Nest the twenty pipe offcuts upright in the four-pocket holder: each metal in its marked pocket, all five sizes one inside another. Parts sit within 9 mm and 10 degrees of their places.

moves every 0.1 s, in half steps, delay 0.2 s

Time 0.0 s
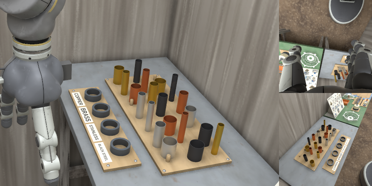C529 R463609400500600500451500587152t500408676i530590678m500590678r470590678e372504413

hold
B503500503
B512500511
B524500521
R505502505 B535501531
B545502541
R501500504 B553502547
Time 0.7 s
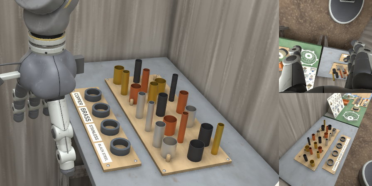C529 R470608409500600500447500585152t500408676i530590678m500590678r470590678e377504417

B560503551
B563503555
B565503556
B563503556
B560503554
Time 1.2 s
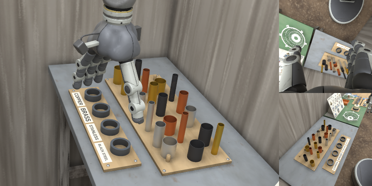C529 R497609453500600500432500573152t500408676i530590678m500590678r470590678e402504441

B555503548
B547502540
B537501531
B526501523
B515501514
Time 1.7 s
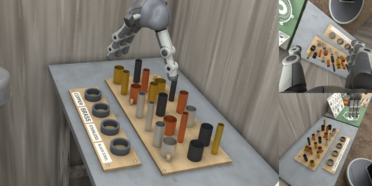C529 R514609499500600500420500560152t500408676i530590678m500590678r470590678e424504471

R499498496
hold
hold
R500500500
hold
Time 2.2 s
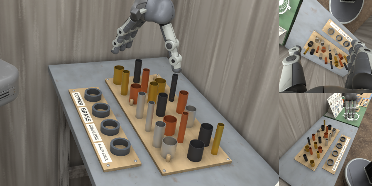C529 R516608507500600500418500557152t500408676i530590678m500590678r470590678e428504479

hold
hold
Ri500502499r500502499
Ri500510495r500510495
Ri500520490r500520490
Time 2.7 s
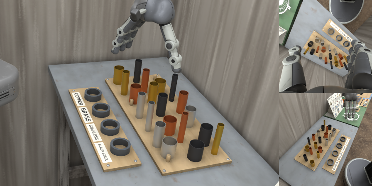C529 R516609507500600500418500557152t500408676i530590678m500590678r470590678e428504479

Ri500523487r500523487
Ri500525484r500525484
Ri500516489r500516489
Ri500510491r500510491
Ri500504496r500504496
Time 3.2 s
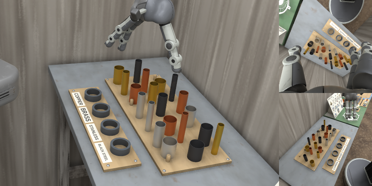C529 R516609507500600500418500557152t500407676i530621661m500590678r470621661e428504479

hold
R504504501500502500500t500508500m500493500
R514510502500508500500t500512500m500488500
R528520504500518500500t500511500m500489500
R539528508500526500500t500509499m500490499
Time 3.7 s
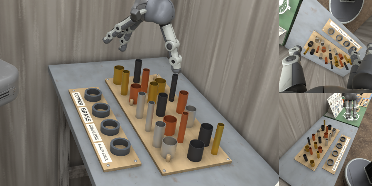C529 R517609507500600500419500558151t500411677i530625657m500586679r470625657e429504479

R543534509500532500500t500508499m500489499
R543532509500534500500t500507500m500489500
R541530508500536498500t500507500m500488500
R539530508500536498500t500507500m500487500
R538528506500534498500t500507500m500488500
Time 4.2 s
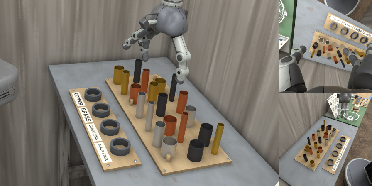C529 R529618509500600500441500581117t500426676i530625657m500567678r470625657e444511476

R538526506500534498500t500508500m500488500
R536526506500536500500t500508499m500488500
R533526507500536500500t500509500m500488500
R533524507500534498500t500509500m500488500
R532524505500534498500t500510500m500488500
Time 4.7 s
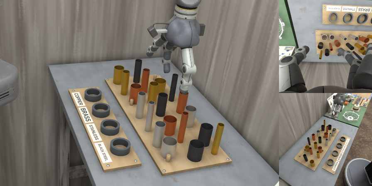C529 R539626511499600500472500596089t500436676i530625657m500548678r470625657e455517478

R532524505500536498500t500510500m500488500
R531524507500536500500t500510500m500488500
R531524507500534500500t500511500m500495500
R532524505500534498500t500511500m500495500
R532522505500534498500t500512500m500497500e527524506
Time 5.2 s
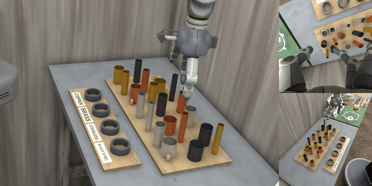C529 R548632512499600500506500600059t500449676i530625657m500532678r470625657e464523481

R532522505500536500500t500512500e527526506
R531524507500536500500t500512500m500498500e526526512
R533526507500534498500t500502499m500496499e526526514
R534524505498534498500t500510497i500496504m500483495r500496504e524526514
R534524505500536498500t500502500i500500501m500499500r500500501
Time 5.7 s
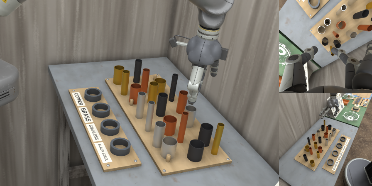C529 R556638514499600500536500593042t500464676i530625657m500529678r470625657e470529483

R534526505500536498500t500511498i500496503m500489497r500496503
R533526507500534500500t500502501i500501499m500509503r500501499
R535526508500534500500i500502498r500502498
R535528508500536498500i500503497m500509502r500503497
R538528506500536498500i500505496r500505496
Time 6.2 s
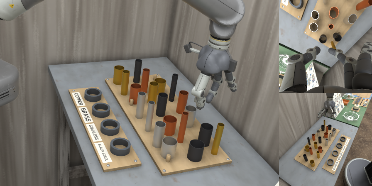C529 R567646516499600500568501574031t500470675i530620661m500524678r470620661e479540489

R540530506500534498500i500505496r500505496
R539534508500534498500i500505496r500505496
R539538508500534500500
R536536506500530500500
R526532504500522498500
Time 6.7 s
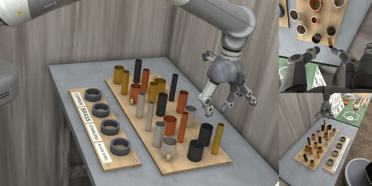C529 R577655517499600500589501546035t500470676i530625657m500528678r470625657e487554494

R514522502500512498500
R506510501500506498500
R502506500i500502498r500502498
hold
hold
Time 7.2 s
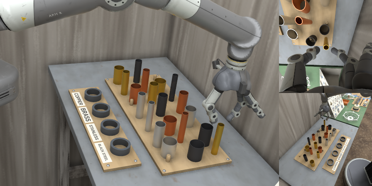C529 R581661518500600500593500535035t500470676i530623658m500528678r470623658e490561496

hold
hold
hold
R502514500
R504528501
R504536501
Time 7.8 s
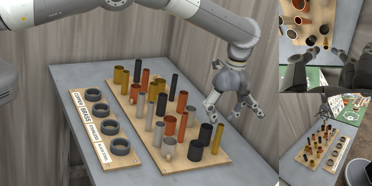C529 R581662518500600500593500536035t500470676i530623659m500528678r470623659e490561496

R502532500
R500522500
R500510500
hold
hold
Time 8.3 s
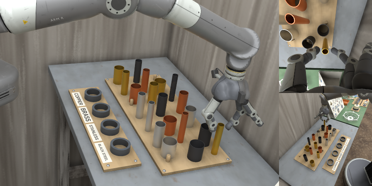C529 R582669518500600500593500536035t500470676i530623659m500528678r470623659e492566496

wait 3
Rt500505500i500502498m500495500r500502498
hold
R498500502498500500500
Rt500505500m500495500
R500500500t500504500m500495500
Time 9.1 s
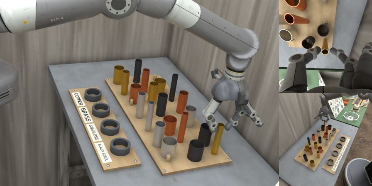C529 R582669518500600500593500536028t500473676i530622659m500525678r470622659e492566496

Rt500504500
Rt500504500m500495500
Rt500501500m500498500
Rt500504498i500501499m500493497r500501499
Rt500507497i500497503m500487495r500497503
Rt500509496i500493506m500486494r500493506
R500498500t500509497i500491507m500486495r500491507
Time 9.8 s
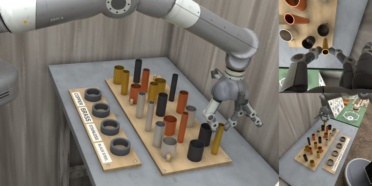C529 R582669518500600500593500536019t500477676i530621660m500519678r470621660e492565497

R500486500i500491507r500491507
R500470500i500493505r500493505
R500446502i500495503r500495503
R498420502
R496402501i500497502r500497502
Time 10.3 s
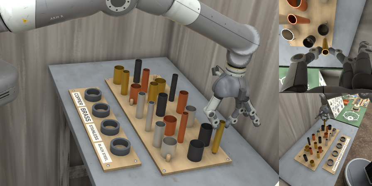C529 R582665518500600500593500536017t500478675i530610669m500519677r470610669e491564497

R490396502500498500500i500494503r500494503
R472404512e470440495
R446422524
R422448534500498502500i500495502r500495502
R408474542i500494503r500494503
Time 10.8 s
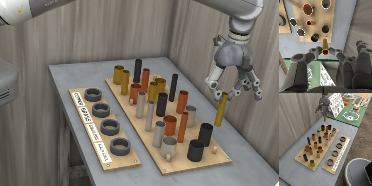C529 R576638521501600500593499537017t500478675i530602673m500519678r470602673e482545496

R404492546500498502500
R404500544500498502500i500495502r500495502
R402500541
R402500543500498502500
R402500543
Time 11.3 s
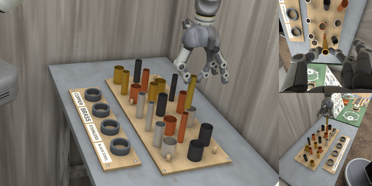C529 R550635533501600500592499538017t500478675i530595676m500519678r470595676e465526498

R402502543500498502500e449460502
R402500543500496502500
R404500542
R404502544
R402502543500498502500
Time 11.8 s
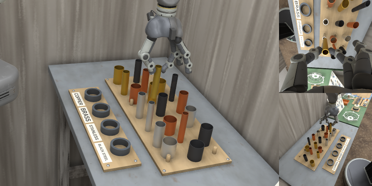C529 R525635544501600500591500540017t500478675i530594676m500519678r470594676e454516500

R402502543
R402502543500498500500
R406514542500498500500
R413534539502498502500
R428556533502498502500
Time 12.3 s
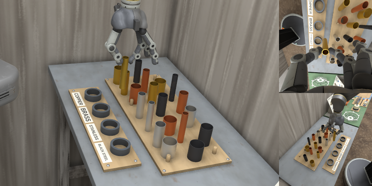C529 R496637557501600499591499542017t500478675i530594676m500519678r470594676e437508504

R450576523500498502500
R470576513
R485560506e534520517
R496536501
R500518498
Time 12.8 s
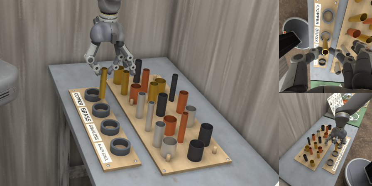C529 R484655563500600499590501543017t500478675i530594676m500519678r470594676e443512511

R500506500
hold
hold
hold
hold
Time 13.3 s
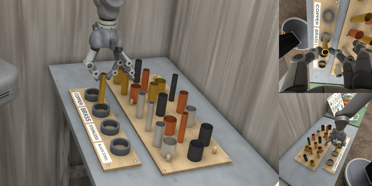C529 R484657563500600500590500543017t500478675i530594676m500519678r470594676e444513511

hold
R500510500503498496500
R498524500
R498534500500500498500
R500540500500500498500
R500536500
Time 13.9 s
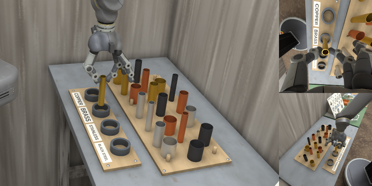C529 R483662563502600500590498544017t500478675i530594676m500519678r470594676e446515513

R498528500
R500518500
R500512498
hold
R500500500
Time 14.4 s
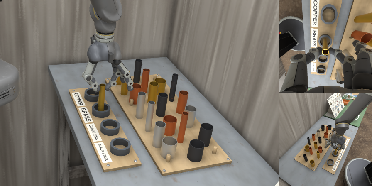C529 R484669563502600501590498544017t500478675i530594676m500519678r470594676e450518517

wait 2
Rt500506498m500490496
Rt500502499m500496499
Rt500499500m500501500
Rt500498500m500502500
Rt500497500m500503500
Rt500496500m500504500
Rt500493500i500514493m500507500r500514493
Ri500517491r500517491
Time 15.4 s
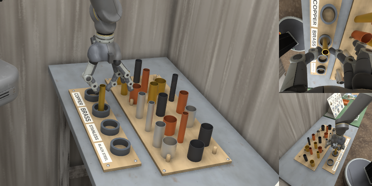C529 R484669563502600501590498544022t500476675i530594676m500522678r470594676e450518517

Ri500521488r500521488
Ri500518488r500518488
R500498500i500514490r500514490
R500482500i500508493r500508493
R508464503i500504496r500504496
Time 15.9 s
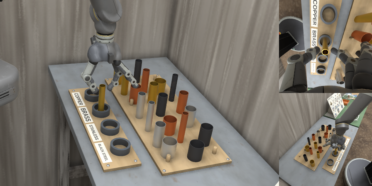C529 R484669563502600501590498544035t500469675i530618663m500528678r470618663e450518517

R537462520500502500500i500503497r500503497
R569472535i500505496r500505496
R590486546500502502500
R595494549500504502500
R597498550500504500500i500501499r500501499
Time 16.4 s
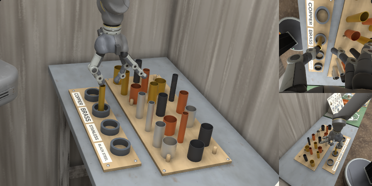C529 R491662567502600501590497543035t500469675i530621660m500528678r470621660e450518515

R597500552500504500500e553554524
R595500551500504500500e551560524
R595500549500504500500
R595500549500504498500
R595498551500504498500
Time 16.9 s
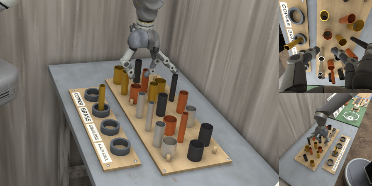C529 R521661582500600500592500539035t500469675i530625657m500528678r470625657e467536524

R588500546
R583500541502504498500
R567498535e518570537
R553498526e511560534
R531500519500500498500
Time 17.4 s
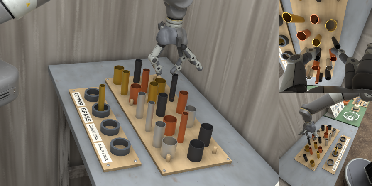C529 R545661594499600500593501536035t500469675i530625657m500528678r470625657e476558534

R515500508
hold
R502498500
hold
hold
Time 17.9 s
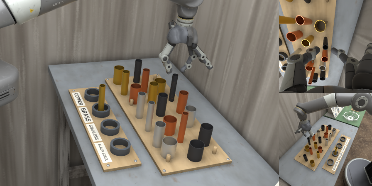C529 R551661597500600500593500536035t500469675i530625657m500528678r470625657e477565537

hold
R500514500
R500530502
R500538502
R500532500
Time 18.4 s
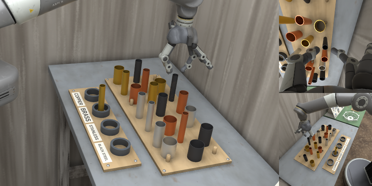C529 R551661597500600500593500536035t500469675i530625657m500528678r470625657e477565538

R500520500
R500510500
R500504500
hold
hold
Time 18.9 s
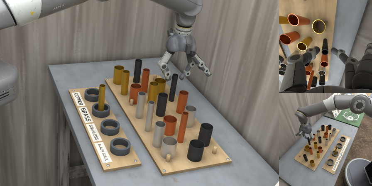C529 R551669598500600500593500536035t500469675i530625657m500528678r470625657e478569538

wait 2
Rt500504500m500496500
hold
Rm500496500
Rt500504500m500496500
Rm500496500
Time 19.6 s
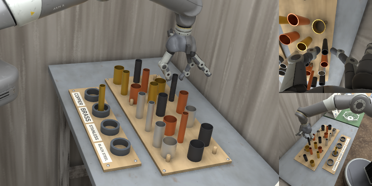C529 R551669597500600500593500536030t500472675i530625657m500525678r470625657e478569538

Rt500504500m500496500
Rm500496500
Rt500504500m500496500
Rt500500501m500496500
Rt500501500i500499501m500497499r500499501
Rt500505498i500495504m500492496r500495504
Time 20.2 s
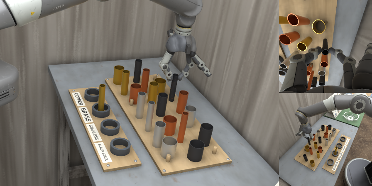C529 R551669597500600500593500536020t500477675i530625657m500520678r470625657e478569538

Rt500509497i500493506m500487495r500493506
Ri500493506m500487495r500493506
R500496500t500509497i500492506r500492506
R500488500i500492506r500492506
R500472500t500509497i500492506r500492506
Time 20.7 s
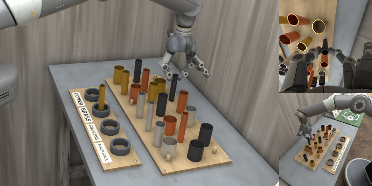C529 R551669597500600500593500536017t500477675i530619662m500518677r470619662e478569538

R500448500i500492505r500492505
R498422500i500492505r500492505
R495406491i500493504r500493504
R487404478i500492504r500492504
R477416456
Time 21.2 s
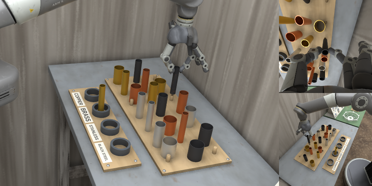C529 R551655597500600500593500536017t500477675i530606671m500518677r470606671e475560537

R464438434i500494503r500494503
R456462418i500494503r500494503
R453482412e468416434
R449494409
R450496407
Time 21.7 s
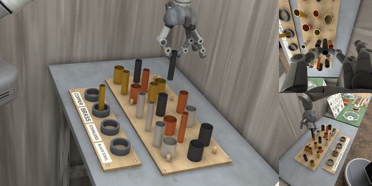C529 R542638581501600500593499536017t500477675i530597675m500518677r470597675e467535522

R449496409
R449496409
R452496407
R452494407
R450494407
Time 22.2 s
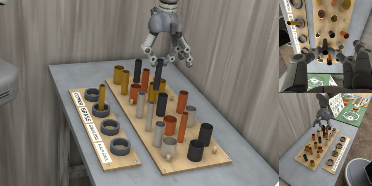C529 R528638556501600500593499536017t500477675i530595676m500518677r470595676e454518508

R449496409
R451498409
R451500409
R453510412
R454530416
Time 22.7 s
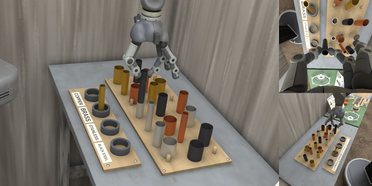C529 R514637531501600500593499536017t500477675i530595676m500518677r470595676e440508497

R464554432
R475574452
R484574473e540518492
R494556489
R497534495
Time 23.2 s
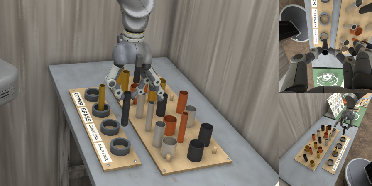C529 R505648513500600500593500536017t500477675i530595676m500518677r470595676e439508493

R498516500
R500506500
hold
hold
hold
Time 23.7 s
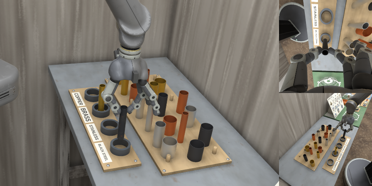C529 R504657512500600500593500536017t500477675i530595676m500518677r470595676e445511492

hold
hold
R500510500500500498500
R500522500
R498534500500500498500
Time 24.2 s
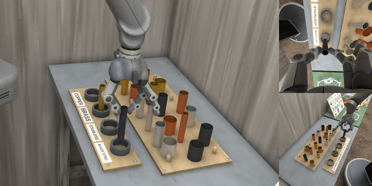C529 R504657512500600500593500536017t500477675i530595676m500518677r470595676e445511492

R500540502
R498538502
R500528500
R500518498
R500510498
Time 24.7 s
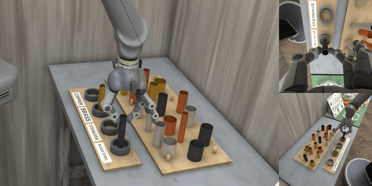C529 R504667512501600500593499536017t500477675i530595676m500518677r470595676e453515494

hold
hold
R498500502
hold
R500500500t500507497m500491497
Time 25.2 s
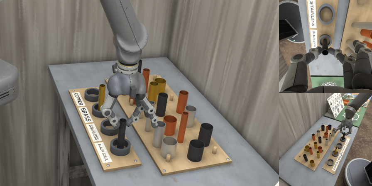C529 R504669512502600500593499536017t500478675i530595676m500518677r470595676e454516494

Rt500502499m500497499
Rt500499500m500501500
Rt500497500m500502500
Rt500496500m500503500
Rt500495500m500504500
Rt500494500i500514492m500507500r500515492
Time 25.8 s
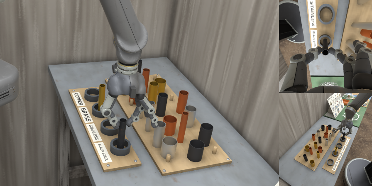C529 R504669512502600500593498536020t500476675i530595676m500520678r470595676e454516494

Ri500519489r500517491
Ri500520488r500517490
Ri500518488m500502500r500515490
R500498500i500512491r500512491
R500482500i500508493r500511491
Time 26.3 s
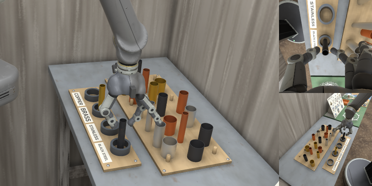C529 R504669512502600500593499536034t500470675i530611667m500527678r470610668e454516494

R505466507
R523462532i500502498
R545470560r500503497
R559484578500500502500i500501499
R562494583
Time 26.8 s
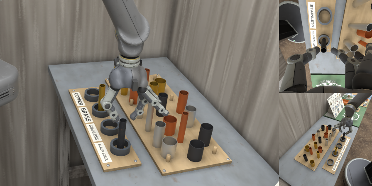C529 R507662517502600500593498536035t500469675i530624657m500528678r470622659e451515496

R560498580500500502500
R557498576
R545498560
R530498541
R517500523
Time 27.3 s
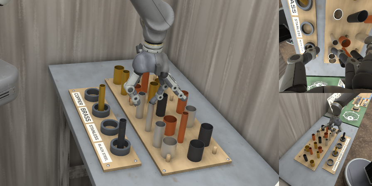C529 R524661538500600499593501536035t500469675i530624657m500528678r470622659e461523506

R507500509
R502500502
hold
hold
hold
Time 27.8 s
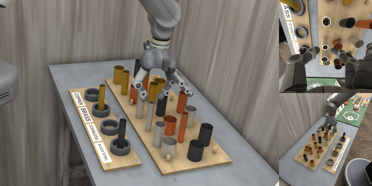C529 R527661542500600500593500536035t500469675i530624657m500528678r470622659e462525508

hold
R500514500
R500528500
R500536500
R500532500
R498522500
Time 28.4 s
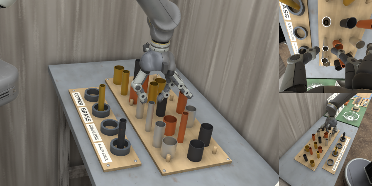C529 R527665542500600500593500536035t500469675i530624657m500528678r470622659e465527509

R500510500
hold
hold
hold
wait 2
Rt500504500m500496500r500502498
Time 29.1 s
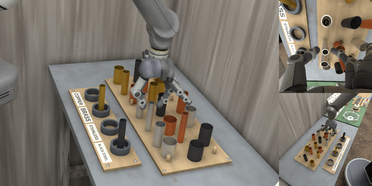C529 R527669542500600500593500536035t500469675i530624657m500528678r470622659e466529509

hold
Rm500496500
Rt500504500m500496500r500503497
Rm500496500
Rt500503501m500496501
Rt500504500m500496500
Rm500495500
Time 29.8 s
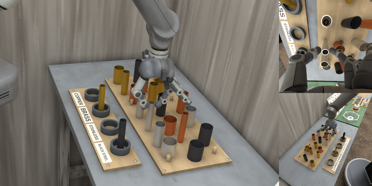C529 R527669542500600500593500536024t500475675i530624657m500522678r470621660e466529509

Rt500505500m500494500
Rt500502499i500499501m500496498
Rt500505498i500496504m500490496r500501499
Rt500508497i500493506m500485494r500496503
Rt500509497i500492506r500493506
R500496500t500510497i500492506r500493506
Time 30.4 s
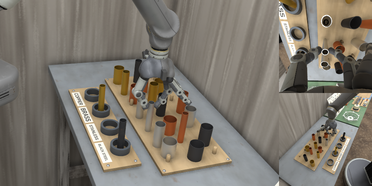C529 R527669542500600500593500536018t500477676i530622660m500518678r470619662e466529509

R500488500i500492506r500495504
R500472500i500492505r500495503
R488458498t500509497i500492505
R466446495i500492505m500485494r500498501e461460478
R437454490i500492505r500495503e449454478
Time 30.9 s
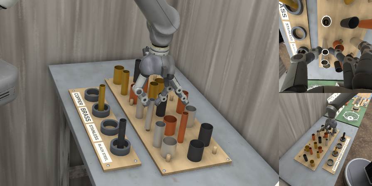C529 R526663542500600500593500536017t500478675i530609668m500518678r470608670e463525508

R413474484i500492505r500494504
R403492485i500491504
R403496487500500502500
R417498487i500495502r500499500
R439500490
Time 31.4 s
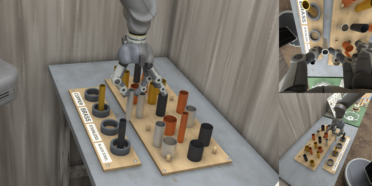C529 R506657539501600500593499536017t500478675i530598675m500518678r470603673e451515505

R464500494
R484500498r500498501
R494500499r500496502
hold
hold
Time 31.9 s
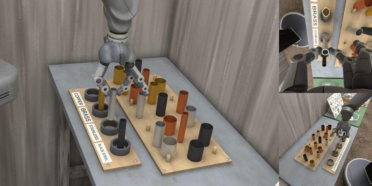C529 R494657537500600500593500536017t500478675i530595676m500518678r470601674e442511503

hold
Rr500498501
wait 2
R498510498500500498500
R498522498503500496500
R498534500
R498540500
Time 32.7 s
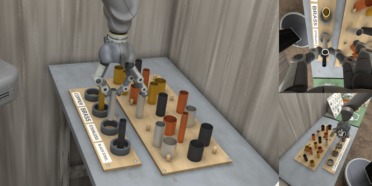C529 R494658537501600500593499536017t500478675i530595676m500518678r470597676e443511504

R498538500
R498528500
R500518500
R500510500
R502504500
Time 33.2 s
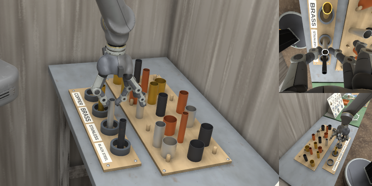C529 R494668537501600501593498536017t500478675i530595676m500518678r470597676e449515507

hold
hold
hold
R498500500t500505499m500493498
Rt500499500m500499500
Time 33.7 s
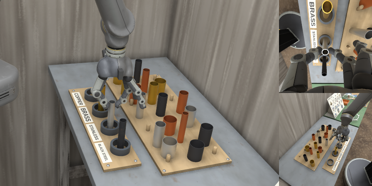C529 R494669537502600501593498536017t500478675i530595676m500518678r470597676e450516507

R500500500t500498500m500501500
Rt500497500m500503500
Rt500496500m500504500
Rt500492500i500509496m500509500r500508496
Rt500495500i500519490r500516491
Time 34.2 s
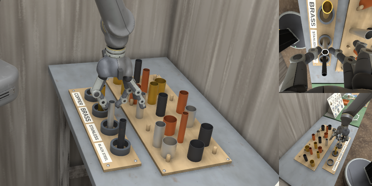C529 R494669537502600501593498536023t500475676i530595676m500521678r470597676e450516507

Ri500520489r500516490
Ri500516489r500513491
Ri500511491r500511492
R500490500i500509493r500511491
R500472500i500507494r500508493
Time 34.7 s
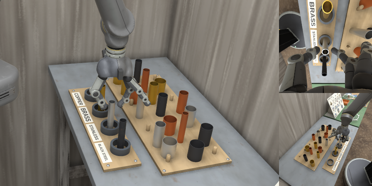C529 R494669537502600501593498536036t500470676i530617663m500529679r470616664e450516507

R523462497r500505495
R558466493
R586478491i500501499
R601492489
R605498488
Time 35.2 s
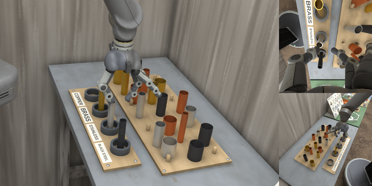C529 R505661536502600501593498536036t500470676i530624657m500529679r470624657e450515504

R605498488498500500500
R605498488
R605500490500500500500e556546491
R601500489
R599500487500500500500
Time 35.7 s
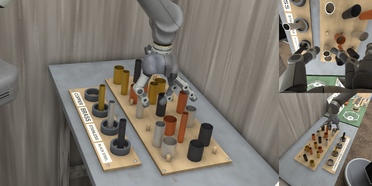C529 R531661533500600500593499536036t500470676i530624657m500529679r470624657e462524503

R584498491
R562500493
R537500496
R516500499
R506498501
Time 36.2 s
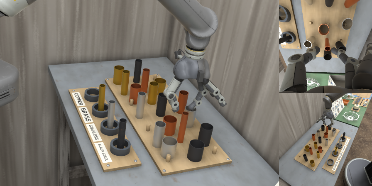C529 R554661530499600500593501536036t500470676i530624657m500529679r470624657e476538502

hold
hold
R500500500
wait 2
R500514500
R498530500
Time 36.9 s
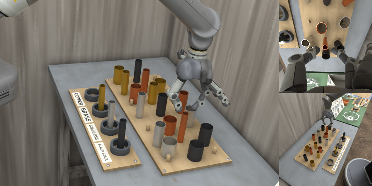C529 R554660530500600500593500536036t500470676i530624657m500529679r470624657e476538502

R498536500
R500532500
R500522500
R500512500
hold
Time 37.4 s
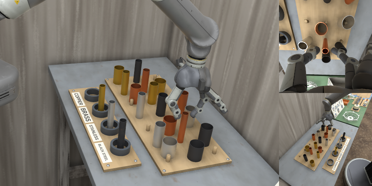C529 R554668530500600500593500536036t500470676i530624657m500529679r470624657e479542503

hold
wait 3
Rt500505500m500494500
hold
Rt500505500m500494500
Rt500505500m500494500
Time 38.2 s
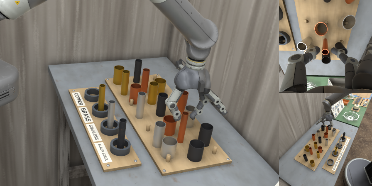C529 R554669530500600500593500536029t500473676i530624657m500525679r470624657e479542503

Rt500505500m500494500
Rt500505500m500494500
Rt500501500m500498499
Rt500503499i500499501m500493498r500499501
Rt500506497i500494505m500488495r500496504
Rt500510496i500493506m500484494r500493506
Ri500492506r500492506
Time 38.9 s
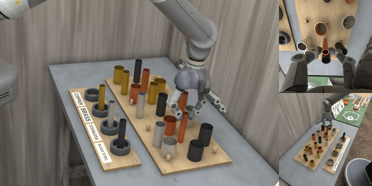C529 R554669530500600500593500536019t500477676i530624657m500519679r470624657e479542503

R500496500t500510497i500492506r500492506
R500486500i500492506r500492506
R500470500i500492505r500492505
R495446503t500506498i500492505m500489496r500492505
R491418507t500505498i500492505m500491497r500492505
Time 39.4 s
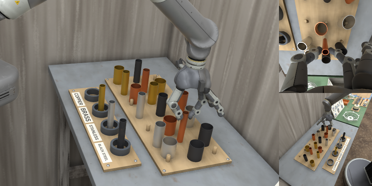C529 R555668530500600500593500536017t500478676i530613666m500518678r470614665e478541503

R475408518t500506498i500492505m500489496r500492505
R452418533t500508497i500492505m500488495r500492504
R432440548t500509497i500492504m500486495r500492504
R418464558t500510496m500485494r500493504
R411480563t500510497i500496502e453464517
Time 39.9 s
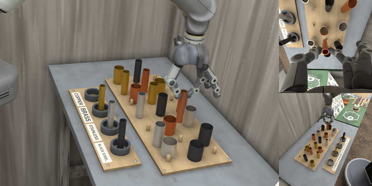C529 R547646535501600501593499536017t500478676i530601674m500518678r470601673e465526504

R411488563i500497501e457468516
R411490563e457472518
R411490563
R411488563
R411488563
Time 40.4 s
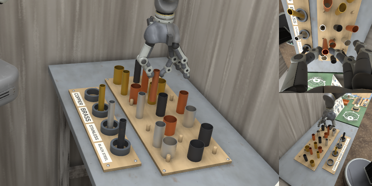C529 R523642553501600500593499536017t500478676i530594676m500518678r470595676e452517509

R411488565
R411488565
R411490563
R411490561
R413500561500500502500
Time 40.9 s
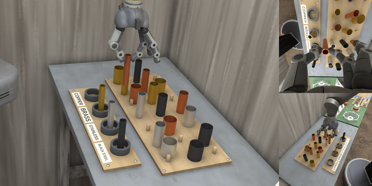C529 R498639571501600500593499536017t500478676i530594676m500518678r470595676e440512514

R415518562
R429544554
R448570536
R469576519e527526537
R486562510e526524526
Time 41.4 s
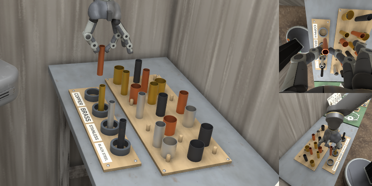C529 R478643586500600500593500536017t500478676i530594676m500518678r470595676e436512520

R498538502
R498518498
R500506498
hold
hold
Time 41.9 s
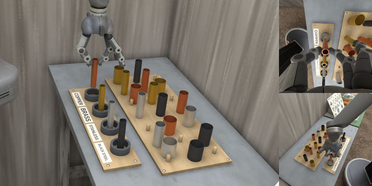C529 R474657588500600500593500536017t500478676i530594676m500518678r470595676e441518527

hold
hold
hold
R498510500500500498500
R496520499503500496500
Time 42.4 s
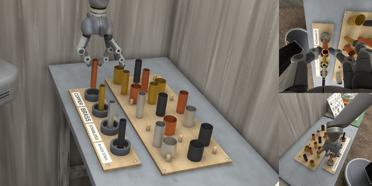C529 R474657588500600500593500536017t500478676i530594676m500518678r470595676e441518527

R498532500
R500538500
R500538500
R500530500
R500518498
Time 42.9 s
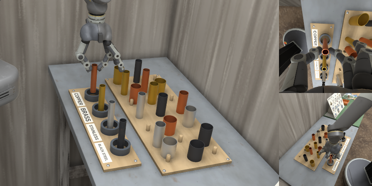C529 R474665588501600501593499536017t500478676i530594676m500518678r470595676e443521531

R500510498
hold
hold
hold
R500500500t500505498m500492497
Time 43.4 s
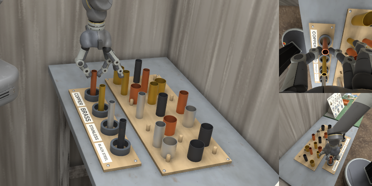C529 R474669588501600501593498536017t500478676i530594676m500518678r470595676e444523532

Rt500499500m500499500
Rt500498500m500501500
Rt500497500m500503500
Rt500497500m500504500
Rt500492500i500509496m500509500r500508496
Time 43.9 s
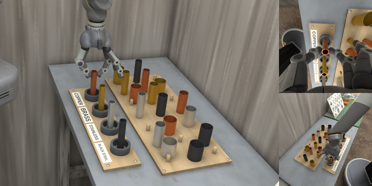C529 R474669588501600501593498536020t500476676i530594676m500520679r470595676e444523532

Rt500491500i500519490m500510500r500517491
Ri500520489r500517490
Ri500517488r500516490
Ri500513490r500511491
Ri500510492r500512491
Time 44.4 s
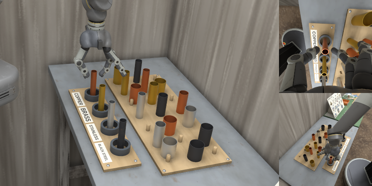C529 R474669588501600501593498536040t500467676i530612667m500530678r470610668e444523532

Rr500508493
R500492500
R500476500i500501499
R513462506r500501499
R540458516r500501499
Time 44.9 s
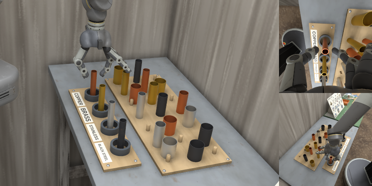C529 R474667588501600501593498536042t500466676i530624657m500531678r470623658e443521531

R564470528
R582490535
R587504538498500502500
R589510538
R591510539
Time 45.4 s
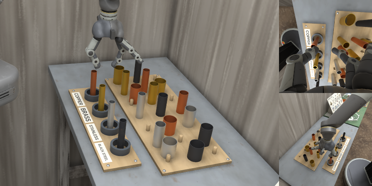C529 R489660595501600501593499536042t500466676i530625657m500531678r470625657e450527533

R589510538
R587510538500500500500e547564522
R584510535
R570510531
R549506522
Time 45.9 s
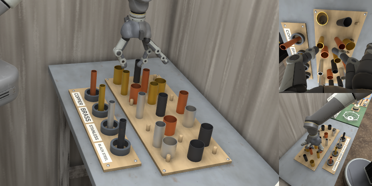C529 R513663605499600499593501536042t500466676i530625657m500531678r470625657e463544540

R530502515
R515500506
R506500503
hold
hold
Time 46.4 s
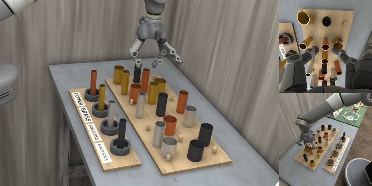C529 R523664609500600500593500536042t500466676i530625657m500531678r470625657e466551542

hold
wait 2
R498514500
R498530500
R500538500
R500532500
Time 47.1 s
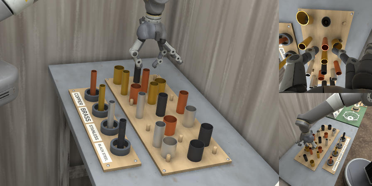C529 R523666609500600500593500536042t500466676i530625657m500531678r470625657e466552543

R500520498
R500510498
R500504500
hold
hold
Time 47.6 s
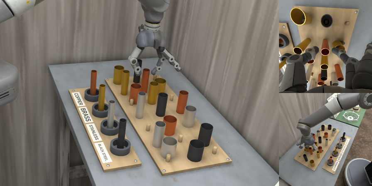C529 R523673609500600500593500536042t500466676i530625657m500531678r470625657e467555544

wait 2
Rt500505500m500494500
hold
Rt500505500m500494500
Rt500505500m500494500
Rt500505500m500494500
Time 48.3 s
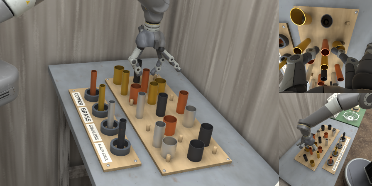C529 R523673609500600500593500536035t500469676i530625657m500528678r470625657e467555544

Rt500505500m500494500
Rt500502500m500499500
Rt500503499i500498501m500494498r500499501
Rt500506497i500495505m500488495r500494505
Rt500509497i500493506m500484494r500493506
Rt500509497i500492506r500492506
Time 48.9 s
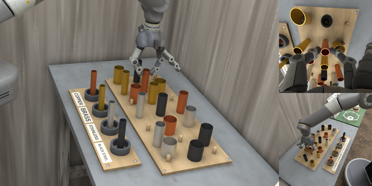C529 R523673609500600500593500536025t500474676i530623658m500522679r470624657e467555544

R500496500t500510497i500492506m500485495r500492506
R500488500i500492506r500492506
R500474500i500492505r500492505
R498452498500504502500i500492505r500492505
R496428497499508504500t500509497i500492505r500492505
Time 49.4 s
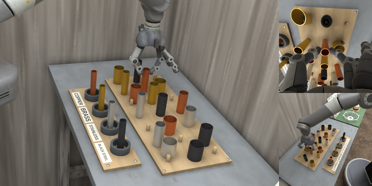C529 R523671609500600500593500536023t500474676i530613667m500521678r470613666e467554544

R489414490497514508500i500492505r500492505
R475416476496522512500i500492505r500492505
R463428466496528515500i500493503r500491504
R454442456496530515500
R445458449498530516500
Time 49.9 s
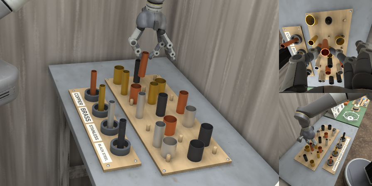C529 R518650605492600499598508520023t500475675i530599675m500521678r470599674e462542538

R440468444497530518500i500497501r500498501e483448453
R438474442497530518500
R438480442499528516500
R443488449500522512500
R458498461499514508500
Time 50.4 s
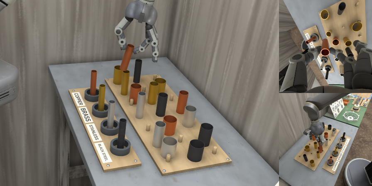C529 R502641590478598502597522492023t500475675i530595676m500521678r470595676e456527526

R475506478499508506500
R491508493
hold
R500502500500500502500
hold
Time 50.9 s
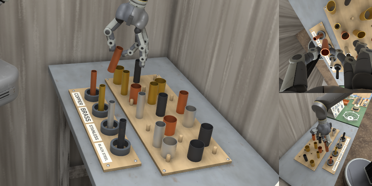C529 R495641585475597504596525485023t500475675i530595676m500521678r470594676e453523522

hold
hold
R498498500
hold
hold
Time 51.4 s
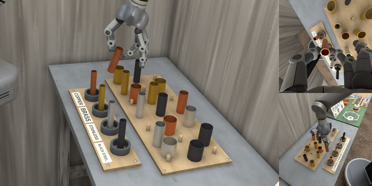C529 R495642585474597504595526485023t500475675i530595676m500521678r470594676e453523523

R486500502
R471502506500500498500
R458504508
R452506507
R457506505
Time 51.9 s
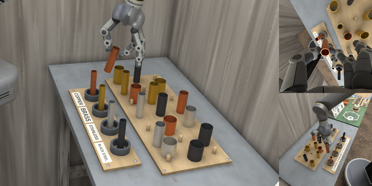C529 R490642586475597504596525485023t500475675i530595676m500521678r470594676e450521523

R463506504
R473506504
R481506503
R488504502
R490502500
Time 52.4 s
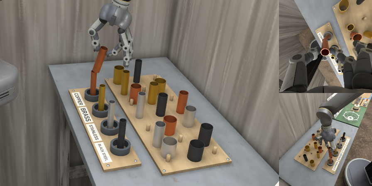C529 R481644587475597504596525485023t500475675i530595676m500521678r470594676e447519523

R492500501
R492502501
R491506503499500496500
R490508502498500488500
R486514502497500481500
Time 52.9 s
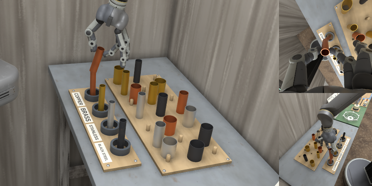C529 R478645588476597504596524485023t500475675i530595676m500521678r470594676e445519524

R482520501496500475500
R482530501496500473500
R481540503496500477500
R488556502498500486500
R494566501499500492500
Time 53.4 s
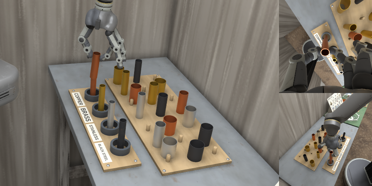C529 R474653588497600500599503484023t500475675i530595676m500521678r470594676e437516528

R498566498
R498560498e525528524
R500548500
R500534500
R500520500
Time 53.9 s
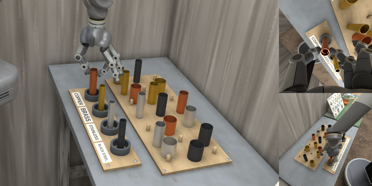C529 R473669588500600499599500484023t500475675i530595676m500521678r470594676e440522535

R500510500
R500504498
hold
hold
hold
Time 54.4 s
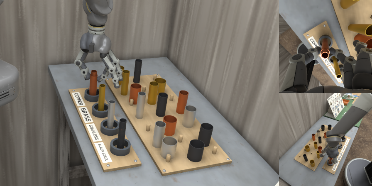C529 R474673588500600500599500484023t500475675i530595676m500521678r470594676e442525538

Rt500505499m500492498
R500500500t500499500m500499500
Rt500498500m500501500
Rt500497500m500503500
Rt500497500m500504500
Rt500492500i500509496m500509500r500509496
Rt500494500i500519490r500519490
Rt500496500i500520489r500520489
Ri500518488r500517488
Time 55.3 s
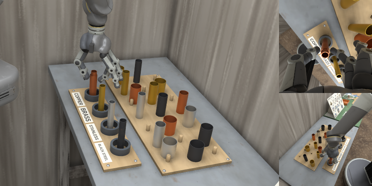C529 R474673588500600500599500484039t500467676i530602673m500529678r470602673e442525537

Ri500513490r500513490
R500490500i500509492r500509492
R500474500i500506495r500507495
R508454503500496500500
R523438510500488500500
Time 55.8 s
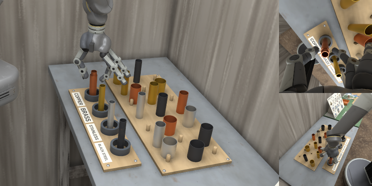C529 R474670588500600500599500484042t500466676i530623658m500532678r470623658e441523536

R542448519500478500500
R559478525500470500500
R566502529500466502500
R564510530500466502500
R562510528500466500500
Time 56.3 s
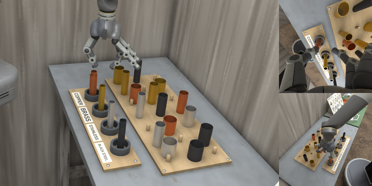C529 R484661593501600500600499503042t500466676i530625657m500532678r470624657e443522533

R560512528500468500500
R557512525500472500500
R548510520502480498500
R530504515502488498500
R515502506
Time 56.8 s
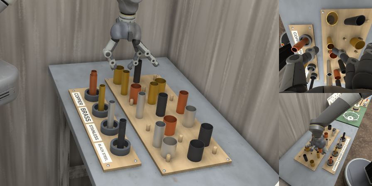C529 R501664601500600500594501533042t500466676i530625657m500532678r470624657e456534537

hold
R502500500500500500500
hold
R500500500
hold
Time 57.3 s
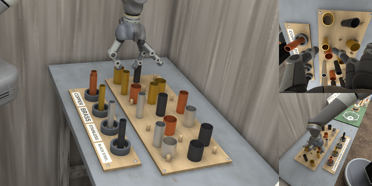C529 R503664602500600500593500536042t500466676i530625657m500532678r470624657e457536537

hold
R500514500
R500530500
R500536500
R500532500
R498522500
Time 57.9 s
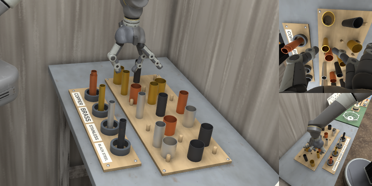C529 R504669602500600500593500536042t500466676i530625657m500532678r470624657e459539539

R500510500
R500502500
hold
hold
hold
hold
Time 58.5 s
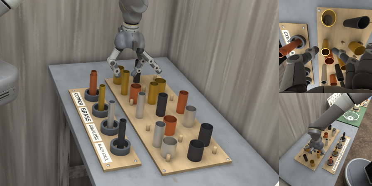C529 R503672601500600500593500536042t500466676i530625657m500532678r470624657e460540539

Rt500505500m500494500
hold
Rt500505500m500494500
Rt500505500m500494500
Rt500505500m500494500
Rt500505500m500494500
Rt500505500m500498499
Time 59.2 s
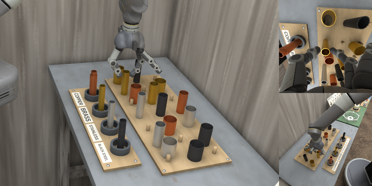C529 R503672601500600500593500536027t500473676i530625657m500523679r470624657e460540539

Rt500502499m500495498
Rt500505498i500497503m500489496r500495504
Rt500508497i500492506m500483494r500493506
Rt500509497i500491508r500493506
R500498500t500510497i500492506r500492506
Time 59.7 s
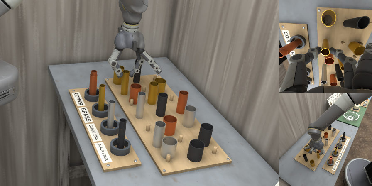C529 R503672601500600500593500536024t500474676i530622660m500521678r470621660e460540539

R500486500i500492506r500492506
R500468500i500492506r500492506
R502448490500498502500i500492505r500492505e496474477
R501430470497496508500i500492505r500492505e496466461
R502422446494496513500i500495503r500492505e497462453
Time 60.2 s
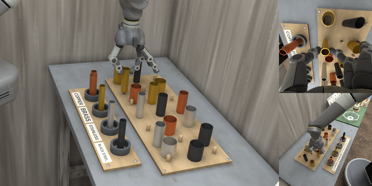C529 R503666601499600500593501536023t500475676i530609669m500521678r470610669e458537537

R501426427491494519500i500494503r500492504
R503434417490492523500
R503442413490492525500
R504450424491494521500i500496502r500495502
R503462444492496513500i500496502
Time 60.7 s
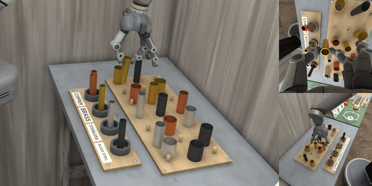C529 R503647581483598493589518541023t500475676i530600674m500521678r470599674e458528524

R499478465495498507500
R499490484495498505500
R501496492i500498501
hold
R500500500500500500500
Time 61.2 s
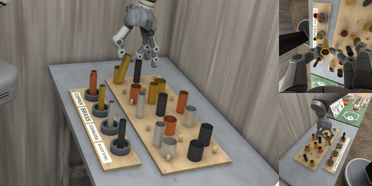C529 R503641573477597489587526542023t500475676i530597676m500521678r470595676e458526520

hold
hold
R500498500
hold
hold
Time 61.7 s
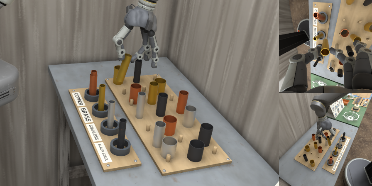C529 R504641572477597489587526542023t500475676i530596676m500521678r470595676e458526520

hold
R489500494
R476502488
R462502482
R457506479
R461506480500500502500
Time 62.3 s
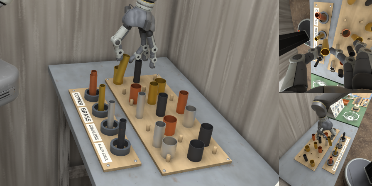C529 R500642571477597489587526542023t500475676i530596676m500521678r470595676e455523518

R466508483
R476506488
R483504491
R489502494
R488504496
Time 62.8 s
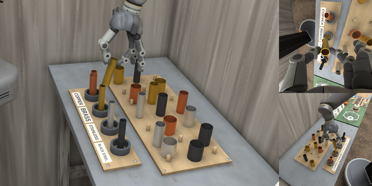C529 R491644566476596489587526542023t500475676i530596676m500521678r470595676e451519516

R490502496
R492502497
R493506495503500494500
R491510494506500489500
R487512494509500483500
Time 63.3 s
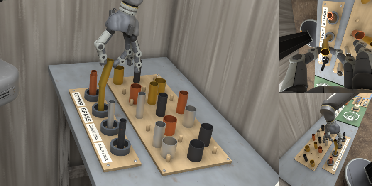C529 R488645565477597489587526542023t500475676i530596676m500521678r470595676e450518515

R483518491512500478500
R481530489512500476500
R483540489509500479500
R489554494506500487500
R494566499505500493500
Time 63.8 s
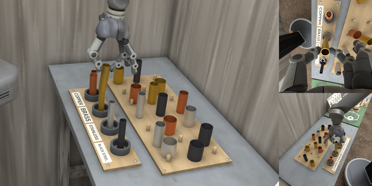C529 R485651563495600498590506544023t500475676i530596676m500521678r470595676e442512513

R498566500
R498560498500500500500
R500548500e530524517
R500534500
R500520500
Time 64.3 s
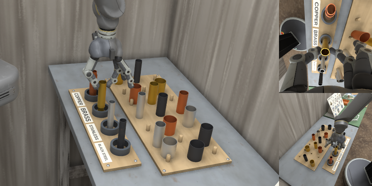C529 R484668563499600500590501544023t500475676i530596676m500521678r470595676e449519519

R498512500
R500504500
hold
hold
hold
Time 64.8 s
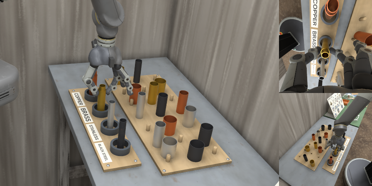C529 R484673563499600500590501544023t500475676i530596676m500521678r470595676e451521520

R500500500t500507498m500489497
Rt500503499m500496499
Rt500499500m500501500
Rt500498500m500502500
Rt500496500m500503500
Rt500495500m500504500
Rt500492500i500514492m500508500r500514493
Rt500495500i500520488r500520489
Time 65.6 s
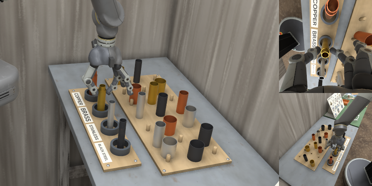C529 R484673563499600500590501544030t500471676i530596676m500525679r470595676e451521520

Ri500522486r500522486
Ri500516489r500515489
R500498500i500511492r500511491
R500484500i500506495r500507494
R502466502i500503497r500505496
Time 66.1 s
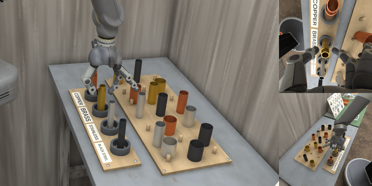C529 R484672563499600500590501544042t500466676i530621660m500532679r470620661e451521520

R507450517
R516448537500502500500i500503497
R529464563i500504496
R538484583500502500500
R543498590500504500500
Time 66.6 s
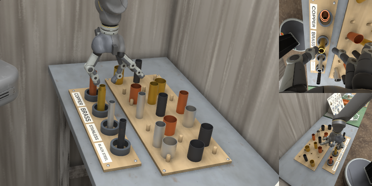C529 R487661571500600500590500543042t500466676i530621660m500532679r470625657e447518519

R545500590i500503497
R543500590500504500500
R541500589500504498500
R541500589500504498500e525552546
R543498590i500503497
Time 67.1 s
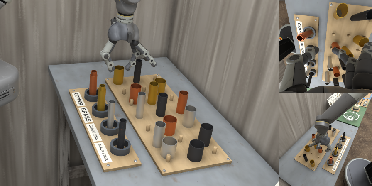C529 R499661595499600499592501540042t500466676i530621661m500532679r470625657e454530533

R543500588502502498500
R541502589502504498500
R539504585i500503497
R538508579502502498500
R529512559i500503497
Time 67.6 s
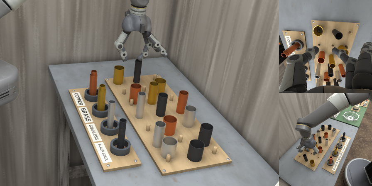C529 R511661620499600499593501537042t500466676i530619662m500532679r470625657e460549547

R518514539500502498500i500503497
R509510518i500503497
R503508507502500498500i500503497
R502502500
Ri500505496
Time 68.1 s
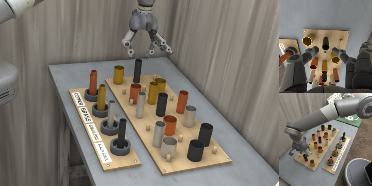C529 R515664629500600499593501536042t500466676i530617664m500532679r470625657e461561554

Ri500506495
hold
Ri500505496
Ri500505496
Ri500505496
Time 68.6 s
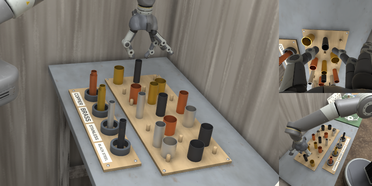C529 R515664629500600500593500536042t500466676i530619662m500532679r470625657e461561554

Ri500503497
R500502500
R500514500
R500528500
R500536500
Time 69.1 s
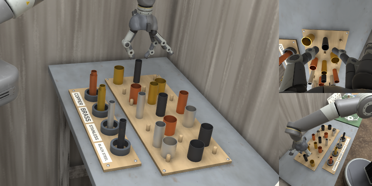C529 R515665629500600500593500536042t500466676i530624658m500532679r470625657e461561554

R500534500
R500522500
R500508500
hold
hold
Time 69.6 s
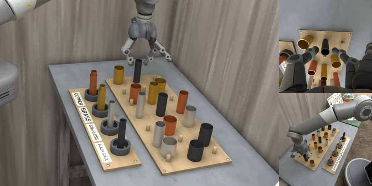C529 R515672629500600500593500536042t500466676i530624657m500532679r470625657e462565555

R500500500
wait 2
Rt500505500m500494500
hold
Rt500505500m500494500
Rt500505500m500494499
Rt500505500m500494500
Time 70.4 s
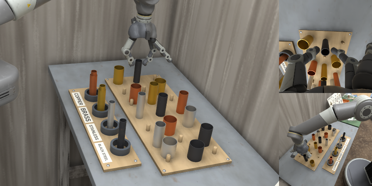C529 R515672629500600500593500536033t500470676i530624657m500527679r470625657e462565555

Rt500505500m500494500
Rt500505500m500499500
Rt500503499i500499501m500495498r500499501
Rt500506498i500494505m500489496r500493506
Rt500508497i500493506m500483494
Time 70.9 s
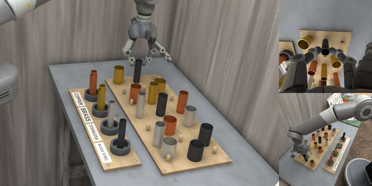C529 R515672629500600500593500536025t500475676i530624657m500523679r470625657e462565555

Ri500492506m500485494r500492506
R500498500t500510496i500492506m500484494r500492506
R500488500i500492506r500492506
R500470500t500510497i500492505m500485495r500492505
R501444496i500492505r500492505
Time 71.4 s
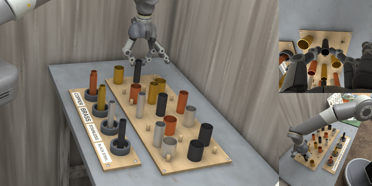C529 R515672629500600500593500536023t500475676i530613666m500521678r470613666e462565555

R502418490498500502500i500492505r500492505
R502410472497500504500i500492505r500492505
R504420446497500506500i500492505r500492505
R507440418497500506500
R510464400497500508500e510436435
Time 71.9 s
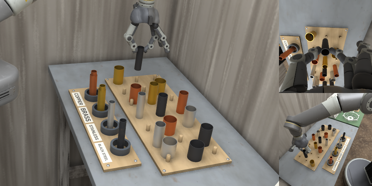C529 R516652623498600499593502536023t500475676i530601673m500522678r470601673e460552549

R510482394497500508500
R513490393497500508500
R511492392496500510500
R509492392494500509500
R511492392495500507500
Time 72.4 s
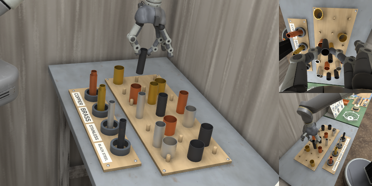C529 R518646595492600498593508536023t500475676i530598675m500522678r470598675e462536531

R511492392495500507500
R511492392496500510500
R511492392496500510500
R511492392494500509500
R509492394495500507500
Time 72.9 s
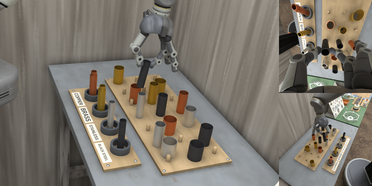C529 R521644565485599495592516536023t500475676i530598675m500522678r470598675e462528517

R510492394497500508500
R511492392497500508500e503488452
R510492394497500508500e503490454
R510492398497500506500e500492460
R508494412495500503500
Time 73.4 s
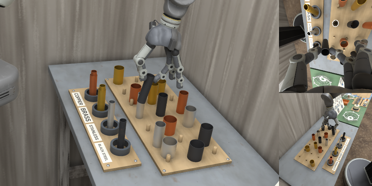C529 R523642535478597492591523535023t500475676i530598675m500522678r470598675e462524504

R504496436497500504500
R504496462
R503498482
R501498492
hold
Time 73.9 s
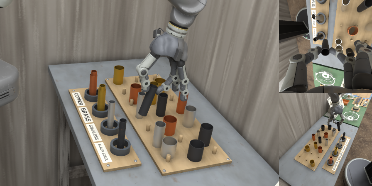C529 R524641520476597491590525535023t500475676i530598675m500522678r470598675e461522499

hold
hold
hold
hold
R486500496
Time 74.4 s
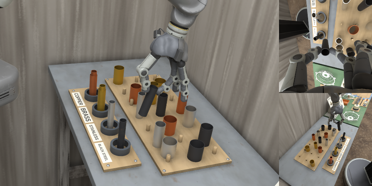C529 R524641519476597491590526535023t500475676i530598675m500522678r470598675e462522499

R473502492500502500500
R462502486
R456506483
R458508483
R464508486
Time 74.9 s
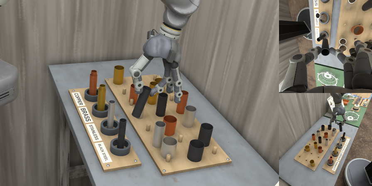C529 R517642517476597491591525534023t500475676i530598675m500522678r470598675e457518497

R475506490
R483504493
R488502496
R490502496
R490502496
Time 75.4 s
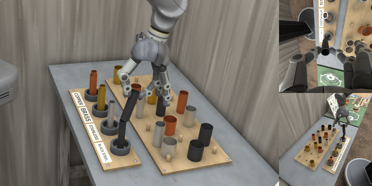C529 R510644514476597491591525534023t500475676i530598675m500522678r470598675e453516496

R492502497
R492506497503500494500
R490510496506500489500
R485512494507500481500
R481518493508500477500
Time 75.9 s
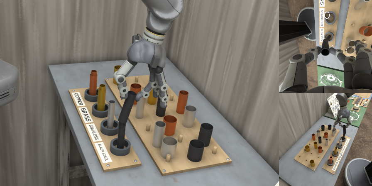C529 R508646513480598493591521535023t500475676i530598675m500522678r470598675e450514495

R479530493510500475500
R481542493510500477500
R487556494506500487500
R494566497503500494500
R498566500
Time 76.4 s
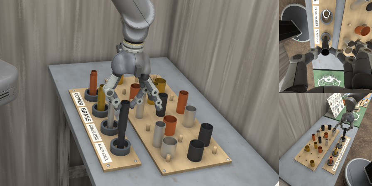C529 R504654512499600500593501535023t500475676i530598675m500522678r470598675e443510493

R500560500500500498500
R498546500
R498534500
R500522500
R500512500
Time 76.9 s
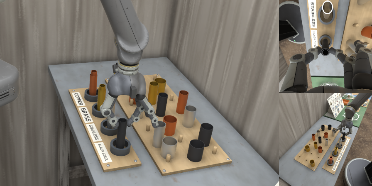C529 R504671512500600501594500535023t500475676i530598675m500522678r470598675e455517495

hold
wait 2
R500500500t500505499m500492498
Rt500499500m500499500
Rt500498500m500501500
Rt500497500m500503500
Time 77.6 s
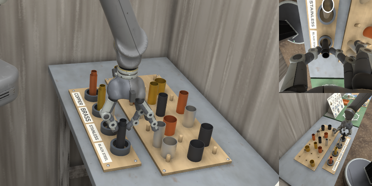C529 R504672512500600501594499535026t500474676i530598675m500523679r470598675e456518496

Rt500497500m500504500
Rt500492500i500508496m500509500r500507496
Rt500494500i500515491m500507500r500515491
Ri500519487r500520487
Ri500515489r500518487
Ri500512491
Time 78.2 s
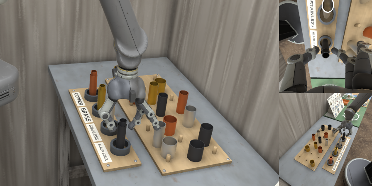C529 R504672512500600501594499535040t500467676i530608670m500531679r470608670e456518496

R500490500i500508493r500507494
R500470500r500504496
R504456515500504500500i500503497r500503497
R512450542500512500500
R520462568500522500500e488494526
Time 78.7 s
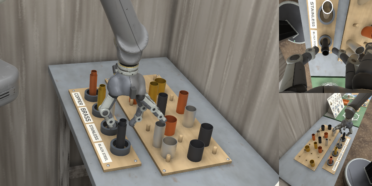C529 R504668512501600501594499535042t500466676i530623658m500531679r470623658e454516495

R525484583498532500500e508510540
R527502587500536502500e518520551
R525506585500536500500e518524553
R523506583500536500500
R522504580500538500500
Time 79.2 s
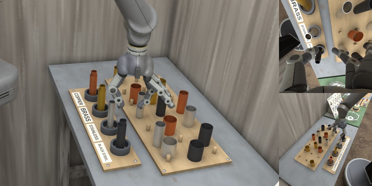C529 R511662534500600500600500506042t500466676i530624657m500531679r470624657e453517507

R525504583500536500500
R527506585500534498500
R522506578500530498500
R517504561500520500500
R512502538502510500500
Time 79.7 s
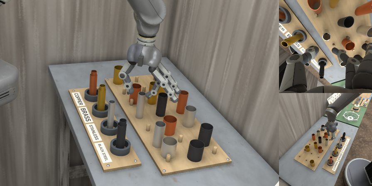C529 R517664557500600499596500472042t500466676i530624657m500531679r470624657e457525521

R507500517502504498500
R501500504
hold
hold
hold
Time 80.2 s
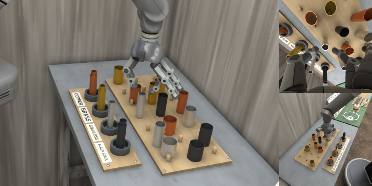C529 R519664562500600500594500467042t500466676i530624657m500531679r470624657e457527525

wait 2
R500514500
R502530500
R502536500
R500532500
R498522498
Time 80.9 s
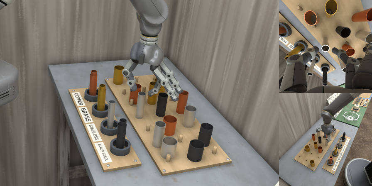C529 R519668562500600500595500467042t500466676i530624657m500531679r470624657e460530526

R500510500
hold
R500500500
hold
hold
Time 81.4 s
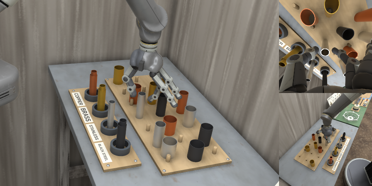C529 R519673562500600500595500467042t500466676i530624657m500531679r470624657e461532527

hold
Rt500506500m500494500
hold
Rm500494500
Rt500506500m500494500
Rt500506500m500494500
Rt500506500m500494500
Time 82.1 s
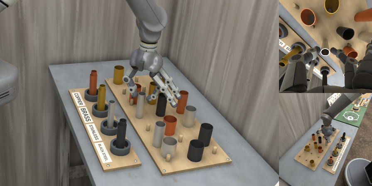C529 R519672562500600500595500467031t500472676i530624657m500526679r470624657e461532527

Rt500501499m500498499
Rt500504498i500498502m500492497r500498502
Rt500507497i500494505m500487495r500495505
Rt500510496i500493506m500484494r500493506
Rt500510497i500492506r500492506
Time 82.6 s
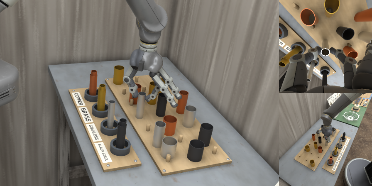C529 R519673562500600500595500467024t500475676i530623659m500522678r470623658e461532527

R500498500i500492506r500492506
R500486500i500492506r500492506
R500468500i500492505r500492505
R500450500500494502500i500492505r500492505
R500432500501484506500i500492505r500492505
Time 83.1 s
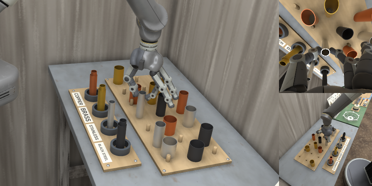C529 R519669562500600500595500467023t500475676i530611668m500522678r470611668e460530526

R500428498502474510500i500492505r500492505
R501434494502468512500i500492505r500492505
R500446490502466514500i500492504r500494503
R497454483500466514500
R496458477500464514500
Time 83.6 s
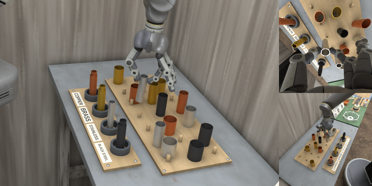C529 R519652561491600501599509491023t500475676i530599675m500522678r470599675e457524518

R492462470500464514500i500498501r500497501
R492470462498466514500
R489478456496466515500
R487484455496472514500
R490490462496480510500
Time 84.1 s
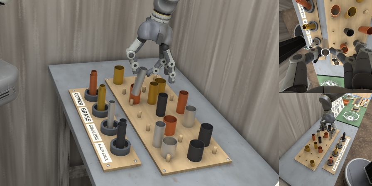C529 R516643552480598495595521524023t500475676i530595676m500522678r470595676e458523513

R492496474497488506500
R496498487498494502500
R497500495
R498500498500498502500
hold
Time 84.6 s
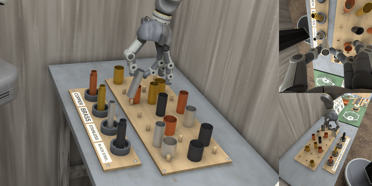C529 R514642545476597491591525534023t500475676i530595676m500522678r470595676e458522511

hold
hold
hold
R488500496500500498500
R475502490499500496500
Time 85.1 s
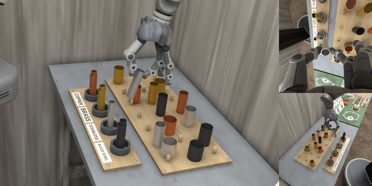C529 R514642545476597491590526535023t500475676i530595676m500522678r470595676e458522511

R462502486
R454504483e476478482
R458508483
R466508485
R475506490
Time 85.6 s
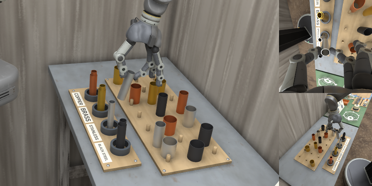C529 R505643542478597490591524535023t500475676i530595676m500522678r470595676e452517508

R483504495
R488502496
R488502496
R490502496
R492504497
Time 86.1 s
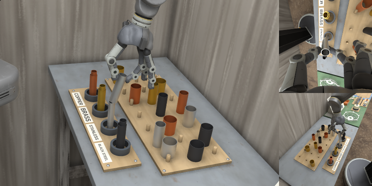C529 R500644540478597490591525535023t500475676i530595676m500522678r470595676e450515507

R492506497503500494500
R491508494506500489500
R485512494507500483500
R481520493510500477500
R481530493510500475500
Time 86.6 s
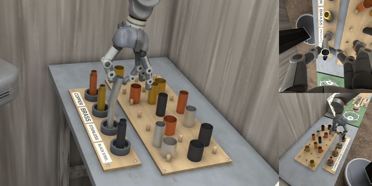C529 R497647539485599493592516535023t500475676i530595676m500522678r470595676e445512505

R481542491508500477500
R487556494506500485500
R494566497
R498566500
R498560500
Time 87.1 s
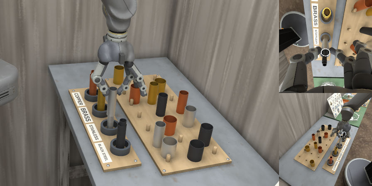C529 R494660537501600500593499536023t500475676i530595676m500522678r470595676e444512506

R498546500500500498500
R500534500
R500522500
R500512500
hold
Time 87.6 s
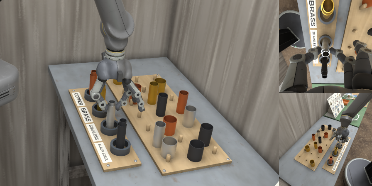C529 R494672537501600500593499536023t500475676i530595676m500521678r470595676e452517511

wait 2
Rt500507498m500489496
Rt500502499m500496499
Rt500499500m500501500
Rt500498500m500502500
Rt500497500m500503500
Rt500496500m500504500
Rt500488500i500514492m500511500r500514492
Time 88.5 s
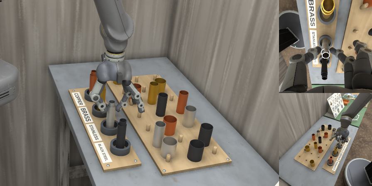C529 R493673537502600500593499536027t500473676i530595676m500524678r470595676e452518511

Rt500490500i500517491r500520489
Rt500493500i500517490r500522486
Ri500516489r500517488
R500498500i500512490r500510492
R500482500i500511491r500507495
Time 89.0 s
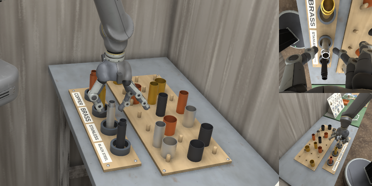C529 R493673537502600500593499536048t500463676i530614666m500535678r470617663e452518511

R502464502
R510446514
R522440530500498500500
R538462555500494502500r500501498
R553490575500492502500
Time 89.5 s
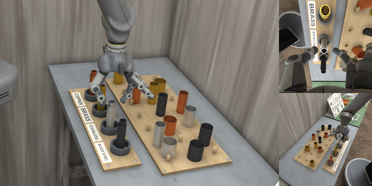C529 R495664539502600500593498536048t500463676i530624657m500535678r470623658e447514509

R560510584500492502500r500503497
R560514584500492500500r500503497
R558514582500492500500r500503497e547550538
R558514582500492500500r500503497
R558516580502492498500r500503497
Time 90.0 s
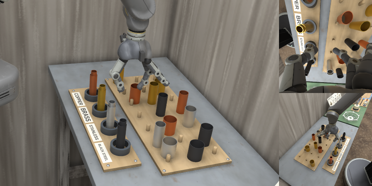C529 R511663562500600499590500543048t500463676i530624657m500535678r470620661e457524518

R558516582502490498500r500503497
R554514579502492498500
R551514573502494498500r500503497
R542510557r500503497
R529506537500496498500r500503497
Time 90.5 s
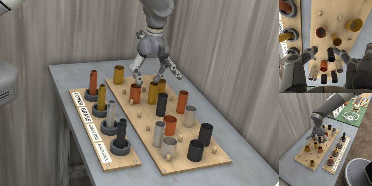C529 R525667582500600500587500549048t500463676i530624657m500535678r470618663e466537528

R515502521
R507502509r500505496
Rr500506495
hold
Rr500505496
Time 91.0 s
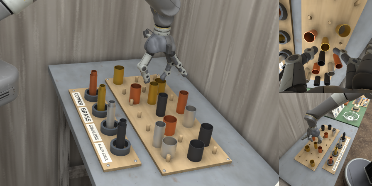C529 R531668590500600500586500551048t500463676i530624657m500535678r470618663e469546533

Rr500505496
Rr500505496
Rr500503497
hold
hold
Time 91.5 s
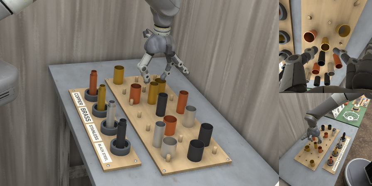C529 R531668589501600500586500551048t500463676i530624657m500535678r470623659e469546533

R500514500
R500528500
R500536500500500502500
R500532500
R500522500
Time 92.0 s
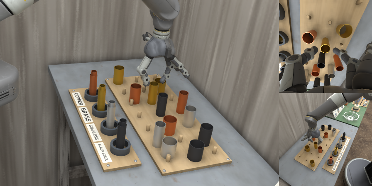C529 R531673590500600500586500551048t500463676i530624657m500535678r470624657e470549534

R500510500
hold
hold
hold
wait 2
Rt500505500m500495500
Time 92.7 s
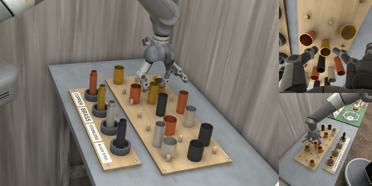C529 R531676589500600500586500551048t500463676i530624657m500535678r470624657e471551535

hold
Rt500505500m500495500
Rt500505500m500495500
Rt500505500m500495500
Rt500505500m500495500
Rt500505500m500495500
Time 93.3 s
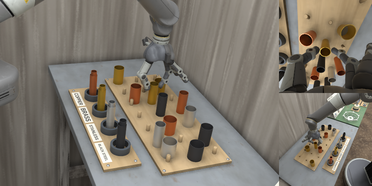C529 R531676589500600500586500551035t500470676i530624657m500528678r470624657e471551535

Rt500501500m500498500
Rt500504499i500498502m500492498r500498502
Rt500508497i500493506m500486495r500493506
Rt500511497m500483494
Rt500510496i500492506r500492506
R500498500t500511497i500492506m500483495r500492506
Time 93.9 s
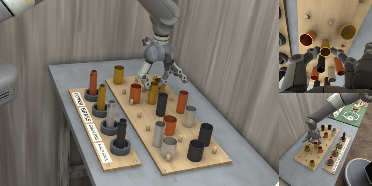C529 R531676589500600500586500551030t500472676i530619661m500525678r470619662e471551535

Ri500492506r500492506
R500488500t500511497i500492505r500492505
R500470500i500492505m500483494r500492505
R496446497500502500500i500492505r500492505
R487424492499504504500i500492505r500492505
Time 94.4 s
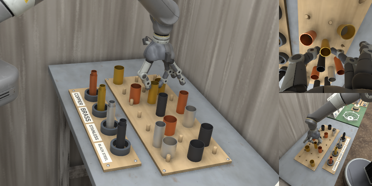C529 R531673590500600500586500551029t500472676i530608670m500525678r470608670e471549534

R471416479497506508500i500492504r500492504
R451422466494510509500
R436434456494512511500
R427444450494512513500i500496502r500496501
R423454447492512513500e463446464
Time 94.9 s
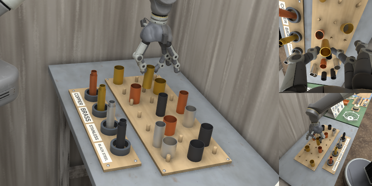C529 R521653583494600498589506545029t500472676i530598675m500525678r470598675e462533528

R421460449492512513500
R432470455494510511500
R449486466497506508500
R469500479
R487506492497502504500
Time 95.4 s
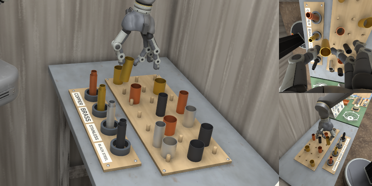C529 R502644570486599495592515536029t500472676i530595677m500525678r470594676e452521519

R496504499
R500502502500500502500
hold
hold
hold
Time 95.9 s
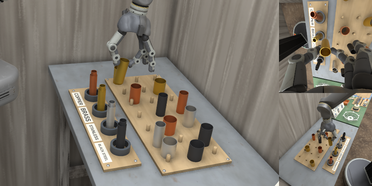C529 R501645569484598494592517535029t500472676i530595677m500525678r470594676e452521519

hold
R486498496
R473498490500500498500
R462500486
R456502483
R460504484
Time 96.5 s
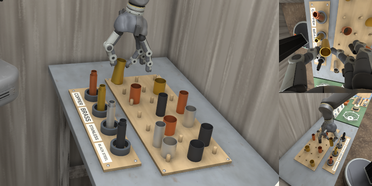C529 R496645568485599494592516535029t500472676i530595677m500525678r470594676e448518518

R466506487500500500500
R475508490
R483510493
R492516497
R498518498
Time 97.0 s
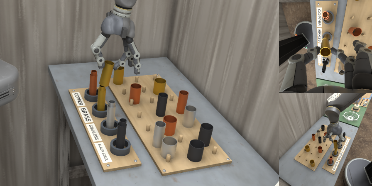C529 R488647565485599494592516535029t500472676i530595677m500525678r470594676e444515516

R500516500
R500510500
R496506497
R494502497
R494502497
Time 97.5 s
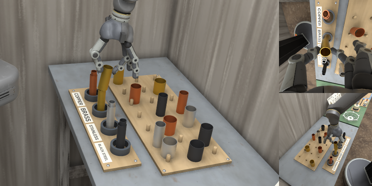C529 R487651564485599494592516535029t500472676i530595677m500525678r470594676e446516517

R494502499
R494506499503500494500
R492512497504500488500
R489520494506500485500
R488530496507500483500
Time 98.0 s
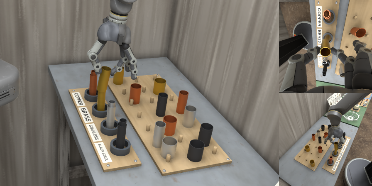C529 R485653564489599496593512535029t500472676i530595677m500525678r470594676e444515517

R491546494506500485500
R494560497504500488500
R496566497503500492500
R498564500
R500552500
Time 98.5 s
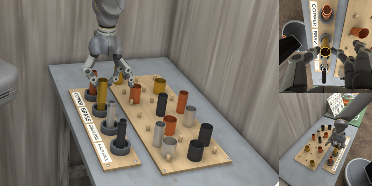C529 R483667563501600500593499536029t500472676i530594677m500525678r470594676e444517521

R500536500500500500500
R500520500
R500510500
hold
R500500500
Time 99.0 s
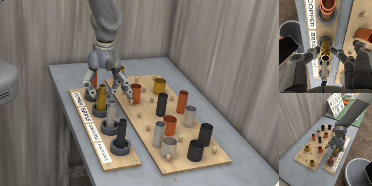C529 R483676563501600500593499536029t500472676i530594677m500525678r470594676e449522526

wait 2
R500500500t500505498m500491497
Rt500499500m500499500
Rt500498500m500501500
Rt500497500m500503500
Rt500497500m500504500
Rt500492500i500509496m500509500r500509496
Ri500517491r500519490
Rt500495500i500522486m500505500r500518490
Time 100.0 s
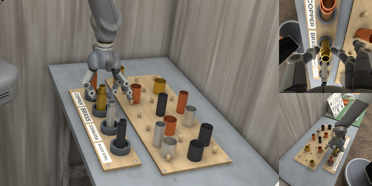C529 R483676563501600501593499536039t500468676i530596676m500530679r470596675e449522526

Ri500518487r500516490
Ri500512491r500513490
R500490500i500509493r500511492
R500470500i500506495r500507494
R504446499500498500500r500504497
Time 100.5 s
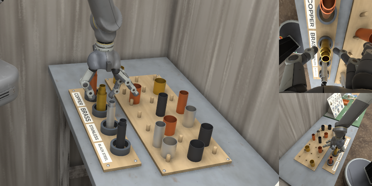C529 R484676563501600501593499536048t500463676i530621660m500535679r470621660e449521525

R514424500500494500500
R538432504500486500500r500501499
R571466509500474502500
R591496512498466502500
R591510512498464502500r500503497
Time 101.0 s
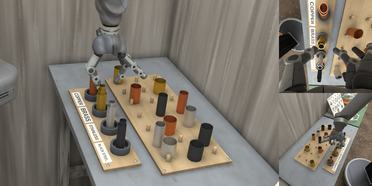C529 R492661564501600501589498546049t500463676i530624657m500535679r470623659e446516518

R581514511500464500500e561540495
R577514510500464500500
R580514508500464500500
R581514511500464500500
R581514513500464498500
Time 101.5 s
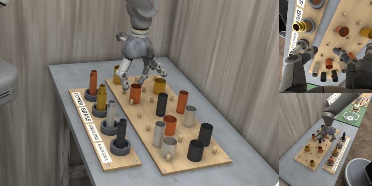C529 R513664566500600500570500572049t500463676i530624657m500535679r470622659e459525517

R585514511500466498500
R577514510502470498500
R562510508502480498500
R538506504500490498500
R518502503500496498500
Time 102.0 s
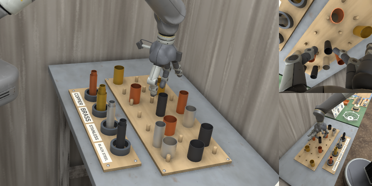C529 R536668569500600500543500590049t500463676i530624657m500535679r470622659e474541518

R508500501500498498500
hold
R500500500500500500500
hold
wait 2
R498514500
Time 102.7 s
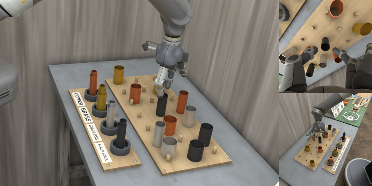C529 R539668570500600500541500591049t500463676i530624657m500535679r470622659e475543518

R498530500
R500538500
R500532500
R500520500
R500510502
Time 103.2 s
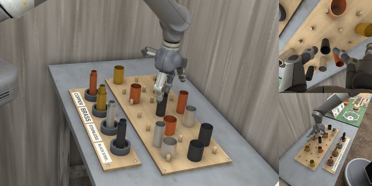C529 R539675570500600500541500591049t500463676i530624657m500535679r470622659e477547519

hold
hold
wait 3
Rt500505500m500494500r500502498
hold
Rt500505500m500494500
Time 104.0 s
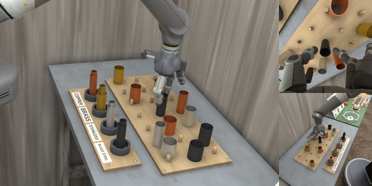C529 R539676570500600500541500591047t500463676i530624657m500534679r470622659e478548519

Rt500505500m500494500r500503497
Rt500505500m500494500
Rt500505500m500494500
Rt500501500m500498499
Rt500504499i500498501m500493497r500503497
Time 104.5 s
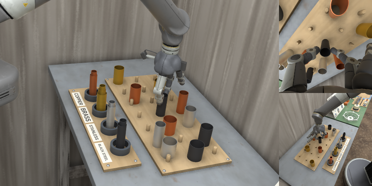C529 R539676570500600500541500591033t500470676i530624657m500526679r470621660e478548519

Rt500508497i500493506m500487495r500499501
Rt500511496i500493506m500483494r500495504
Ri500492506r500492506
R500496500t500510497i500492506m500483495r500492506
R500486500i500492506r500492506
R500470500i500492505r500492505
R498454490500506500500i500492505r500495503
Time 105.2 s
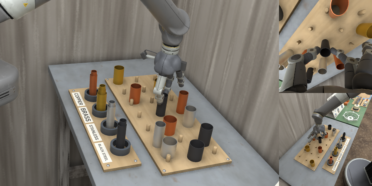C529 R539676570500600500541500591030t500472675i530614665m500525678r470613667e477547519

R492440474498516502500i500492505r500498501
R488440458496526501500i500492505r500496502
R486454445495532503500i500492504r500495503
R485468441497534504500
R485476441497536504500i500495502r500496502
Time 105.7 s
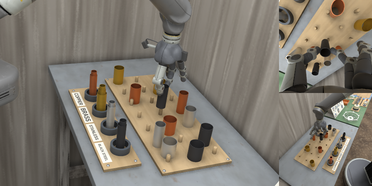C529 R537664565500600499551501586030t500472675i530603672m500525678r470606671e472538516

R484478447495536503500i500496502
R486480449495536505500
R486480449497536506500r500498501
R490480448497536504500e487482478
R487482451497536506500e489484478
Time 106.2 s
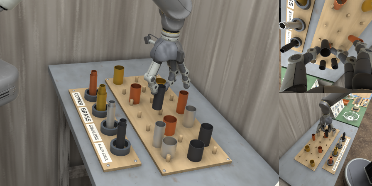C529 R532656548496600497579506561030t500472675i530595676m500525678r470600674e466528510

R487482453497536506500
R487482451497536506500
R487480451497536506500
R486482449497534506500
R488480449499534504500
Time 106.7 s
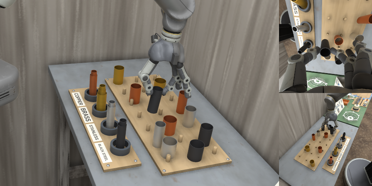C529 R529651534490599497595510531030t500472675i530594677m500525678r470598675e462524504

R486480447499536504500
R485478443499536506500
R483482441499534506500
R486482437499534504500
R485488443501530504500
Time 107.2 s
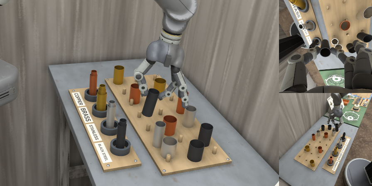C529 R525646521486599500599514500030t500472675i530594677m500525678r470598675e458520500

R487496453501522504500
R492504470499512504500
R498506488498506502500
hold
R498500500500500500500
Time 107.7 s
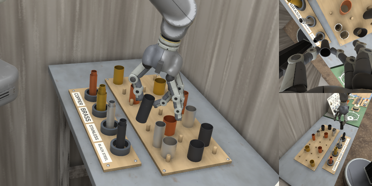C529 R521645508483598504596517476030t500472675i530594677m500525678r470598675e455517495

hold
R500500500
hold
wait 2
R490498502500500498500
R477498506499500496500
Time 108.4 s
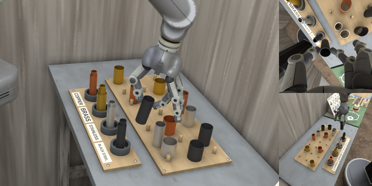C529 R521645508483598504595517476030t500472675i530594677m500525678r470598675e455517495

R462500510
R456504511
R458506510
R464506509
R475508506
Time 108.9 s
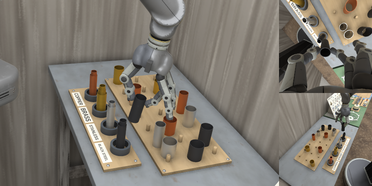C529 R514645510485599503596515476030t500472675i530594677m500525678r470598675e450513496

R483510505
R491514503
R498518500
R498516500
R498512500
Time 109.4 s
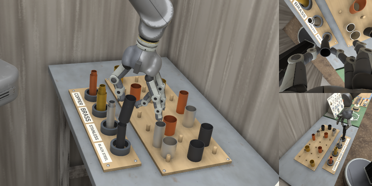C529 R508649511485599503596515476030t500472675i530594677m500525678r470598675e448513496

R496506499
R494502501
R494500501
R494502501500500498500
R494508501499500494500
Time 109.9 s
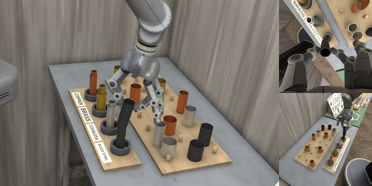C529 R507651511485599503596515476030t500472675i530594677m500525678r470598675e449513496

R493512503498500490500
R490520502496500485500
R488530502497500481500
R490546502497500483500
R494560501496500487500
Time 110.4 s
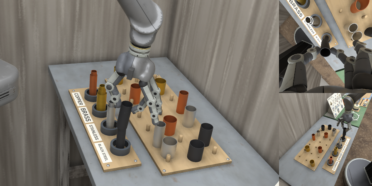C529 R505656512494600501597506476030t500472675i530594677m500525678r470598675e446511498

R498566502
R498564500e546530505
R498552500
R500536500
R500520502
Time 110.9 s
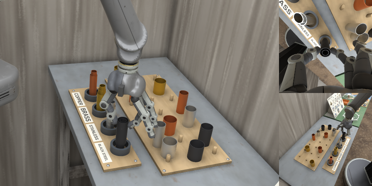C529 R504672512501600499597499476030t500472675i530594677m500525678r470598675e455518501

R500510500
R498504498
hold
hold
R500500500t500507498m500487496r500499500
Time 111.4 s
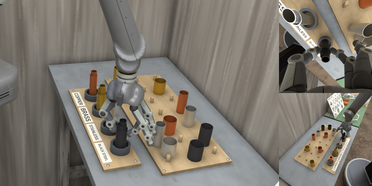C529 R504676512502600499597498475030t500472675i530594677m500525678r470598675e458520502

Rt500502500m500496499
Rt500499500m500501500r500501500
Rt500498500m500502500r500501500
Rt500497500m500503500
Rt500496500m500504500
Rt500492500i500515492m500508500r500512492
Rt500494500i500519489r500519488
Rt500497500i500520488r500520487
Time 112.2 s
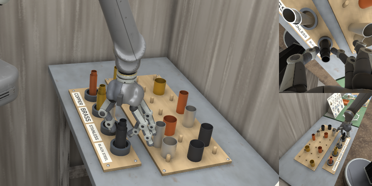C529 R504676512502600499597498476038t500467676i530594677m500529678r470599675e458520502

Rt500499500i500516489r500515489
R500496500i500512491r500508493
R500482500i500509493r500505495
R500464500r500505496
R504438503500496500500
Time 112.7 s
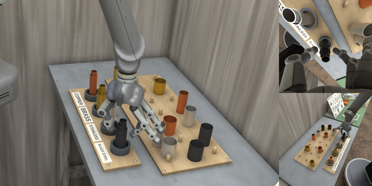C529 R504676512502600499597498476048t500463676i530621660m500535678r470620661e457519502

R511424506500492500500
R535444512500482500500r500504496
R558474519500470502500
R565498522500466502500r500503497
R561506522500466502500r500504496
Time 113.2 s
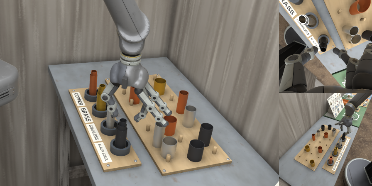C529 R509661514502600500599498486049t500463676i530624657m500535678r470622659e450514499

R556510519500464502500
R555512521500464500500
R558516519500468500500
R556518519500470500500
R544520515500476500500
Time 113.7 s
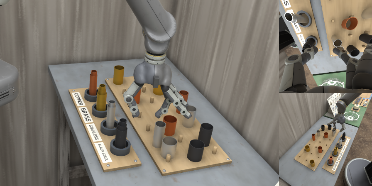C529 R524663519500600500599500517049t500463676i530624657m500535678r470622660e460521499

R531520511500484498500
R515514506502492498500
R506506503
R502502498
hold
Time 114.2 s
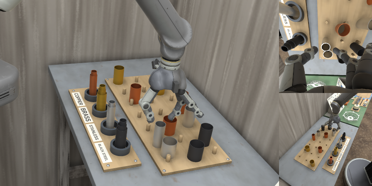C529 R534668522500600500593500536049t500463676i530624657m500535678r470622660e469529500

R498500500
hold
hold
hold
R500514500
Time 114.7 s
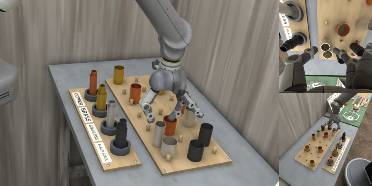C529 R534668522500600500594500535049t500463676i530624657m500535678r470622660e468529500

R498530500
R498536500
R500532500498498500500
R500522500
R500512500500500500500
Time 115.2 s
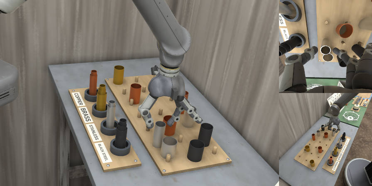C529 R534675522500600500593500536049t500463676i530624657m500535678r470622660e472532501

R500502500
hold
hold
hold
hold
Rt500504500m500495500r500503497
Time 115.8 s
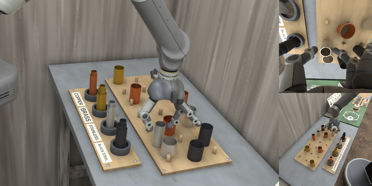C529 R534676522500600500593500536049t500463676i530624657m500535678r470622660e472533501

Rt500505500m500494500
hold
Rt500505500m500494500
Rt500505500m500494500
Rt500505500m500494500
Rt500505500m500494500
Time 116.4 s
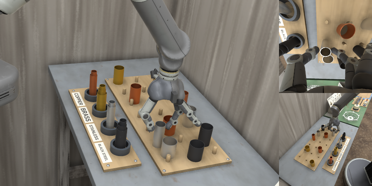C529 R534676522500600500593500536035t500469676i530624657m500527678r470621661e472533501

Rt500502499m500495498
Rt500505498i500497502m500489496r500501499
Rt500509497i500493506m500483494r500497503
Rt500510497i500492507r500493505
R500498500t500511497i500492506m500484494r500492506
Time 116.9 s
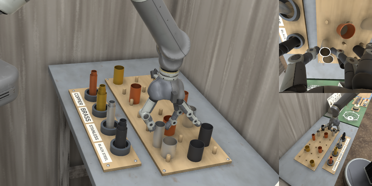C529 R534676522500600500593500536031t500471676i530621660m500525678r470619662e472533501

R500494500i500492506r500492506
R500482500i500492506r500492505
R498468502i500492505r500493504
R491448509500500502500i500492505m500484495r500497502
R481434517499500504500i500496502r500494503
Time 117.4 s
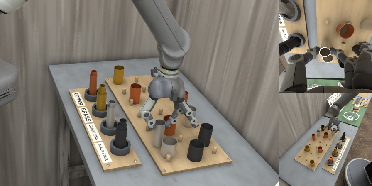C529 R534673522500600500593500536030t500471676i530610669m500524678r470607671e470531501

R467432531497500508500i500495503r500494503
R450438545494500511500i500495503r500496502
R443446552494500513500i500495503r500496502
R441450554494500513500r500496502e472480514
R444454550496500514500e476484512
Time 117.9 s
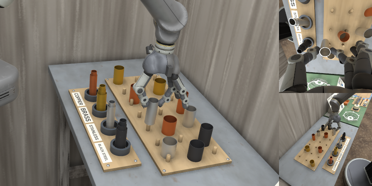C529 R524656532493600497593508536030t500471676i530601674m500524678r470601674e460522504

R448458547496500512500e477486515
R460466538496500510500r500497501e482490513
R472478526
R486488514499500504500
R493494505
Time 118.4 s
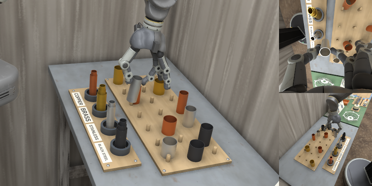C529 R511646543485599494592516535030t500471676i530600674m500524678r470595676e454518507

hold
hold
hold
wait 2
R488500496
R477500492
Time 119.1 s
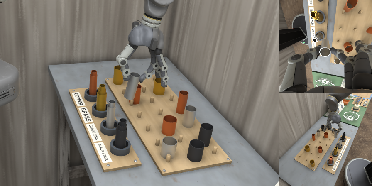C529 R511645544484599494592517535030t500471676i530600674m500524678r470595676e454518507

R463502488
R458504485500500502500
R460504484
R466506487
R475508490
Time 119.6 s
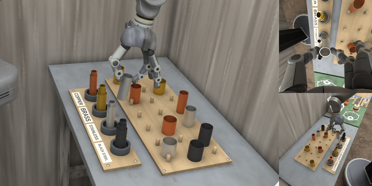C529 R502646541483598494592518535030t500471676i530600674m500524678r470595676e448514506

R483510493
R492514497
R498518498
R500516498
R500512500
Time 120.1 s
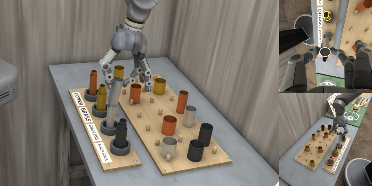C529 R497649539483598494592518535030t500471676i530600674m500524678r470595676e448514505

R496506499
R492502499
R492500497
R494502497500500498500
R496508497503500494500
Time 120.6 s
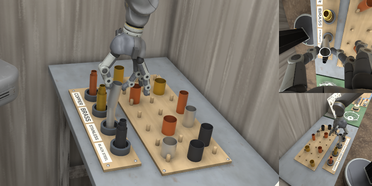C529 R497652539483598494592518535030t500471676i530600674m500524678r470595676e448514506

R492512499504500488500
R488520496506500485500
R489528494507500483500
R491546494506500485500
R494560497504500488500
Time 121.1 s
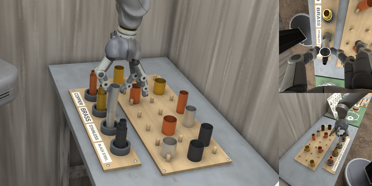C529 R495656538492600497593508535030t500471676i530600674m500524678r470595676e445512505

R496568497503500494500
R498564500
R500550500500500498500
R502534500
R500520500
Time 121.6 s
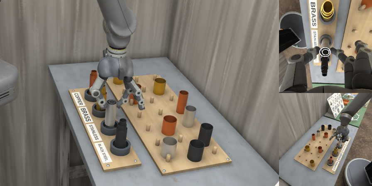C529 R494672537499600500593501536030t500471676i530600675m500524678r470595676e453518510

R500512498
hold
hold
R498502500t500508498m500488496
Rt500503499m500496499
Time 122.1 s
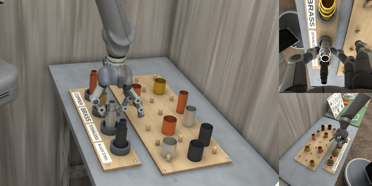C529 R494676537500600500593500536030t500471676i530600675m500524678r470595676e455520511

R500500500t500499500m500501500
Rt500498500m500502500
Rt500496500m500503500
Rt500495500m500504500
Rt500492500i500512493m500508500r500515492
Rt500495500i500514491r500520489
Ri500513491r500520488
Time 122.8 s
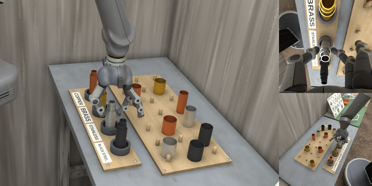C529 R494676537500600500593500536039t500467676i530600674m500529678r470595676e455520511

Ri500506495r500516489
R500498500i500514488r500511491
R500482500i500515488r500508493
R500460500
R506434503i500508493
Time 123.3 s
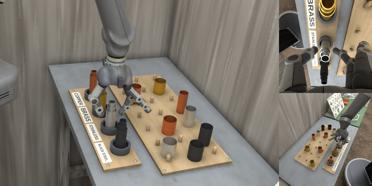C529 R494676537500600500593500536049t500463676i530614666m500535678r470621660e454519511

R517422511
R546444529
R575476548
R590502559e555542523
R590512559
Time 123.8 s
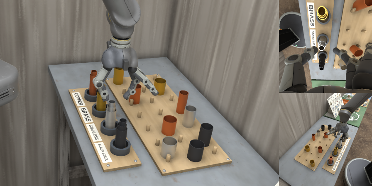C529 R501660542500600500593500536049t500463676i530624657m500535678r470624657e450516509

R589514554
R590512557
R590514557
R588514556
R588514556
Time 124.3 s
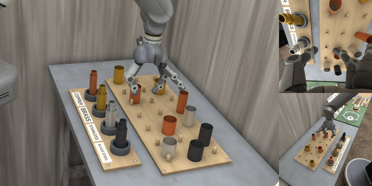C529 R523663556499600499593501536049t500463676i530624657m500535678r470624657e463528515

R588514556
R586514556
R581512551
R565508539
R544506527
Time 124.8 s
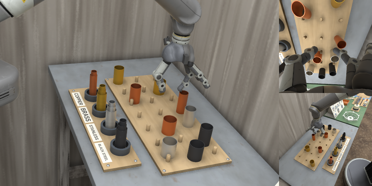C529 R550667572499600499593502536049t500463676i530624657m500535678r470624657e478554527

R524504516
R509502507
hold
hold
hold
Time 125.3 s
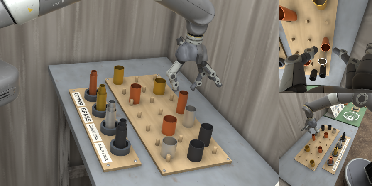C529 R558668578499600500593501536049t500463676i530624657m500535678r470624657e481563530

hold
hold
R500514498
R502528498
R500536498
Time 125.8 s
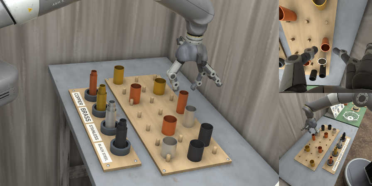C529 R558669578500600500593500536049t500463676i530624657m500535678r470624657e481563530

R500532500
R500522500500500498500
R500510500
R500502500
hold
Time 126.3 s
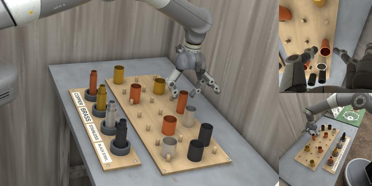C529 R559676577500600500593500536049t500463676i530624657m500535678r470624657e482567530

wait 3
Rt500505500m500494500
hold
hold
Rt500505500m500494500
Rt500505500m500494500
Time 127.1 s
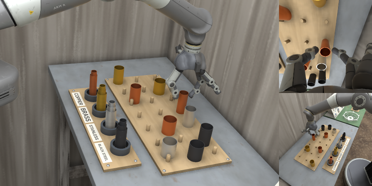C529 R559676577500600500593500536041t500466676i530624657m500531678r470624657e482566530

Rm500494500
Rt500505500m500494500
Rt500503499i500499501m500494498r500499501
Rt500507498i500494505m500488496r500494505
Rt500510496i500493506m500483493r500493506
Rt500510497i500492506m500484494r500492506
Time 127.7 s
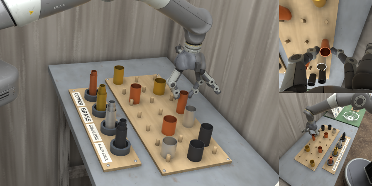C529 R559676577500600500593500536032t500470676i530624657m500525679r470624657e482566530

R500498500t500511497i500492506m500483494r500492506
R500486500i500492506r500492506
R500468500i500492505r500492505
R485450504i500492505r500492505
R462436508500500502500i500492505r500492505
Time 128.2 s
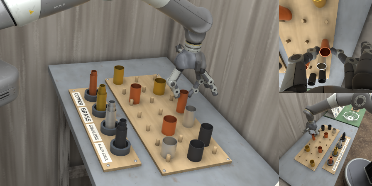C529 R559673578500600500593500536030t500471676i530611668m500524678r470611667e481565530

R435436516499500506500i500492505r500492505
R411450523497500508500i500492505r500492505e462432498
R401464527497500508500i500493503r500492504
R397468526496500510500
R395468526496500510500
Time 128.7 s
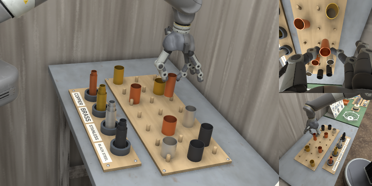C529 R540659582497600499593504536030t500471676i530599675m500524678r470599675e472546529

R395470526496500510500i500497501r500497501
R397470526494500509500
R397470526494500509500
R397470526496498510500
R399470525496498510500
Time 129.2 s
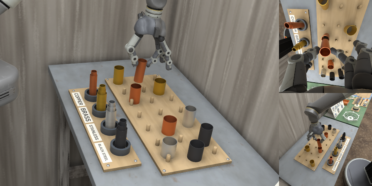C529 R512651589489599496593511535030t500471676i530595676m500524678r470594676e459533531

R414476521497500508500
R435482516
R462488510499500504500
R483494505
R494498501
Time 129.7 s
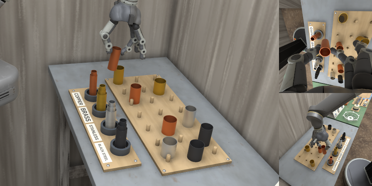C529 R492645594485599494592516536030t500471676i530595676m500524678r470594676e450526532

hold
R500498500
hold
hold
hold
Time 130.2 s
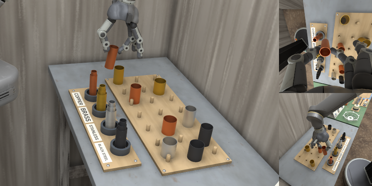C529 R490645595484599494592517535030t500471676i530595676m500524678r470594676e450526532

hold
R488500496
R477500494
R465500488
R458504483
R460506484
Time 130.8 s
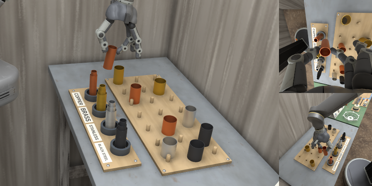C529 R488645594484599494592517535030t500471676i530595676m500524678r470594676e449525531

R464506486
R473506492
R483510493
R492514497
R500518498
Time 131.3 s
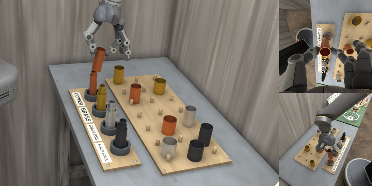C529 R478647590484599494592517535030t500471676i530595676m500524678r470594676e444520529

R500516498
R500512500
R496506499
R494502497
R494500497
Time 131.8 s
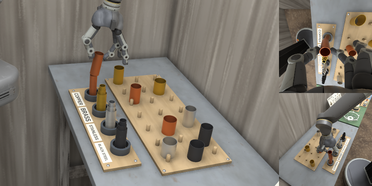C529 R477651590484598494592517535030t500471676i530595676m500524678r470594676e445522530

R494502497500500498500
R494508497501500494500
R492512497504500488500
R488518496506500485500
R488528496507500483500
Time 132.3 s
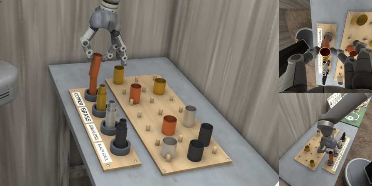C529 R476653589487599495592514535030t500471676i530595676m500524678r470594676e443520530

R490546496506500485500e494502509
R494560497504500488500
R498566498503500494500
R498564500
R498552498500500498500
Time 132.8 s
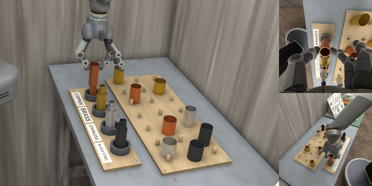C529 R474665589500600499593501536030t500471676i530595676m500524678r470594676e442522534

R500536498
R500520500
R500510500
R500504500
hold
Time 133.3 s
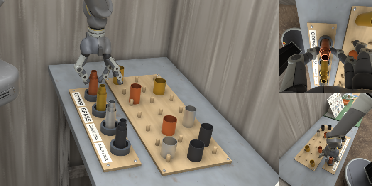C529 R474676588500600500593500536030t500471676i530595676m500524678r470594676e445527538

hold
Rt500509498m500488497
Rt500503499m500496499
Rt500499500m500501500
Rt500497500m500502500
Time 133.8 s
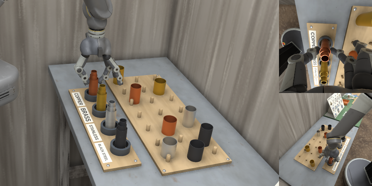C529 R474676588501600500593500536030t500471676i530595676m500525678r470594676e445527538

Rt500496500m500503500
Rt500495500m500503500
Rt500490500i500514493m500512499r500514493
Rt500492500i500517491m500510499r500520489
Ri500521488m500508500r500522486
Ri500518488r500516489
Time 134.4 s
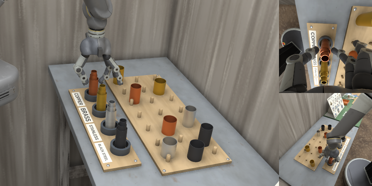C529 R474676588501600500593500536046t500464676i530601673m500533678r470600674e445527538

R500498500i500513490r500512491
R500480500i500508493r500508494
R500458500
R506430499500502500500r500502498
R518418499500504500500
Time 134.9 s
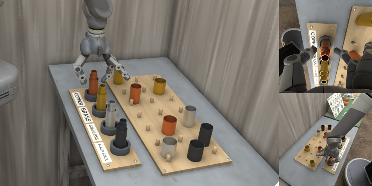C529 R474673589501600500593499536055t500460676i530623659m500538678r470624658e443524536

R553444500500510502500
R587486499500516502500
R605522500500520502500
R605538500500522500500
R599540499500520500500
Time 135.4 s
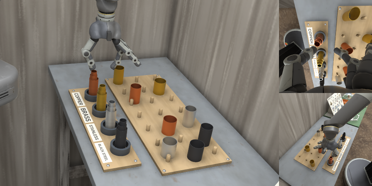C529 R484660588500600500596500529055t500460676i530624657m500538678r470624657e443522531

R593538500500516500500
R575532498500512498500
R551522500500508498500e530530501
R526510500
R510504500502502498500
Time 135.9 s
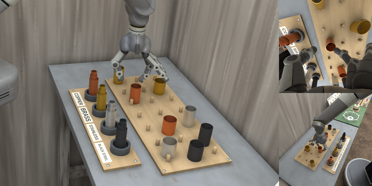C529 R511671588499600499599501512055t500460676i530624657m500538678r470625657e460537536

R504500501
hold
hold
hold
hold
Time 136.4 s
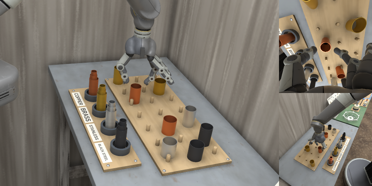C529 R514672588500600500599500510055t500460676i530624657m500538678r470625657e461538536

R500514500
R502530500
R502536500
R500532500
R498520500
R498510500
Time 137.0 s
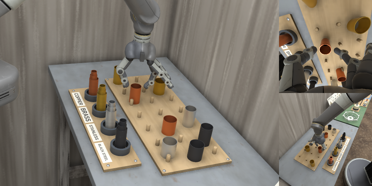C529 R514677588500600500599500510055t500460676i530624657m500538678r470625657e462541537

hold
hold
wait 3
Rt500505500m500494500
hold
hold
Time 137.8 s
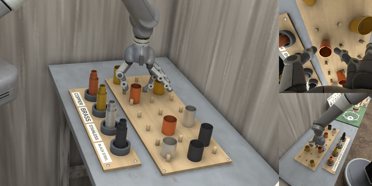C529 R514680588500600500599500510055t500460676i530624657m500538678r470625657e463543538

Rt500505500m500494500
Rt500505500m500494500
Rt500505500
Rt500505500m500499500
Rt500502500m500495499
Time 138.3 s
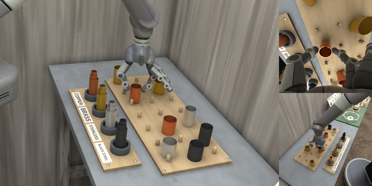C529 R514680588500600500599500510040t500467676i530624657m500530678r470625657e463543538

Rt500506498i500496504m500488496r500495504
Rt500510497i500493506m500481494r500493506
Rt500511497i500493506m500481494r500493506
Rt500512497i500492506m500481494r500492506
R500488500i500492506r500492506
R500472500i500492506r500492506
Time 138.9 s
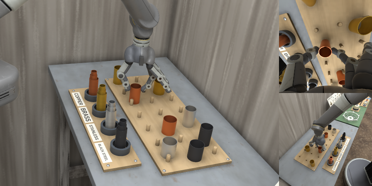C529 R514680588500600500599500510036t500468676i530619662m500528678r470619662e463543538

R494450501500498500500i500492505r500492505
R477430504497492504500i500492505r500492505
R458420512497486508500i500493504r500492505
R439424517496480512500i500492504r500492505
R426432521496476514500r500492504
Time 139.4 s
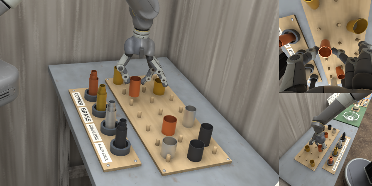C529 R511667589498600500599502514036t500468676i530606671m500528678r470606671e458534534

R424438522496476514500i500494503r500495502
R432448518496480512500i500494503r500497501
R451462513497486508500r500497501
R470478508497492506500
R485488506
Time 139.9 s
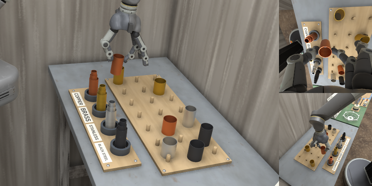C529 R492651594489599496594511533036t500468676i530597675m500528678r470597675e450526532

hold
R498498500500500502500
hold
hold
hold
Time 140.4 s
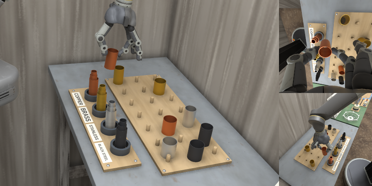C529 R489649595487599495593514535036t500468676i530595676m500528678r470595676e449526532

hold
R489500494
R477500490
R466500487
R458502483
R458506483
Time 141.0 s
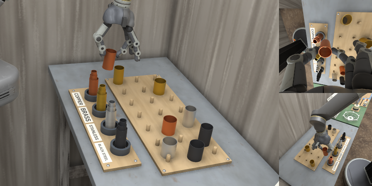C529 R486649593487599495593514535036t500468676i530595676m500528678r470595676e447523531

R464510484
R475518490
R487526494
R494530497
R496530499
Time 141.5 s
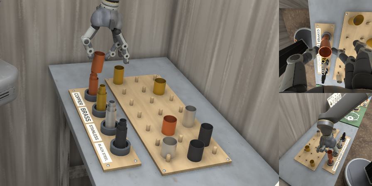C529 R477652590487599495593514535036t500468676i530595676m500528678r470595676e444521530

R498522500
R500512500
R496506497
R494502497
R494502497
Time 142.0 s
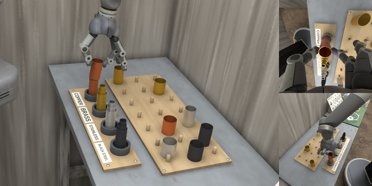C529 R476658590487599495593514535036t500468676i530595676m500528678r470595676e445523532

R494504497
R494508499501500496500
R496512499503500492500
R494520497506500489500
R494528497506500485500
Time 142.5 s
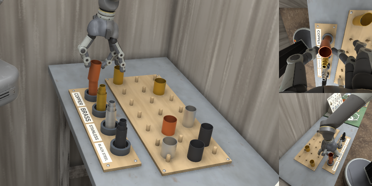C529 R475660589489599495593512535036t500468676i530595676m500528678r470595676e444523532

R494540497504500486500
R494550499504500490500
R496554499e515522521
R500548500
R500538498
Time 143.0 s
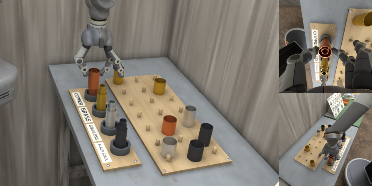C529 R473671589499600499593501536036t500468676i530595676m500528678r470595676e444525537

R500528500
R500518500
R500510500
R500504500
Rt500512496m500482495
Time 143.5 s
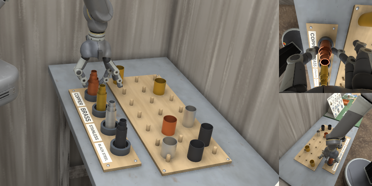C529 R474680589499600499593501535036t500468676i530595676m500528678r470595676e446529540

R500500500
hold
Rt500509497m500486496
Rt500503500m500495499
Rt500499500m500501500
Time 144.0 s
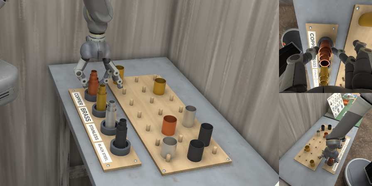C529 R474680589499600500593501536036t500469675i530595676m500528678r470595676e446529540

Rt500498500m500502500
Rt500497500m500503500
Rt500496500m500504500
Rt500491500i500514492m500508500r500514493
Rt500494500i500519489r500520489
Ri500520488r500522486
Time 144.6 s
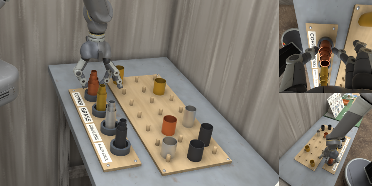C529 R474680589499600499593501536044t500465676i530595676m500532678r470595676e446529540

Ri500518488r500515489
R500498500i500512491r500511491
R500484500i500508493
R500466500r500504496
R500440500i500502498r500502498
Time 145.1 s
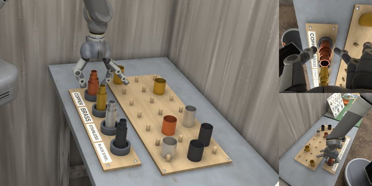C529 R474680589499600499593501536055t500460676i530622660m500538678r470621660e446529540

R502424502
R515432523r500501499
R529454547
R544486568
R549514575
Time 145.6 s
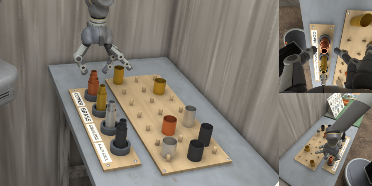C529 R476663592500600500593500536055t500460676i530624657m500538678r470624657e442523535

R550528579500500498500
R550530579
R547528576
R544526568
R534520552
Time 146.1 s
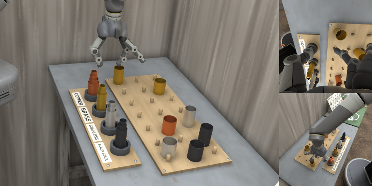C529 R489668613500600499593501536055t500460676i530624657m500538678r470624657e450539548

R523514536
R513508520
R507504509
hold
hold
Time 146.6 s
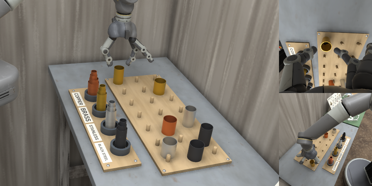C529 R496672623500600499593500536055t500460676i530624657m500538678r470624657e452549554

hold
hold
hold
R500514500
R500528500
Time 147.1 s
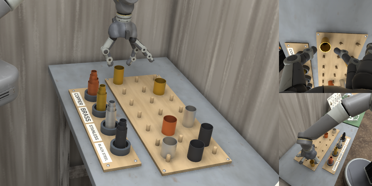C529 R496672624500600500593500536055t500460676i530624657m500538678r470624657e452549554

R498536500
R500532500
R500520498e512512498
R500510498e511506496
Re502500498
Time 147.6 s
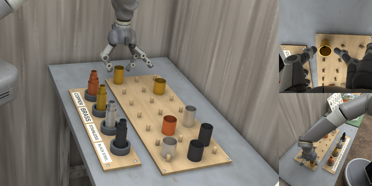C529 R496680624500600499593500536055t500460676i530624657m500538678r470624657e454553555

hold
R498500502
hold
hold
hold
Rt500505500m500494500
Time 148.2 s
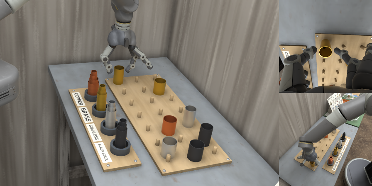C529 R496680624500600500593500536055t500460676i530624657m500538678r470624657e455553555

hold
hold
Rt500505500m500494500
Rt500505500m500494500
Rt500505500m500494500
Rt500505500m500499499
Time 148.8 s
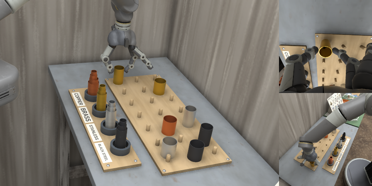C529 R496680624500600500593500536041t500466676i530624657m500530678r470624657e455553555

Rt500503499i500499501m500493498r500499501
Rt500507498i500493506m500486496r500497503
Rt500510497m500480494r500494505
Rt500511497i500492506r500492506
R500496500t500512497i500492506m500481494r500492506
R500486500i500492506r500492506
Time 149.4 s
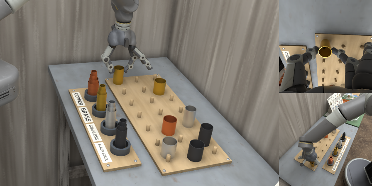C529 R496680624500600500593500536037t500468676i530618663m500528678r470619661e455553555

R500470500i500492505r500492505
R500452486500500502500i500492505r500492505
R503436466i500492505r500492505
R505434440499500504500i500492505r500493504
R507444416497500508500i500492505r500494504
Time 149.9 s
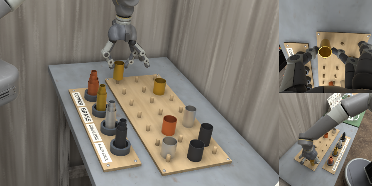C529 R496670620500600500593500536037t500468676i530606670m500528678r470608669e453546551

R507456402497500508500i500493503r500494504
R508462398496500510500r500494503
R508464398496500510500i500497501r500493504
R510464398494500509500i500498501r500494503
R508464400494500509500
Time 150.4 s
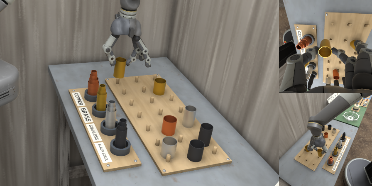C529 R498659597494600498593506536037t500468676i530597675m500528678r470599674e453532537

R507464404497500508500
R507470416497500506500
R506478438497500506500
R502488464
R501494482
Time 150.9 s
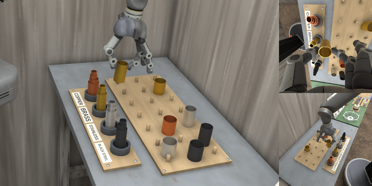C529 R500649571488599496593513536037t500468676i530595676m500528678r470595676e451521520

hold
hold
R500500500498500502500
hold
hold
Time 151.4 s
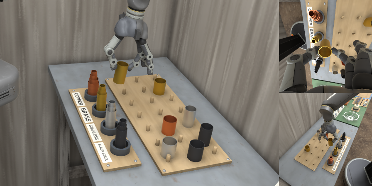C529 R500649569487599495592514535037t500468676i530595676m500528678r470595676e451520519

hold
R488500496500500498500
R473500490
R462500486
R456504483
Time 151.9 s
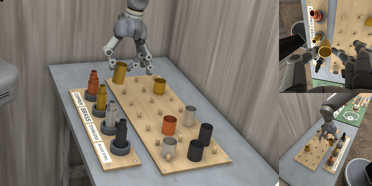C529 R498649568487599495592514535037t500468676i530595676m500528678r470595676e450520519

R460506484
R466510487
R475518492
R485526496
R494530497
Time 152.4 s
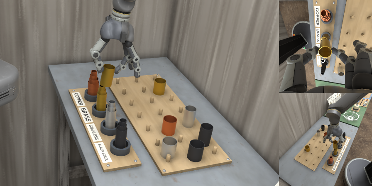C529 R487652564488599495593513535037t500468676i530595676m500528678r470595676e445515517

R498530498
R498522500
R498512500
R496506497
R494502497
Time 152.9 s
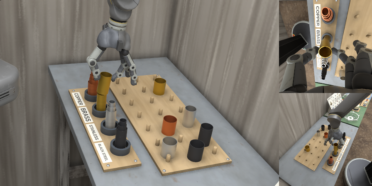C529 R486659564487599495592514535037t500468676i530595676m500528678r470595676e447518519

R494500497
R494502499
R494508499503500496500
R496514497504500490500
R494520497504500486500
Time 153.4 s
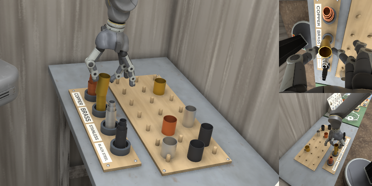C529 R485660563488599496593512536037t500468676i530595676m500528678r470595676e447517519

R494530497506500487500
R496542497506500489500
R498550498504500490500
R498552500
R498548500e525526518
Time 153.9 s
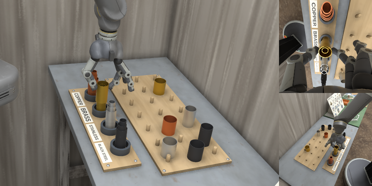C529 R484668563498600500593502536037t500468676i530595676m500528678r470595676e446518521

R500538498
R500528498
R500518500
R500512500
hold
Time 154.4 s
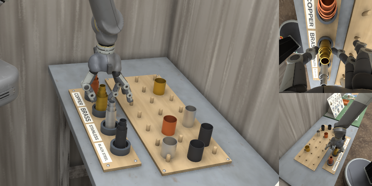C529 R484680563500600500593500536037t500468676i530595676m500528678r470595676e452524527

hold
Rt500509497m500487496
Rt500503499m500495499
Rt500499500m500501500
Rt500498500m500502500
Rt500497500m500503500
Rt500496500m500504500
Rt500492500i500514492m500508500r500515492
Rt500494500i500519489r500517491
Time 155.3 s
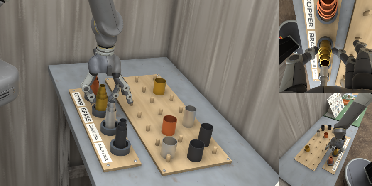C529 R484680563500600500593500536042t500465676i530595676m500531678r470595676e452525527

Rt500496500i500520488r500520488
Ri500517488r500516489
R500498500i500511491r500513490
R500482500i500508493r500509493
R498462500i500505496
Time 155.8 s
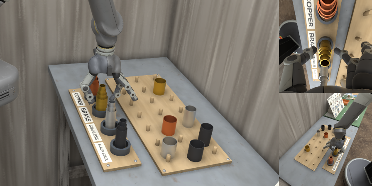C529 R484680563500600500593500536055t500460676i530618662m500538678r470617663e452525527

R498436500r500502498
R504420499r500501499
R535428497
R565450496r500503497
R590480496
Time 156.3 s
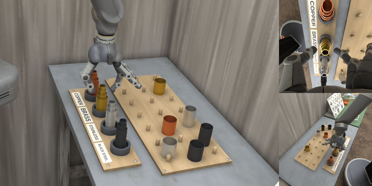C529 R484667563500600500593500536056t500459676i530625657m500538678r470622659e445517521

R600504495
R602514494
R603516492
R601518491500500498500
R600518493
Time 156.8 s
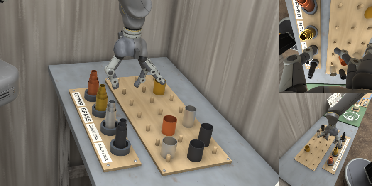C529 R510663561499600500593501536056t500459676i530625657m500538678r470622659e457525518

R602516494
R602516494
R600516493
R600516493e554564494
R598516493
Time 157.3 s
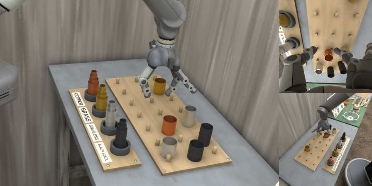C529 R538667559499600500593501536056t500459676i530625657m500538678r470622659e472540519

R590516494
R570512495
R549508498
R527504498
R510502500
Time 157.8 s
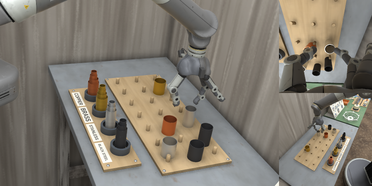C529 R560671557499600500593501536056t500459676i530625657m500539678r470622659e482555519

R502498500
hold
hold
hold
hold
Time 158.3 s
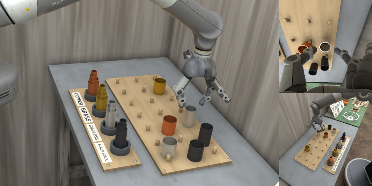C529 R564672557500600500593500536056t500459676i530625657m500539678r470622659e484558519

R500514500
R500530498
R500538498
R500534500
R500520500
R500508500
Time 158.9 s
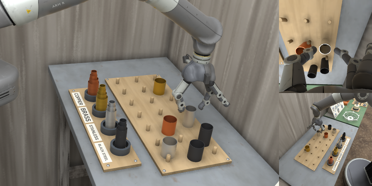C529 R564678556500600500593500536056t500459676i530625657m500539678r470622659e485562519

R500504500
hold
hold
hold
hold
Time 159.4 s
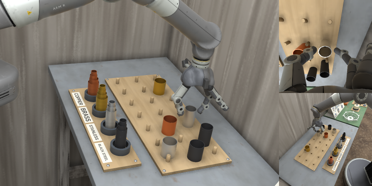C529 R564680557500600500593500536056t500459676i530625657m500539678r470622659e485563519

Rt500505500m500495500r500503498
hold
Rm500495500
Rt500505500m500495500
Rt500505500m500495500
Rt500505500m500495500
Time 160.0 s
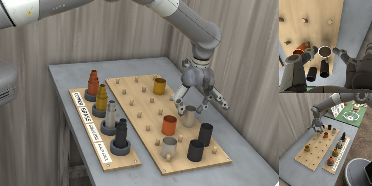C529 R564680557500600500593500536046t500464676i530625657m500533678r470624657e485563519

Rt500499500m500495500
Rt500501500m500498500
Rt500505499i500498502m500492498r500498502
Rt500510498i500493506m500487496r500493506
Rt500513497m500482494
Ri500492506r500492506
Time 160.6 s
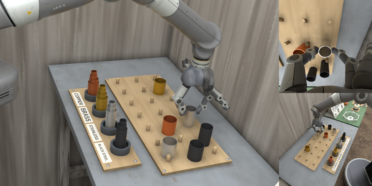C529 R564680557500600500593500536038t500467676i530623659m500528678r470623659e485563519

R500498500t500513496i500492506m500482494r500492506
R500496500i500492506r500492506
R500486500i500492505r500492505
R500470500t500512497i500492505r500492505
R486452496i500492505r500492505
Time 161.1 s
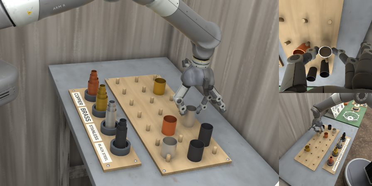C529 R564680557500600500593500536036t500469676i530612667m500528678r470612667e485563519

R465434490500500502500i500492505r500492505
R440432484499500506500i500492505r500492505
R418444479497500508500
R407458475497500508500
R401462474496500510500
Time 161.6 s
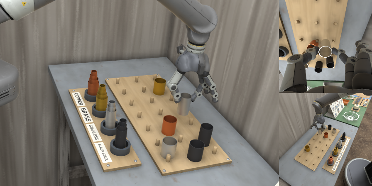C529 R554665554499600500593501536036t500469676i530600674m500528678r470600674e480549517

R399462474496500512500
R401462474496500512500
R403464475496500510500
R405466475496500510500
R416470479497500508500
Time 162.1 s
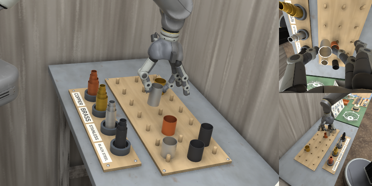C529 R525654547491600497593509536036t500469676i530598675m500528678r470598675e462525511

R438478484497500506500e464470482
R463486490
R483494495
R494498499
hold
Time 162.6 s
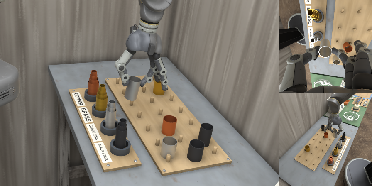C529 R510649543488599496593513536036t500469676i530598675m500528678r470598675e453517507

hold
R500500500500500502500
hold
R500498500
hold
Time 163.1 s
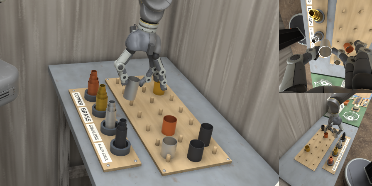C529 R510649543487599495592514536036t500469676i530598675m500528678r470598675e453518507

hold
hold
R489500494500500498500
R474502488
R460502484
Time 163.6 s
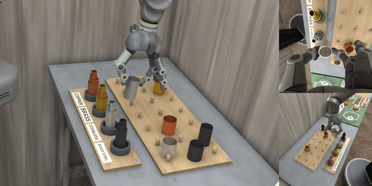C529 R510649543487599495592514536036t500469676i530598675m500528678r470598675e453518507

R458504483
R460506486
R466510487
R475518490
R485526494
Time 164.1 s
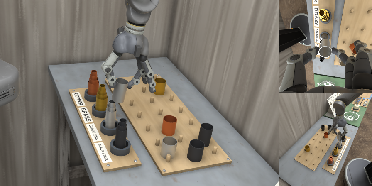C529 R498651538488599496592513536036t500469676i530598675m500528678r470598675e446513505

R492530497
R496530499
R498522500
R500512500
R496506497
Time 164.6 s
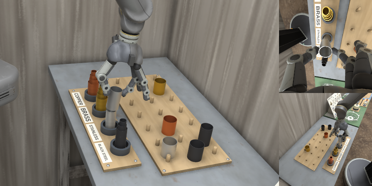C529 R496658537487599495592513536036t500469676i530598675m500528678r470598675e449515507

R494502497
R494502497
R494502499
R494506499503500496500
R496512499504500490500
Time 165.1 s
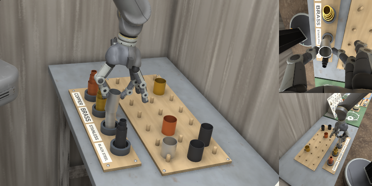C529 R495659537488599496592513536036t500469676i530598675m500528678r470598675e449515507

R494522497504502486500
R494530499506500487500
R494542499506500489500
R496550499504500490500
R498552502
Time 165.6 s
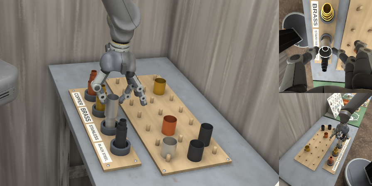C529 R494667537498600500593502536036t500469676i530598675m500528678r470598675e449515507

R498548502
R498540500500500498500
R500528498
R500518500
R500510500
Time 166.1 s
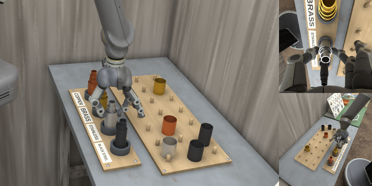C529 R494679537501600500593499536036t500469676i530598675m500528678r470598675e456521512

R500504500
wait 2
Rt500506499m500491498
Rt500501500m500499500
Rt500498500m500501500
Rt500497500m500503500
Rt500496500m500503500
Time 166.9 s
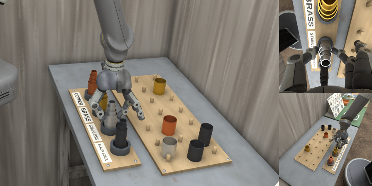C529 R494680537501600501593499536039t500467676i530598675m500530678r470598675e457522513

Rt500492500i500508496m500509500r500508496
Rt500494500i500515491m500507500r500515491
Ri500514491r500515491
Ri500510493r500511492
Ri500511492r500510492
R500490500i500511491r500508493
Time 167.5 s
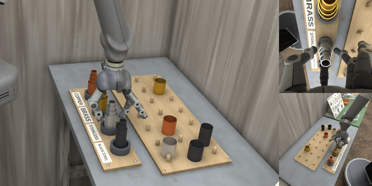C529 R494680537501600501593499536054t500460676i530611668m500538678r470612667e457522513

R500474500i500509492r500509492
R500448498
R498424498i500503497r500504497
R516420499
R551438498
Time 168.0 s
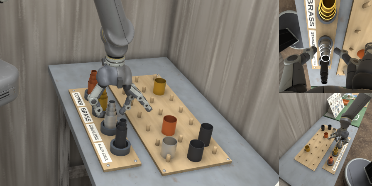C529 R494672537501600501593499536055t500460676i530623658m500538678r470623658e450516509

R582466497
R596496493
R603512492e564542494
R602516494
R603516492
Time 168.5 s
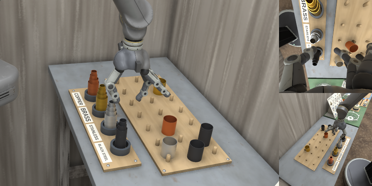C529 R512662535500600500593499536055t500460676i530624657m500538678r470625657e456519505

R602516494
R602516494
R603516492
R603518492
R603518492
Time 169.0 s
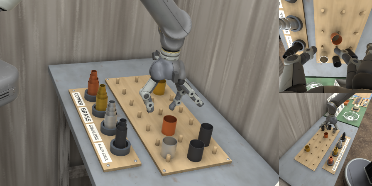C529 R540666533500600500593500536055t500460676i530624657m500538678r470624657e472534505

R600516493500500500500
R596514493
R582514495
R559510495
R537506498
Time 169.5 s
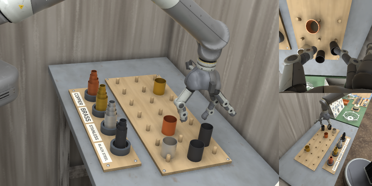C529 R565670531499600500593501536055t500460676i530624657m500538678r470624657e484552506

R518502499
R506500499
hold
hold
hold
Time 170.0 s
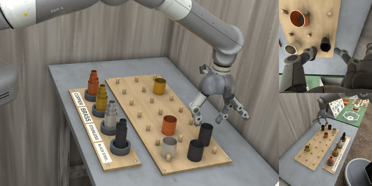C529 R574672530500600500593500536055t500460676i530624657m500538678r470624657e488561506

hold
hold
R500514502
R500530502
R500536502
R500532500
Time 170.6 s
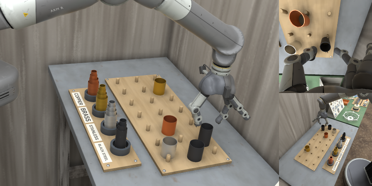C529 R574674530500600500593500536055t500460676i530624657m500538678r470624657e489563506

R498522500
R500510500
hold
hold
R500500500
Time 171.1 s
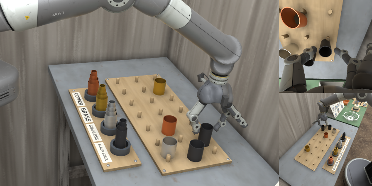C529 R574680531500600500593500536055t500460676i530624657m500538678r470624657e490565507

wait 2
Rt500505500m500494500
hold
Rt500505500
Rt500505500m500494500
Rt500505500m500494500
Rt500505500m500494500
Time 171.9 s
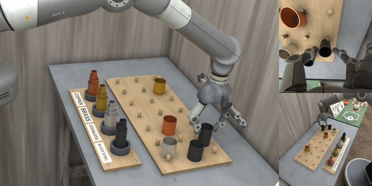C529 R574680531500600500593500536044t500465676i530624657m500532678r470624657e490565506

Rt500501500m500494500
Rt500504499i500499501m500493498
Rt500508498i500495504m500487496r500496504
Rt500513496i500493506m500482493r500492507
Ri500492506m500483494r500490508
R500498500t500513496i500492506m500482494r500490508
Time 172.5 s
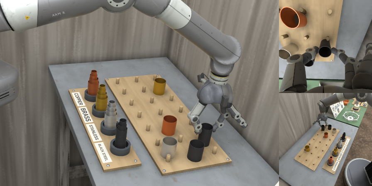C529 R574680531500600500593500536036t500467676i530621660m500527678r470621661e490566506

R500486500i500492506r500492506
R500468500i500492505r500493505
R486450496i500492505r500496503
R465434492498500502500i500492505
R439432486497500504500i500492504
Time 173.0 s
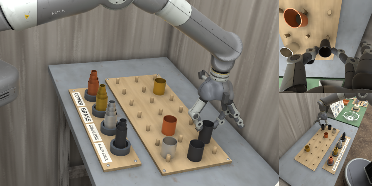C529 R573674530500600500593500536036t500468676i530609668m500527678r470609670e488561506

R416444481497500506500i500492504
R402456477497500508500i500493504e451414478
R400462476496500510500
R401462474496500510500i500496503r500499500
R398464478496500512500
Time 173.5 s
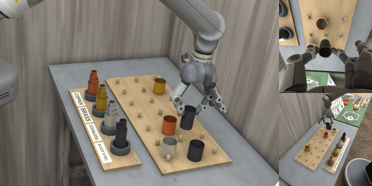C529 R551660525496600498593504536036t500468676i530599674m500527678r470609670e475537502

R398464478496500512500
R402466477496500510500i500498501r500496502
R416470479497500508500r500493504
R437478486
R461486492499502506500r500495503
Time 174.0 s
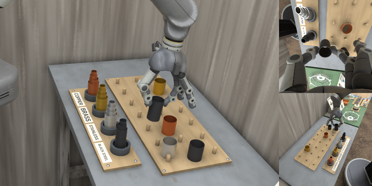C529 R527651519490599496593511536036t500468676i530596676m500527678r470605671e462522499

R483494495
R494498497
hold
hold
hold
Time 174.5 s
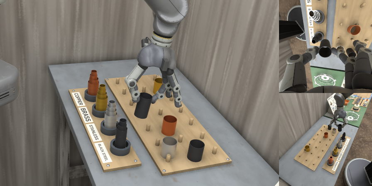C529 R519649518487599495593514535036t500468676i530595676m500527678r470599675e455517498

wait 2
R488498496
R475498492500498498500
R462500486
R456504483
R458508483
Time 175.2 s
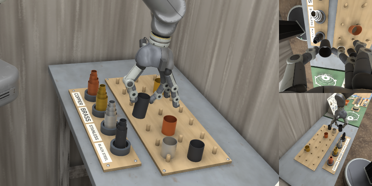C529 R516649517488599495592513536036t500468676i530595676m500527678r470599675e452515497

R466510487
R475516490
R485526494
R494532497
R498530500
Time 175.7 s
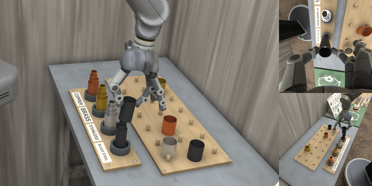C529 R507652513488599495593513536036t500468676i530595676m500527678r470599675e449513496

R498522500
R498512500
R496504497
R494502497
R494502497
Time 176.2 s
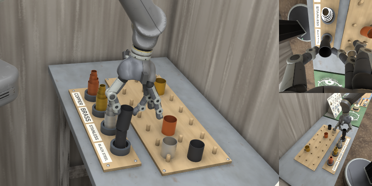C529 R506658513488599495592513536036t500468676i530595676m500527678r470599675e452515497

R494504499
R494506499501500496500
R494512499504500490500
R494520497506502487500
R496530497506500487500
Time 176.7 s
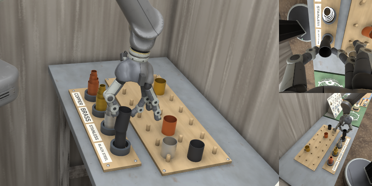C529 R504660512490599496593511536036t500468676i530595676m500527678r470599675e451515496

R496542499504500488500
R498550500504500490500
R498552500
R500548498
R500540500
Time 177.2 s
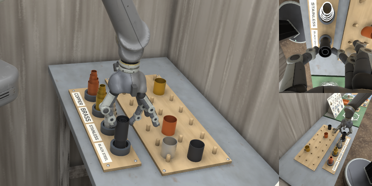C529 R504671512500600500593500536036t500468676i530595676m500527678r470599675e456518497

R500528500
R500518500
R500510500
R500504500
hold
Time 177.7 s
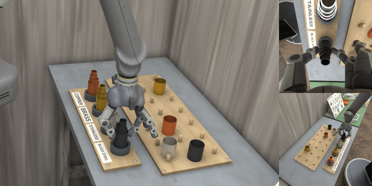C529 R504679512500600500593500536036t500468676i530595676m500527678r470599675e461522498

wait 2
R500500500t500509498m500486496
Rt500503499m500495499
Rt500499500m500501500
Rt500498500m500502500
Rt500497500m500503500
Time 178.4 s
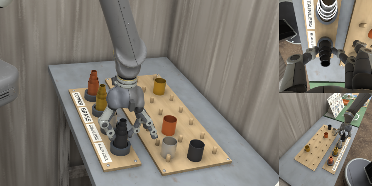C529 R504680512501600500593499536039t500467676i530595676m500529678r470599675e462522498

Rt500496500m500504500
Rt500488500i500514492m500512500r500512492
Rt500491500i500522487r500515491
Ri500523485r500516490
Ri500516489r500514489
R500496500i500510492r500508493
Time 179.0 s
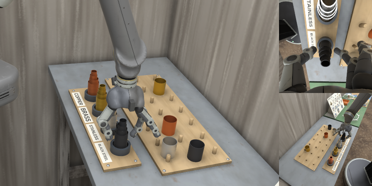C529 R504680512501600500593499536060t500457676i530614666m500541678r470613666e462522498

R500480500i500506495
R500460500i500503497r500503497
R500432500r500504496
R506414501i500501499r500505496
R540432500
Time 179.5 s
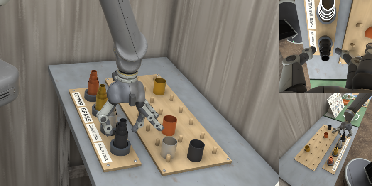C529 R504671512501600500593499536062t500456676i530624658m500542678r470615665e455517497

R579464498
R602496498r500505496e554534492
R608516497r500505496e568548494
R606522496r500504496e569556499
R606524498r500503497e567558500
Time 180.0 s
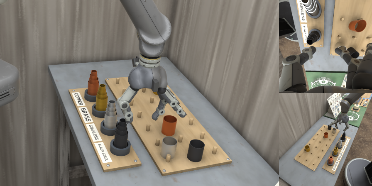C529 R521662511500600500593500536062t500456676i530624657m500542678r470621660e456517495

R606524498r500503497
R606524498r500505496
R602526498
R593528498r500503497
R571528499
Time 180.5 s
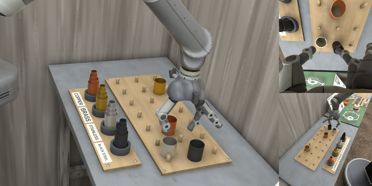C529 R553670510499600500593501536062t500456676i530624657m500542678r470624657e478539495

R545526499
R520516499
R508508501
hold
hold
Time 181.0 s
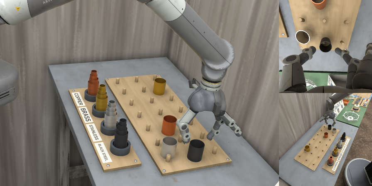C529 R564675510500600500593500536062t500456676i530624657m500542678r470625656e485549495

hold
hold
hold
R500514500
R500530498
R500536498
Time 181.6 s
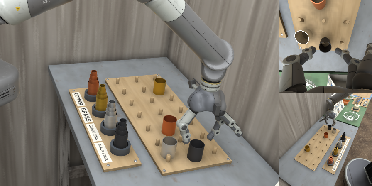C529 R564676510501600500593499536062t500456676i530624657m500542678r470625656e485550495

R500532500
R498522500500500500500
R500510500
hold
hold
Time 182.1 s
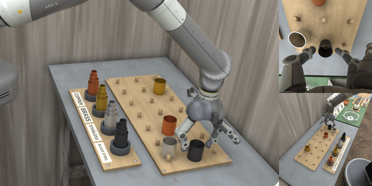C529 R564683510500600500593500536062t500456676i530624657m500542678r470625656e487554496

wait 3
Rt500505500m500495499
hold
Rm500495500
Rt500505500m500496500
Rt500505500m500496500
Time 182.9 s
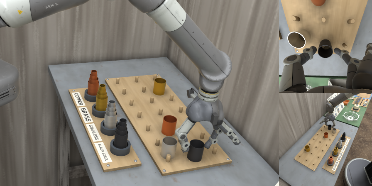C529 R564684510500600500593500536055t500460676i530624657m500538678r470625656e487554496

Rt500505500m500495500
Rt500505500m500495500
Rt500501500m500496500
Rt500502499m500496499r500499501
Rt500508498i500495505m500488497r500494505
Rt500513497i500493506m500481495r500493506
Rt500514496i500493506m500480494r500493506
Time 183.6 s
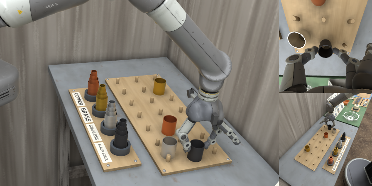C529 R564684510500600500593500536045t500464676i530624657m500533678r470625657e487554496

Rt500514496i500490508m500480494r500492506
R500498500t500514496i500493505m500480494r500492506
R500488500i500495503r500492506
R500472500t500514497i500497502m500479494r500492505
R491454503500500502500r500492505
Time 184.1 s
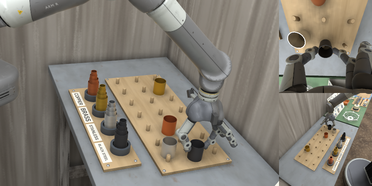C529 R564683510500600500593500536042t500466675i530610669m500532678r470613666e487554496

R475436506500498502500r500492505
R454430511497494504500r500492505
R431436513497492506500
R418448518497492508500
R412454517497490508500
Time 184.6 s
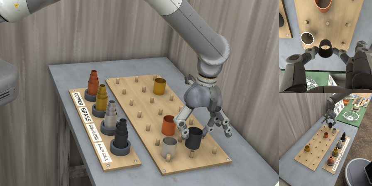C529 R557669512499600499592501538042t500466676i530605672m500532678r470602673e478539496

R410454518496488510500
R410454518496488510500
R412458519496490510500e447452500
R414462519497492508500e447456500
R425472515497494506500e455466503
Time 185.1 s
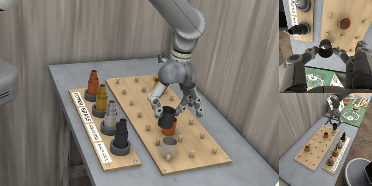C529 R536657516494600497588507546042t500466676i530606672m500532678r470599675e466526498

R443488513497496506500e471480504
R467500507
R488504502
R498504502500498502500
hold
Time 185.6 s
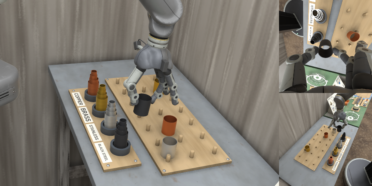C529 R518652520490599494586512551042t500466676i530606672m500532678r470599675e455518498

R500500500
hold
hold
hold
R487500492
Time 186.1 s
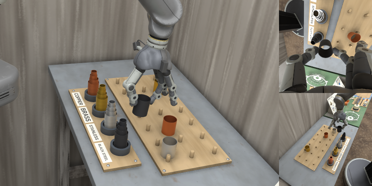C529 R518652520489599494585512551042t500466676i530606672m500532678r470599675e456518498

R475500482500502498500
R464502474
R460504473
R463508478
R469512481
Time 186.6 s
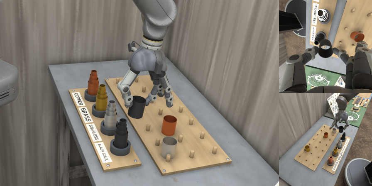C529 R512653516490599494586511551042t500466676i530606672m500532678r470599675e451514496

R478522486
R487530492
R494536497
R496538499
R498530500
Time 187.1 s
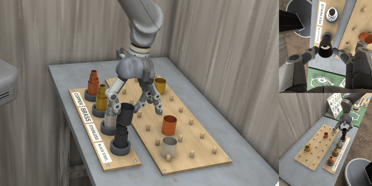C529 R506657512490599494586511551042t500466676i530606672m500532678r470599675e451514496

R498522500
R500514500
R498510500
R496504497
R496502497
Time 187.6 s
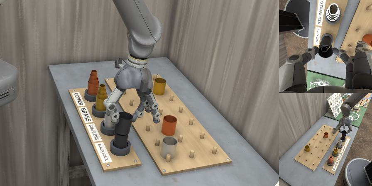C529 R505665512490599494585512551042t500466676i530606672m500532678r470599675e456518497

R497502495
R494504497
R494506497503500496500
R496512499506500491500
R496522499506500489500
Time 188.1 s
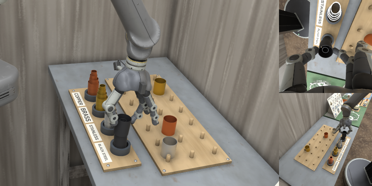C529 R504666511490599494586511551042t500466676i530606672m500532678r470599675e456518497

R498528500508498489500
R500532500506500491500
R500530500503500492500
R500522502
R500514500
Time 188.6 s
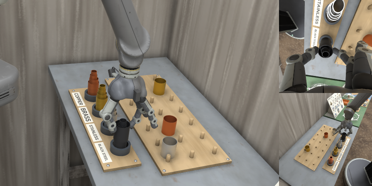C529 R504674511500600499586501551042t500466676i530606672m500532678r470599675e458519496

hold
R500502500
hold
hold
hold
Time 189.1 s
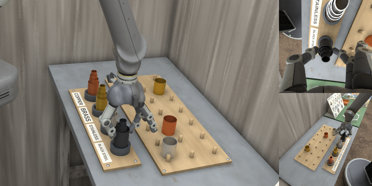C529 R504677511501600500586499551042t500466676i530606672m500532678r470599675e459520496

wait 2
R500500500
R500502500
R500504500
R500506500
R500508500
R500510500
R500512500
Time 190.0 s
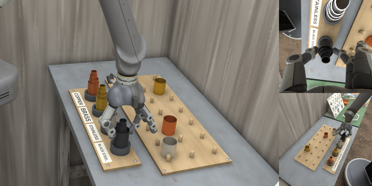C529 R504678511501600500586499551042t500466676i530606672m500532678r470599675e461521497

R500510500
R500510500
R500510500
R500510502
R500510500
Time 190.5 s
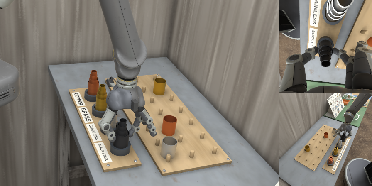C529 R504681511501600500586499551042t500466676i530606672m500532678r470599675e462523497

R500508500
R500506500
R500504500
hold
hold
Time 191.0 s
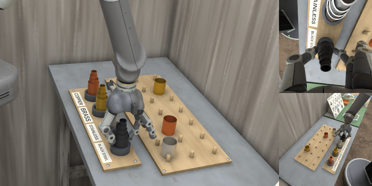C529 R504683511501600500586499551042t500466676i530606672m500532678r470599675e464525498

Rt500510498i500502499m500484496
Rt500503499i500501500m500494499
Rt500499500m500501500
Rt500498500m500502500
Rt500497500m500503500
Rt500496500m500504500
Rt500492500i500509494m500507500r500512492
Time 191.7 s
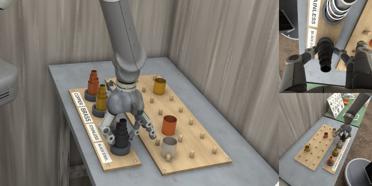C529 R504684511501600500586499551047t500464676i530605672m500535678r470599675e464525498

Ri500507495r500515491
Rt500495500i500513490r500516490
Ri500508493r500514489
R500498500i500508494r500508493
R500482500i500507495
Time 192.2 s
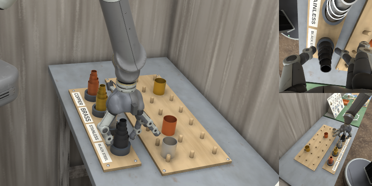C529 R504684511501600500586499551061t500457676i530612667m500541678r470617664e464525498

R498462500r500507494
R500434500i500505496r500508493
R504416501i500505496
R520416499500502500500i500505496
R543432499500506502500i500505495r500505496
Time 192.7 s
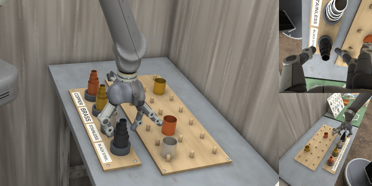C529 R504670512501600500586499551061t500457676i530619662m500541678r470621660e455517495

R573468499500508502500i500504496
R593502498500510502500i500504496r500503497
R602522498500514502500
R600528497500514500500e571556499
R591536498500512500500
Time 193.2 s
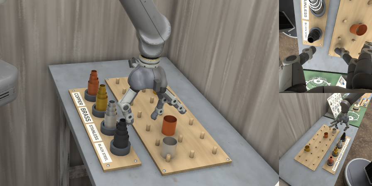C529 R524664511500600500590500544061t500457676i530621661m500541678r470625657e460521494

R581544499500510498500
R557544501500508498500
R528536502
R510522500500502498500
R502512500
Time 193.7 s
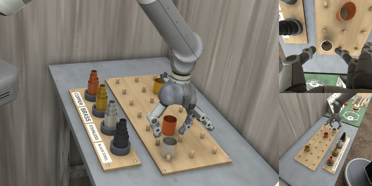C529 R542674511499600500593501536061t500457676i530621660m500541678r470625657e475535495

R500504500
hold
hold
hold
hold
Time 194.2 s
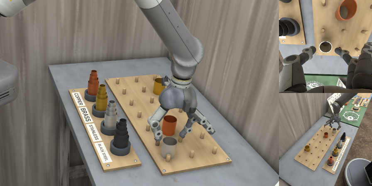C529 R542676510500600500593500536061t500457676i530621660m500541678r470625657e475536495

R502514500
R502528500
R500536500i500505496
R500532500
R498522500
R500510500i500501499
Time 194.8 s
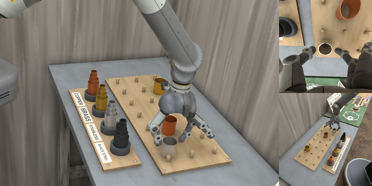C529 R543682511500600500593501536061t500457676i530623659m500541678r470625657e478540496

hold
hold
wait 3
Rt500505500m500495500
hold
Rt500505500m500495500
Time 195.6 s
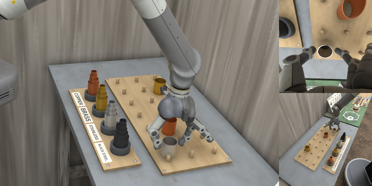C529 R543684511500600500593500536060t500457676i530625657m500541678r470625657e479541496

Rt500505500m500495500
Rt500505500m500495500
Rt500505500m500495500
Rt500505500m500495500
Rt500501500m500498500
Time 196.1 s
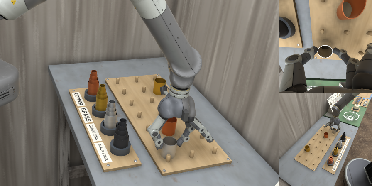C529 R543684511500600500593500536047t500463676i530625657m500534678r470625657e479541496

Rt500505499i500497502m500491498r500497503
Rt500510497i500493506m500483495r500493506
Rt500514496i500493506m500478493
Ri500492506r500492506
Rt500514496i500492506r500492506
R500498500i500492506m500479494r500492506
R500490500i500492505r500492505
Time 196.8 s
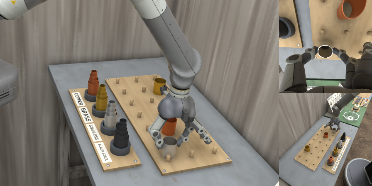C529 R543684511500600500593500536042t500465676i530616664m500531678r470617663e479541496

R500474500i500492505r500492505
R493456505i500492505r500492505
R482438513i500492505r500492505
R467434531499500504500i500492504r500492505
R450442549499500506500
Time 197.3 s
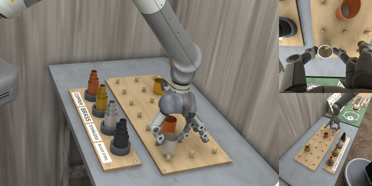C529 R542677511500600500593500536042t500466675i530605672m500531678r470605671e474534496

R440454559497500506500
R435460563497500508500i500496502r500499500
R435460563496500510500
R435462563496500510500
R438464561497500508500r500498501
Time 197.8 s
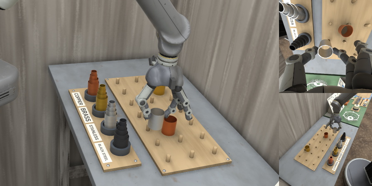C529 R527663525495600498593505536042t500466675i530596676m500531678r470598675e463524503

R438464559499500508500
R448468549499500506500
R462478535
R478488523
R490494513500500502500
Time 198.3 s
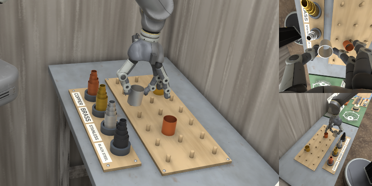C529 R512654540490599496593510535042t500466675i530594677m500531678r470596676e454519508

hold
R500498500
hold
hold
hold
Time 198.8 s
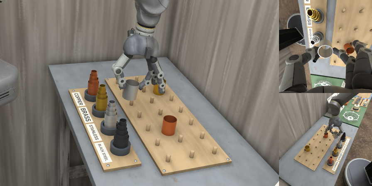C529 R509652543489599496593512535042t500466675i530594677m500531678r470596676e453518509

hold
R486500496
R473500490
R462502484
R458504483
R460508484
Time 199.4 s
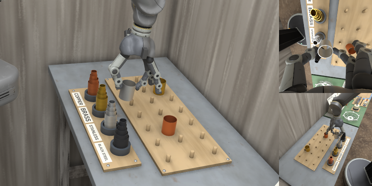C529 R505652541489599496593512535042t500466675i530594677m500531678r470596676e451516508

R466512487
R475522490
R485530496e512508500
R494536499e522514503
R498538498e523516508
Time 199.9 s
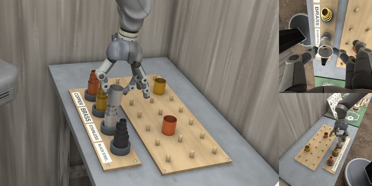C529 R496658538489599496593512535042t500466675i530594677m500531678r470596676e448514507

R498532500e519512509
R498522500e513510506
R500514500e508506503
R498508500e504504501
R496504499
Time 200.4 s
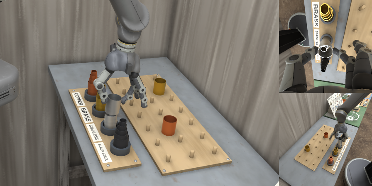C529 R496665538489599496593512535042t500466675i530594677m500531678r470596676e452517509

R494502497500500498500
R494502497
R496502499
R496508499501500496500
R496514499503500492500
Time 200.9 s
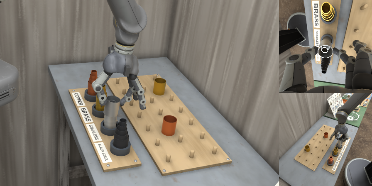C529 R494666537490599496593511535042t500466675i530594677m500531678r470596676e453518509

R496520497506500489500
R498528498506500487500
R496532497504500488500
R498530500501500492500
R500522500
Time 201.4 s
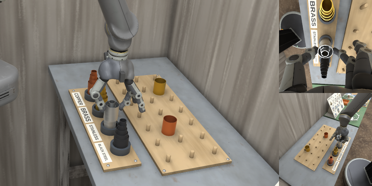C529 R494673537499600500594501535042t500466675i530594677m500531678r470596676e453518510

R500514500
R500508498
hold
R498500500
hold
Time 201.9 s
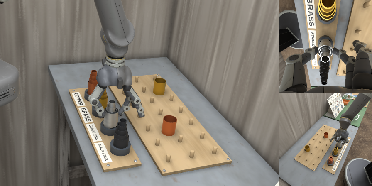C529 R494677537501600500593499536042t500466675i530594677m500531678r470596676e455520512

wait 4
R500500500
R500502500
R500506500
R500510500
R500510500
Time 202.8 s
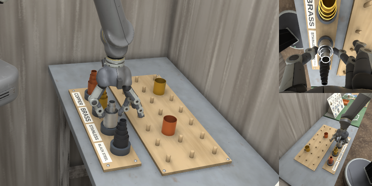C529 R494677537501600500593499536042t500466675i530594677m500531678r470596676e455520512

R500510500
R500510500
R500510500
R500510500
R500510500
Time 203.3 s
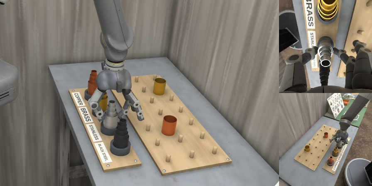C529 R494681537501600500593499535042t500466675i530594677m500531678r470596676e457523514

R500510500
R500508500
R500506500
R500504500
hold
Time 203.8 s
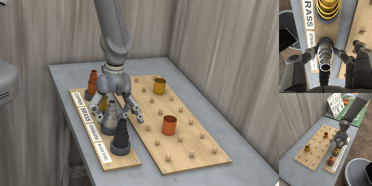C529 R494683537501600500593499536042t500466675i530594677m500531678r470596676e459524515

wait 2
Rt500507498m500489497
Rt500499500m500499500
Rt500498500m500501500
Rt500497500m500503500
Rt500497500m500503500
Rt500492500i500509496m500508500r500508496
Rt500494500i500517491r500517490
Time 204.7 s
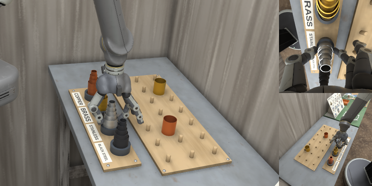C529 R494684537501600500593499536048t500463675i530594677m500534678r470596676e459524515

Ri500518489r500521487
Ri500515490r500519487
Ri500513490r500513490
R500490500i500512491r500508493
R500472500
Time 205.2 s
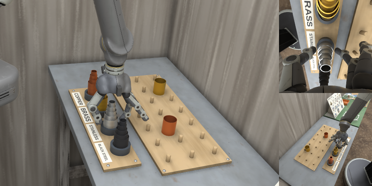C529 R494684537501600500593499536060t500457675i530612667m500541678r470616664e459524515

R500448500i500505496r500505496
R500424500
R512414502r500504496
R532420503r500501499
R560446507
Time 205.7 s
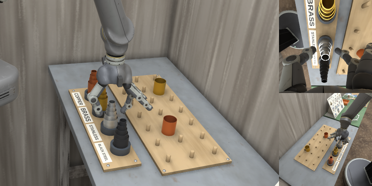C529 R494670537501600500593499536061t500457675i530625657m500541678r470624657e449515509

R586482509
R600510510500500502500
R605518512
R603520512
R601522512e564556504
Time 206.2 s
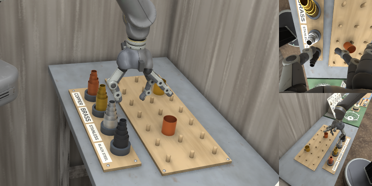C529 R514662539500600500593500536061t500457675i530625657m500541678r470625657e457521509

R595528511
R590534510
R572538507
R544538505
R520530503502500498500
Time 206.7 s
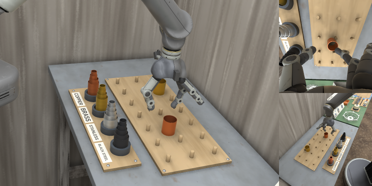C529 R541670542500600500593501536061t500457675i530625657m500541678r470625657e474538511

R504516501
R500506500
hold
hold
hold
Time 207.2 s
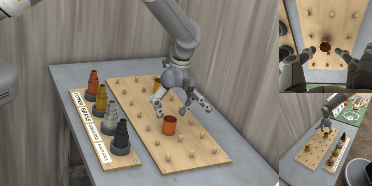C529 R545675542500600500593500536061t500457675i530625657m500541678r470625657e477542511

hold
hold
R500514500
R500530500
R500536500
R500532500
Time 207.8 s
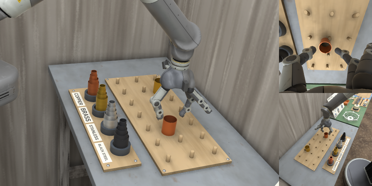C529 R545679542500600501593500536061t500457675i530625657m500541678r470625657e478544511

R498522500
R500510500
hold
hold
hold
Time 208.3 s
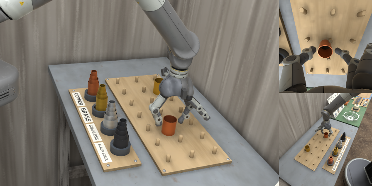C529 R545684542500600501593500536061t500457675i530625657m500541678r470625657e479547512

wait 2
Rt500505500m500495500
hold
Rm500495500
Rt500504500m500495500
Rt500504500m500495500
Rt500504500m500495500
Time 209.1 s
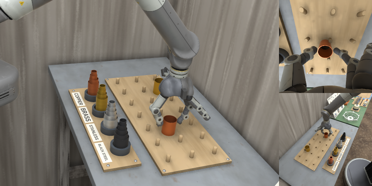C529 R545684542500600501593500536052t500461676i530625657m500537678r470625657e479546512

Rt500504500m500495500
Rt500499500m500495500
Rt500502500m500495499
Rt500508498i500497503m500488496r500495504
Rt500514497i500493506m500481494r500493506
Rt500514497i500491508m500480494r500493506
Rt500515496i500492507m500480494r500492506
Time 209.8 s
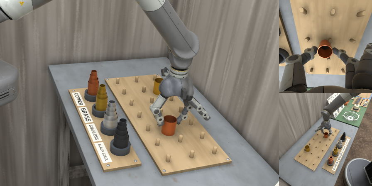C529 R545684542500600501593500536043t500464676i530624658m500530678r470622659e479546512

R500498500i500492506r500492506
R500488500i500492506r500492506
R500472500i500494504r500492505
R491454507498500502500i500495504r500492505
R477438521i500497502r500492505
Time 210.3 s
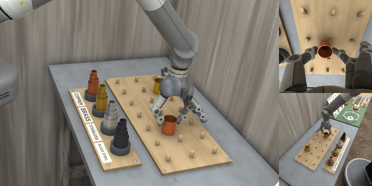C529 R545682542500600501593500536042t500465675i530611668m500530678r470611668e478545512

R457438540i500498501r500492504
R438452557499500504500
R429466566497500506500
R427472567497500506500i500504497r500495502
R426472569497500506500
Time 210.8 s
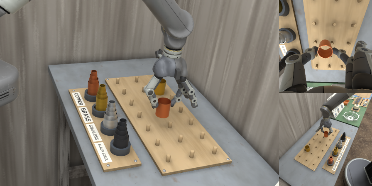C529 R536669550499600500593501536042t500465675i530603673m500530678r470600674e471536515

R426472569499500506500
R424474569499498506500
R427474567497498506500
R425474567497500508500e474490524
R426474569e475490520
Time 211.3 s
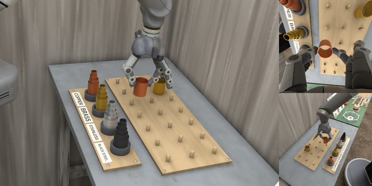C529 R516662569495600498593506536042t500465675i530601674m500530678r470595676e460529524

R429474566499500506500
R429474564
R441478555499500504500
R455484542
R474490524500500502500
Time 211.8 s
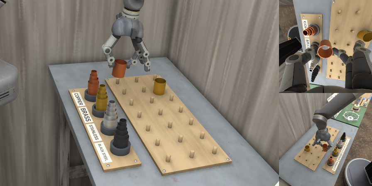C529 R494654590490599496593511536042t500465675i530601674m500530678r470595676e450526531

R488494512
hold
hold
R500500500
hold
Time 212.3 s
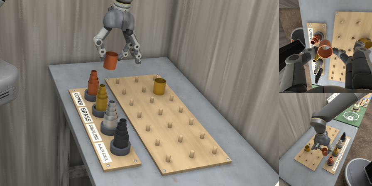C529 R489652594489599496593512536042t500465675i530601674m500530678r470595676e449526533

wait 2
R489498494
R475500490
R462502486500500498500
R456504483
R460506486
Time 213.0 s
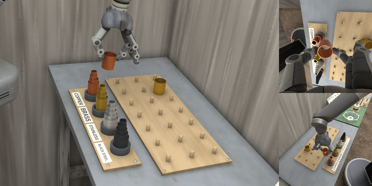C529 R485652593489599496593512536042t500465675i530601674m500530678r470595676e446523532

R466512487
R475522490
R485530494
R494536497
R498538498
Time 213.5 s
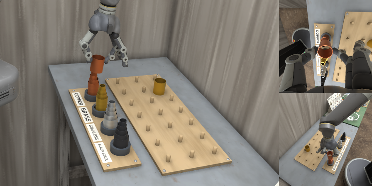C529 R476656590490599496593511536042t500465675i530601674m500530678r470595676e444522531

R498532500
R498522500
R500512500
R500508500
R498506500
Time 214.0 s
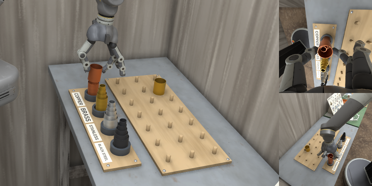C529 R475665589489599496593512536042t500465675i530601674m500530678r470595676e446525534

R494502497
R492502497
R494502497
R496508497503500496500
R496512499503500492500
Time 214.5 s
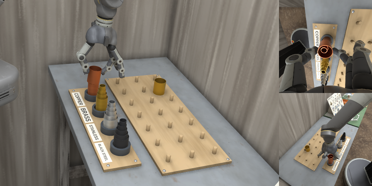C529 R474666589489599496593511536042t500465675i530601674m500530678r470595676e446525535

R496520499504500488500
R498528498506500487500
R498532498506500489500
R498530498503500492500
R498522498
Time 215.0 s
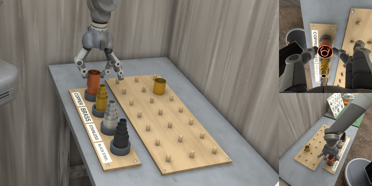C529 R474672589498600500593502536042t500465675i530601674m500530678r470595676e443525537

R500514498
R500506500
R500504500
hold
hold
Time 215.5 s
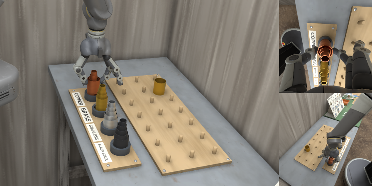C529 R474677589500600501593499536042t500465675i530601674m500530678r470595676e444527539

hold
R500498500
hold
hold
R500500500
R500502500
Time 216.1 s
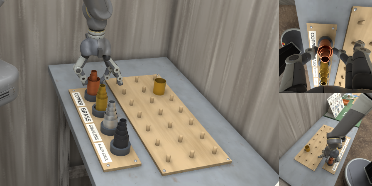C529 R474677589500600501593499536042t500465675i530601674m500530678r470595676e444527539

R500504500
R500508500
R500510500
R500510500
R500508500
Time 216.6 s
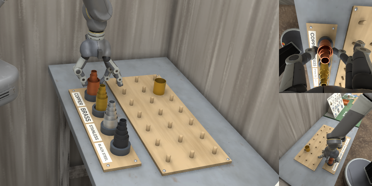C529 R474679589500600500593500536042t500465675i530601674m500530678r470595676e444528540

R500508500
R500510500
R500512500
R500510498
R500508498
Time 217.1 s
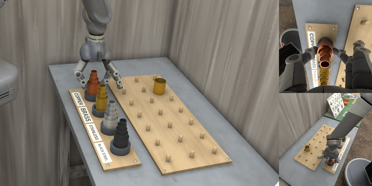C529 R474681589500600501593499536042t500465675i530601674m500530678r470595676e445529541

R500508500
R500508500
R500504500
hold
hold
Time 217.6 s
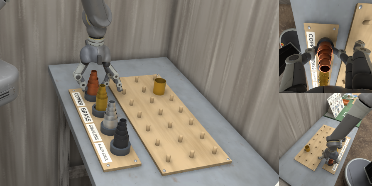C529 R474684589500600501593499536042t500465675i530601674m500530678r470595676e446531543

R500500500t500507499i500503498m500490498
Rt500501500i500501500m500499500
Rt500498500m500501500
Rt500497500m500503500
Rt500496500m500503500
Rt500492500i500507496m500509500r500508496
Ri500513491r500516491
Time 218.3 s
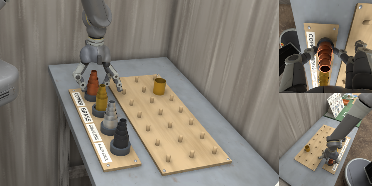C529 R474684589500600501593499536048t500462676i530602674m500534678r470595676e446531543

Rt500496500i500511492r500517491
Rt500498500i500510493r500516490
Ri500512491r500514490
R500490500i500511491r500511491
R500470500r500508493
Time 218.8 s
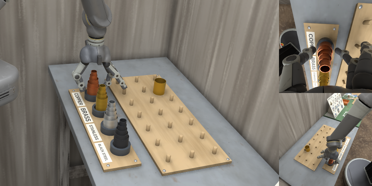C529 R474684589500600501593499536061t500457676i530615665m500541678r470614665e446531543

R500442500
R500416500i500504496
R512406504r500501499
R531410511i500504496
R557438521i500503497e513496482
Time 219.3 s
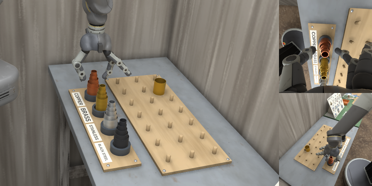C529 R474667589501600501593499536061t500456676i530621660m500541678r470624657e440522534

R582484529e541528507
R600516534e558552527
R604530536e562562532
R600532536i500503497
R600532534
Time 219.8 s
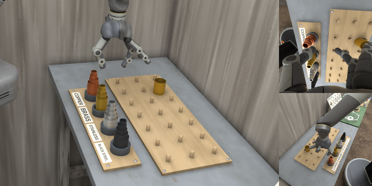C529 R496662597500600500593500536061t500456676i530621661m500541678r470624657e450529536

R602532534
R602534534500500500500i500503497
R598534534
R596532535i500503497
R582526529i500506494
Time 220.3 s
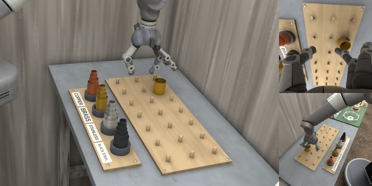C529 R524671606499600499593502536061t500456676i530618662m500541678r470624657e465552544

R561520522
R539512512i500507494
R519506507
Ri500503497
Ri500503497
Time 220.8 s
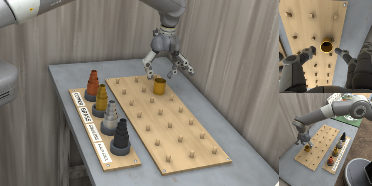C529 R538675610499600499593501536062t500456676i530621661m500541678r470624657e471570548

hold
Ri500505496
hold
hold
R500514500i500501499
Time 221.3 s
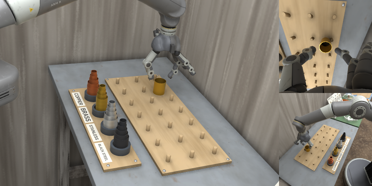C529 R538676611500600500593500536062t500456676i530623659m500541678r470624657e472571548

R500530500
R500536500
R500532500
R500520500
R500512500
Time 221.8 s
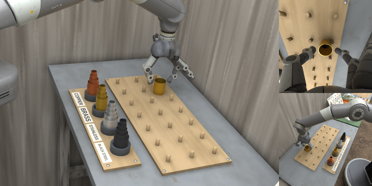C529 R539682611500600500593500536062t500456676i530625657m500541678r470624657e472575549

hold
hold
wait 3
Rt500505500m500495500
hold
Rm500495500
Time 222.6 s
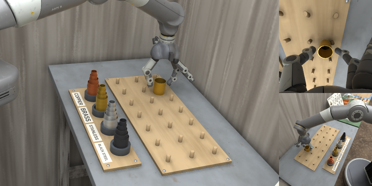C529 R539684611500600500593500536061t500456676i530625657m500541678r470624657e473576549

Rt500505500m500495500
Rt500505500m500495500
Rt500505500m500495500
Rt500505500m500495500
Rt500501500m500498500
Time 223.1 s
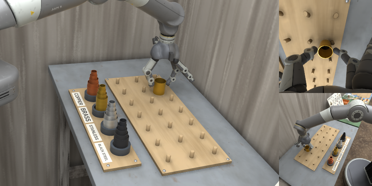C529 R539684611500600500593500536047t500463676i530625657m500534678r470624657e473576549

Rt500505499i500497503m500491498r500497503
Rt500510497i500493506m500483495r500494505
Rt500514496i500493506m500478493r500493506
Ri500492506r500492506
Rt500514497i500492506m500479494r500492506
R500496498i500492506r500492506
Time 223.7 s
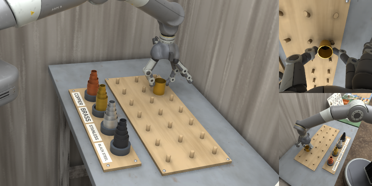C529 R539684611500600500593500536043t500465675i530618663m500531678r470618662e473576549

R500488498i500492505r500492505
R500476500i500492505r500492505
R495458495i500492505r500492505
R484440483i500492505r500492505
R469434467498502502500i500492504r500492504
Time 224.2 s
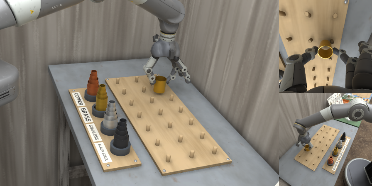C529 R538679610500600500593500536042t500466676i530606671m500532678r470606670e472571548

R451446448497502504500i500495502r500493504
R441460438497500506500i500497501r500494503
R438464434497500508500i500496502r500496502e479416454
R438466434497500508500
R438468432497500508500
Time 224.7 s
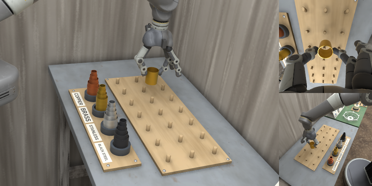C529 R525665597497600499593503535042t500466676i530598675m500532678r470596676e466546538

R436468431497500508500
R436468433497500508500
R439470436495500507500
R443472436495500507500
R450476448
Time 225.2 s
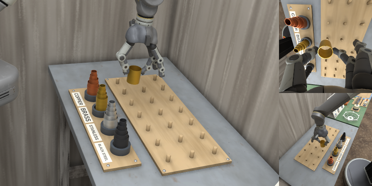C529 R509657580493600497593508535042t500466676i530595676m500532678r470595676e458531529

R463480462497500506500
R477488476
R489496490
R497498495
hold
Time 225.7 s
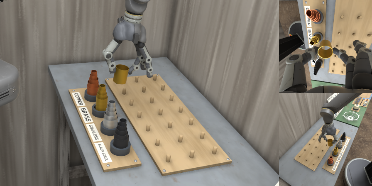C529 R499652569489599496593512535042t500466676i530595677m500532678r470595676e450520521

R500500500
hold
hold
R500498500
hold
hold
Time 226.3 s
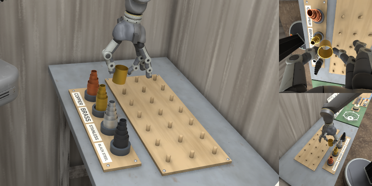C529 R499652569489599495593512535042t500466676i530595677m500532678r470595676e450521521

hold
R489500494
R476500488
R464500486
R456504483
R458508483
R466512487
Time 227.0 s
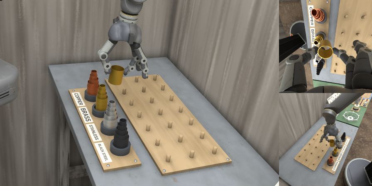C529 R493653566489599495593512535042t500466676i530595677m500532678r470595676e447517519

R477522492
R486530496
R492536497
R496538497
R498532498
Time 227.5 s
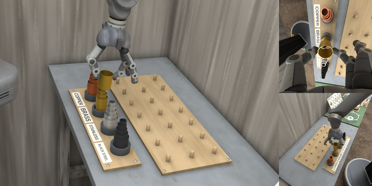C529 R486659564489599495593512535042t500466676i530595677m500532678r470595676e447518520

R500522500
R500514500
R500508500
R498504500
R494502497
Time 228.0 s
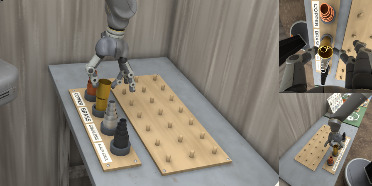C529 R486666564489599495593512535042t500466676i530595677m500532678r470595676e450521522

R492502497
R494504497502500498500
R496506499503500496500
R496512499503500492500
R496522499504500486500
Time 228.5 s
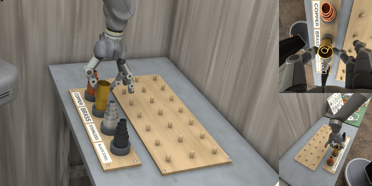C529 R484667563490599496593511535042t500466676i530595677m500532678r470595676e449520522

R498528500506500487500
R496530499506500491500
R498530498503500492500
R498522500
R498514500
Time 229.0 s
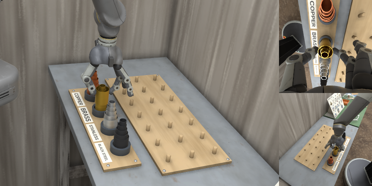C529 R484674563499600500594501535042t500466676i530595677m500532678r470595676e448521526

R500508498
hold
R500500500
hold
hold
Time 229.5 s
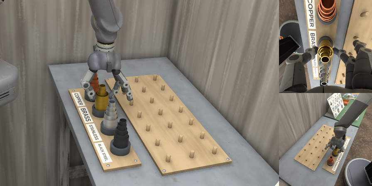C529 R484677563500600500593500536042t500466676i530595677m500532678r470595676e449522527

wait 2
R500500500
R500502500
R500504500
R500506500
R500508500
R500510500
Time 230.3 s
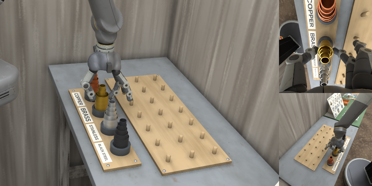C529 R484678563500600500593500535042t500466676i530595677m500532678r470595676e450523527

R500510500
R500510500
R498510500
R498510500
R500510500
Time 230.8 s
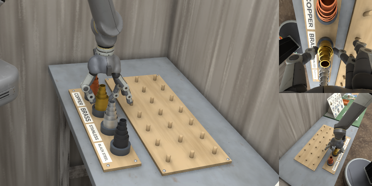C529 R484681563500600500593500536042t500466676i530595677m500532678r470595676e451525529

R500510500
R500508500
R500506500
R500504500
hold
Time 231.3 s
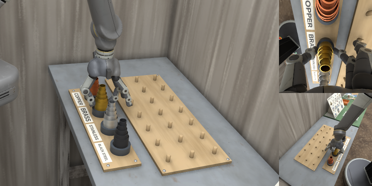C529 R484684563500600500593500536042t500466676i530595677m500532678r470595676e452526530

hold
Rt500510497m500484495
Rt500504499m500494499
Rt500499500m500501500
Rt500498500m500502500
Rt500497500m500503500
Rt500496500m500504500
Rt500491500i500515492m500508500r500514492
Rt500493500i500520488r500517491
Rt500495500i500521487m500504500r500520488
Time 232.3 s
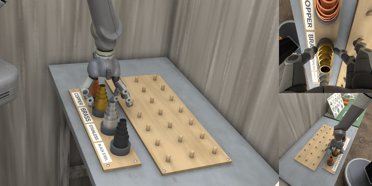C529 R484684563500600500593500536053t500461676i530597676m500537678r470597675e452527530

Ri500515489r500516489
R500498500i500511491r500513490
R500484500i500508494
R500464500r500505496
R500438500r500502498e475464466
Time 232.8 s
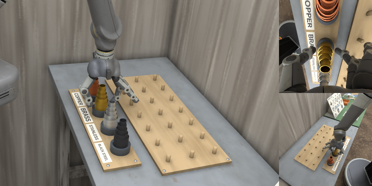C529 R484683563500600500593500536061t500456676i530622659m500541678r470623659e452526530

R500418498
R500406498
R502404502r500503497
R519406509
R538414514
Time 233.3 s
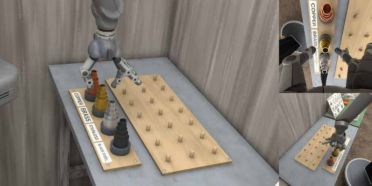C529 R483663563501600501593499536062t500456676i530624657m500541678r470622660e444516521

R557430521
R565448526
R557466521
R540480514
R519492507
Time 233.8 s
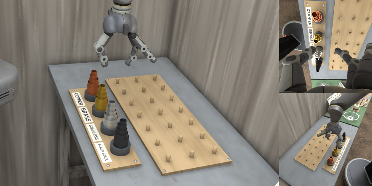C529 R497643568500600500593500536062t500456676i530624657m500541678r470622659e440513516

R506498503
hold
hold
hold
hold
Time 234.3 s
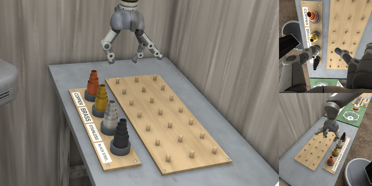C529 R500642569500600500593500536062t500456676i530624657m500541678r470622659e441513516

hold
hold
hold
hold
hold
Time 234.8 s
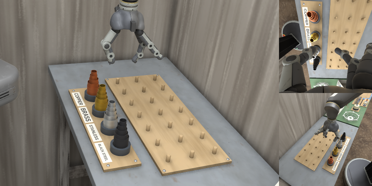C529 R500642569500600500593500536062t500456676i530624657m500541678r470622659e441513516

done
